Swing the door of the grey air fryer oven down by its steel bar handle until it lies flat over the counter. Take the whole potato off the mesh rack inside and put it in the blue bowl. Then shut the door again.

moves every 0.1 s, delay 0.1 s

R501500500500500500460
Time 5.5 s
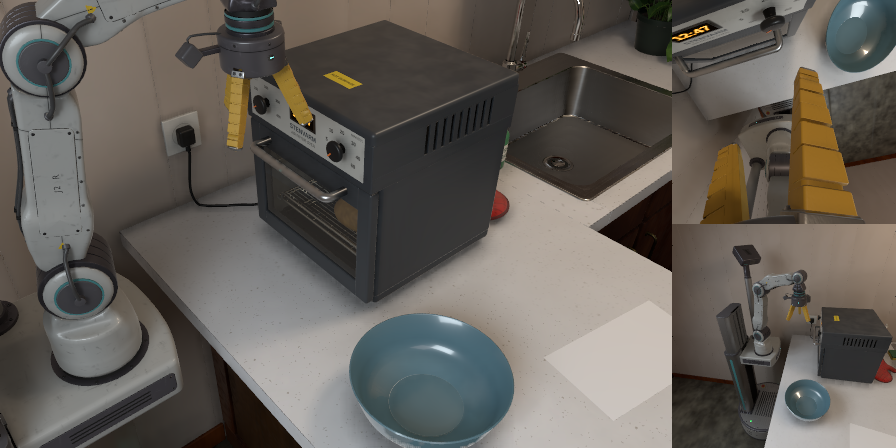C537 R471612452500600500564500423101e413573427

R501499502501503499460
R500497505501507497460
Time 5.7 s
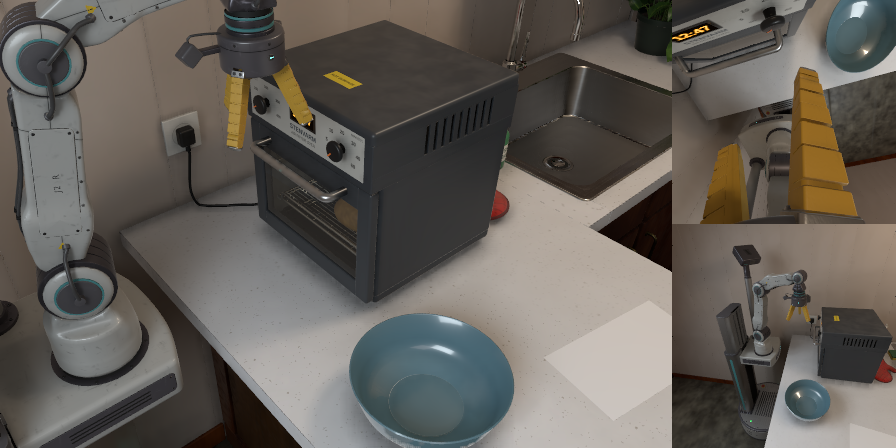C537 R471612452501600500563500422101e413573427

R499494508503513495500
R498492512505519492500
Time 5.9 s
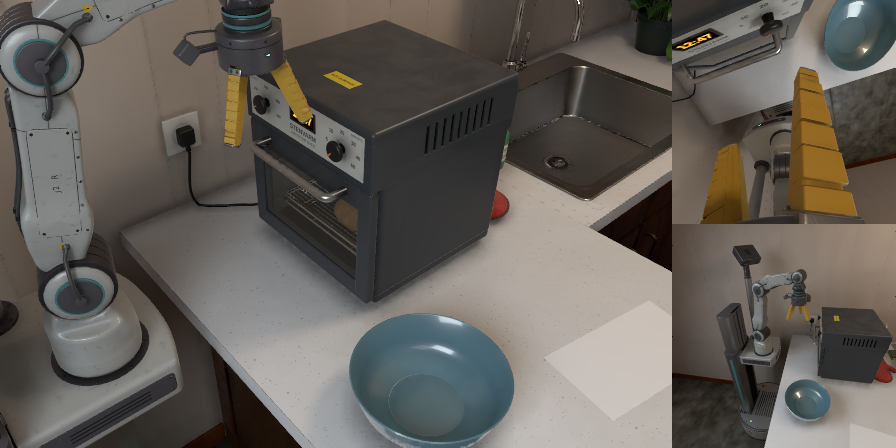C537 R471611453504600502556499417097e411573427

R497490515508524491460
R496489518510527491460
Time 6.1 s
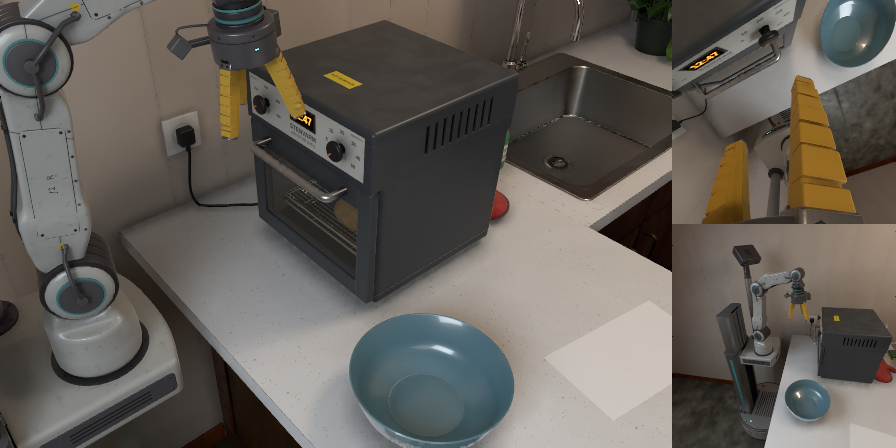C537 R470609456510599505545500410086e409573426

R496488519512527492461
R496488519514527493500
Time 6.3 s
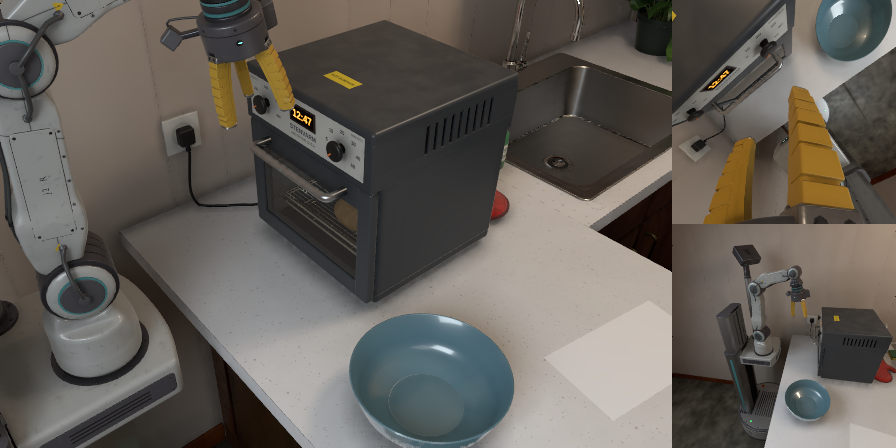C537 R469607459518598510526505403070e406573424

R496488519516527494500
R496489520517526495500
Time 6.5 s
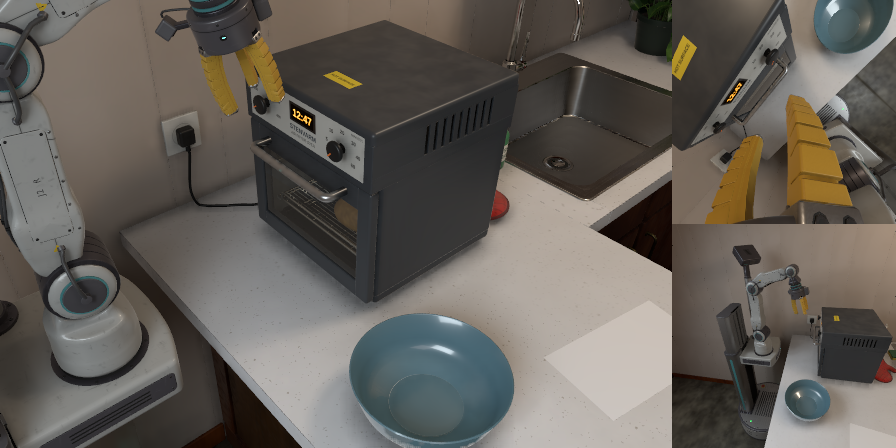C537 R468604463526595516506515401053e402573422

R496489520518526497500
R496488519519525498500
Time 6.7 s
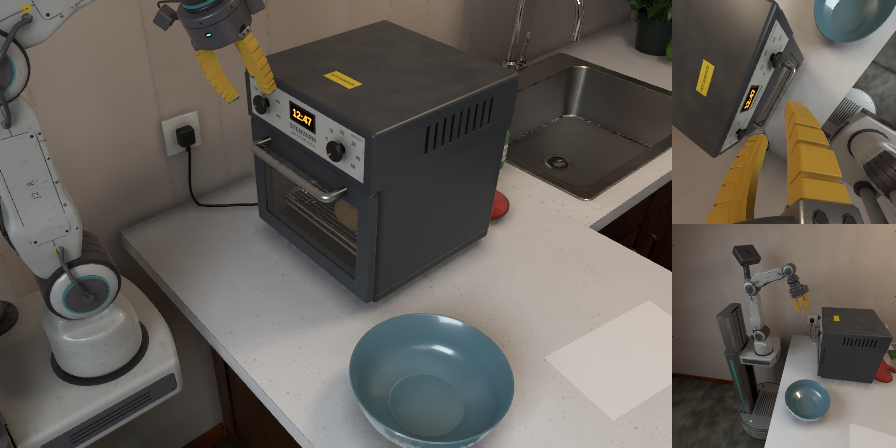C537 R467602467533592522488527405045e398573420

R496488519521524499500
R496489519522523501500
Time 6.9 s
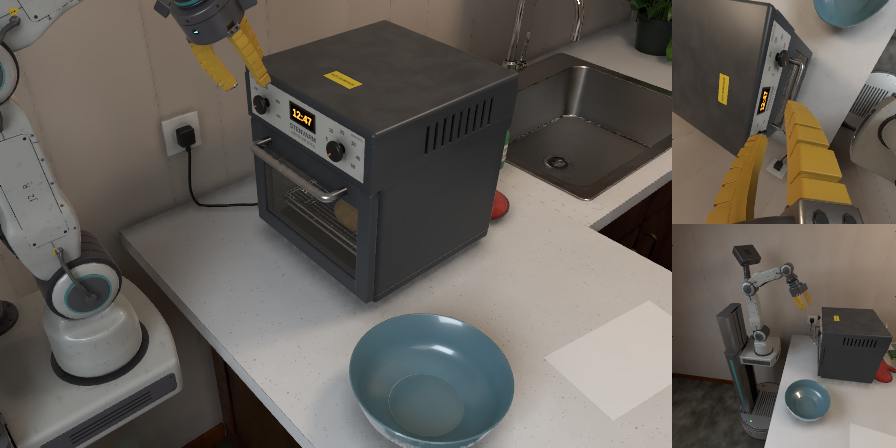C537 R466599471538588529471541413045e396573418

R496489518521521502500
R497490516520518503500
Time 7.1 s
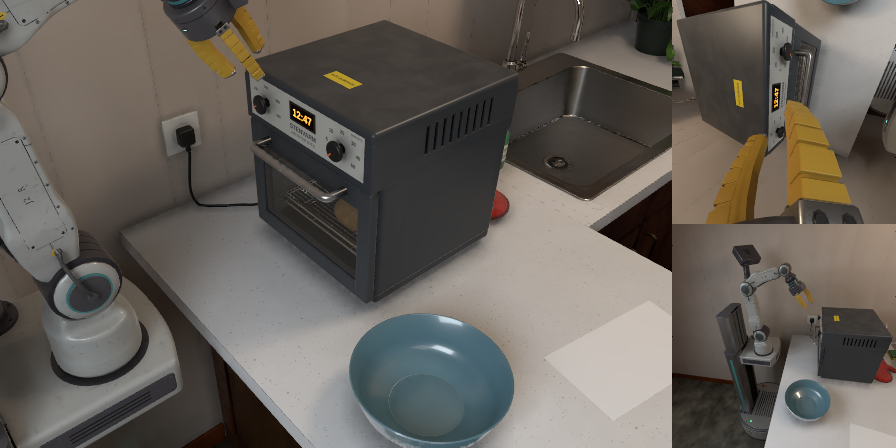C537 R465597475543583536457554427045e393574415

R498492513516514503500
R498494509512510503500
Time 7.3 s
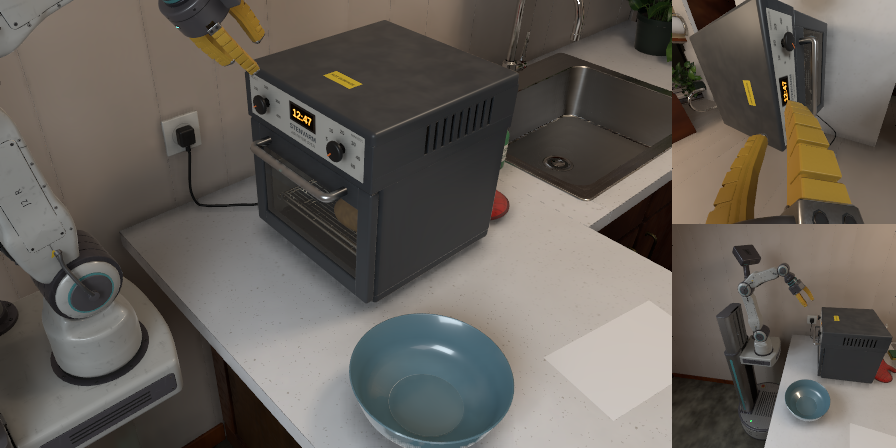C537 R465595478547578541448562441045e392574413

R499497506508506502500
hold
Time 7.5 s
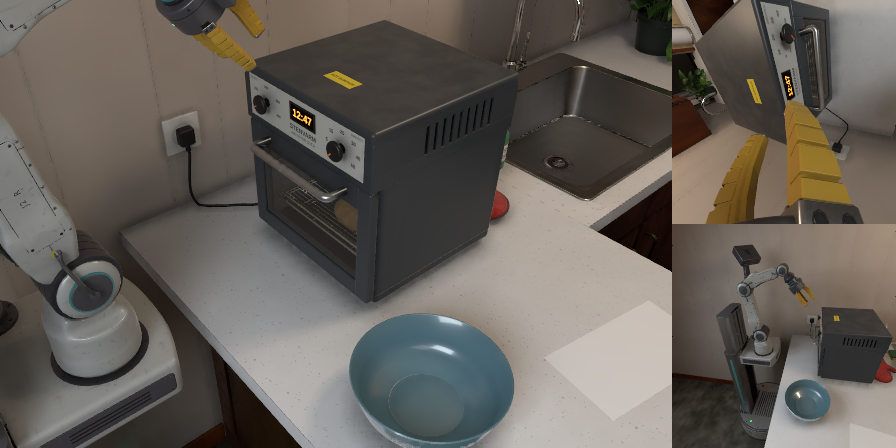C537 R464594479548576544443565450045e391575412

hold
hold
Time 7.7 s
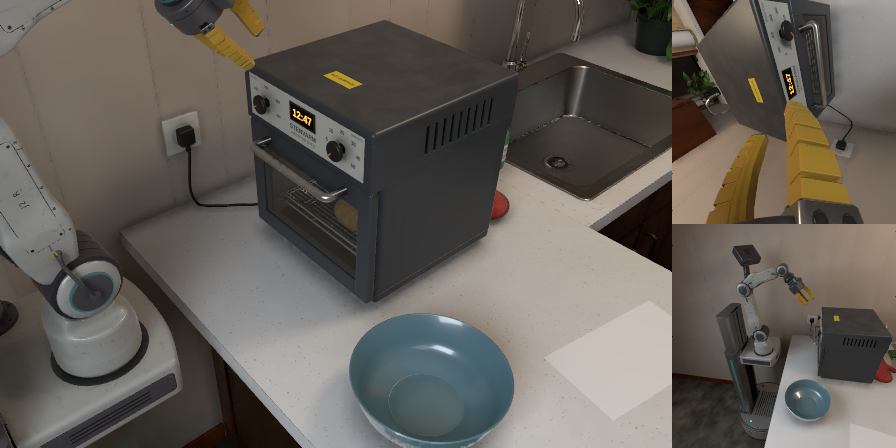C537 R464593480548575545442566451045e391575411

hold
hold
R503501500
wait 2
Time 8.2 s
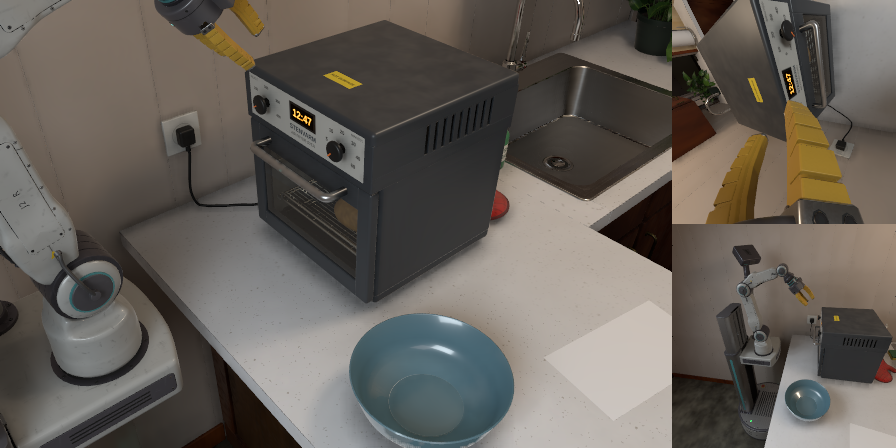C537 R464593480548575545443566451045e391575411

R502500500
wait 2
R502503500e500503500
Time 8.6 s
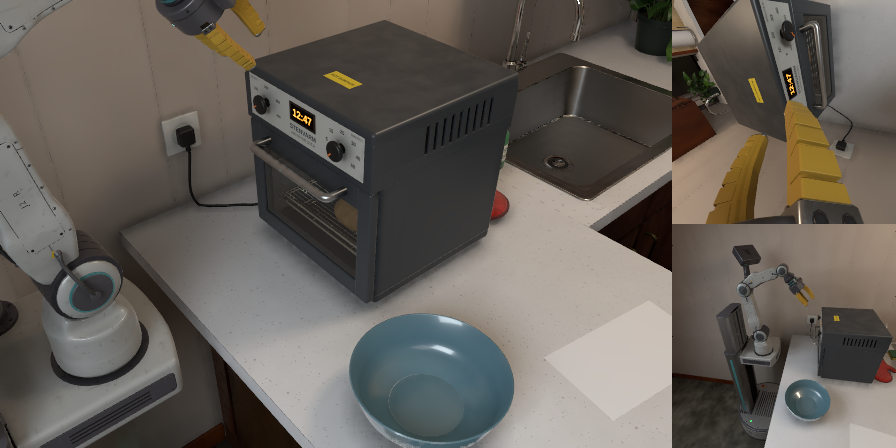C537 R464593480548575545443566451045e391575412

R502509500500500500500e500509500
R502515500e500515500
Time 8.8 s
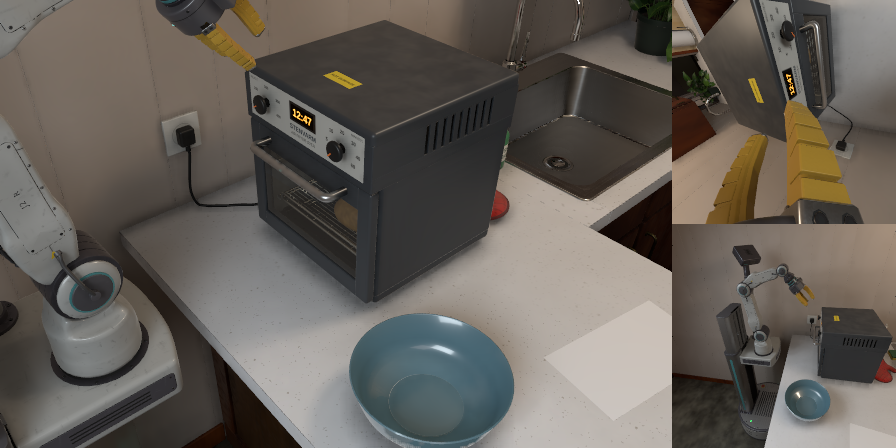C537 R464594480548575545443566451045e391575412

R501520500e500519500
R501524500e499521499
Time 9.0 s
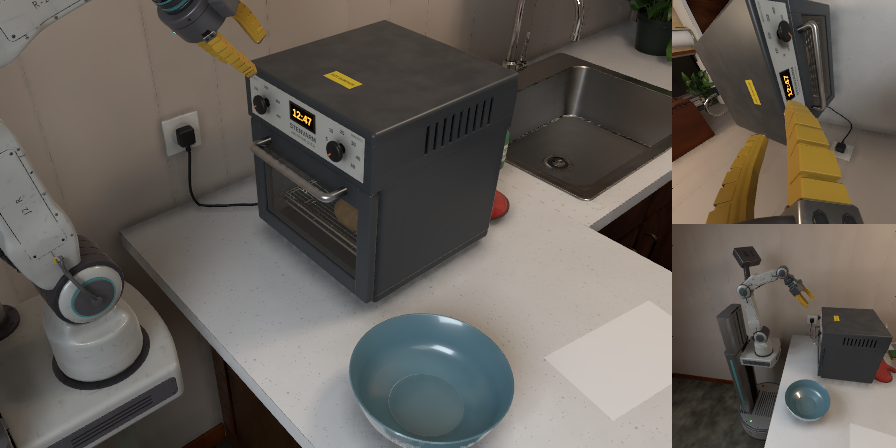C537 R464597480548575544443566451045e391578412

R501527500e499521499
R502524500e499521499
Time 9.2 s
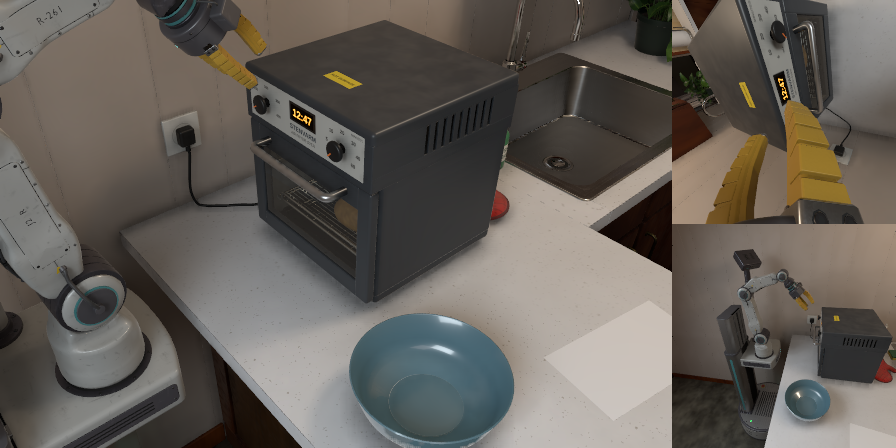C537 R464602480548575545443566451045e390583411

R502521500e500521500
R502520500e501521501
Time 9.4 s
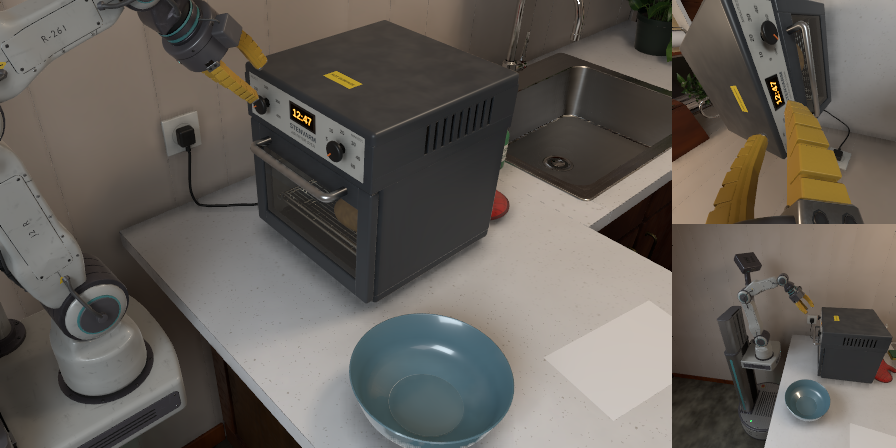C537 R464608480548575545443566451045e390587411

R501521500e500521500
R501520500e500520500
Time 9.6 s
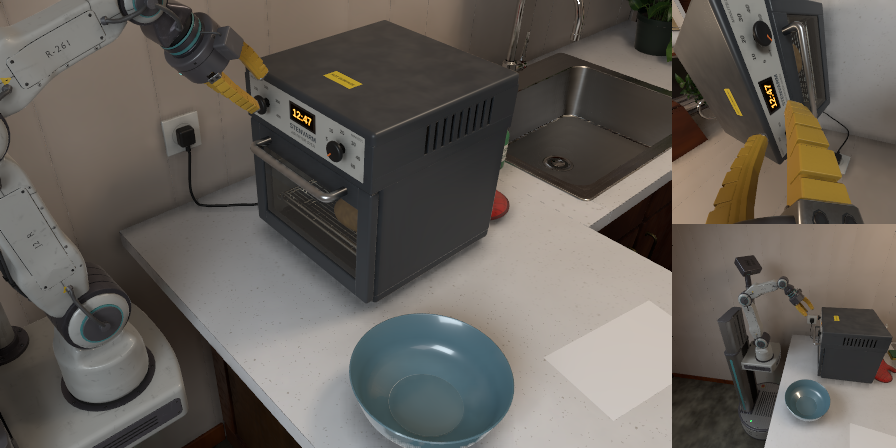C537 R464612480548575545443566451045e390592411

R501520500e500520500
R502521500e500520500
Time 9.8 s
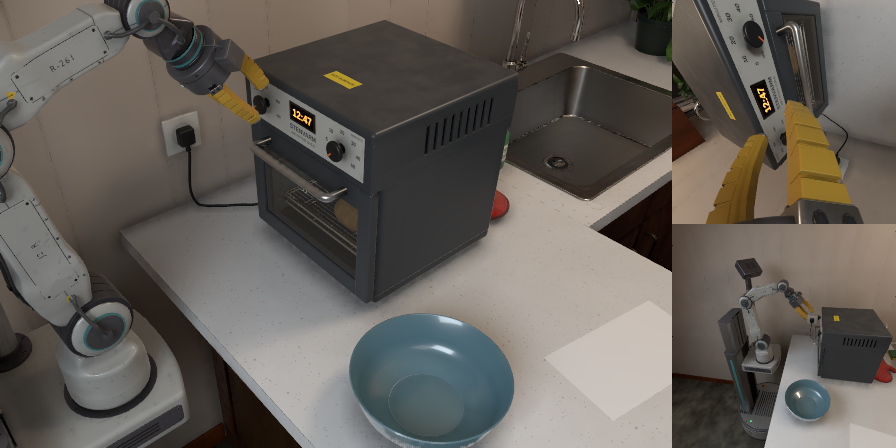C537 R464617480548575545443566451045e390596411

R502520500e501520501
R501520500e501520501
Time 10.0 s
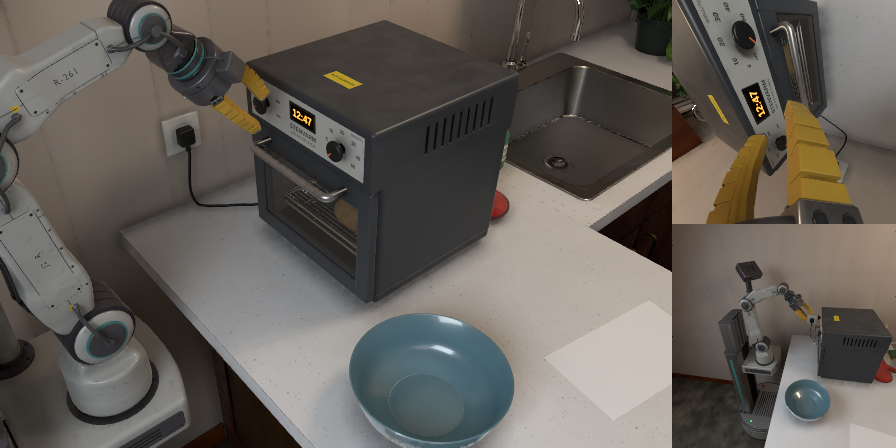C537 R464621480548575545443566451045e390601411

R501520500e501521500
R501521500e500521500
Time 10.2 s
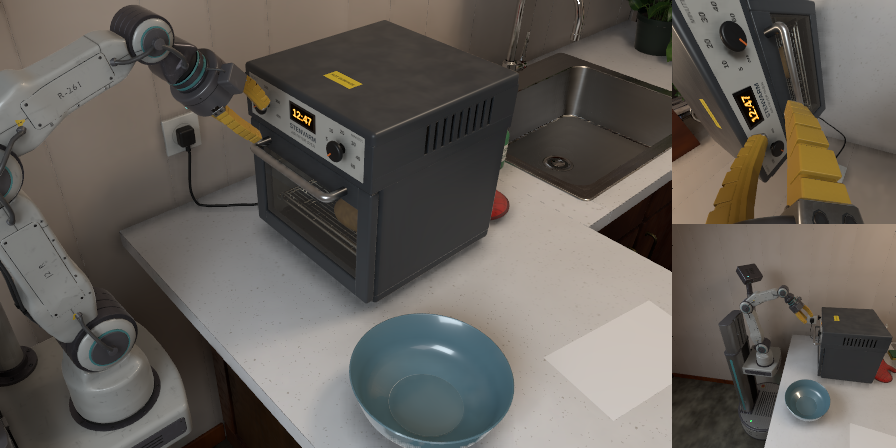C537 R464626480548575544443566451045e390605411

R502520500e500521500
R502520500e500521501
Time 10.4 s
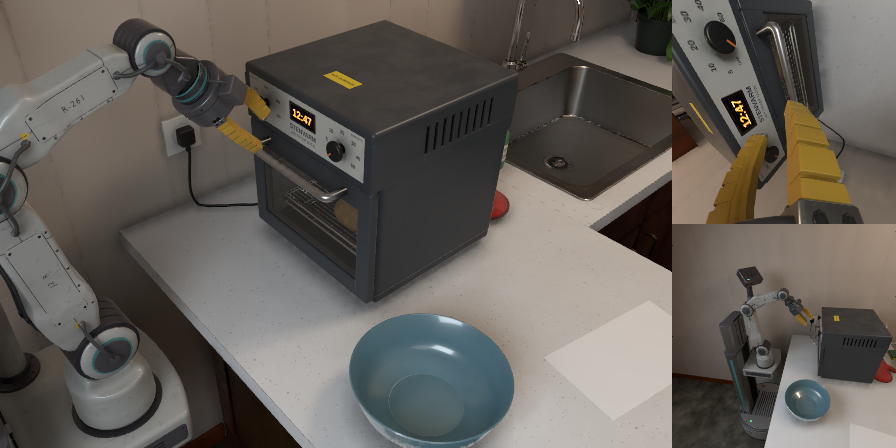C537 R464630480548575545443566451045e390610411

R501521500e500521500
R501520500e501521501
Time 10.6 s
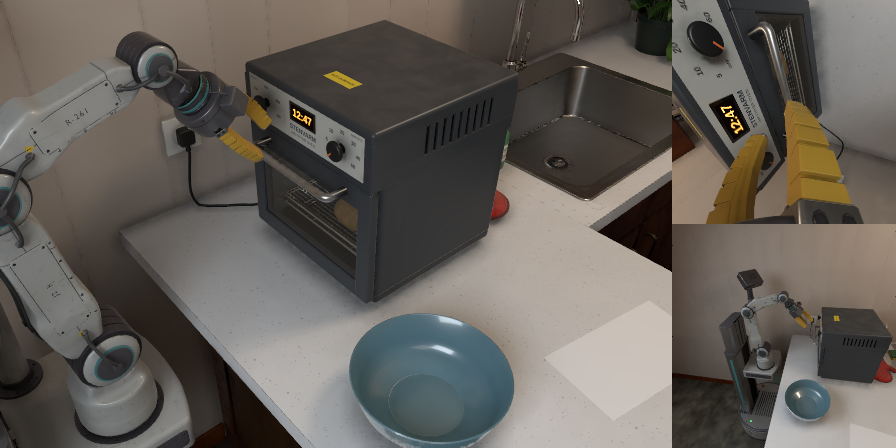C537 R465634480548575545443566451045e390614411

R501515500e502520502
R502509500e502513502
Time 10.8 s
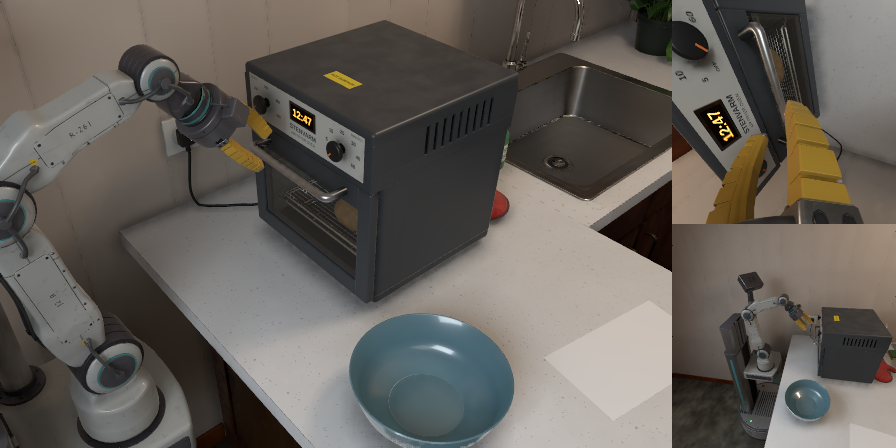C537 R464639480548575545443566451045e390619411

hold
hold
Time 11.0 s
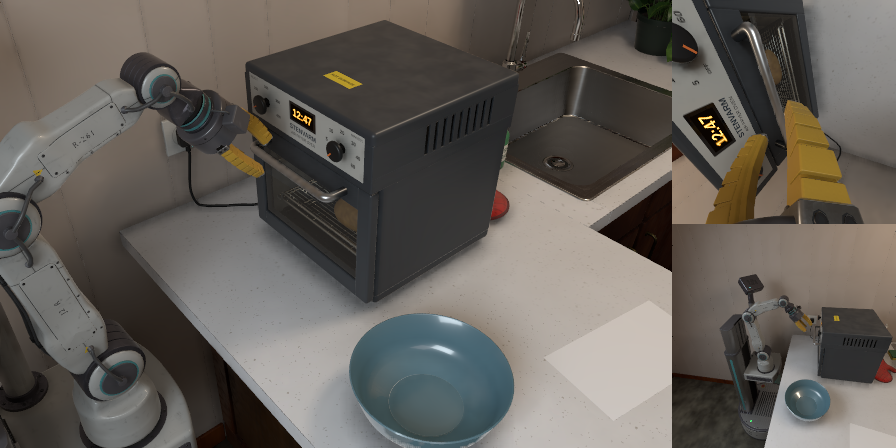C537 R464641480548575544443566451045e391622412

hold
hold
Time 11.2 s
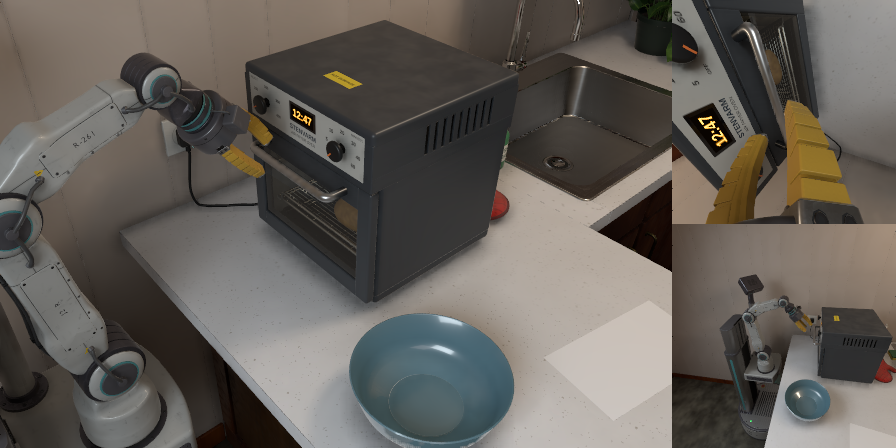C537 R465641480548575544443566451045e391622412

R505507504502500498500
R510515509504500496500
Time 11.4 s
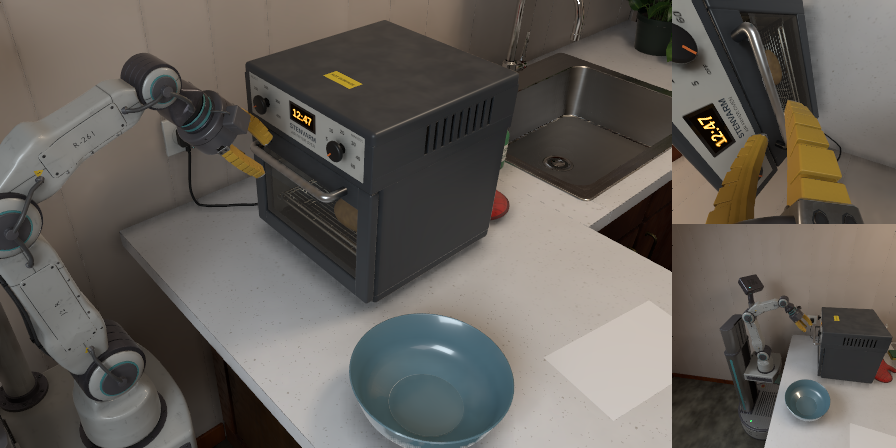C537 R465641480548575544443566451045e391622412

R513520512506500494500
R514521513507500493500
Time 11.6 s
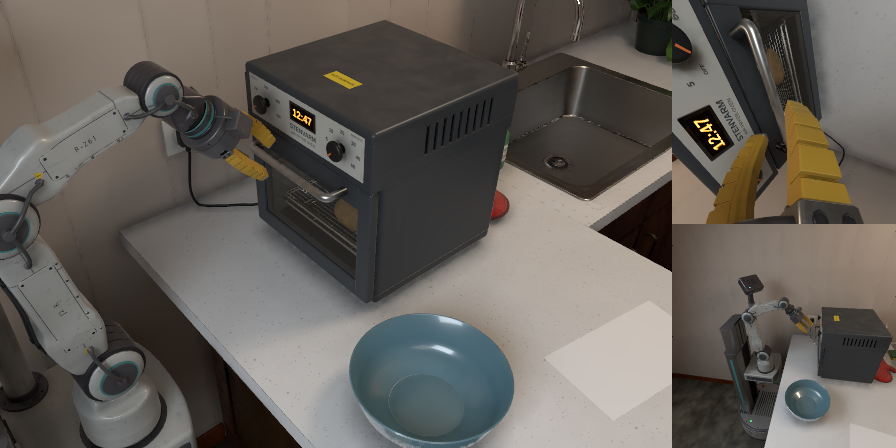C537 R466644482551573547445569453045e390622411

R514519512505500495500
R513516511503500497500
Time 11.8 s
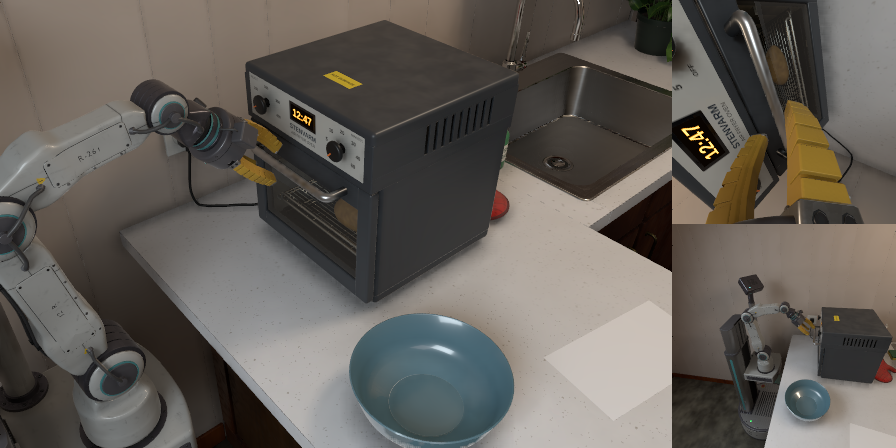C537 R469648484554567550448574457045e389623410

R512513510
R510511508
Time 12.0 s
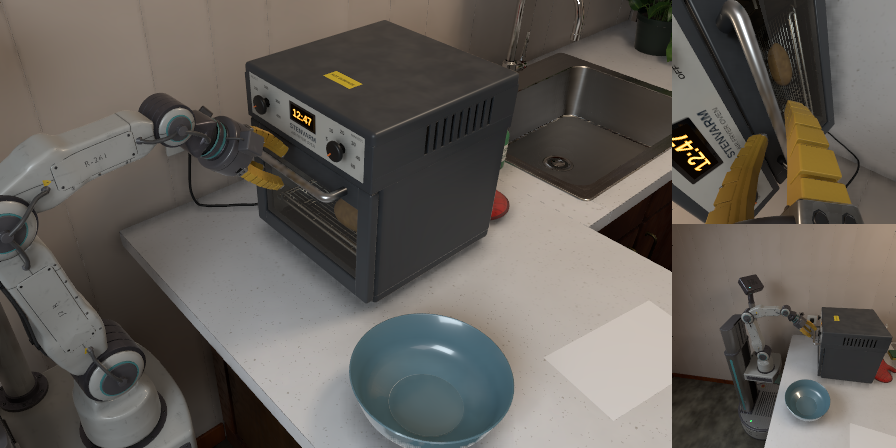C537 R472652487556565552450576458045e390622411

R506507505
hold
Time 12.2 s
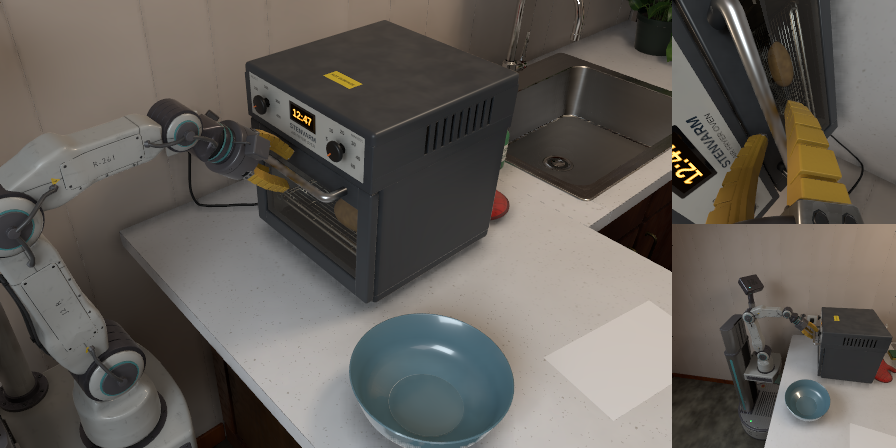C537 R474654489556565552450576459045e392622412

hold
R501500500500500500460
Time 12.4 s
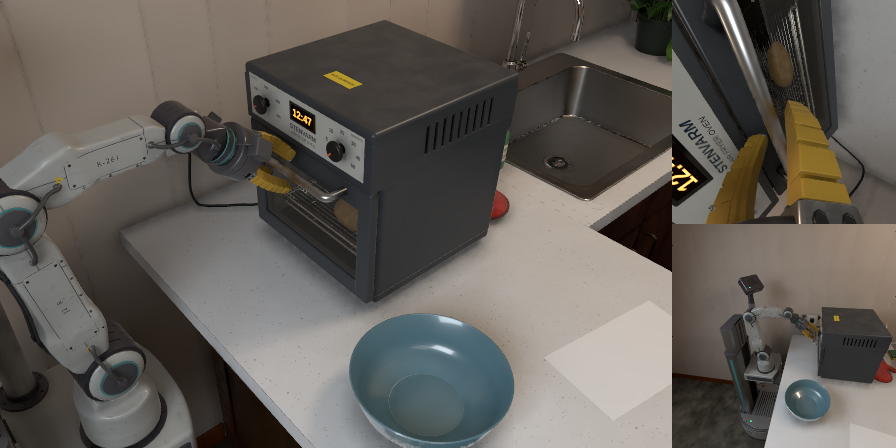C537 R474655489556565552450576459045e392622413

R502500500500500500460
R502500500500500500460
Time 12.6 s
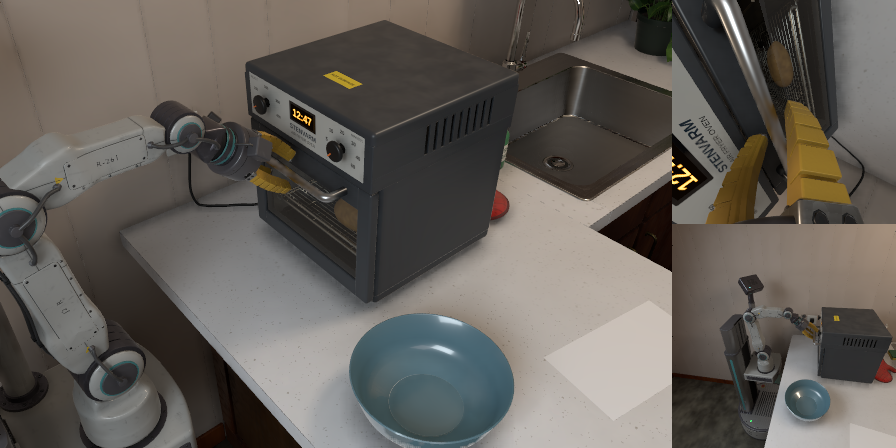C537 R474655489556565552450576459045e392622413

hold
R501500500500500500461
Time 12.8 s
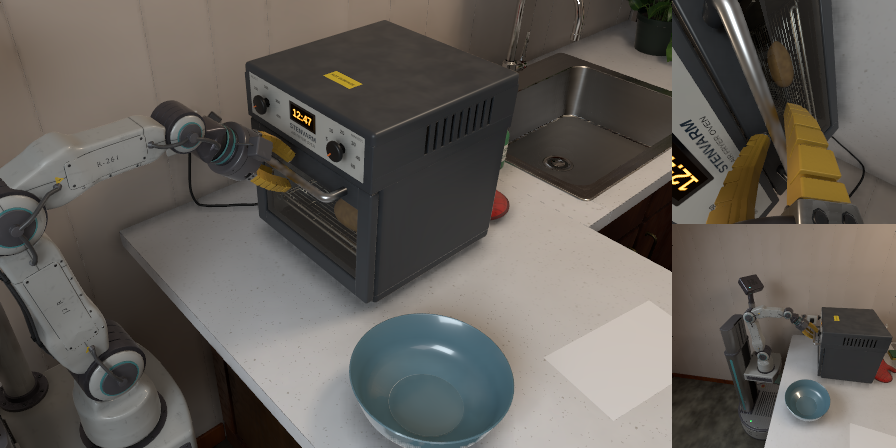C537 R474655489556565552450576459031e392622413

hold
R500502499
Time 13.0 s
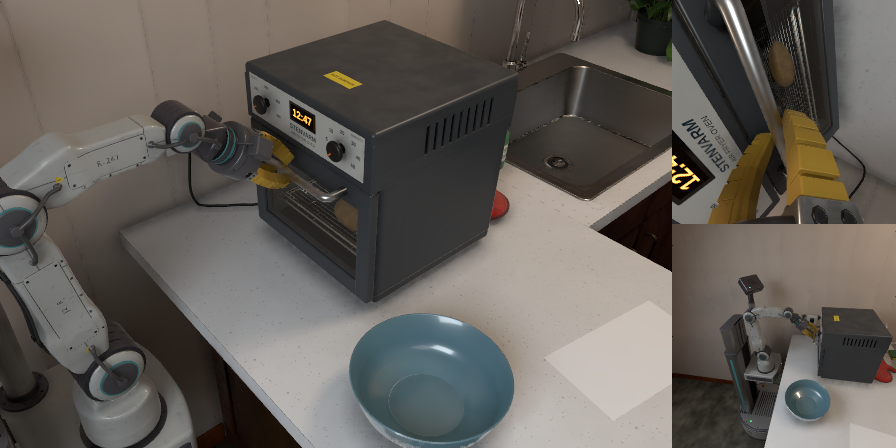C537 R475654489556564552451577459024e392622413

hold
hold
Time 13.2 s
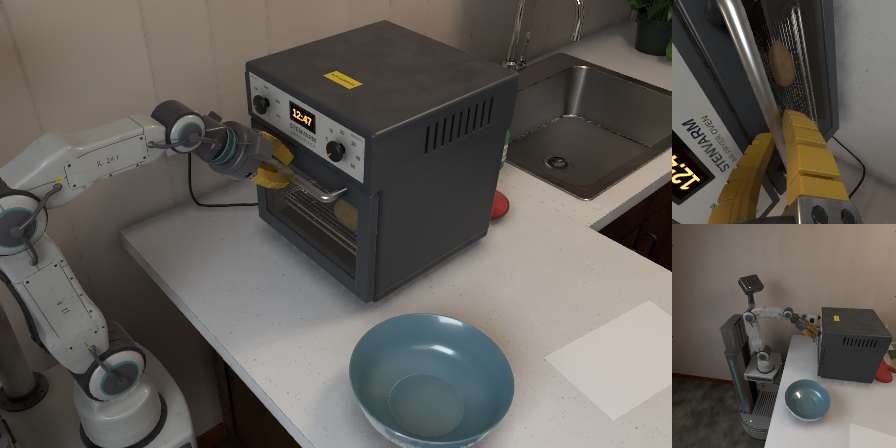C537 R475654489556564552451577459023e392622413

hold
R494505494498500502500
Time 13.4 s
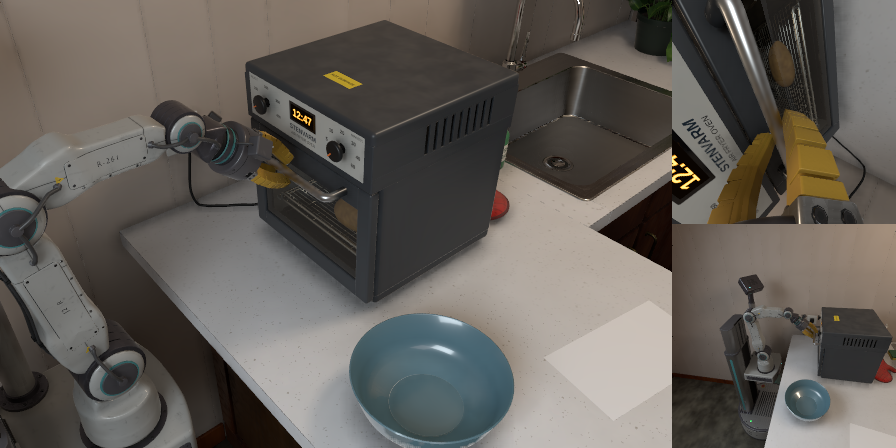C537 R475654489556564552451577459023e392622413

R487508488497500504500
R479513481495500507500
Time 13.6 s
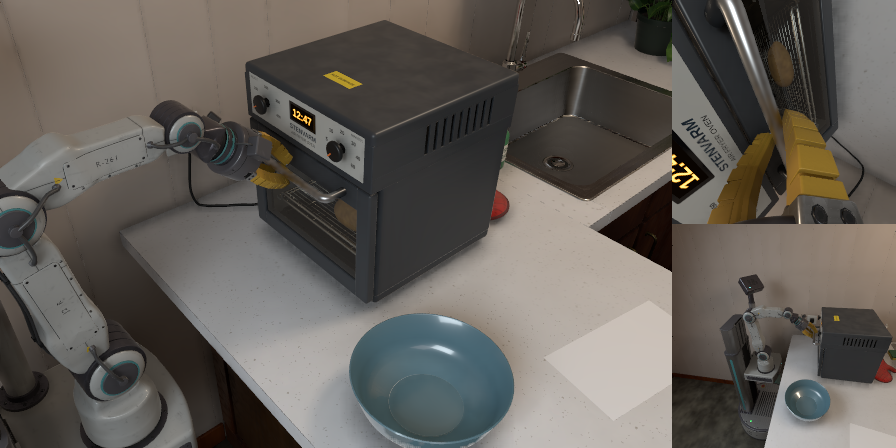C537 R473655488556565552450576458023e391622412

R476516479494500508500
R477517480494500508500
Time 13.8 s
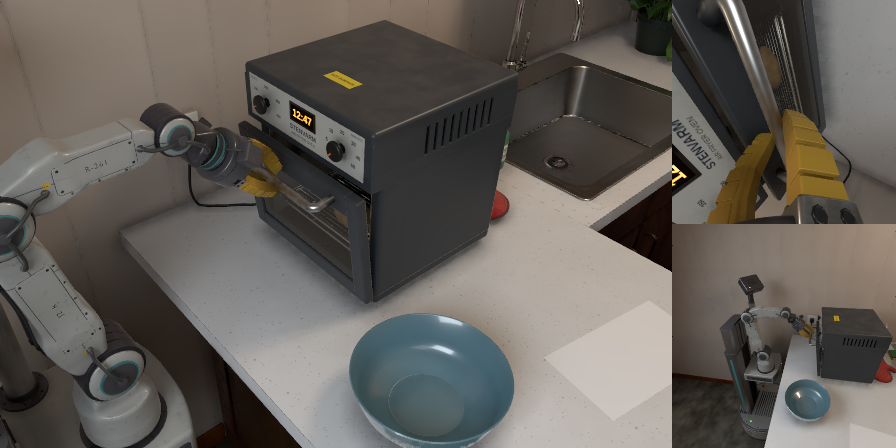C537 R467658483552571548446570454023e388623409

R480517482495500507540
R484514486496501506540
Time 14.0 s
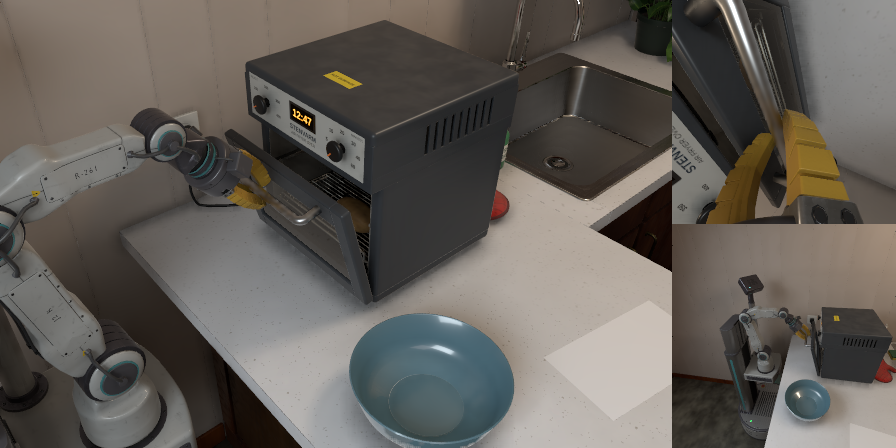C537 R463661480549574546443567452022e386624407

R488511489497501505540
R491508492497500504540
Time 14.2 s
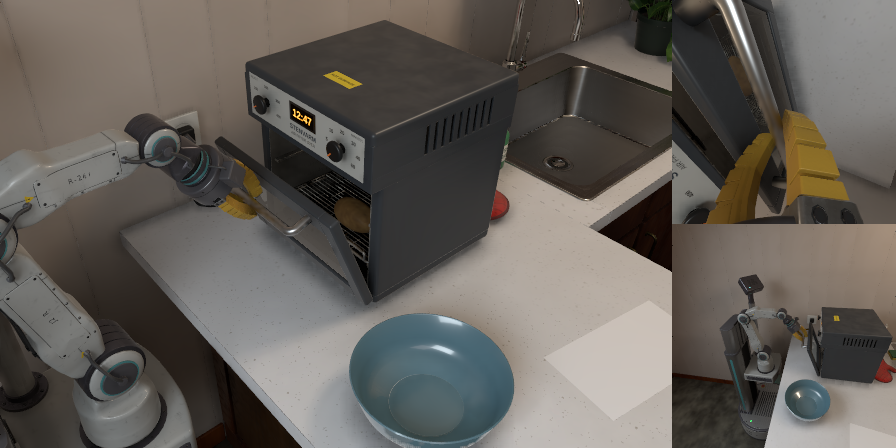C537 R460664477546577544441563450021e384625405

R493507493497500504540
R495508496497500504540
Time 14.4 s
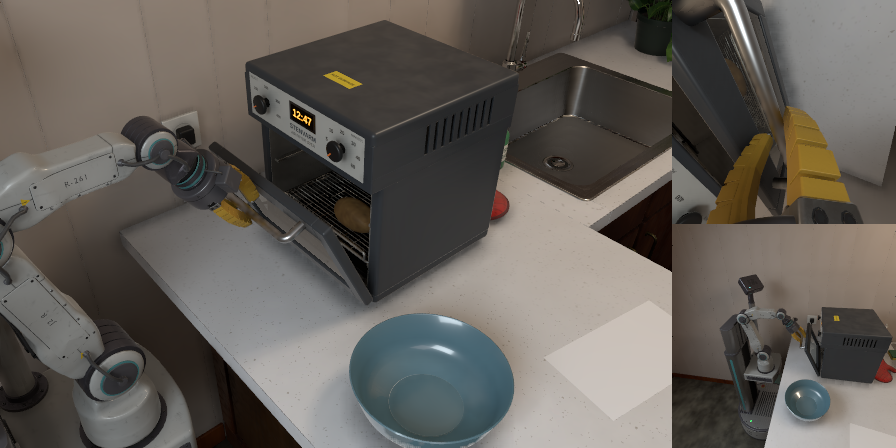C537 R458666475544579542439561449035e384625404

R496509497497500504540
R495509495497500504540
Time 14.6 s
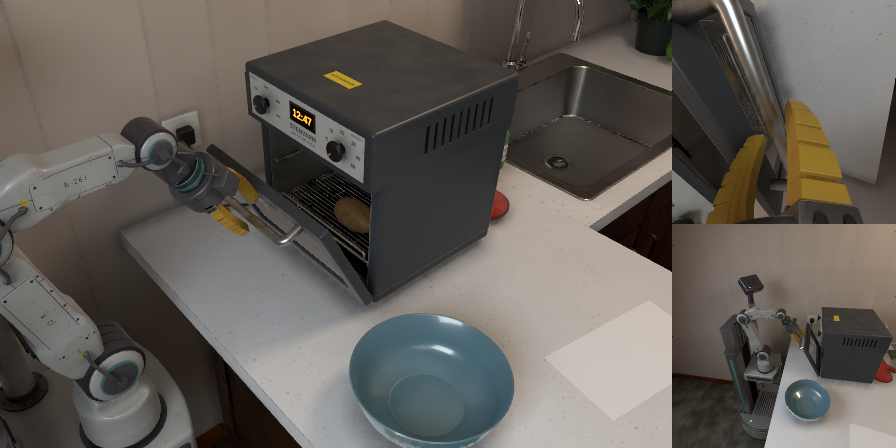C537 R456668474542581540438558448052e383625404

R493508493496500505540
R491507492496500505536
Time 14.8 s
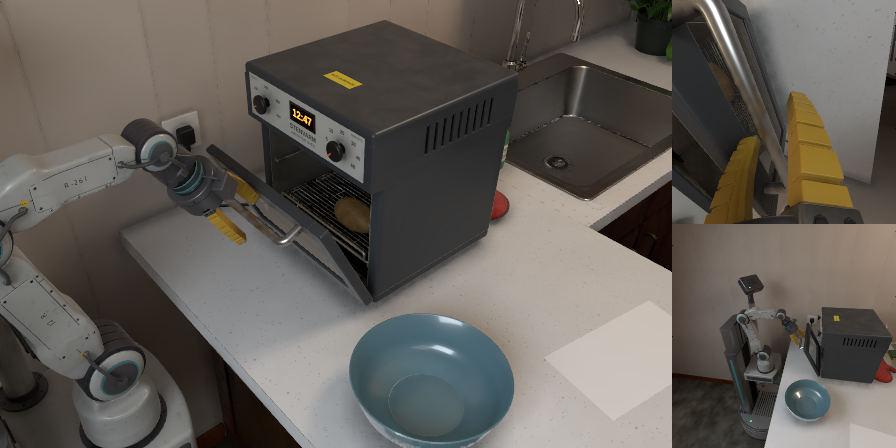C537 R455670473540583538436555447069e383625404

R491506491496500505500
R490507490495500506500
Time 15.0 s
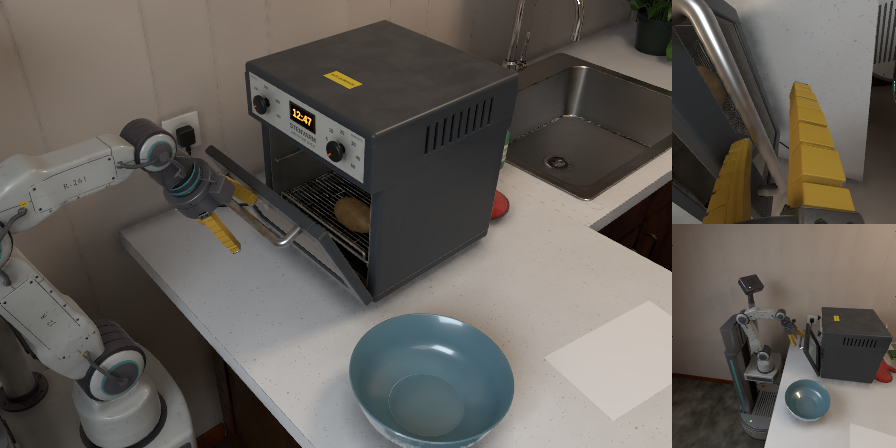C537 R453671471537586536434551445086e383625404

R490508490494500506500
R489508490494500507500
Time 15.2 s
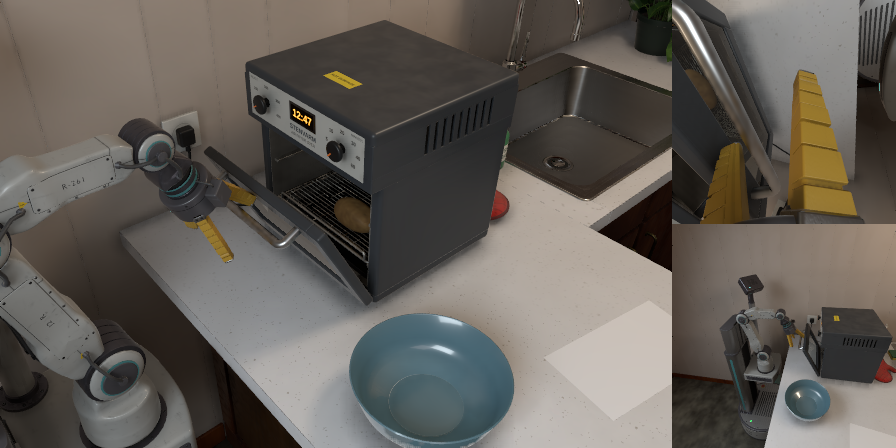C537 R450672469533589532432546443100e383625403

R488509490494500507500
R488509490494500507500
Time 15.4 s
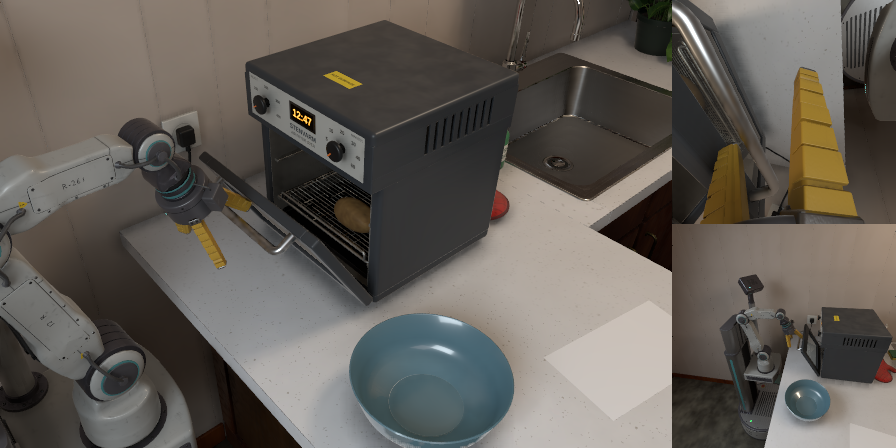C537 R447674467529592528430540441101e383625403

R489509489494500507500
R489509490494501506500
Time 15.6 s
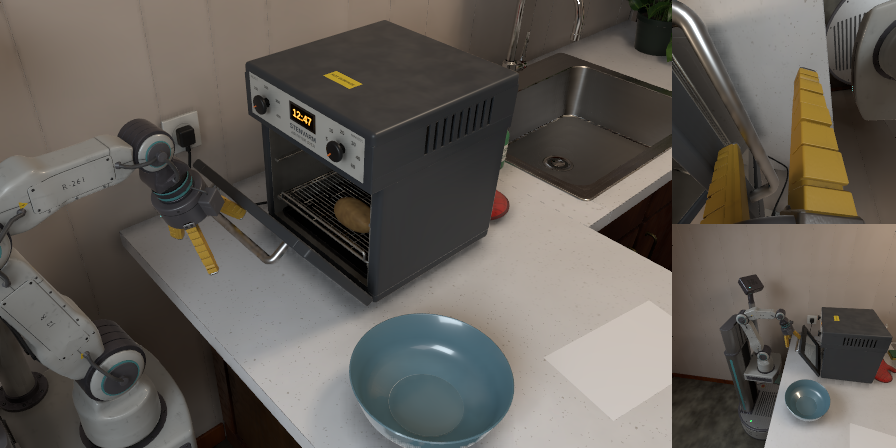C537 R444676464524594524428534440101e383625403

R489510490494501506500
R488510490494500507500
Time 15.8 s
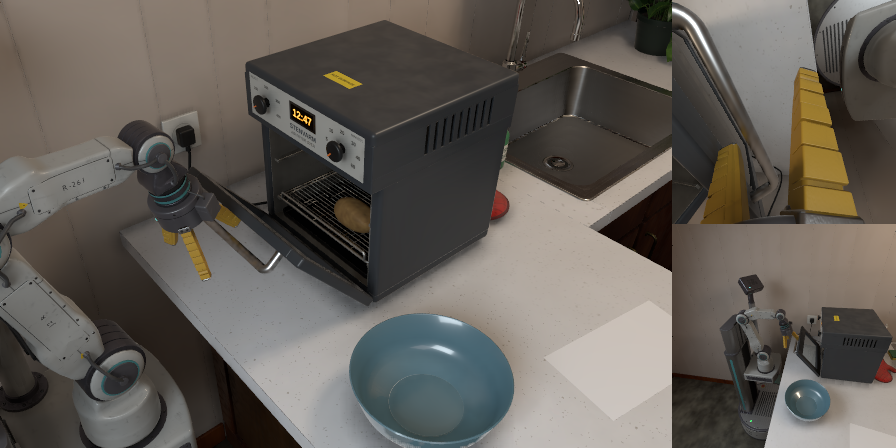C537 R442678462520596520426528439101e383625403

R488510489493500507500
R487513488493500507500
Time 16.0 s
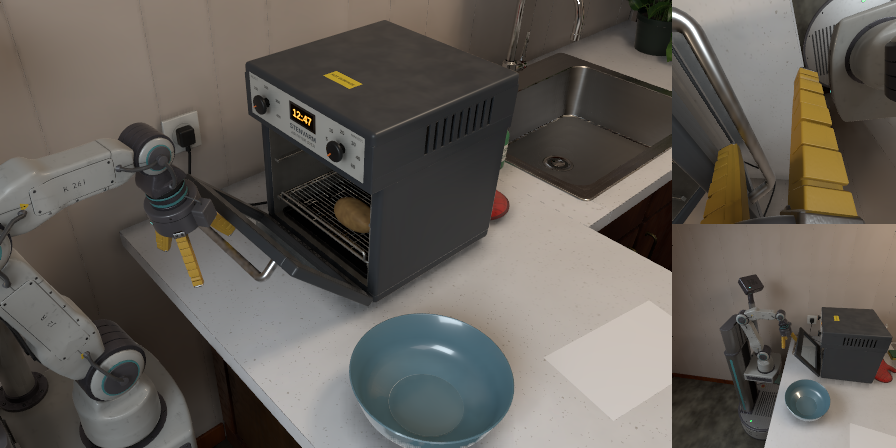C537 R439680460515598516425522438101e383625403

R485517486492500508500
R484521486492500508500
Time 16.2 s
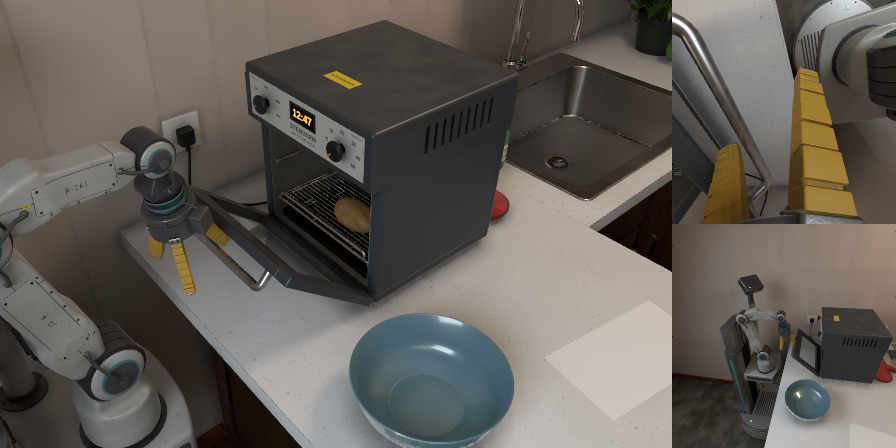C537 R436683457510599510424514437101e384625403

R486525487493500507500
R488527489495500505500
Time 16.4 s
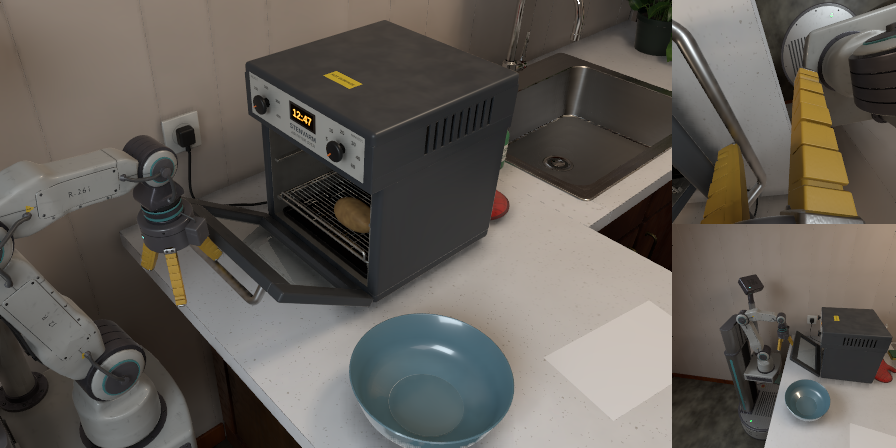C537 R432688454504600504423506436101e384625403

R490528491496500504500
R493527493
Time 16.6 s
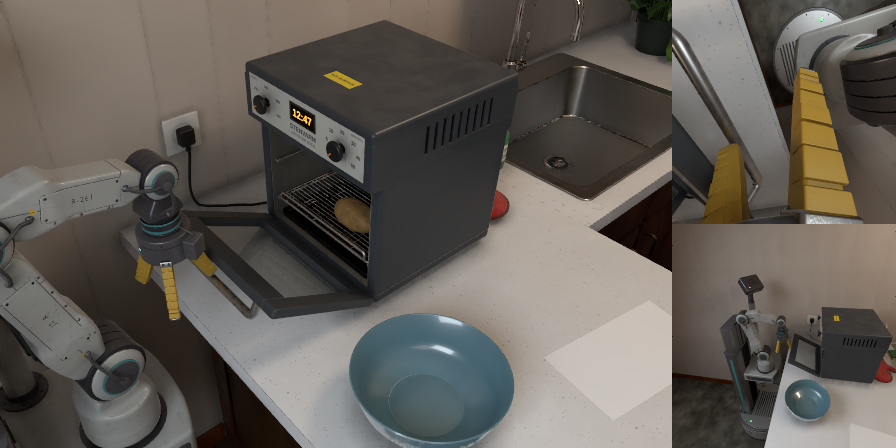C537 R429694451501600501423501436101e384625403

R495525496499500501500
R498521497
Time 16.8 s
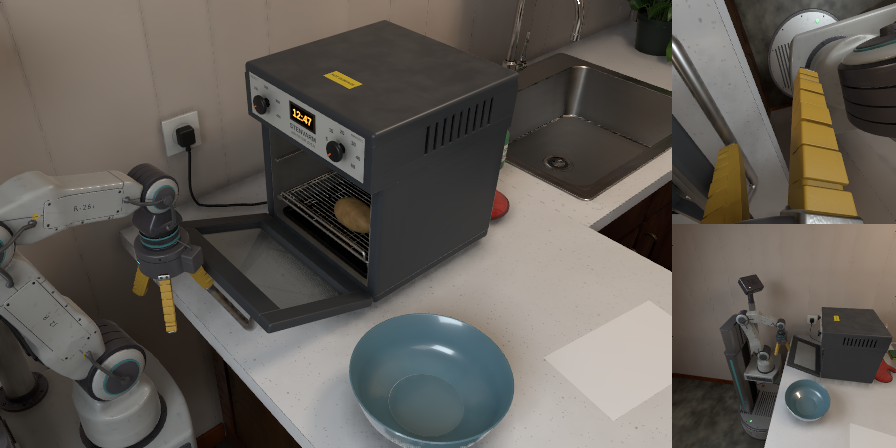C537 R427701450499600499423499436101e384625403

R499518498501500499500
R499514499
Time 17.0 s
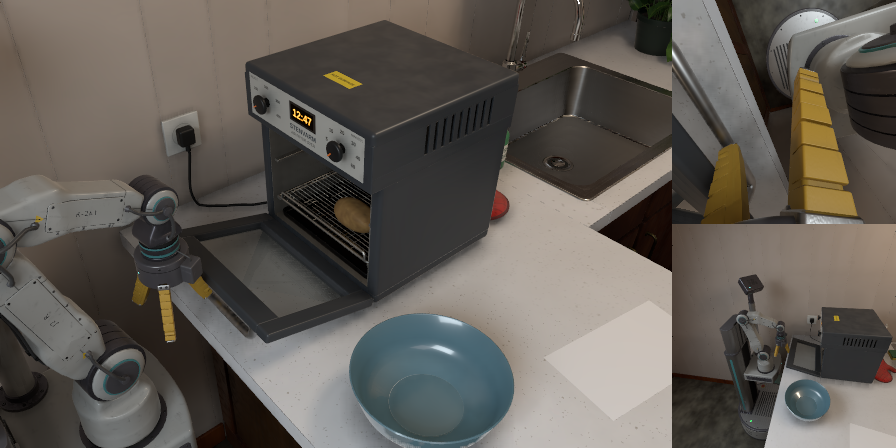C537 R427705449499600499423498436101e385625403

R499510498500500500460
R498503497498498501460
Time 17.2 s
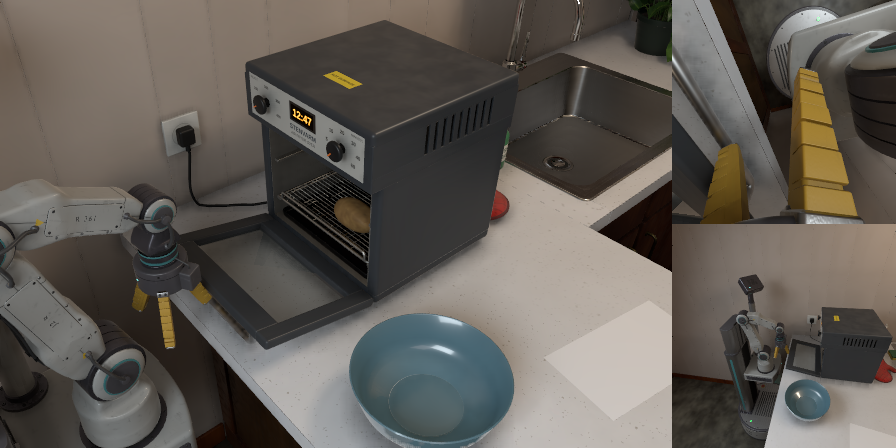C537 R426708449500600500423500436101e385625402

R496494496497496503460
R498481497497491503500
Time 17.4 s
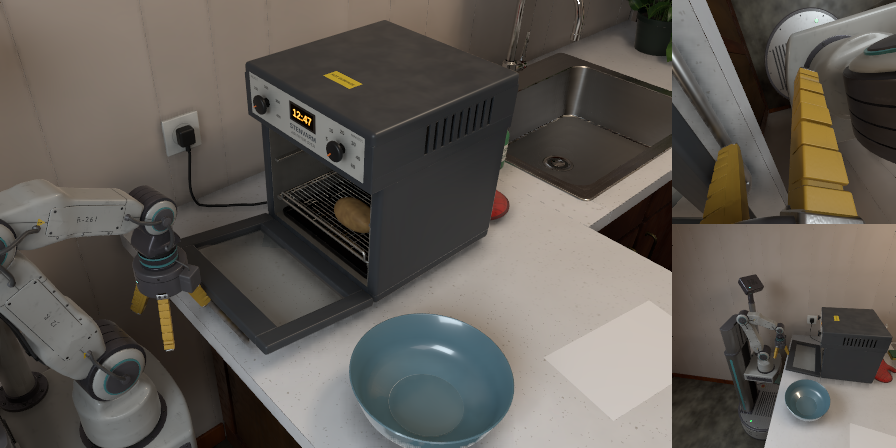C537 R425708448498600498425497434101e385625403

R500471499498487503500
R503466502499484502460
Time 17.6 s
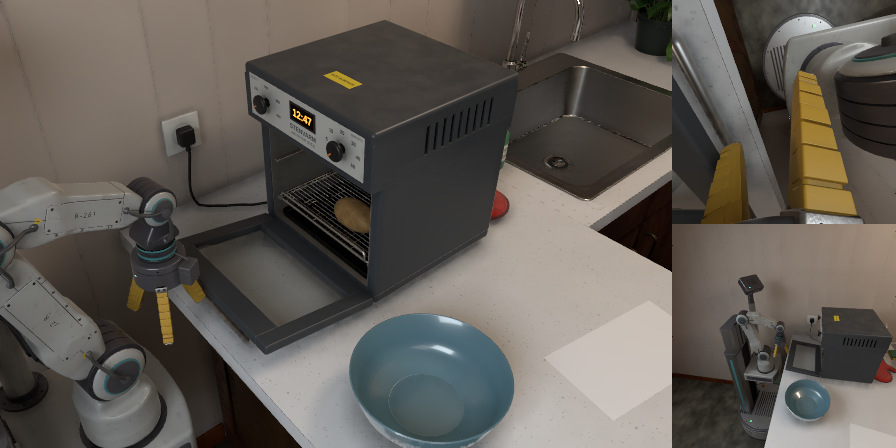C537 R425701447496600496432494427090e384625402

R507466506501481501465
R515470515504478498500
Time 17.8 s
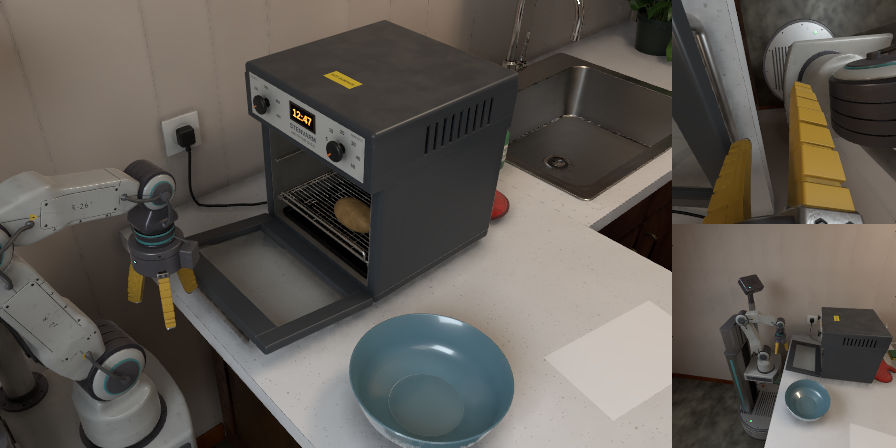C537 R425695448496600496440494421078e384626402

R524475524507475494500
R530478531509472492500
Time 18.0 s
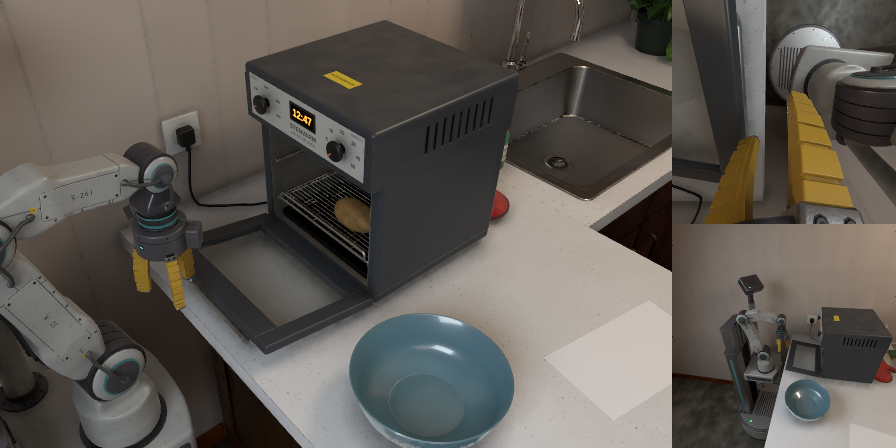C537 R429689452499600499454499411061e385625402

R532480533508471490500
R533482533507470489500
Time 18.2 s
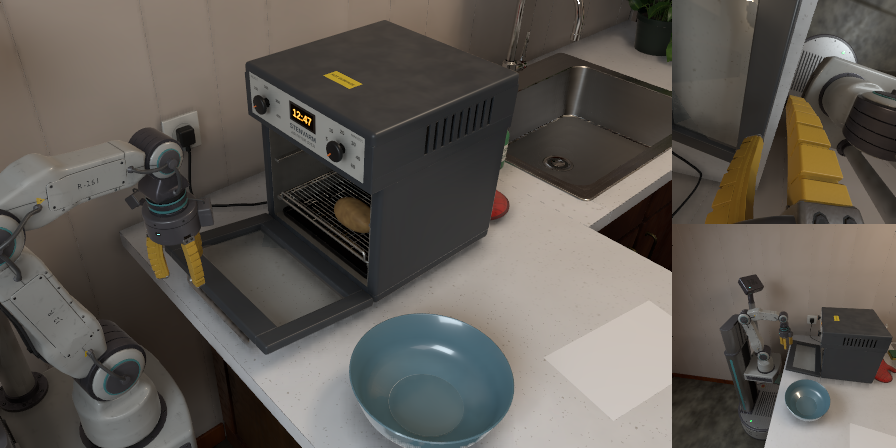C537 R435684459506600506474507404056e387624405

R533485532506470488500
R532491531505471487500
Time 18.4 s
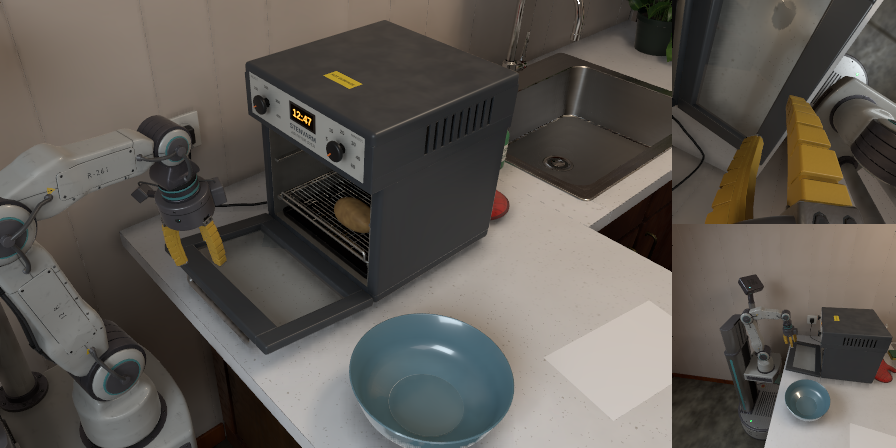C537 R444680468513598514503514401056e391622410

R531496530504471486500
R530501529503471485500
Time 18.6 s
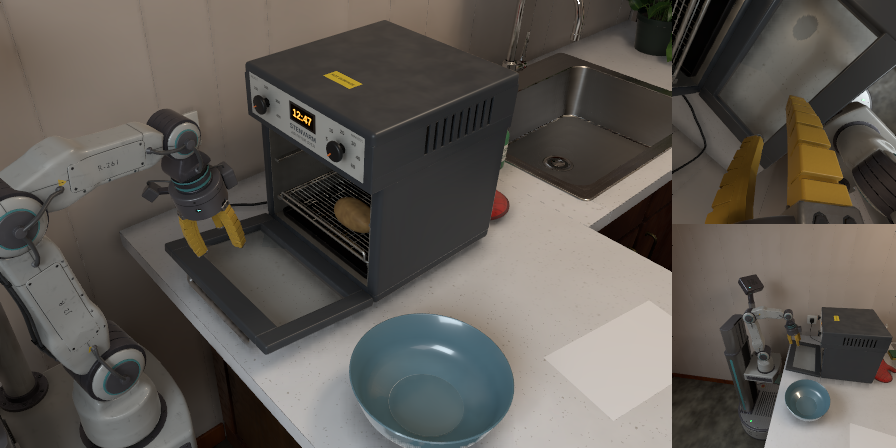C537 R449679473518597519520515403056e393622411

R529504528502471485500
R529507527500472484500
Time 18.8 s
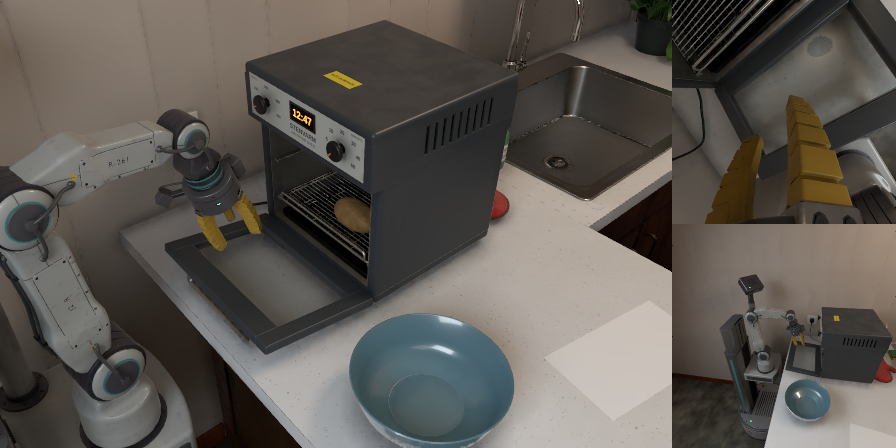C537 R455679479523594525542513410056e395621414

R529508527500472483500
R529508527499473482500
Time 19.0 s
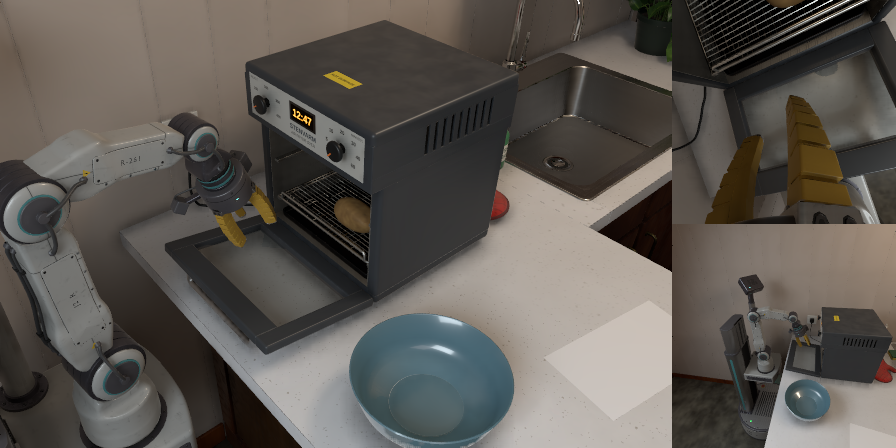C537 R461681485528591530561507421056e398621417

R528507526498474482500
R526507524498476482500
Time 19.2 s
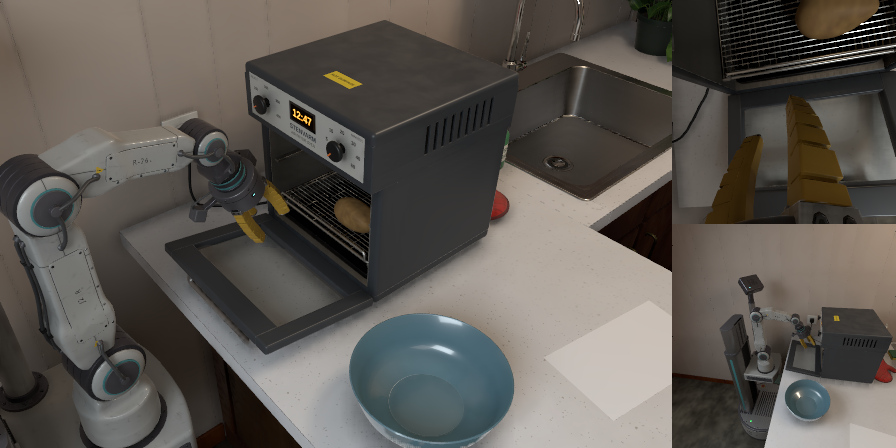C537 R467682491534587536576497435056e401620420

R523506521498479483500
R517505516498484487500
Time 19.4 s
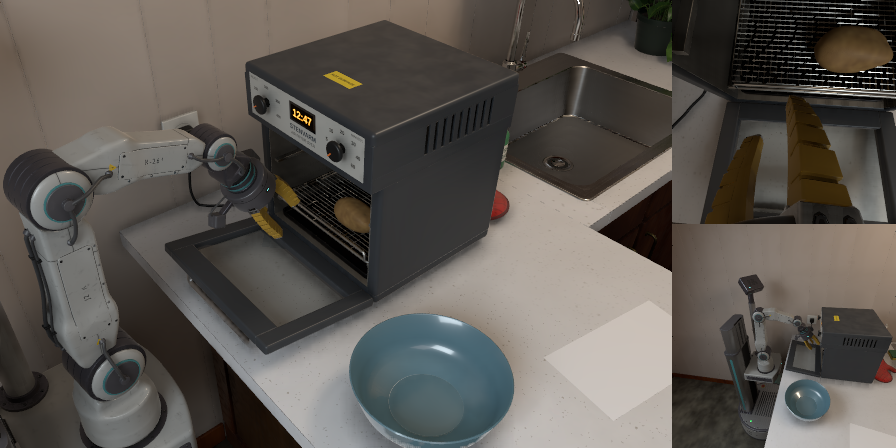C537 R473684497539582541586483453056e405620425

R512503511498489491500
R507502505
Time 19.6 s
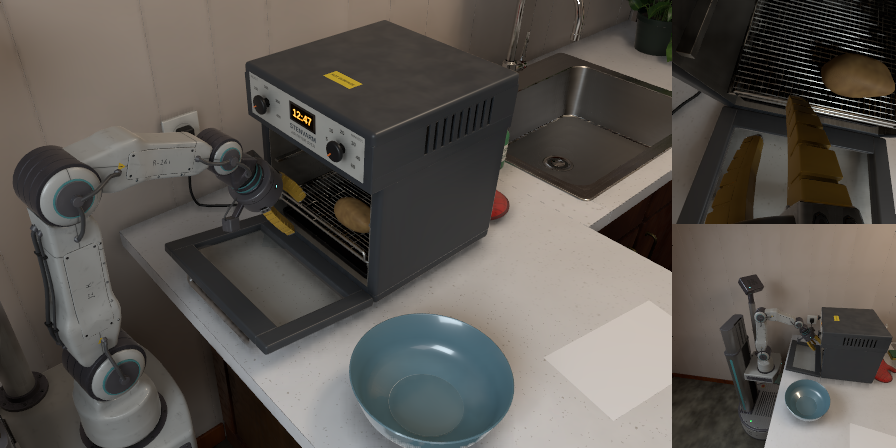C537 R475685499541581543588477459056e406620426

hold
R501500500500500500500
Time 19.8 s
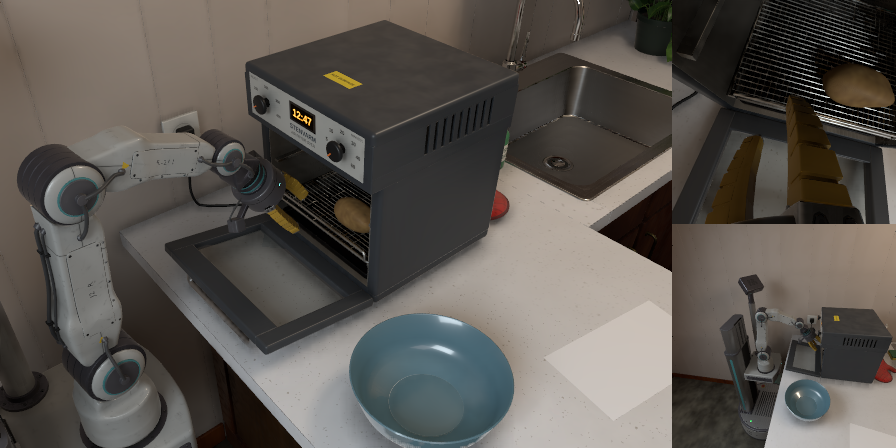C537 R477685500542580543589475462056e407620427

hold
R501501500
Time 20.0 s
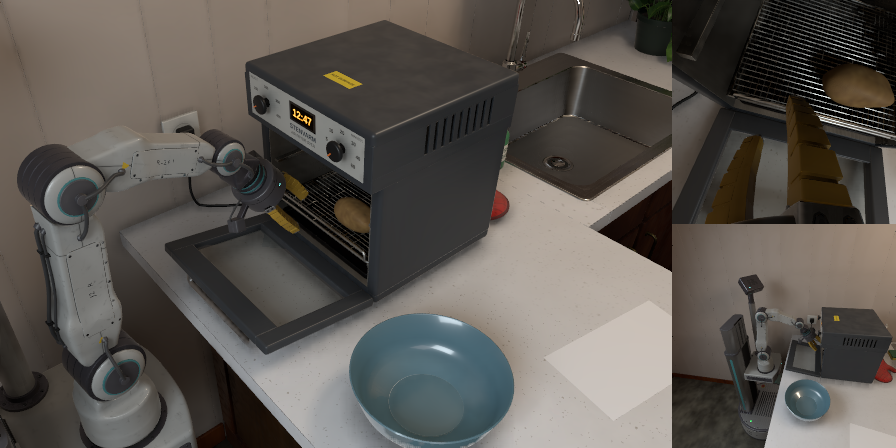C537 R477685500542580544589475462056e407620427

R507505505
R513510510
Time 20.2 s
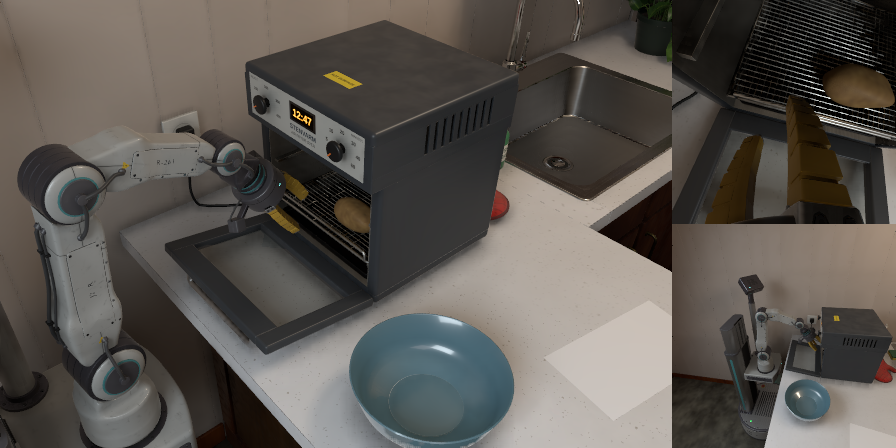C537 R477685501542580544589475462056e407620427

R513514510
R509516506
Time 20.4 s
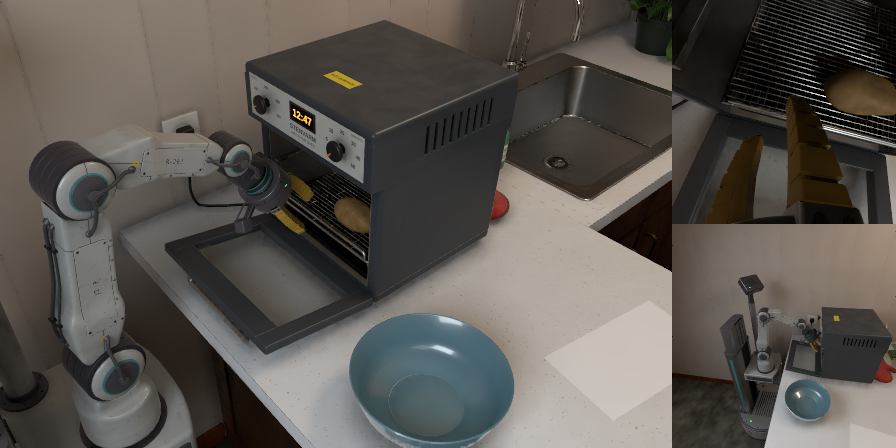C537 R480688503542580543589475462056e410621430

R502515500
R495512494
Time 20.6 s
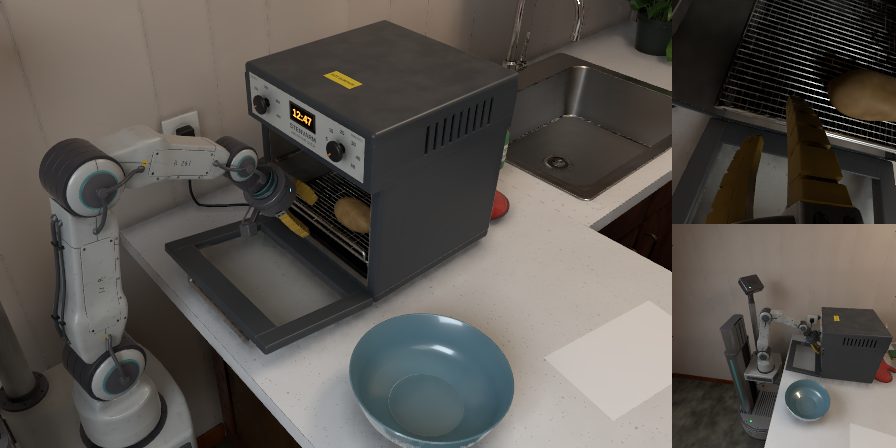C537 R481691504542580543589474462056e412621432

R488506490501500500500
R485502487
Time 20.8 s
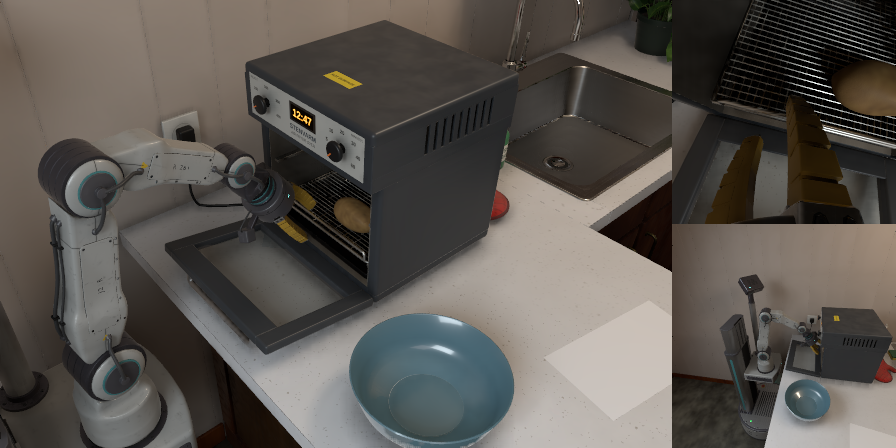C537 R479693503542580544589474462057e412621432

R483501485
R483501485
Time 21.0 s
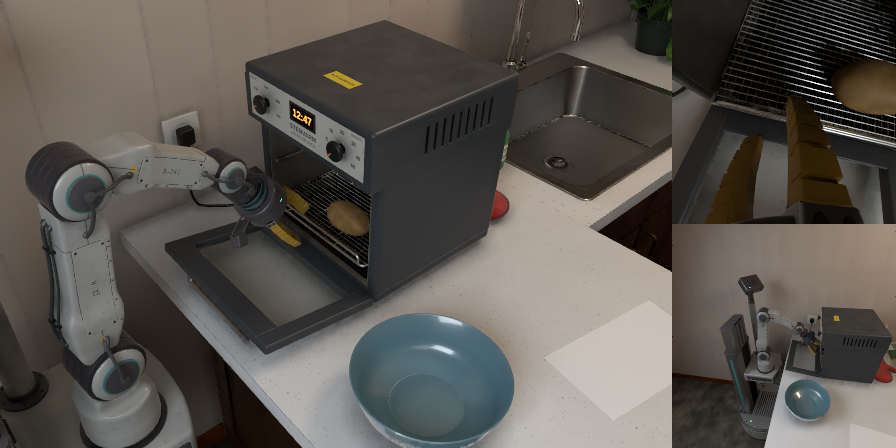C537 R476693500542579544589474461057e409621429

R483501486500500501500
R484501486
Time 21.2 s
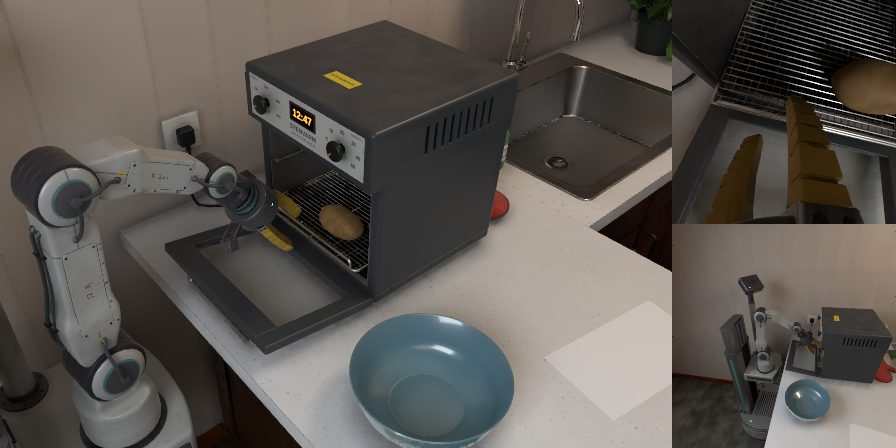C537 R472693497542579544589475461057e405620425

R484501486
R485500487
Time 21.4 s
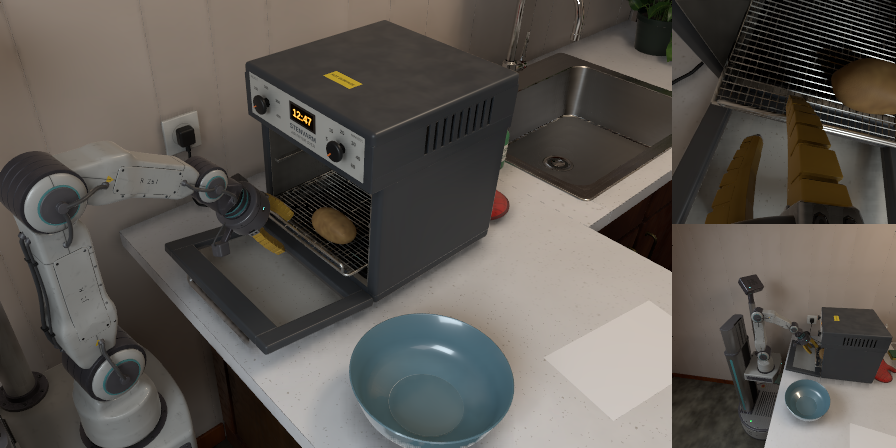C537 R469693494542579545589475461057e402620422

R490492491
R496483494499500500540
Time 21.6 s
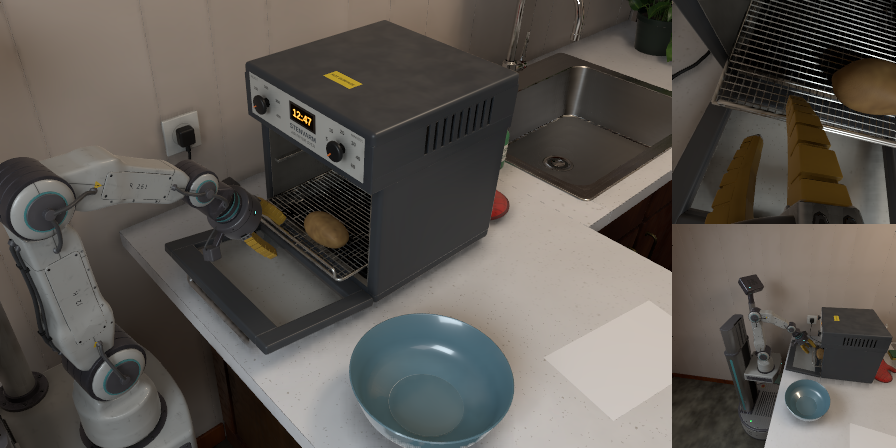C537 R465693491541580545589476462056e399621419

R506477494498501501540
R516475490496503501540
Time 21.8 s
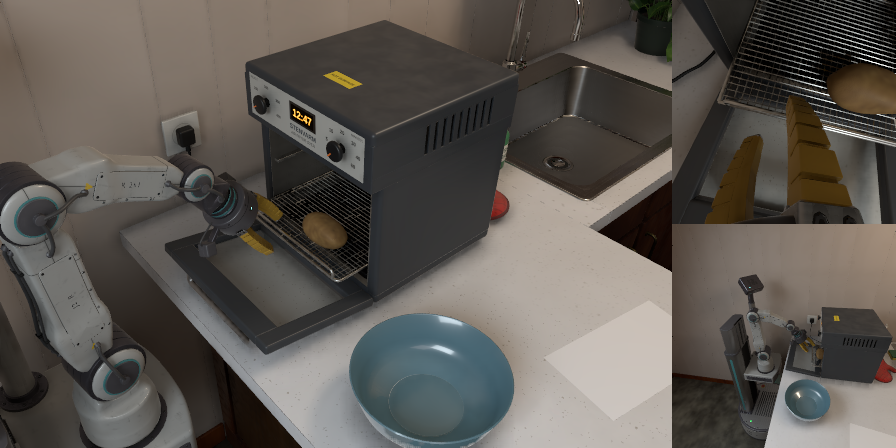C537 R465689490541580544589475462056e397621416

R526474486494504501540
R533474482493505501540
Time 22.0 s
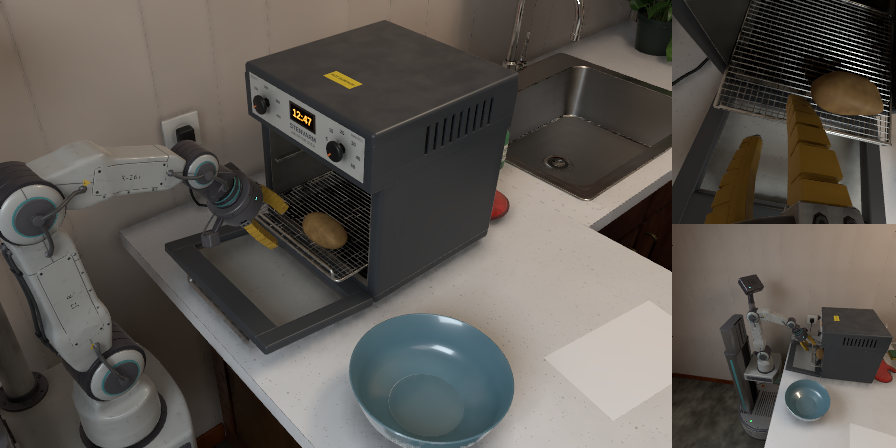C537 R469683487541582540588475460062e397621417

R539477484493505502535
R541482487493504502500
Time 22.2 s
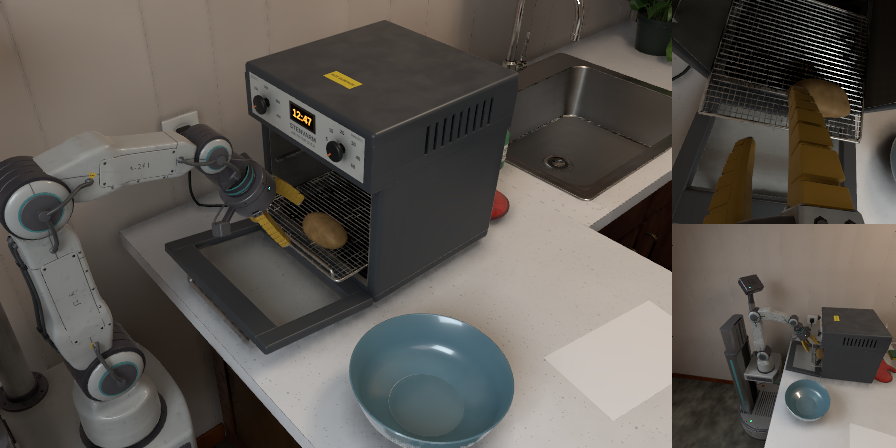C537 R476677484542584535587474459079e399621419

R536488490495503502500
R527492492496502501500
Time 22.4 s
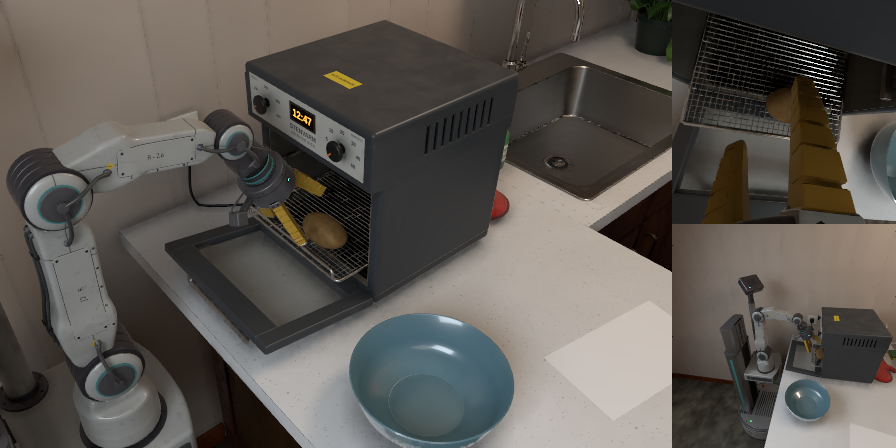C537 R484674482541586529587474458095e404620424

R515496495
R506499497
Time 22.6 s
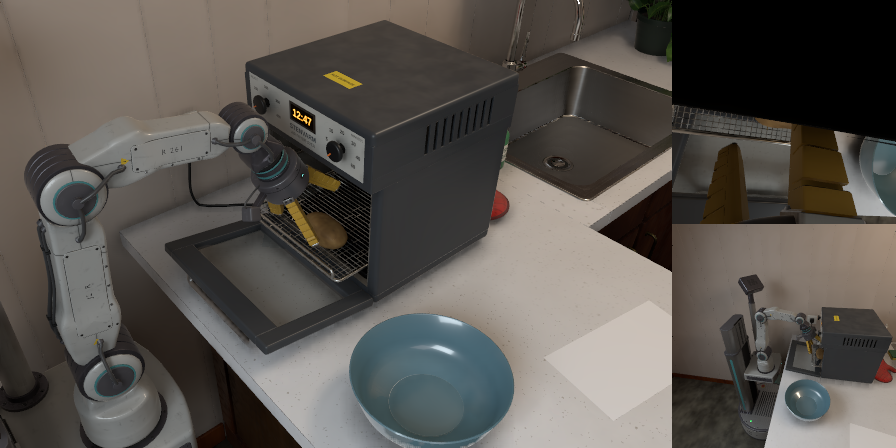C537 R488672481540588527587473458101e408620427

hold
hold
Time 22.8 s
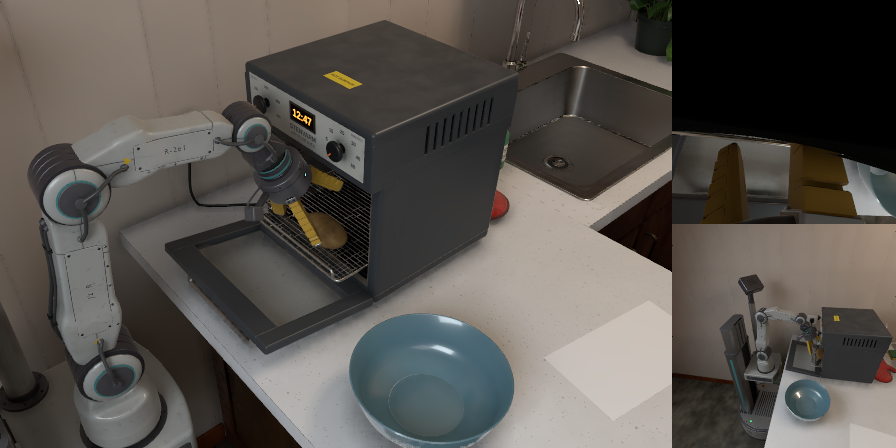C537 R489672480540587527586473457101e409621427

hold
hold
R505508504
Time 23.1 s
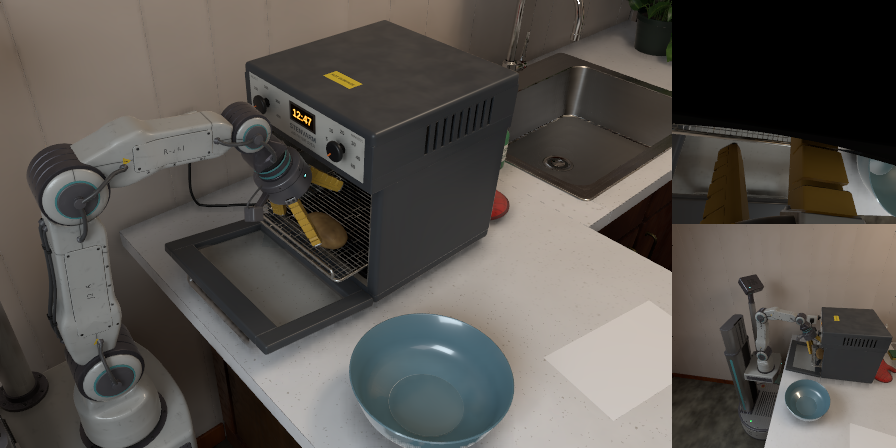C537 R489672480541587527586473457101e409621427

R509516507500499500500
R510520508
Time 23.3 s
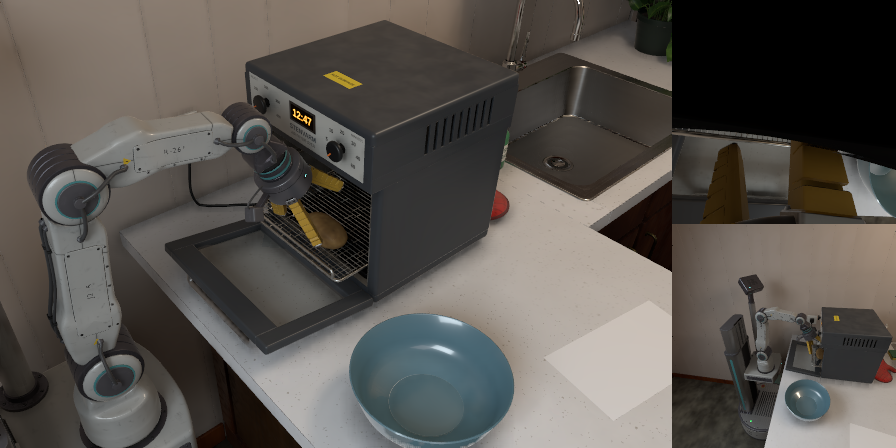C537 R490674481541587527586473458101e411621428

R508519507499499501500
R505517505498499503500
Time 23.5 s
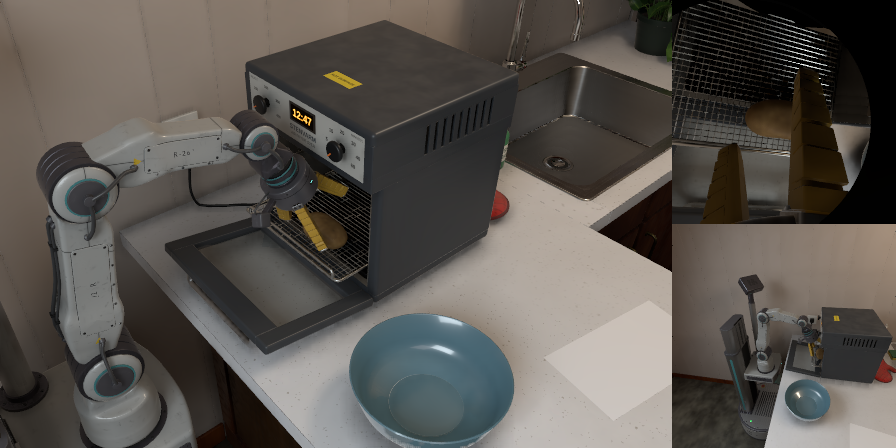C537 R492678482540587527587473458101e412621429

R504515503497499504500
R502513501496500506500
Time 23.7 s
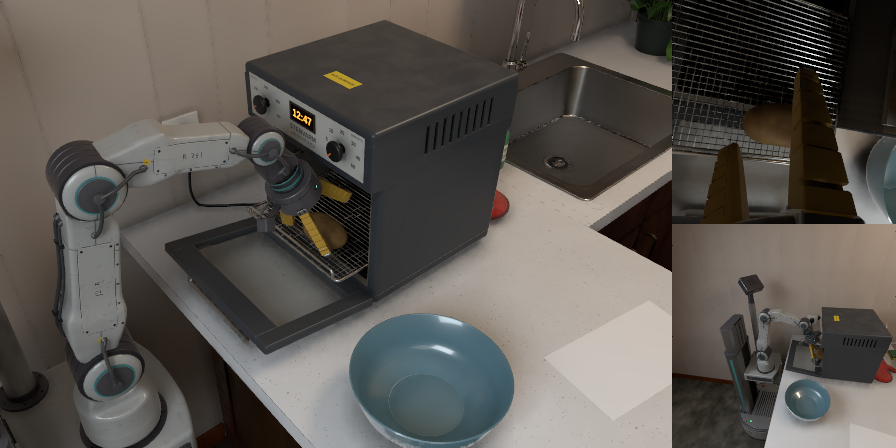C537 R493681484538589526587474459101e415621431

R501511500495500508500
R501509500495500508500
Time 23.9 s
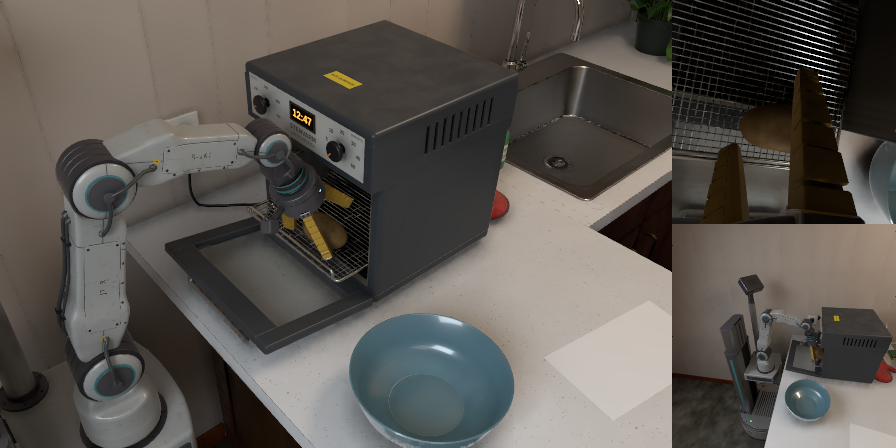C537 R493684484535591523589476460101e417622433

R501508500496500507500
R501505500497500504500
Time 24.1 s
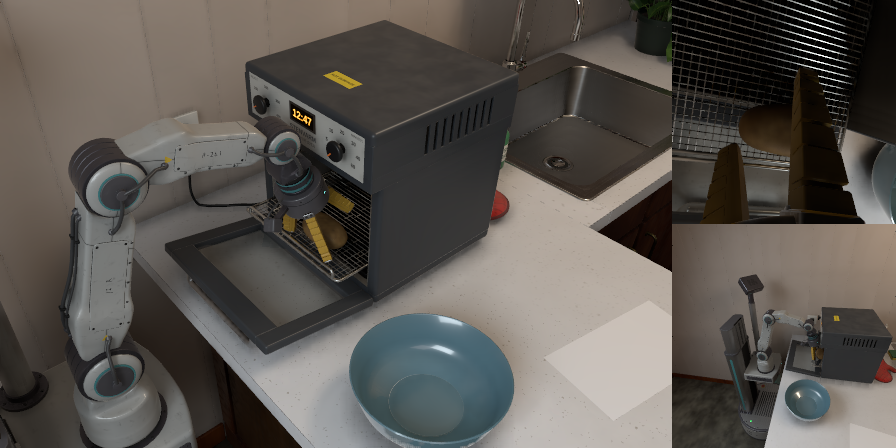C537 R493686484529594520590480461101e421623435

hold
R501500499500500500500
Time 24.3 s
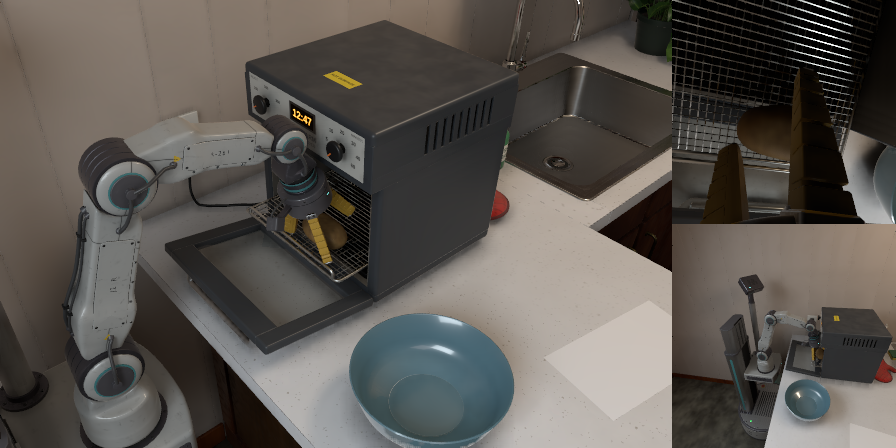C537 R493687484526595517591482461101e423623436

R501500500500500500460
R500500500500500500460
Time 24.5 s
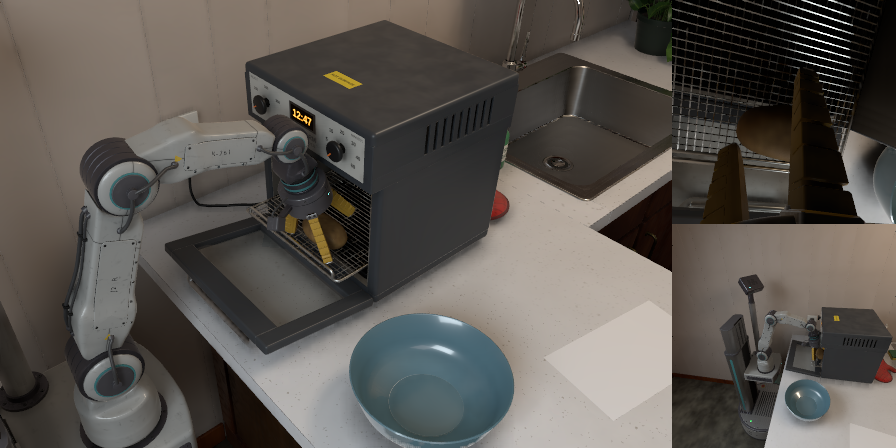C537 R493687484526595517591482461101e423624436

R500501500500500500460
hold
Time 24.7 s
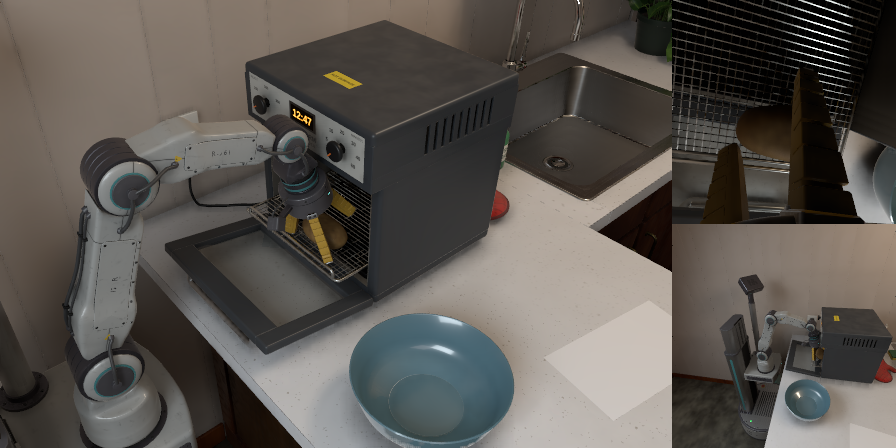C537 R493687484526595517591482462101e423624437

R501500500500500500460
R501500500500500500460
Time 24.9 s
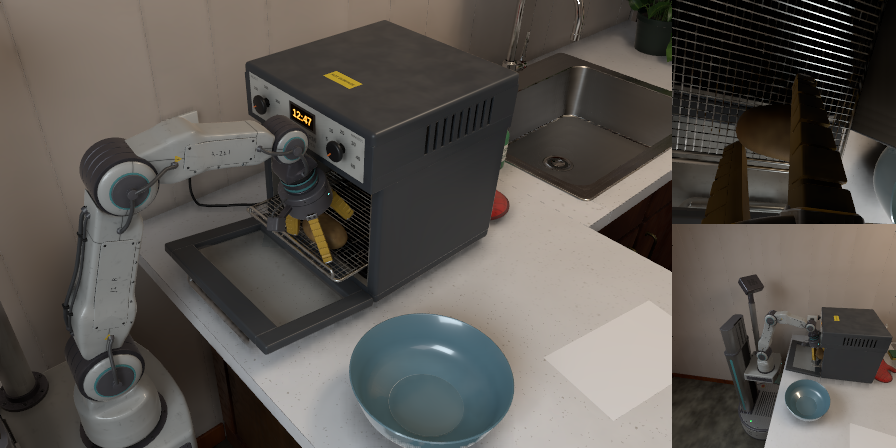C537 R493688484526595517591482462090e423624436

R501500500500500500464
hold
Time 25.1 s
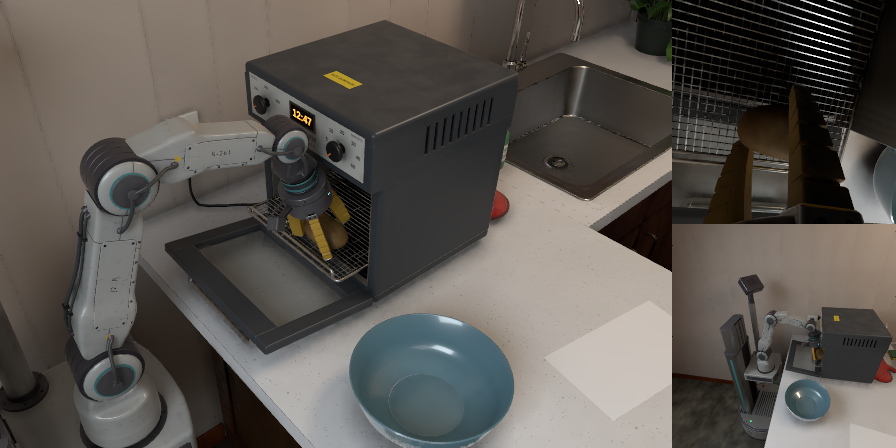C537 R493688484526595517591482462074e423624437

hold
hold
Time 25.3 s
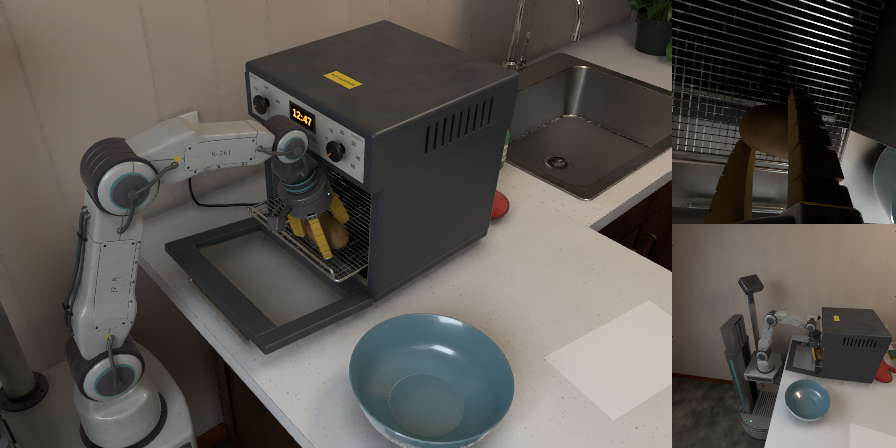C537 R493688484526595517591482462072e423624437

R500500499
hold
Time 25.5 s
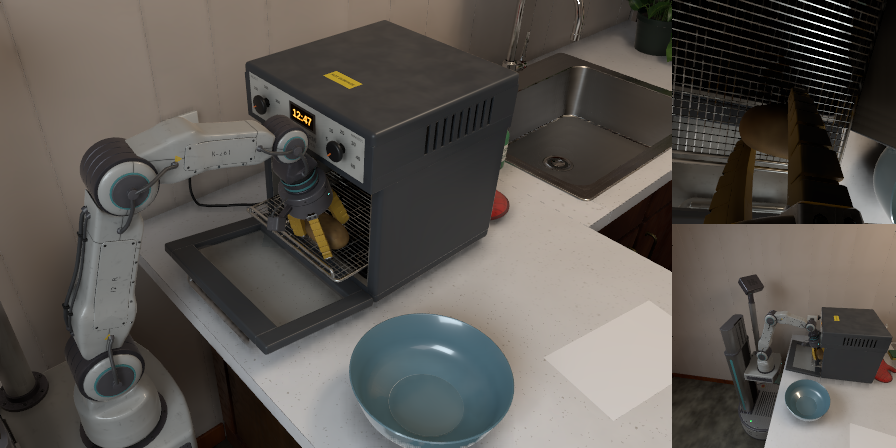C537 R493688484526595517591482462072e423624437

hold
hold
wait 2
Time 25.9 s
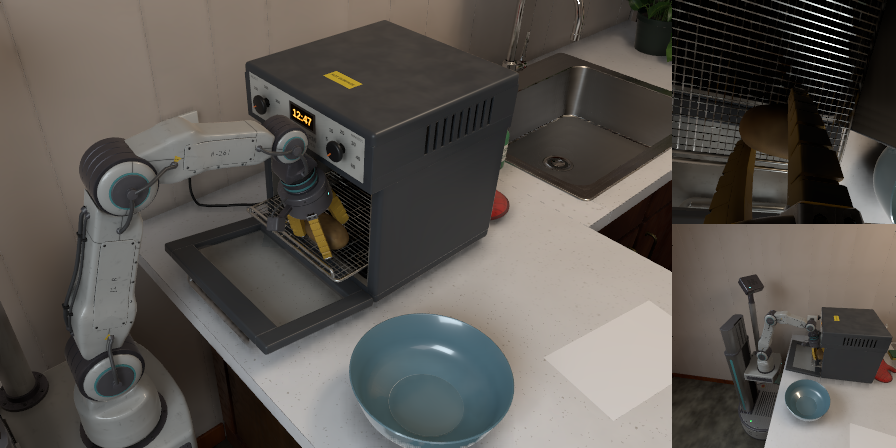C537 R493687484526595517591482462072e423623436

hold
R500500500
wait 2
R498496498502500498500
R496491496503500495500
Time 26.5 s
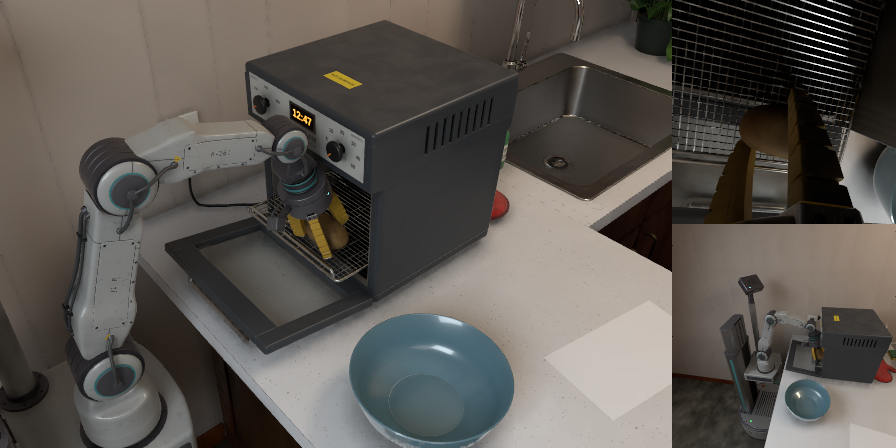C537 R493687484526595517591482462072e423623436

R495487495504500494500
R495486495505501493500
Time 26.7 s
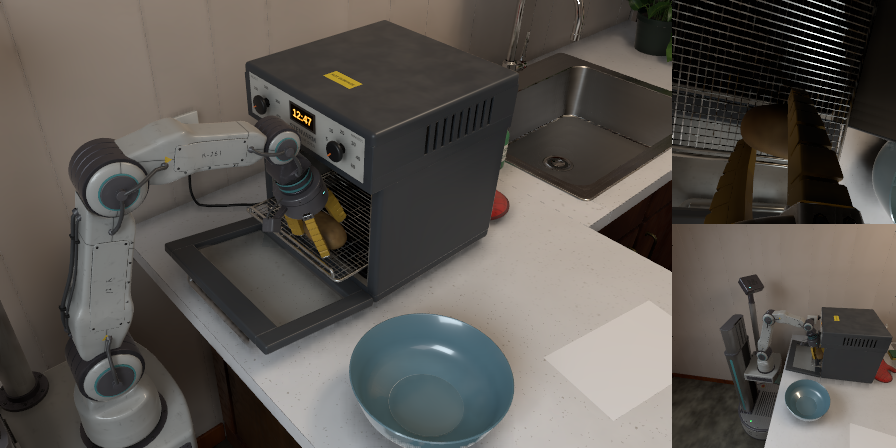C537 R492685483530593520590480461071e420623434

R496486496505501494500
R497488496503500495500
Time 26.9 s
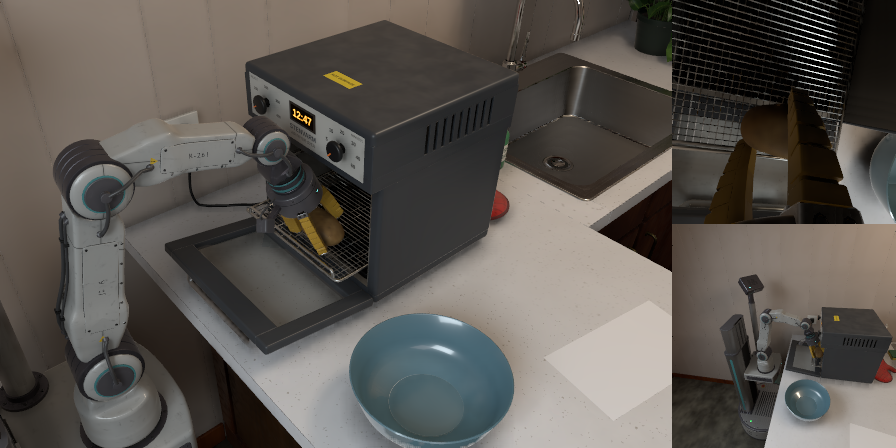C537 R491682482535591523588476459071e416622432

R499494498
R500498499501500499500
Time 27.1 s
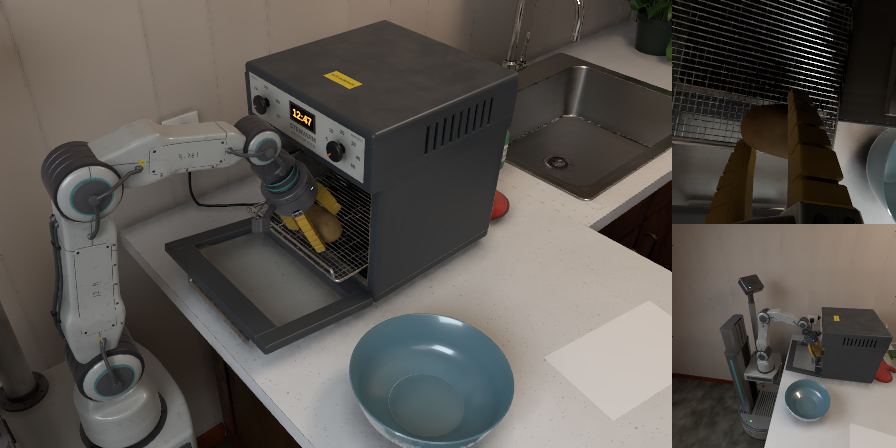C537 R490680481538589525588474459070e413621430

hold
hold
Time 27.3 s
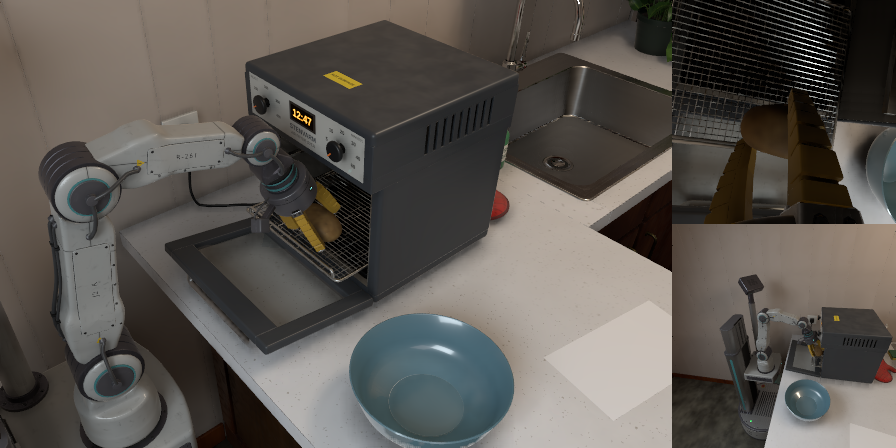C537 R490680481538589525587474459070e412621429

R495496493500501500500
R488493484500502500500
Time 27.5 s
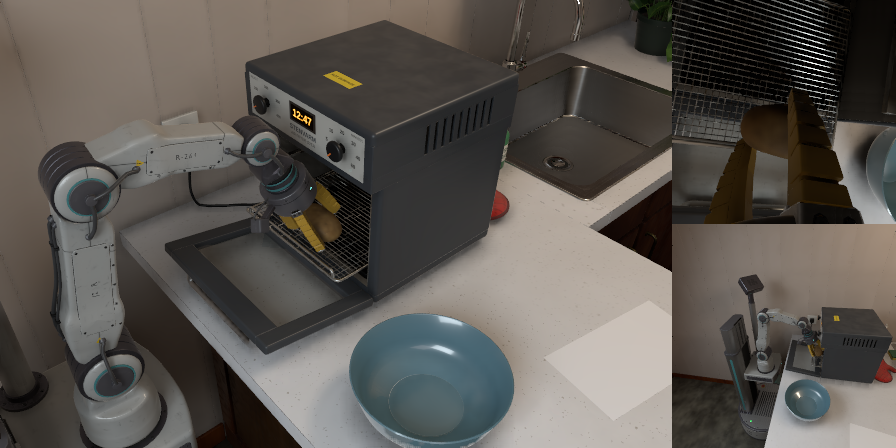C537 R490680481538589525587474459070e412621429

R482489474500503501500
R481488467499505502500
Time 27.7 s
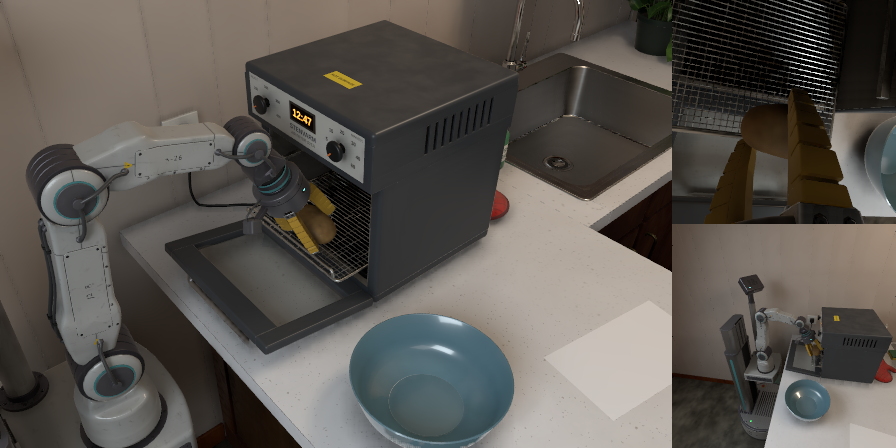C537 R486678477539589525587474457070e409620427

R486486457497509505500
R493486449496513507500
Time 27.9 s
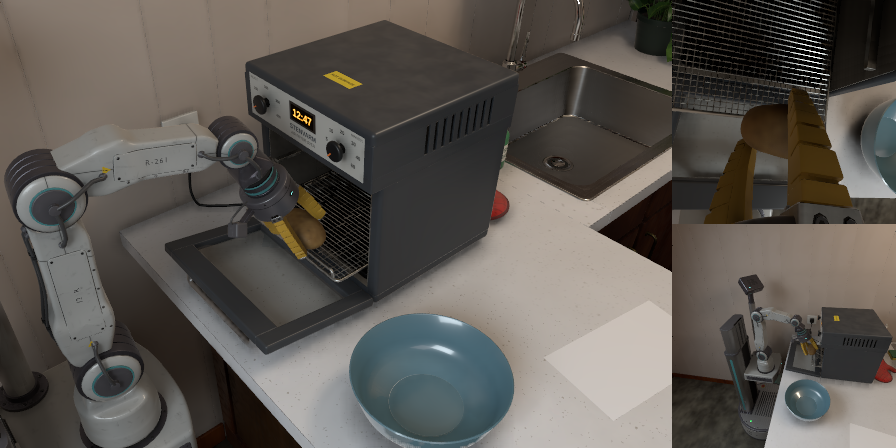C537 R482676470538590522585475454070e403620423

R506488445496516508500
R519493444497518508500
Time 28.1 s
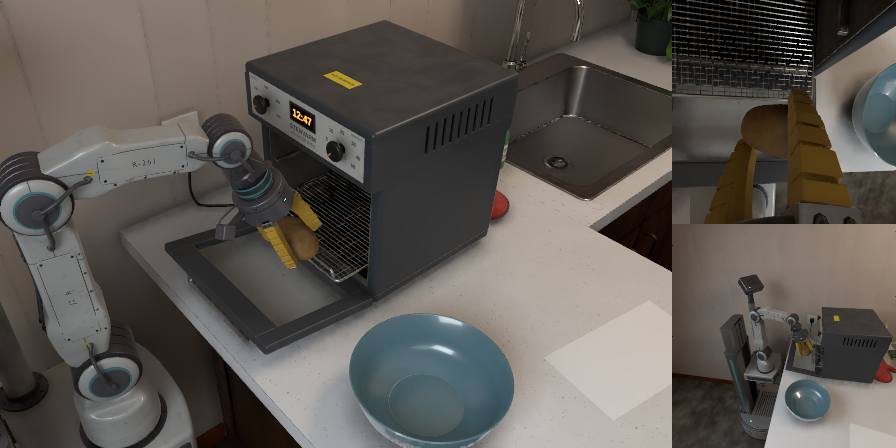C537 R481672459535592516581479445070e400620421

R533500448497518506500
R543505452498517504500
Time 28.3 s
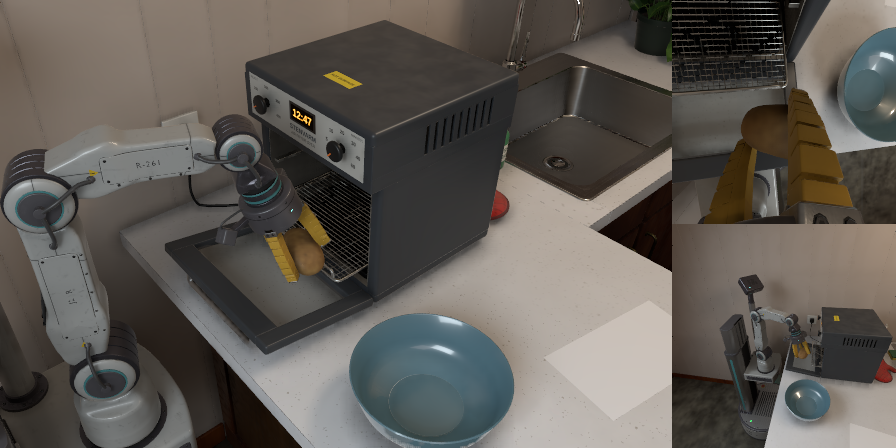C537 R485671448532594510574482435070e401620423

R548507456499515503500
R549508458499513503500
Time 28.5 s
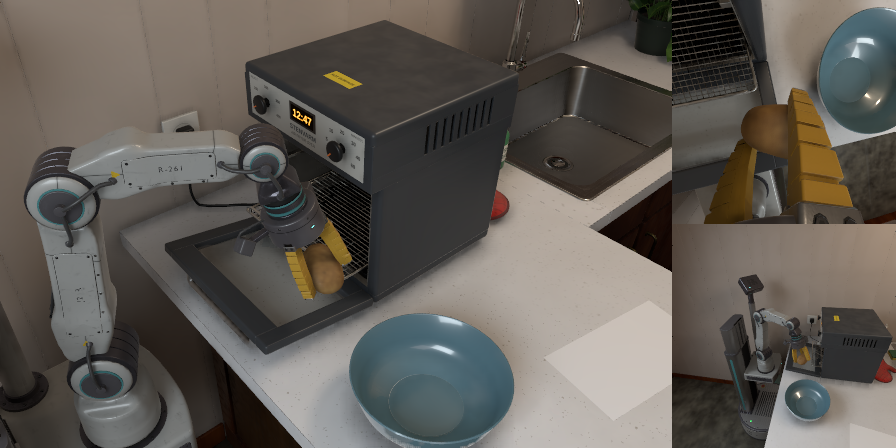C537 R494673439530595505566483427070e409620425

R550509460500512502500
R550509461500511502500
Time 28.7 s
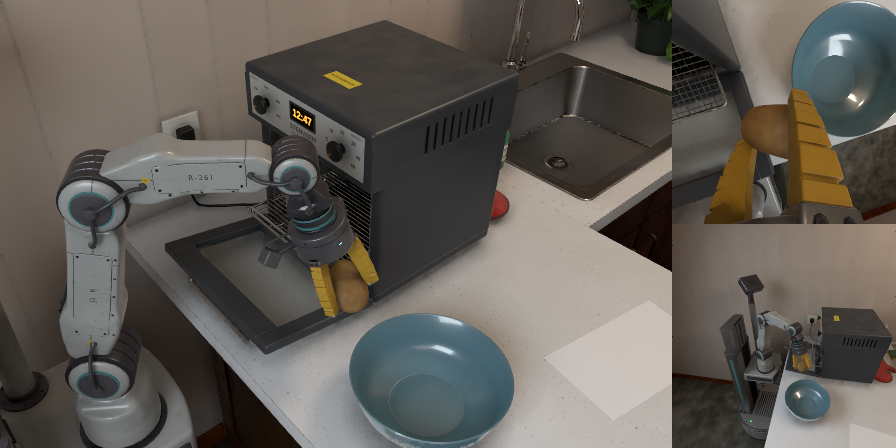C537 R507675429527596501558485420070e425623425

R549509461500510501500
R548511462500508501500
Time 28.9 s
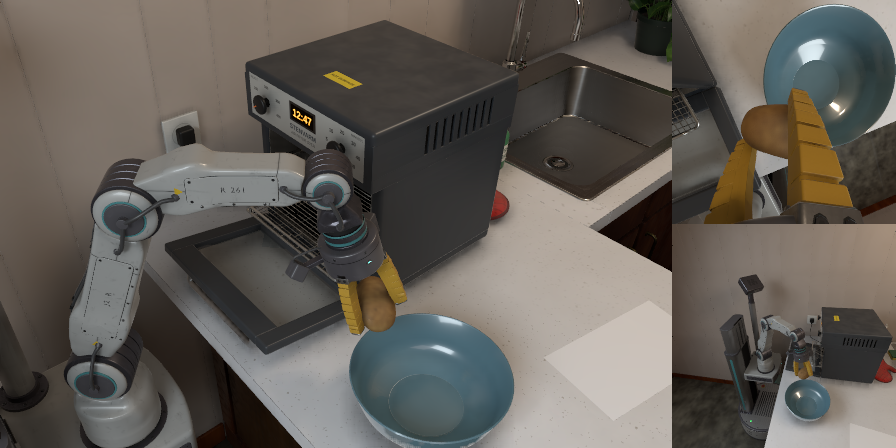C537 R515676423526597500554486417070e430625424

R543515466500507501500
R536519471500506501500
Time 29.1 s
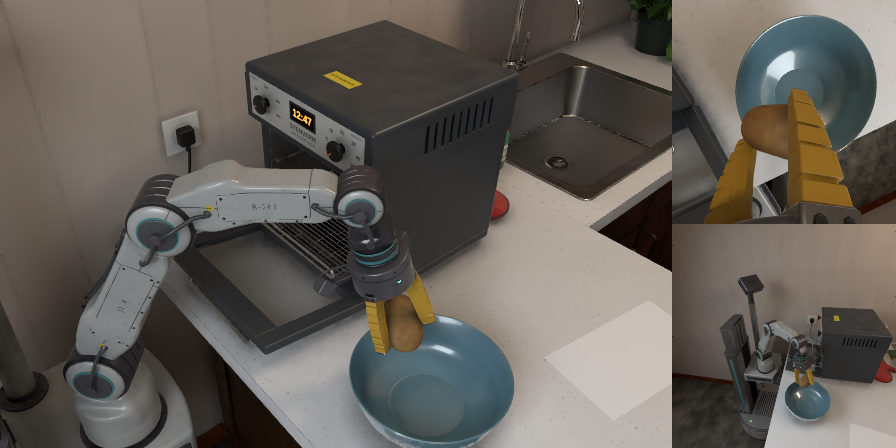C537 R525679416525597498549486414070e442629422

R525519480500504500500
R516516488
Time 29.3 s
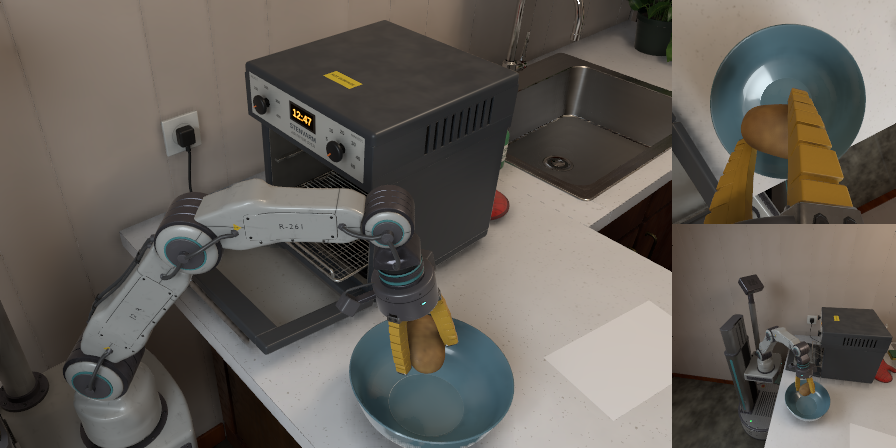C537 R532683410524597498545487412070e451635419

R507509494
hold
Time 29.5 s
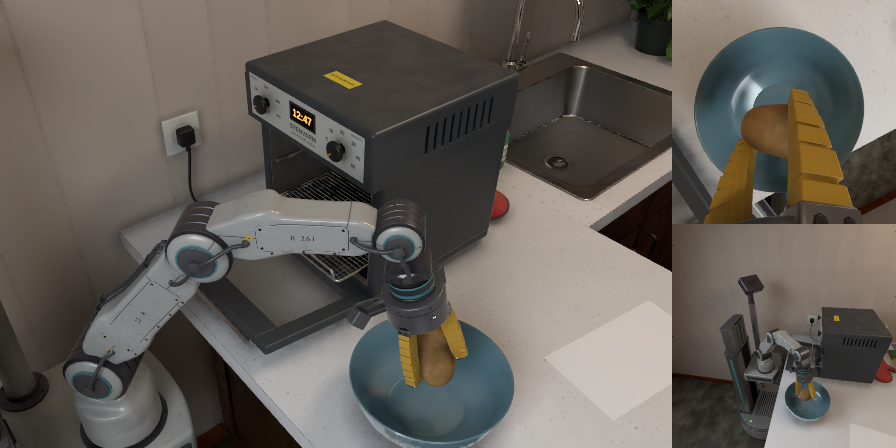C537 R534686408524597497545486412070e454637418

hold
hold
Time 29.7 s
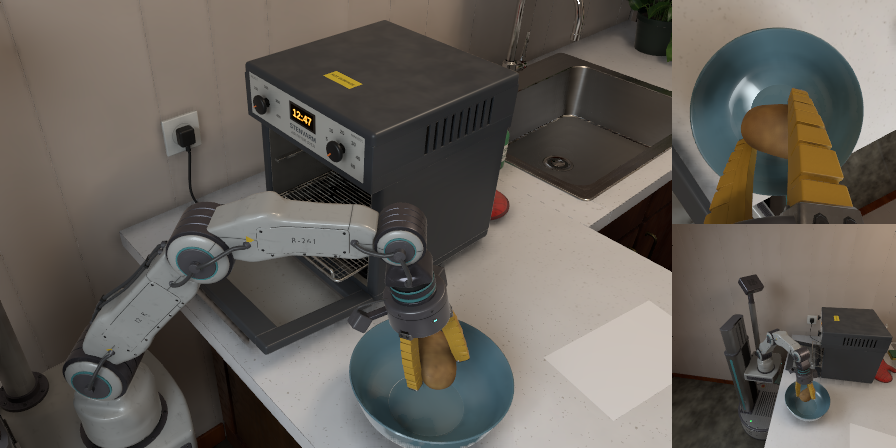C537 R534687408524597497545486412070e455637417

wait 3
R499499502
hold
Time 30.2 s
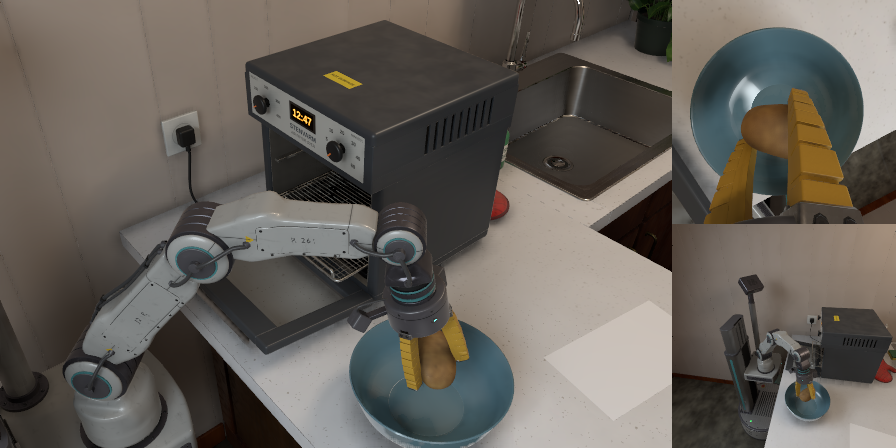C537 R534687408524597497545486412070e454637417

hold
hold
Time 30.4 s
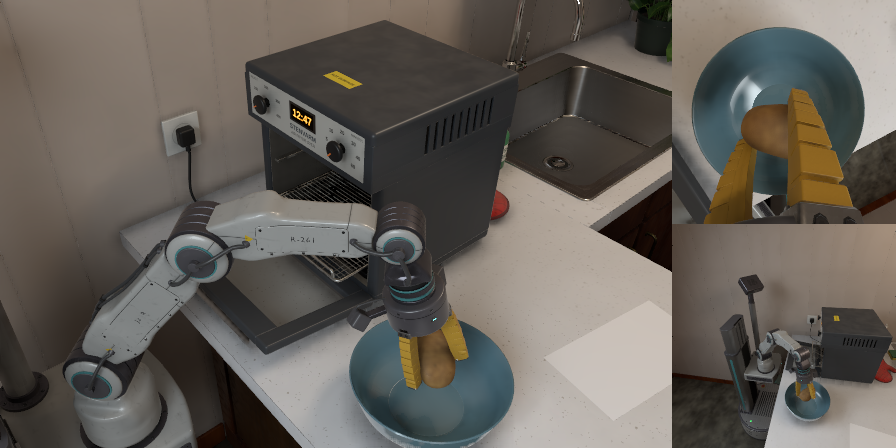C537 R534686408524597497545486412070e454637418

R500509500500501500500
R500519499
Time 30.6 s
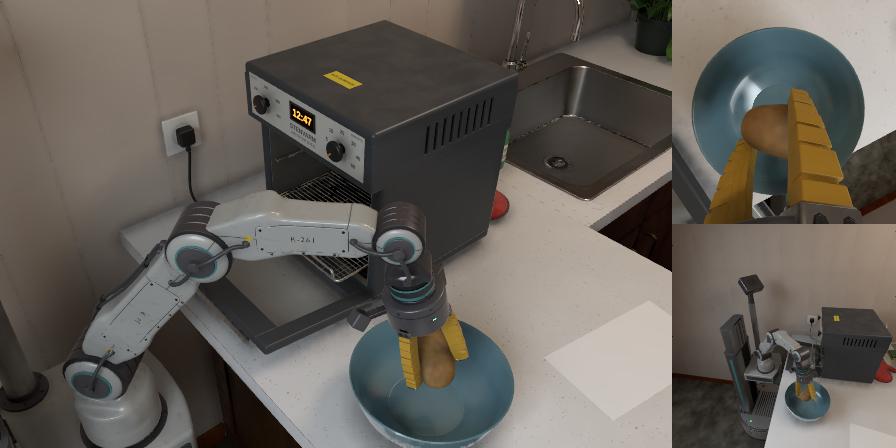C537 R534688408524597497544486411070e454637418

R500529499
R499533499
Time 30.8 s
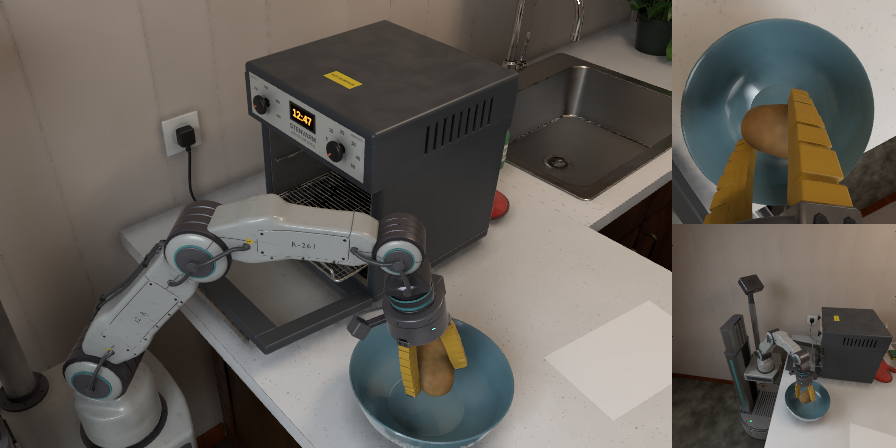C537 R534692408524597497544487411070e454637418

R499530499
R499524499
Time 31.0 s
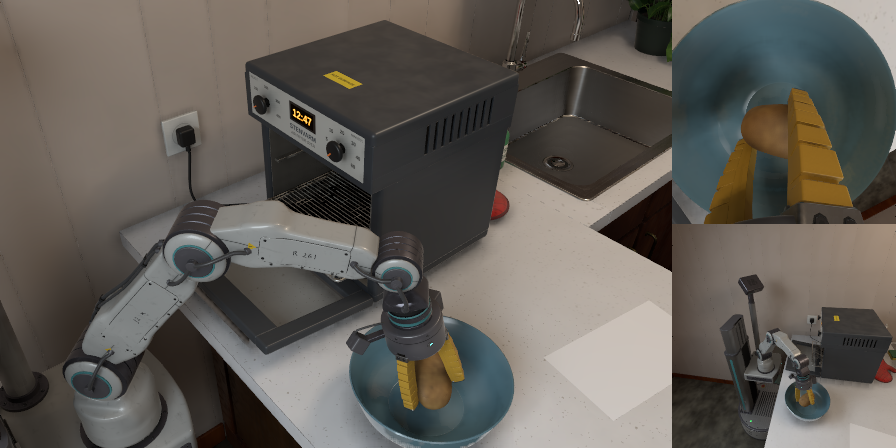C537 R534700408524597497544487411070e454637417

R499518500
R500515500500500500519
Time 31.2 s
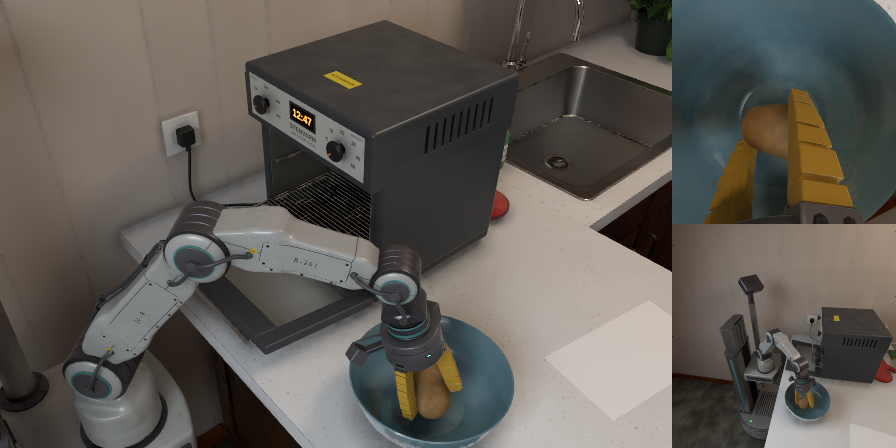C537 R534705407524597497544486411070e454637417

R500508500
hold
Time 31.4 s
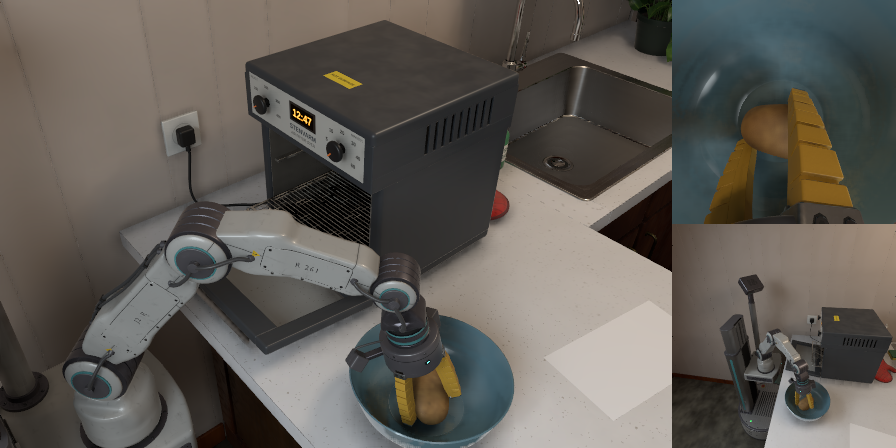C537 R534708407524597497544486411070e454637417

hold
hold
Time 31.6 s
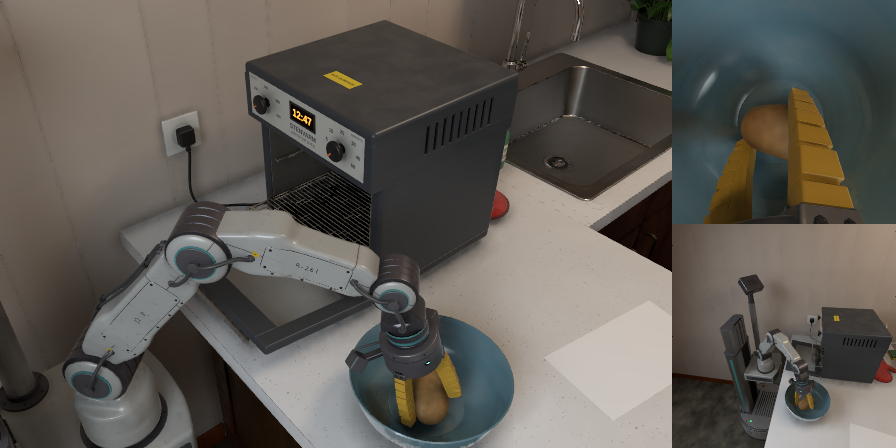C537 R534708407524597497544486411075e454637417

hold
hold
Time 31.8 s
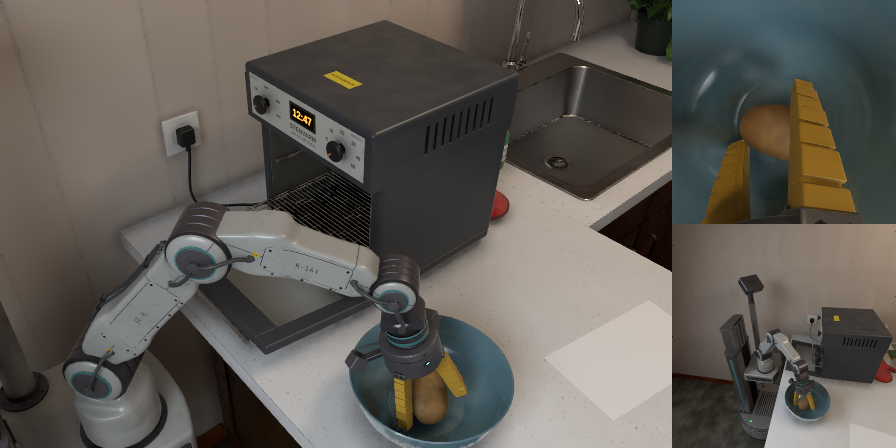C537 R534708407524597497544486411089e454637417

hold
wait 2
R500489501
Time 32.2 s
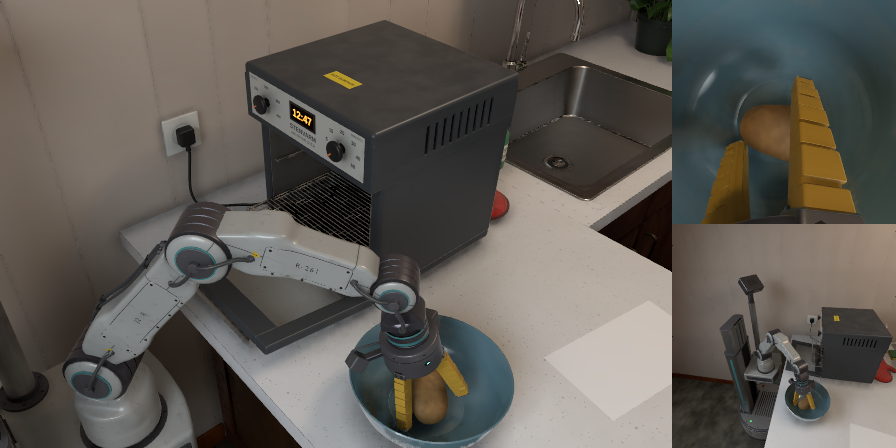C537 R534708407524597497544486411090e454637417

R500476501
R500463500
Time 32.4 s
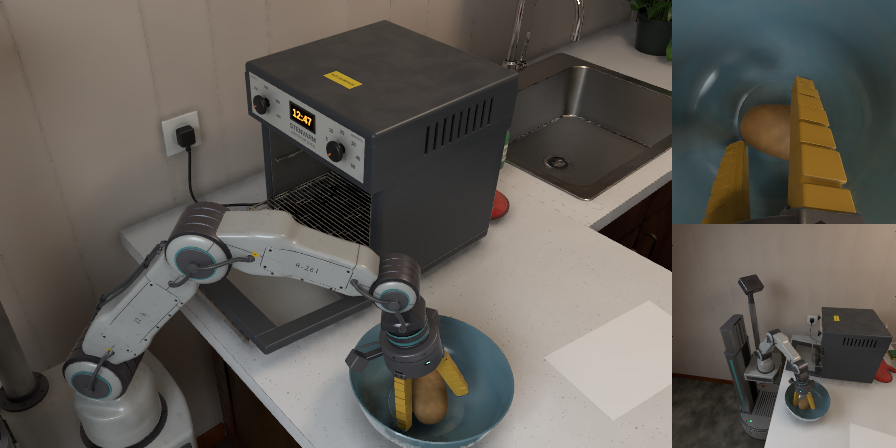C537 R534706407524597497544486411090e454637417

R499454501500501500500
R490450508501505498500
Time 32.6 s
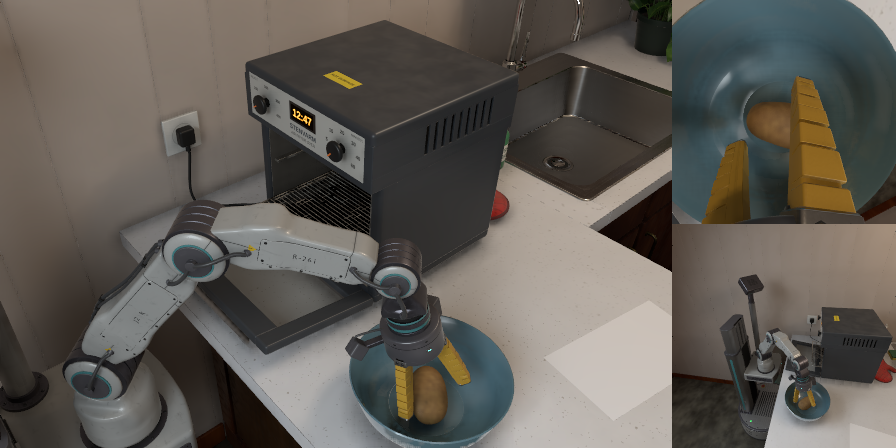C537 R534699407524597497544486411090e453637417

R479453517503510497460
R466469525505515496460
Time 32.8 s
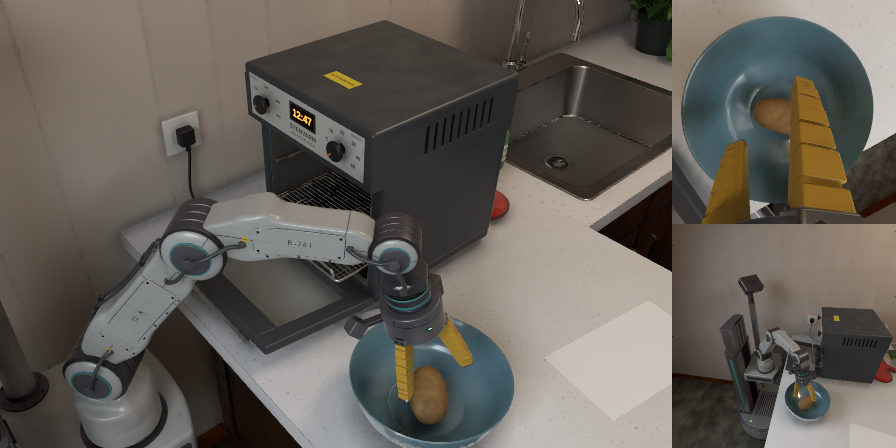C537 R532688409525597497541487410090e451635418

R458488531507518495460
R452498536509519494500
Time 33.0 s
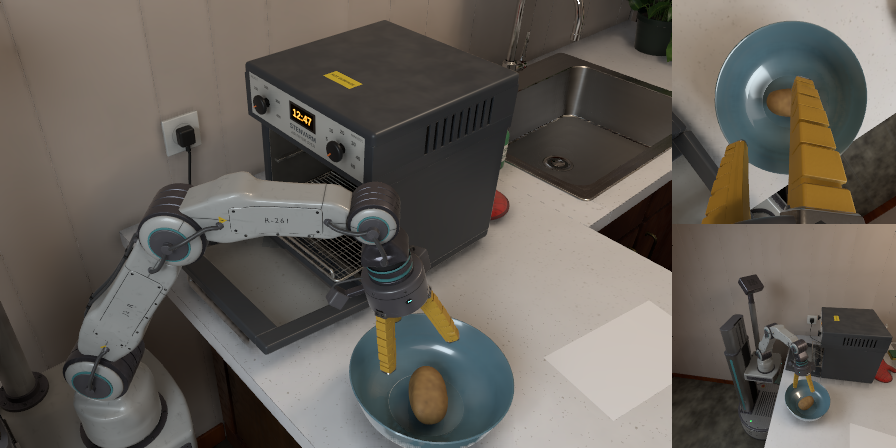C537 R526680414528596498531489406090e443630420

R448500540510520494500
R446501543512520495460
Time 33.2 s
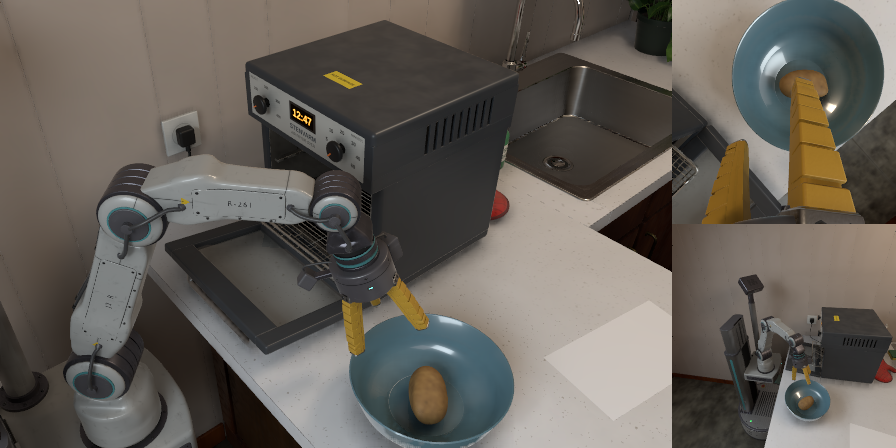C537 R515680421533594499516494402086e429624423

R445502544513519495460
R445502544514516496460
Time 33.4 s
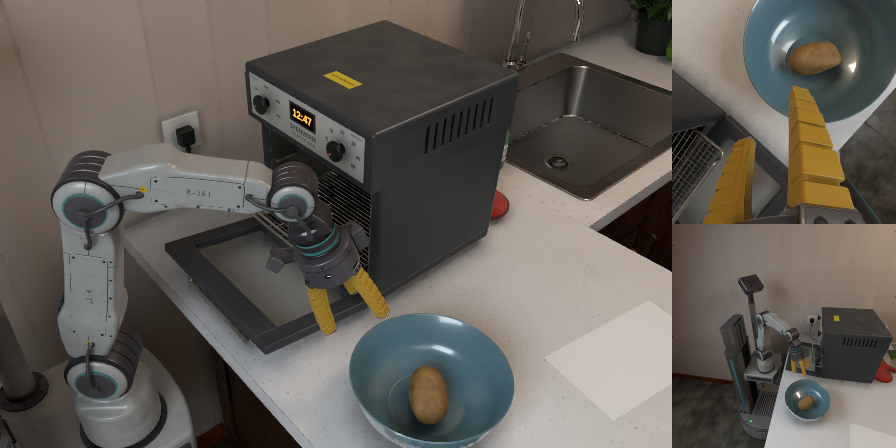C537 R504680429537593502501502400071e415621424

R445502545515514497460
R448504547517511498462
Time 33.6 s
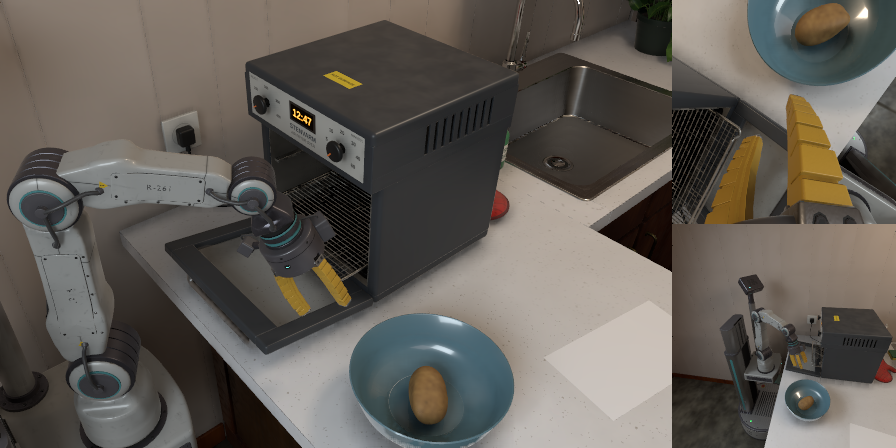C537 R489680440543590508487515402049e395621422

R452506549518508498500
R463511551518504497500
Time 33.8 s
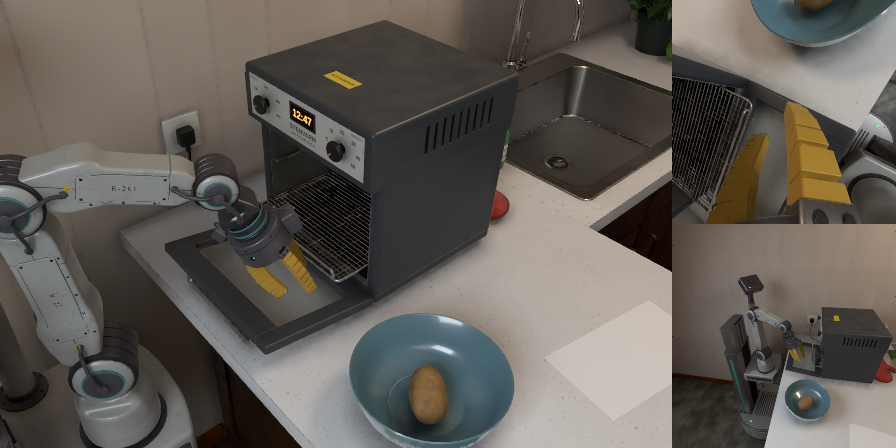C537 R480680447545588513481524405036e390622419

R475516552519500493500
R486519551520498491500
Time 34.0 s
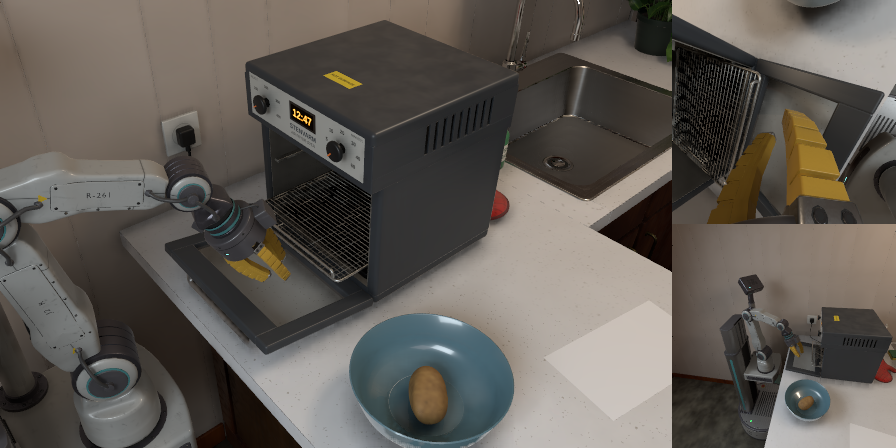C537 R471683459550583526479540411018e382624411

R492520548519497492500
R500516541515497495500
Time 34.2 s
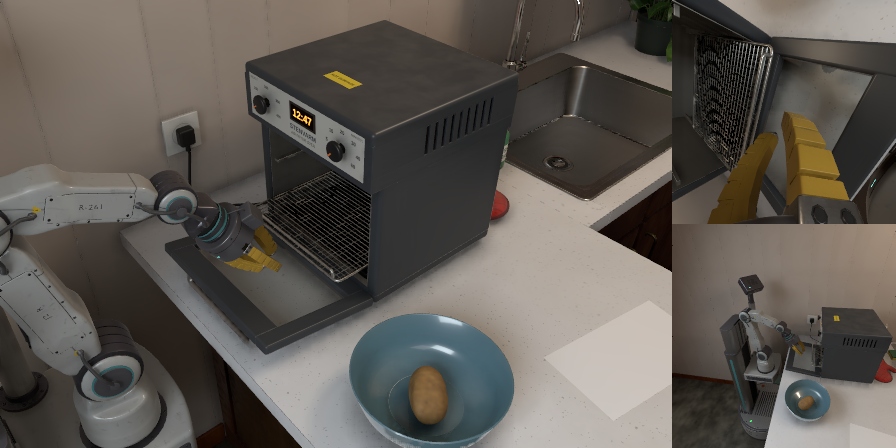C537 R469688468555574538483554418018e384624409

R508510532509498497500
R514504525504499499500
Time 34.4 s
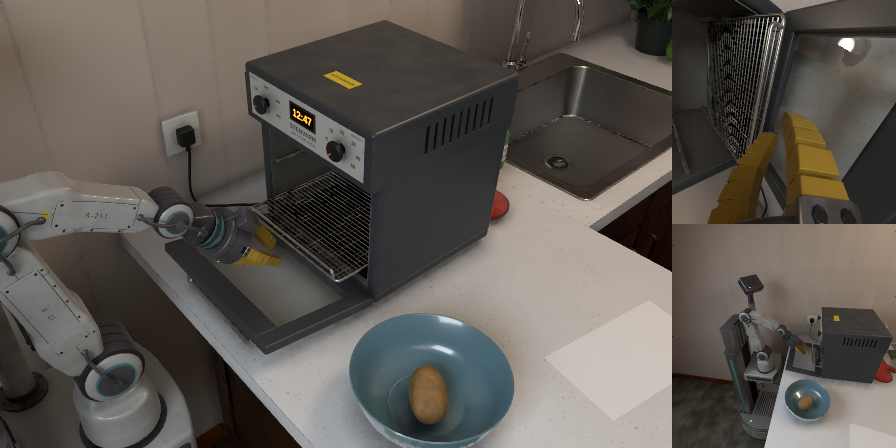C537 R469690474557570544486561422018e386623410

R518501521
R520500518
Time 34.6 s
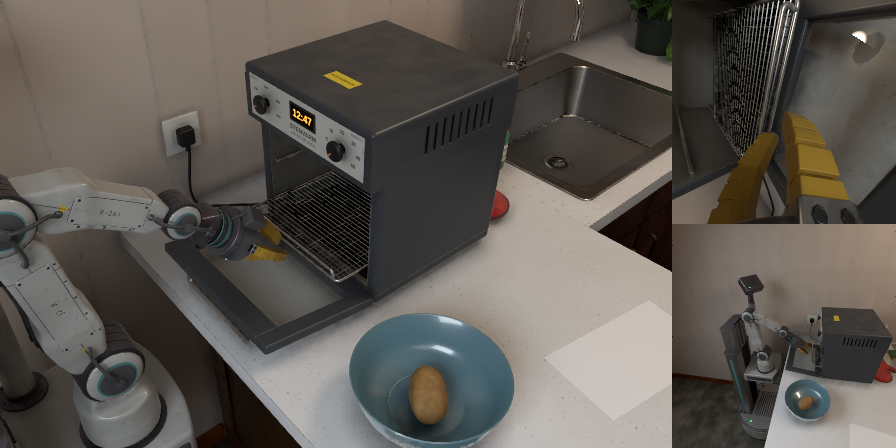C537 R472691479557567547487564424018e391622413

R520501517
R520501517
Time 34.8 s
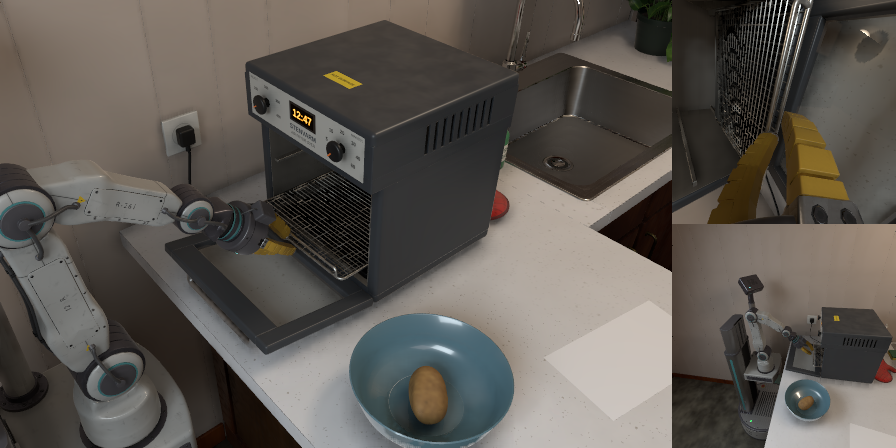C537 R476691483557568547487564424018e395621417

R520501517
R519500516
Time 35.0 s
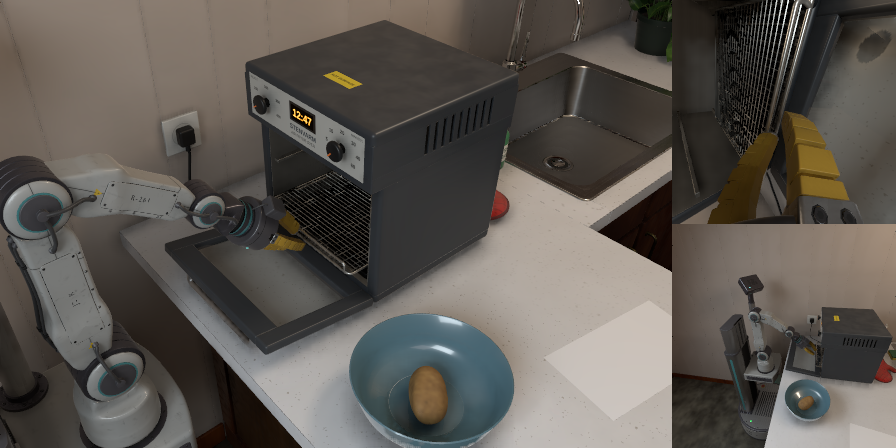C537 R480691487557568547487564424018e400620420

R518500514
R513500510
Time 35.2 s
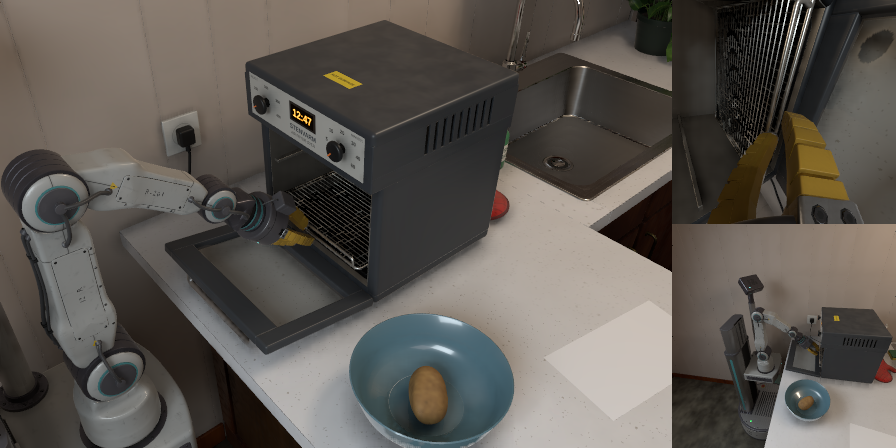C537 R484691491557568547487564424018e404620424

hold
R502500500
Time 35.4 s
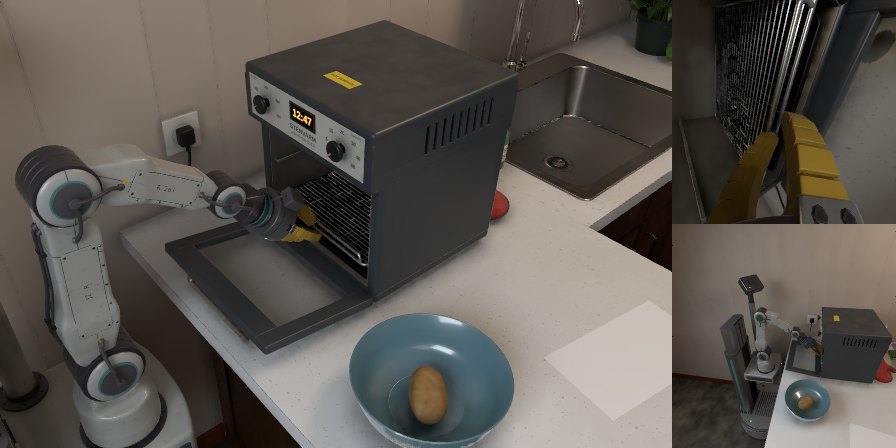C537 R487691493557568547487564424018e407620426

hold
R501501500
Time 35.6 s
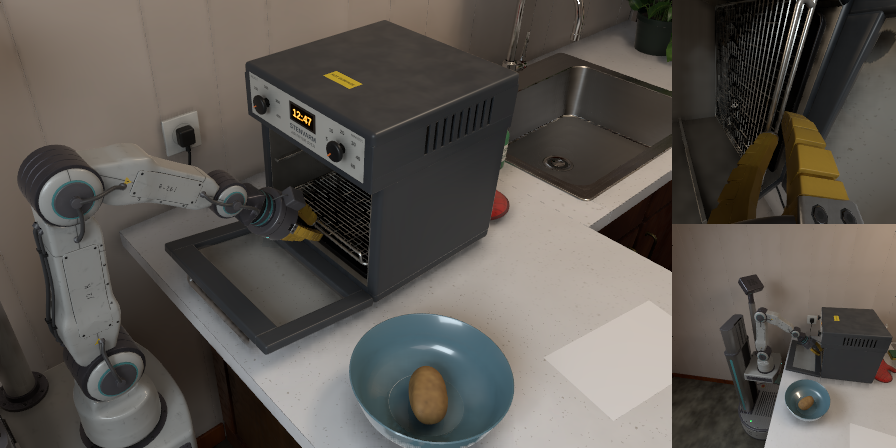C537 R487691493557568547487564424018e407620426

hold
R499500499500500500500
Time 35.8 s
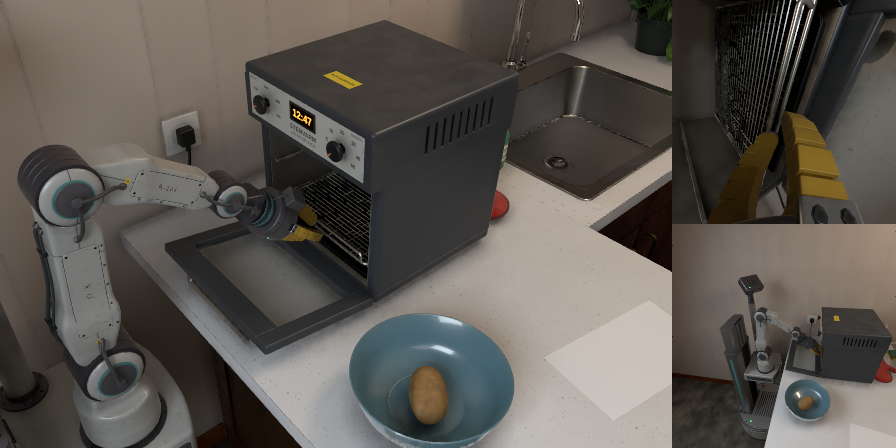C537 R487691493557567547487564424018e407620426

R493498493499500501500
R484495486498500502500
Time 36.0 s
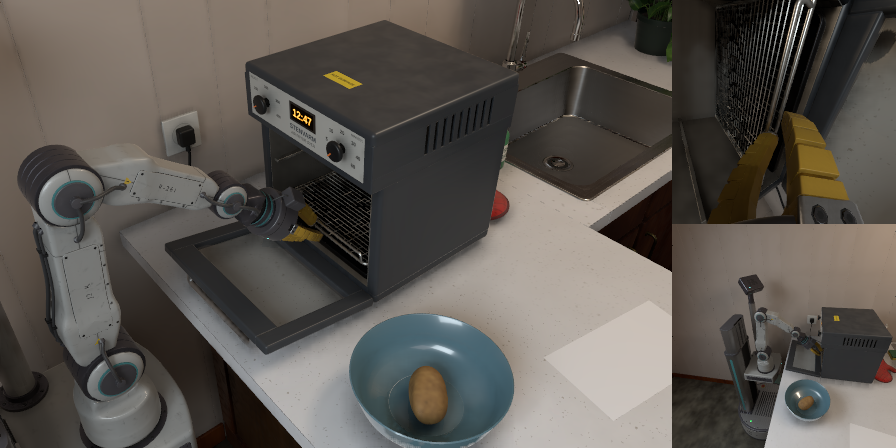C537 R487691493557567547487564424018e407620426

R474492477497501505500
R466491471496502509540
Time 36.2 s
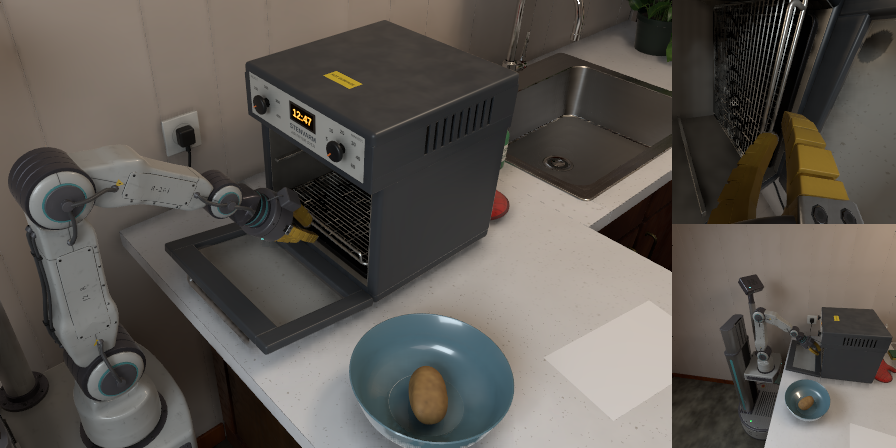C537 R483690490556569546486563424018e403620423

R459493468495506515540
R454496466494510521540
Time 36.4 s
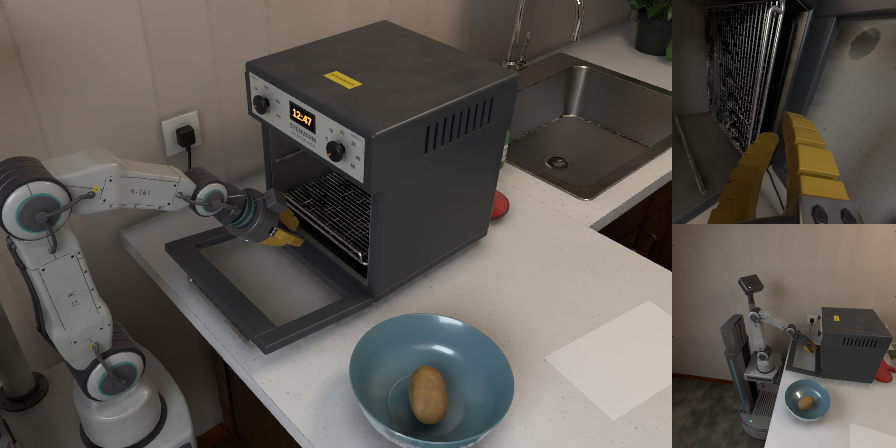C537 R476688484553573544481560422018e396621417

R452497465493513524540
R451496465491515525540
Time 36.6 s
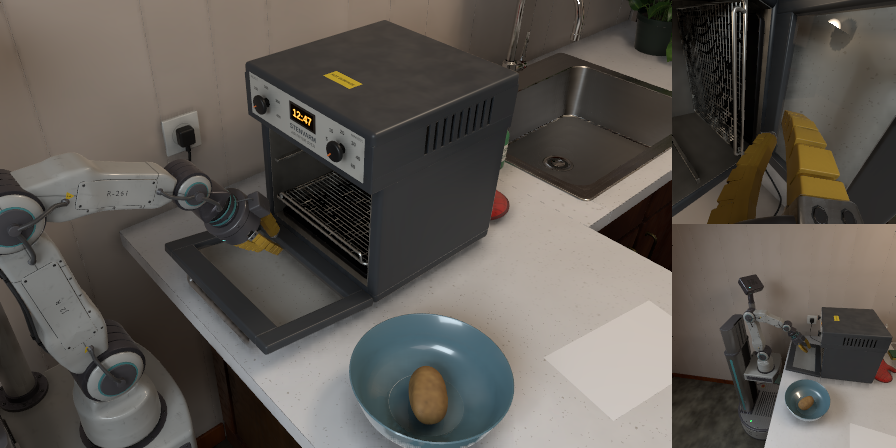C537 R466687477544582537468553422025e390622412

R451497466490515524533
R451497466488515523500
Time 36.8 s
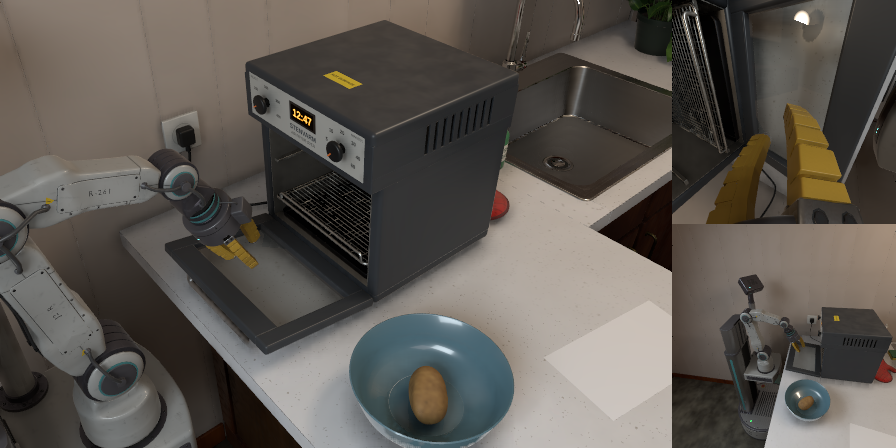C537 R453686467529592526447538424046e385624407

R450497466486514522500
R453500467485513520500
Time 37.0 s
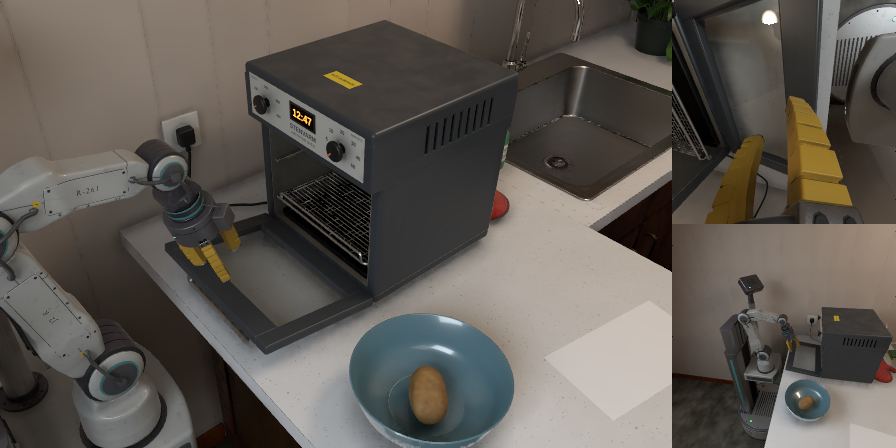C537 R445686462520596518437527427059e384624406

R462511473486510515500
R472523481489507511500
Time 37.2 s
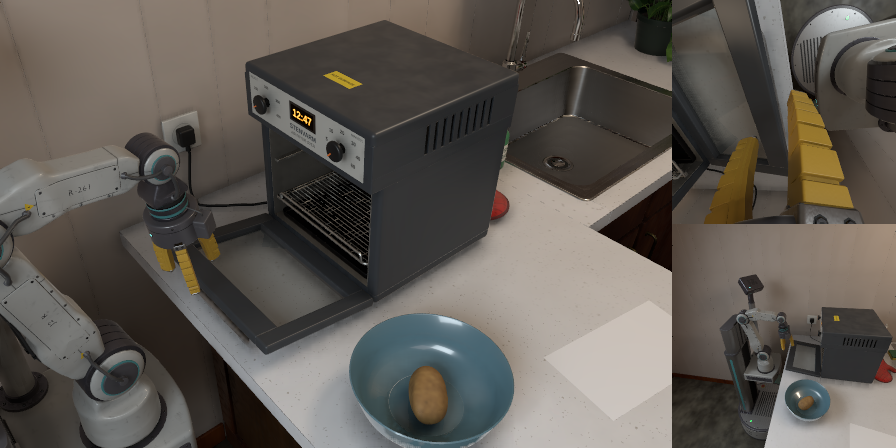C537 R434685455507600507428510431067e384625403

R485533490
R495537496
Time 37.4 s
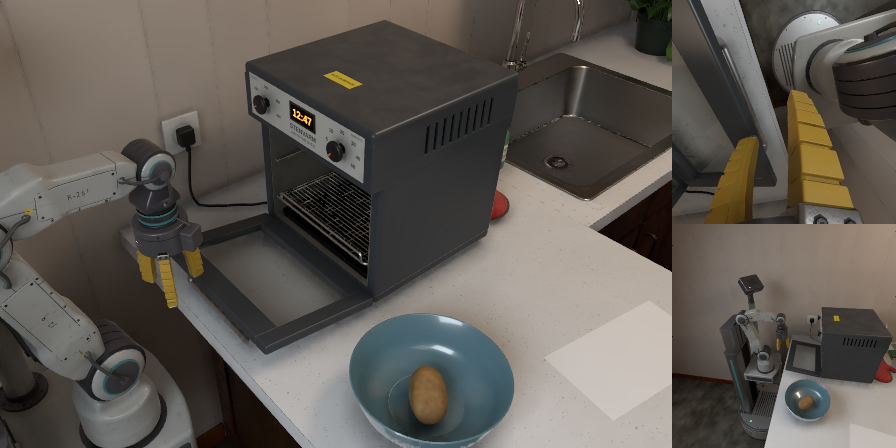C537 R428690450499600499424499435067e384625402

R501533499501500499500
R502526500502500498533
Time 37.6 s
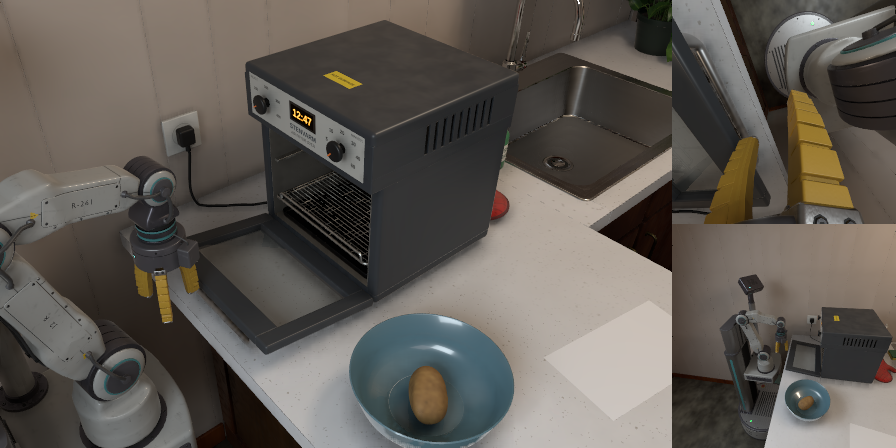C537 R426698449498600497424496436067e385625402

R502519500
R501514500501500499500
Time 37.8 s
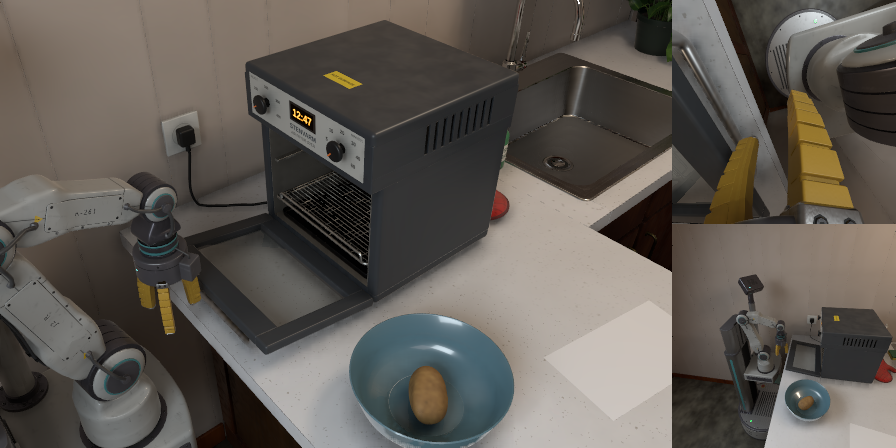C537 R426704449499600499423498436067e385625402

R501512500501500499500
R501510500501500499500
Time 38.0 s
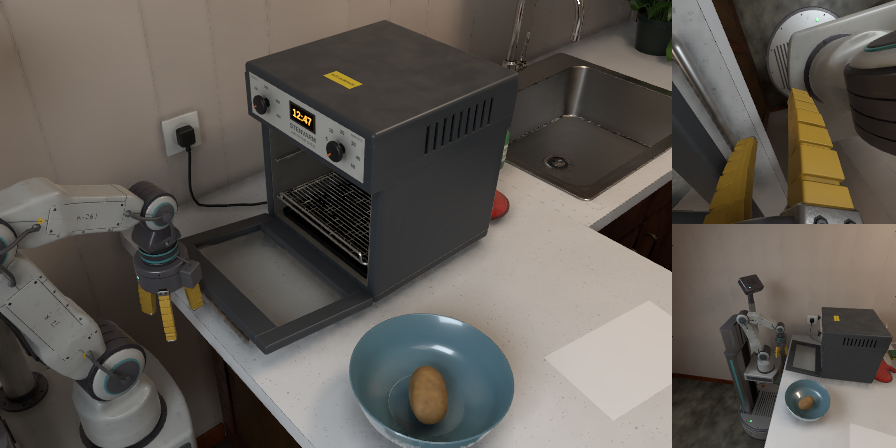C537 R426707449499600499423499436074e385625403

R501506500
hold
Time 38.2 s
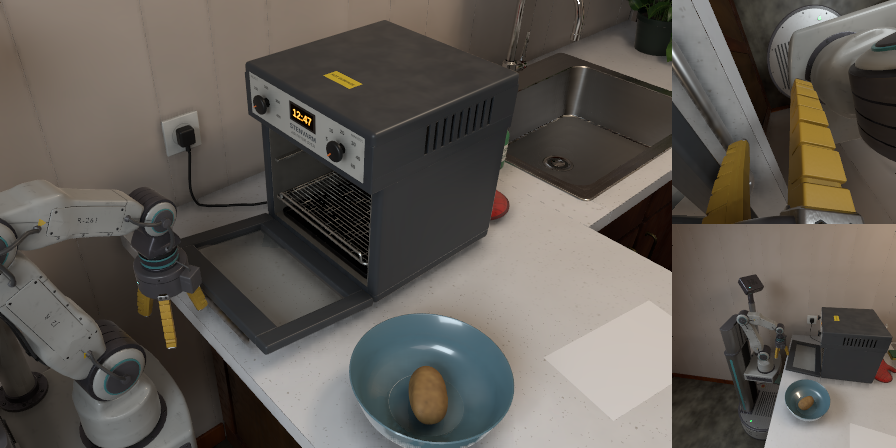C537 R426710449500600500423500436091e385625403

hold
R502498501
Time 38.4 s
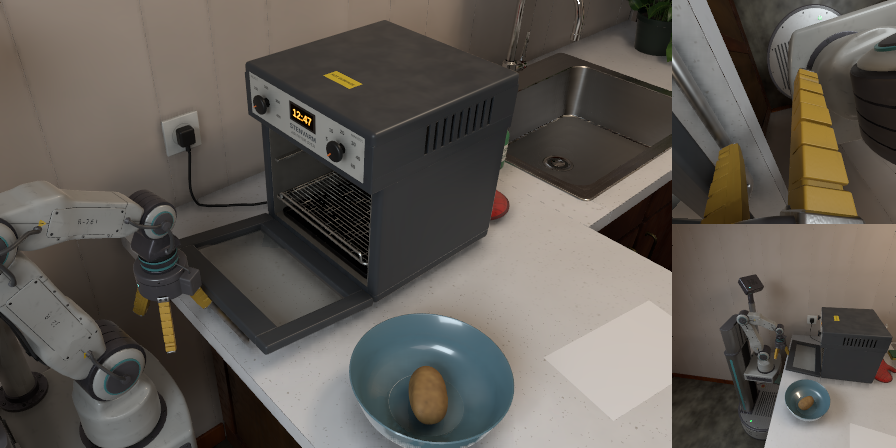C537 R426710449500600500423500436100e385625403

R503493501
R504487502500501501500
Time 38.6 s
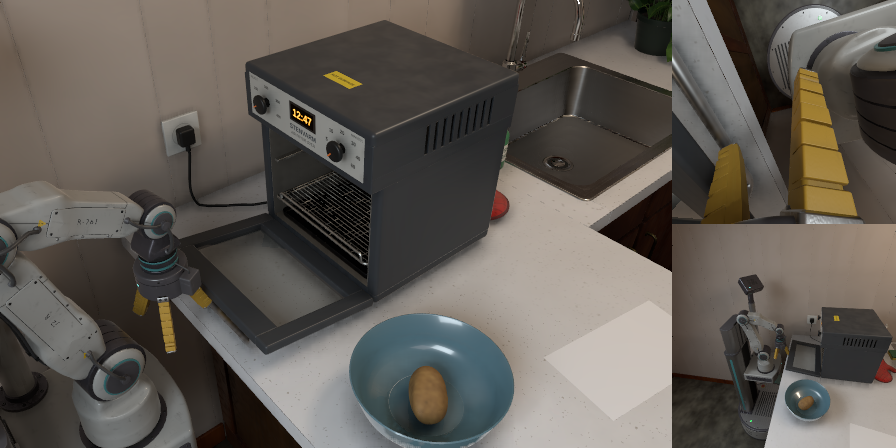C537 R426710449500600500423500436100e385625403

R504482502499501501500
R505480503
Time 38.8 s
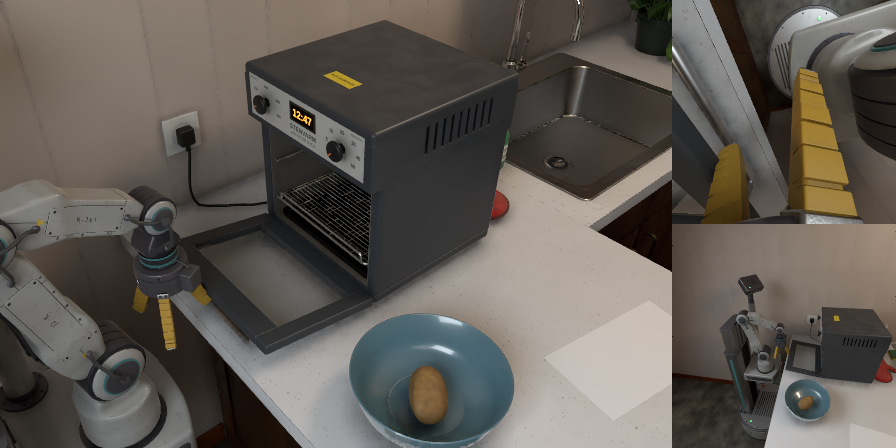C537 R426708449500600500423500436100e385625403

R507476504
R508472506501500499500
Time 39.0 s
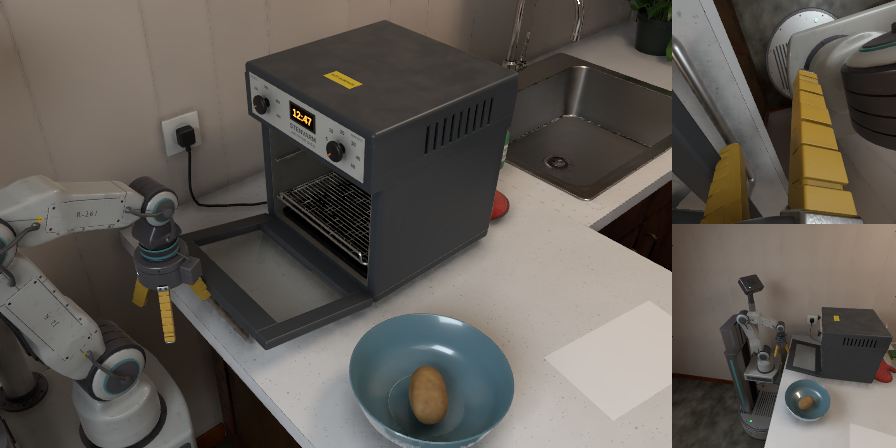C537 R426704449499600498423498436099e385625403

R511469508503500498500
R514468511504500496500
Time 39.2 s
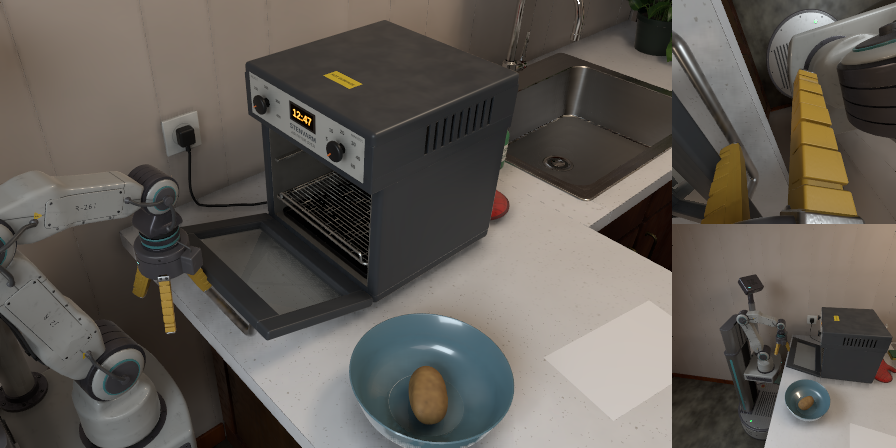C537 R427698450499600498423498436099e385625403

R517468514506500494500
R520470516508500492500
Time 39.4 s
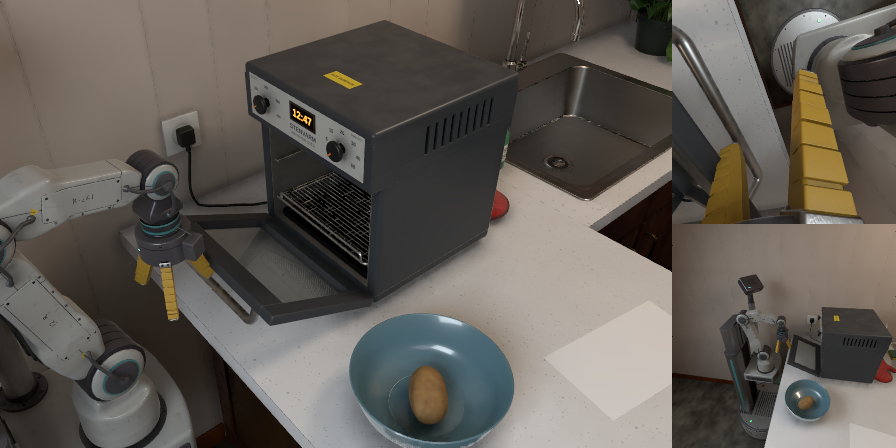C537 R430692452501600501423501436099e385625403

R523471518509500491500
R525472520509500491500
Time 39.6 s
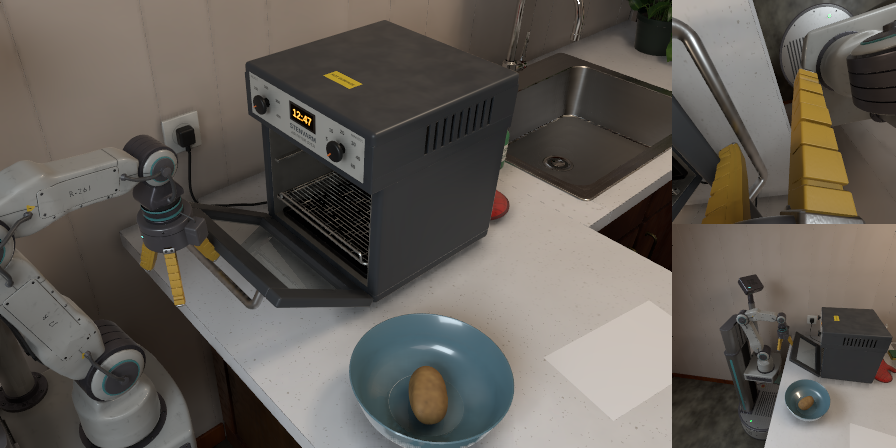C537 R433686455506600506423509436100e384625403

R525472520
R524472519502500498500
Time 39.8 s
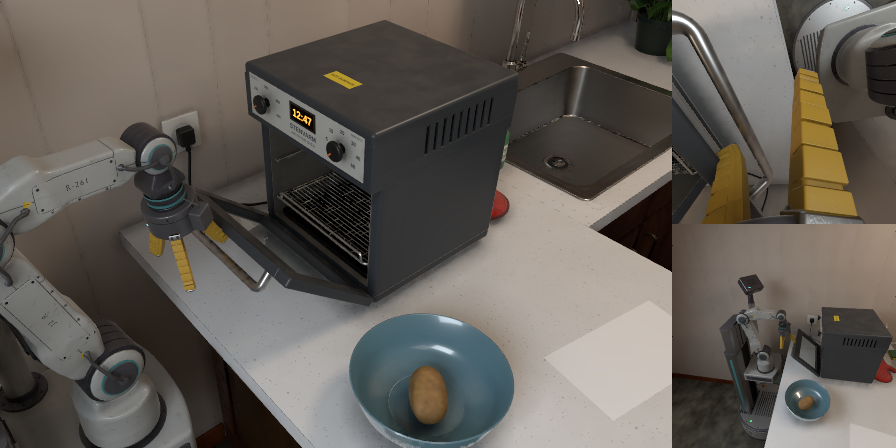C537 R438680459513598513424518437101e384625404

R525473519
R525475520
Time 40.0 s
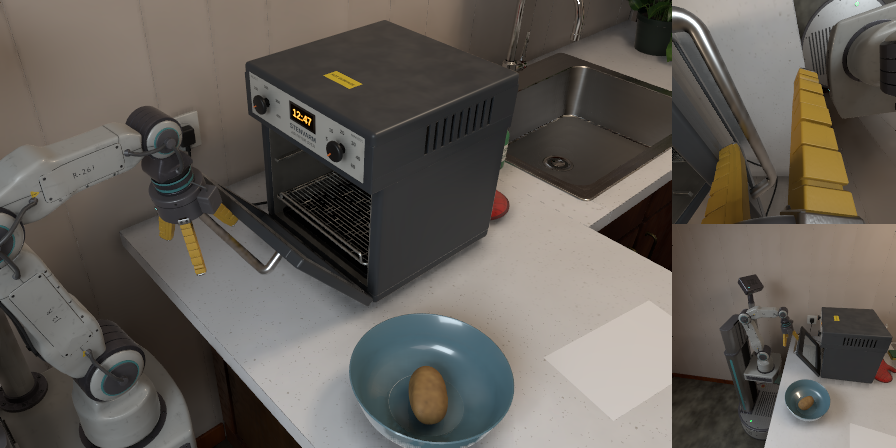C537 R442673463514598514425520438100e388623407

R526476521500500500500
R527478521
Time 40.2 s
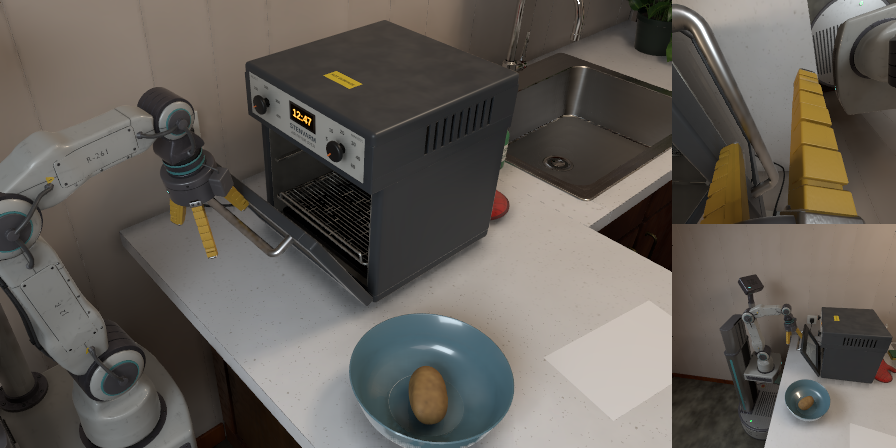C537 R447668467515598514425520438099e392622412

R528480521
R527482521
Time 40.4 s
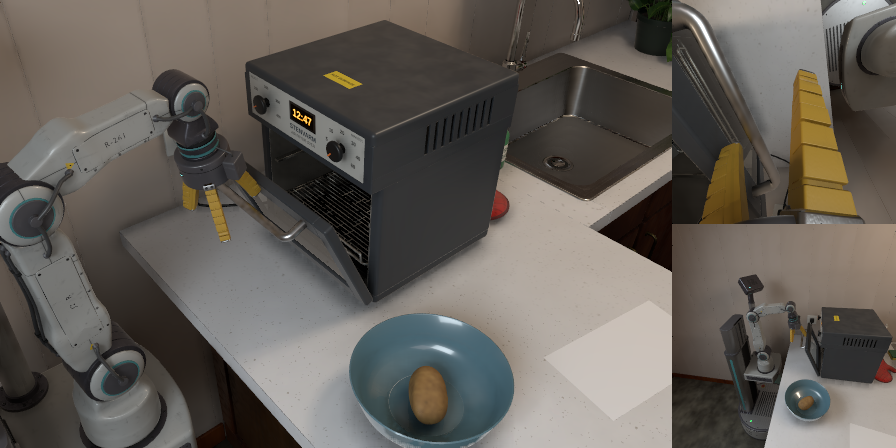C537 R452663471514598514424520438098e398621418

R525486520
R522489517
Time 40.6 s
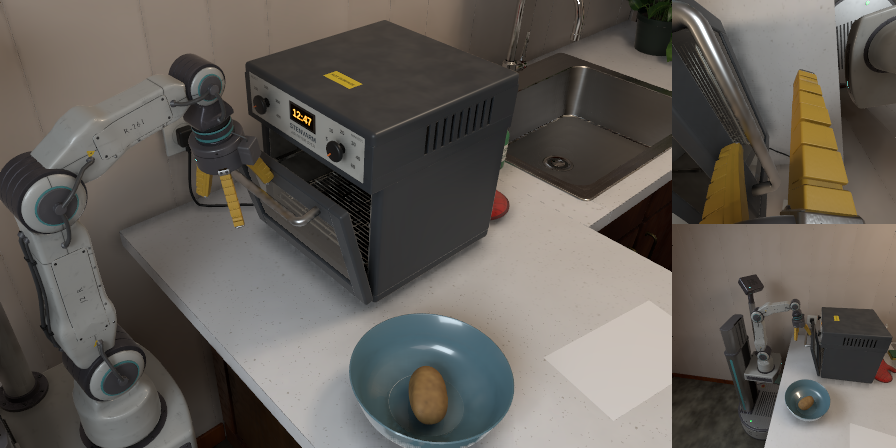C537 R458660476514598513424520437098e404620424

R518493513
R514495511
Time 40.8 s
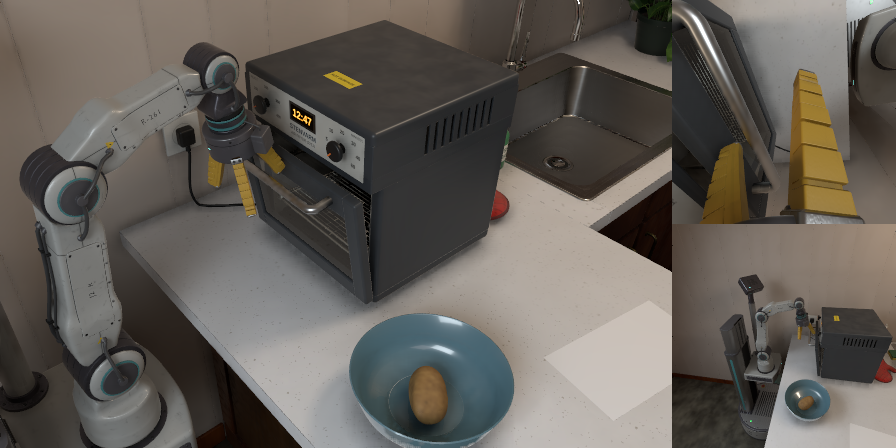C537 R462657479514598513425520437099e409621428

R513497509
R511498508
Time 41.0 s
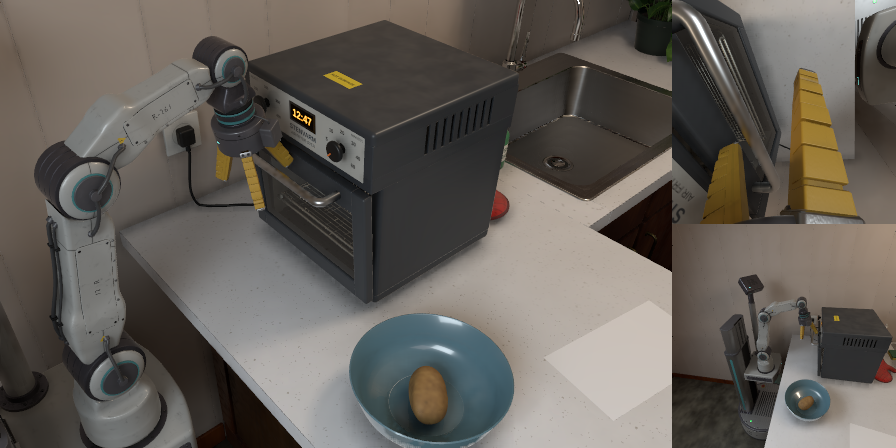C537 R465656482515598514425520437100e412621431

R507499504500500500500
hold
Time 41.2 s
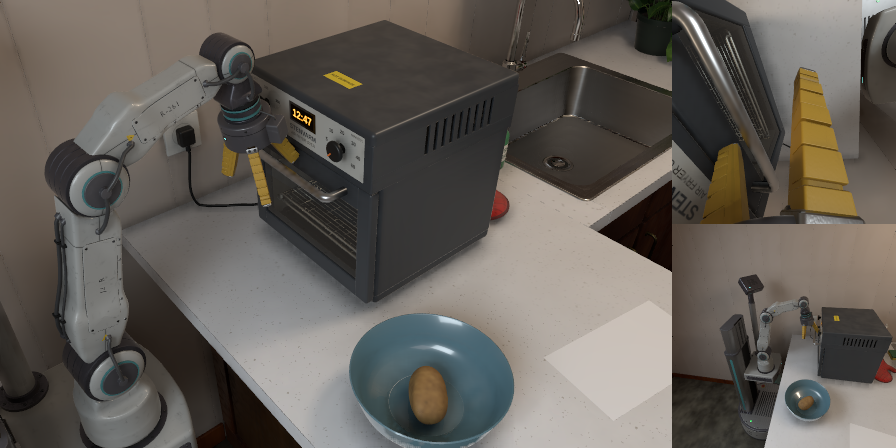C537 R467656484515598514425520437100e414621433

hold
R498493498
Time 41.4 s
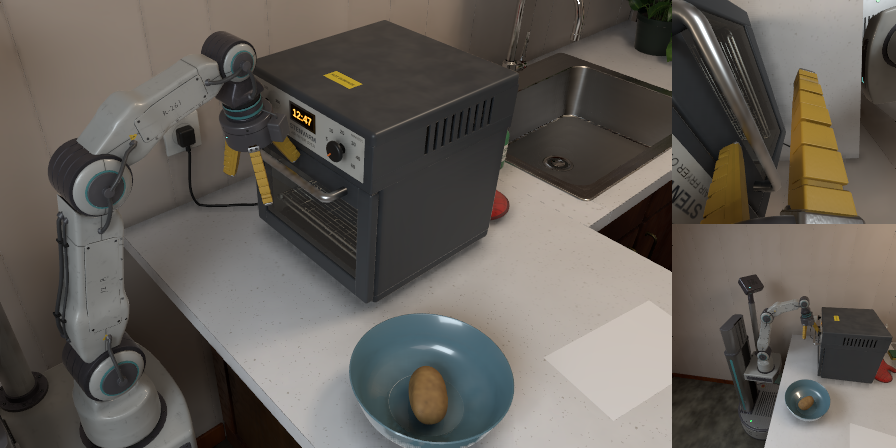C537 R468655484515598514425520437099e414622434

R494486494
R489482489
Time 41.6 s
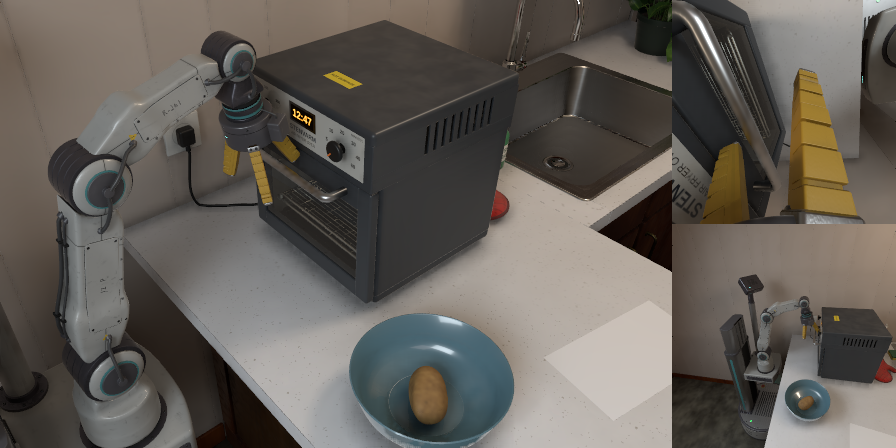C537 R467653483515598514425520437100e414621433

R485482486
R478481481500499500500
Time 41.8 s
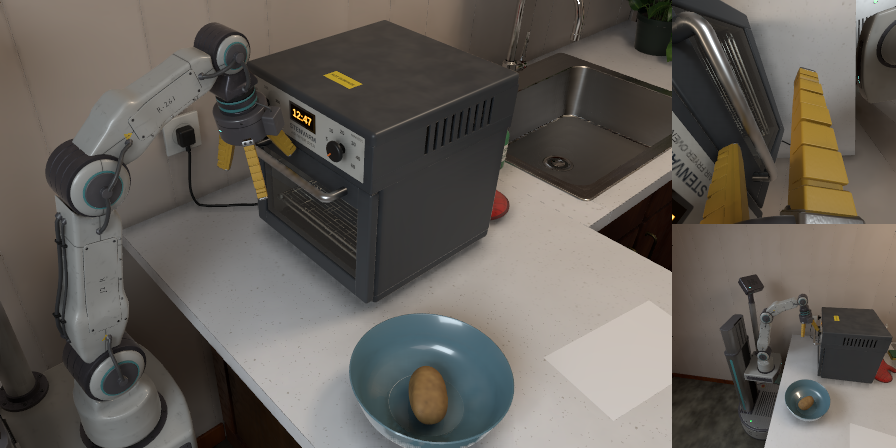C537 R465650481515598514425520437101e413621432

R474483478
R477486480500499500500
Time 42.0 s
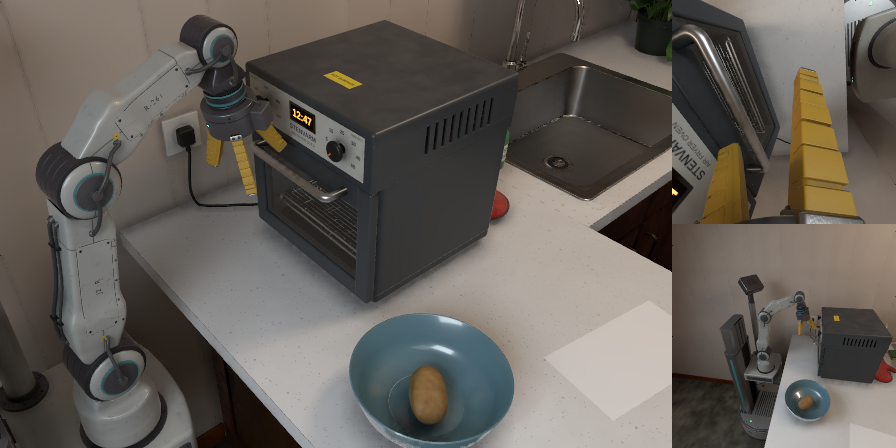C537 R460646478515598514425521437101e410621430

R484490485
R492495492
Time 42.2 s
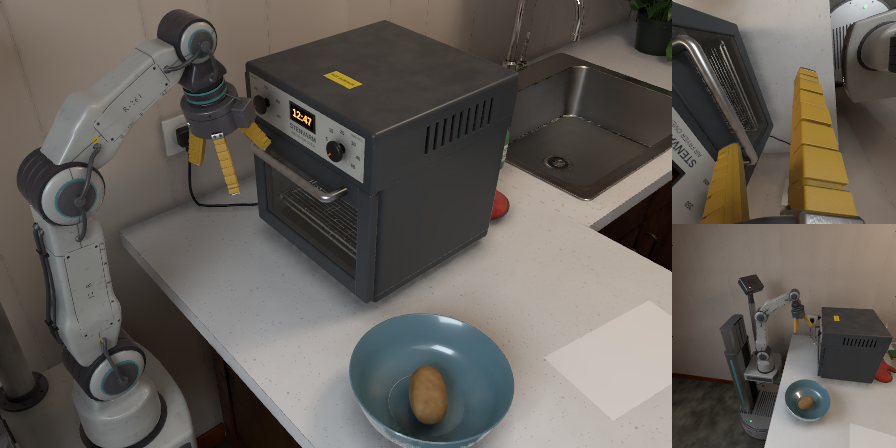C537 R455643473515598515426521437101e406620426

hold
hold
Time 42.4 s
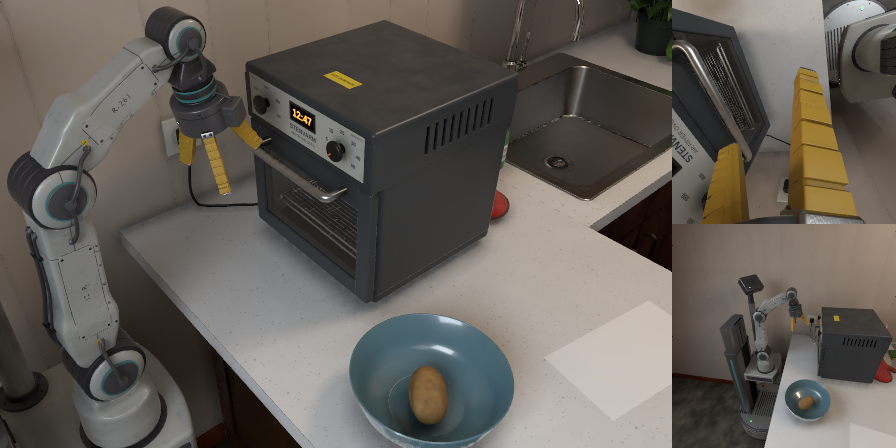C537 R452642471515598515426521436101e405620424

hold
hold
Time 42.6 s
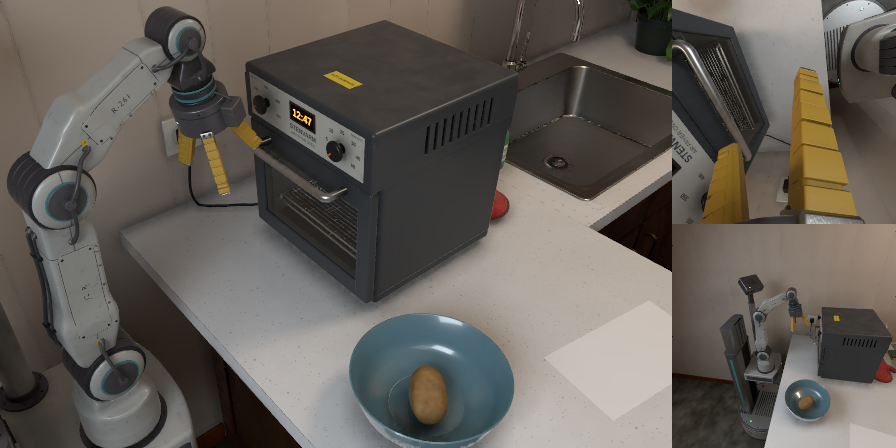C537 R452642471515598514426521436101e405620424

hold
R502500500
R503500500
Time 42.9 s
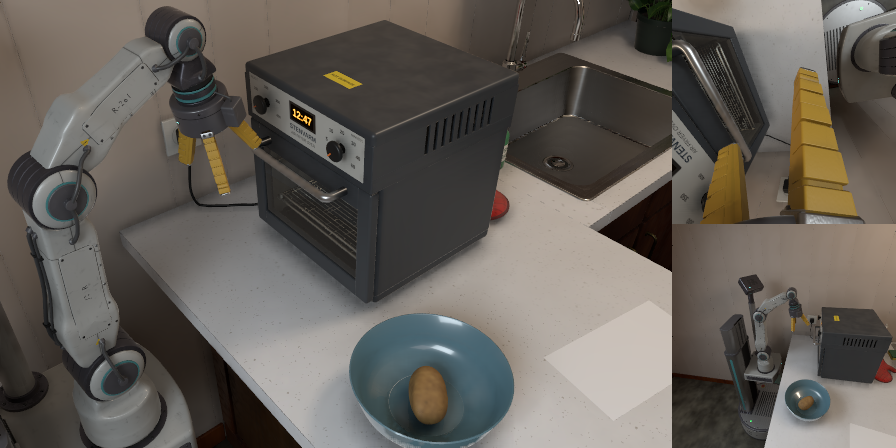C537 R453642471515598514426521436101e405620425

hold
hold
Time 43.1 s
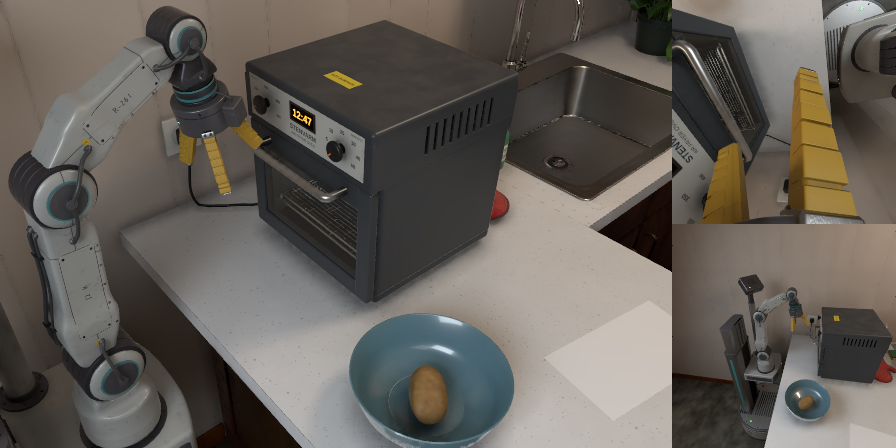C537 R453642471515598514426521436101e405620425

hold
hold
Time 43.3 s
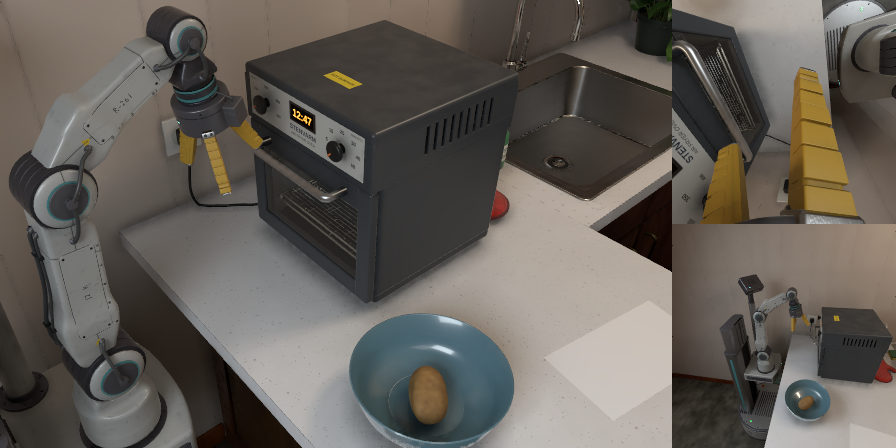C537 R453642471515598514426521436101e405620425

hold
hold
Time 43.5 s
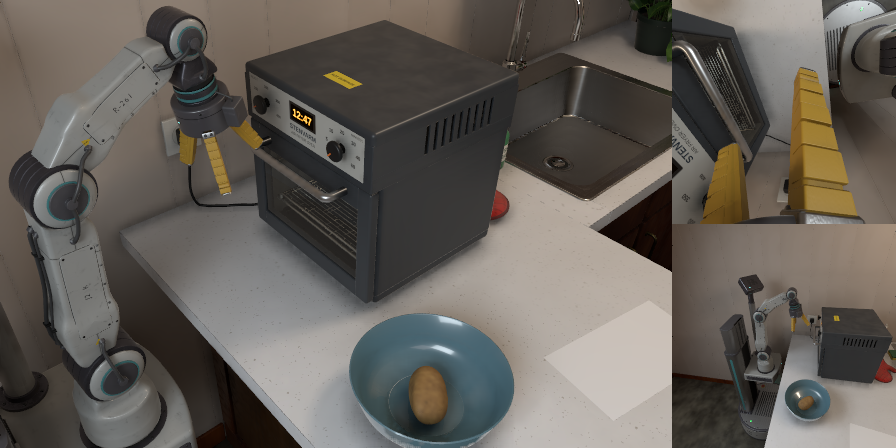C537 R453642471515598514426521436101e405620425

hold
hold
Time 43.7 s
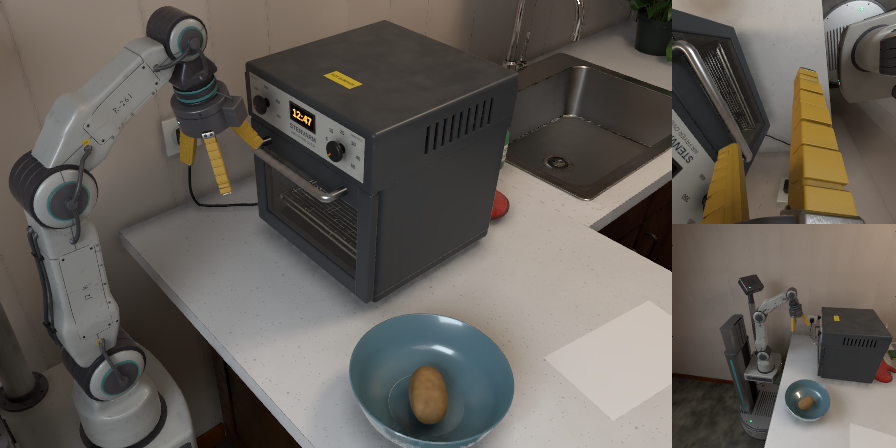C537 R453642471515598514426521436101e405620425

hold
hold
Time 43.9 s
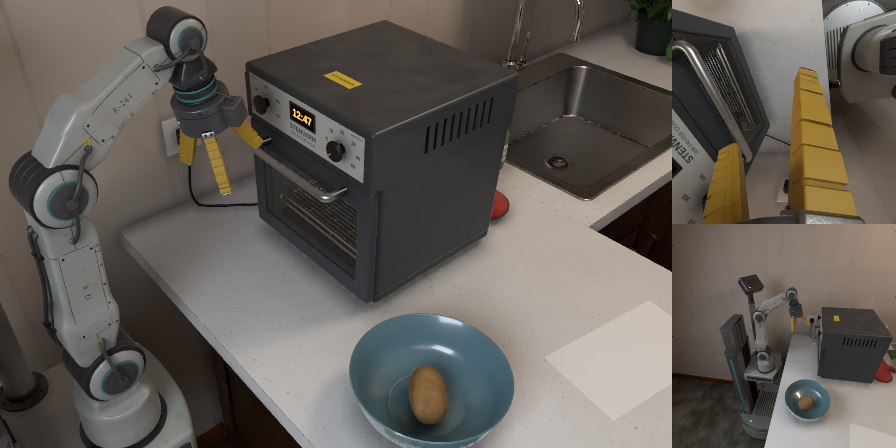C537 R453642471515598514426521436101e405620425

done
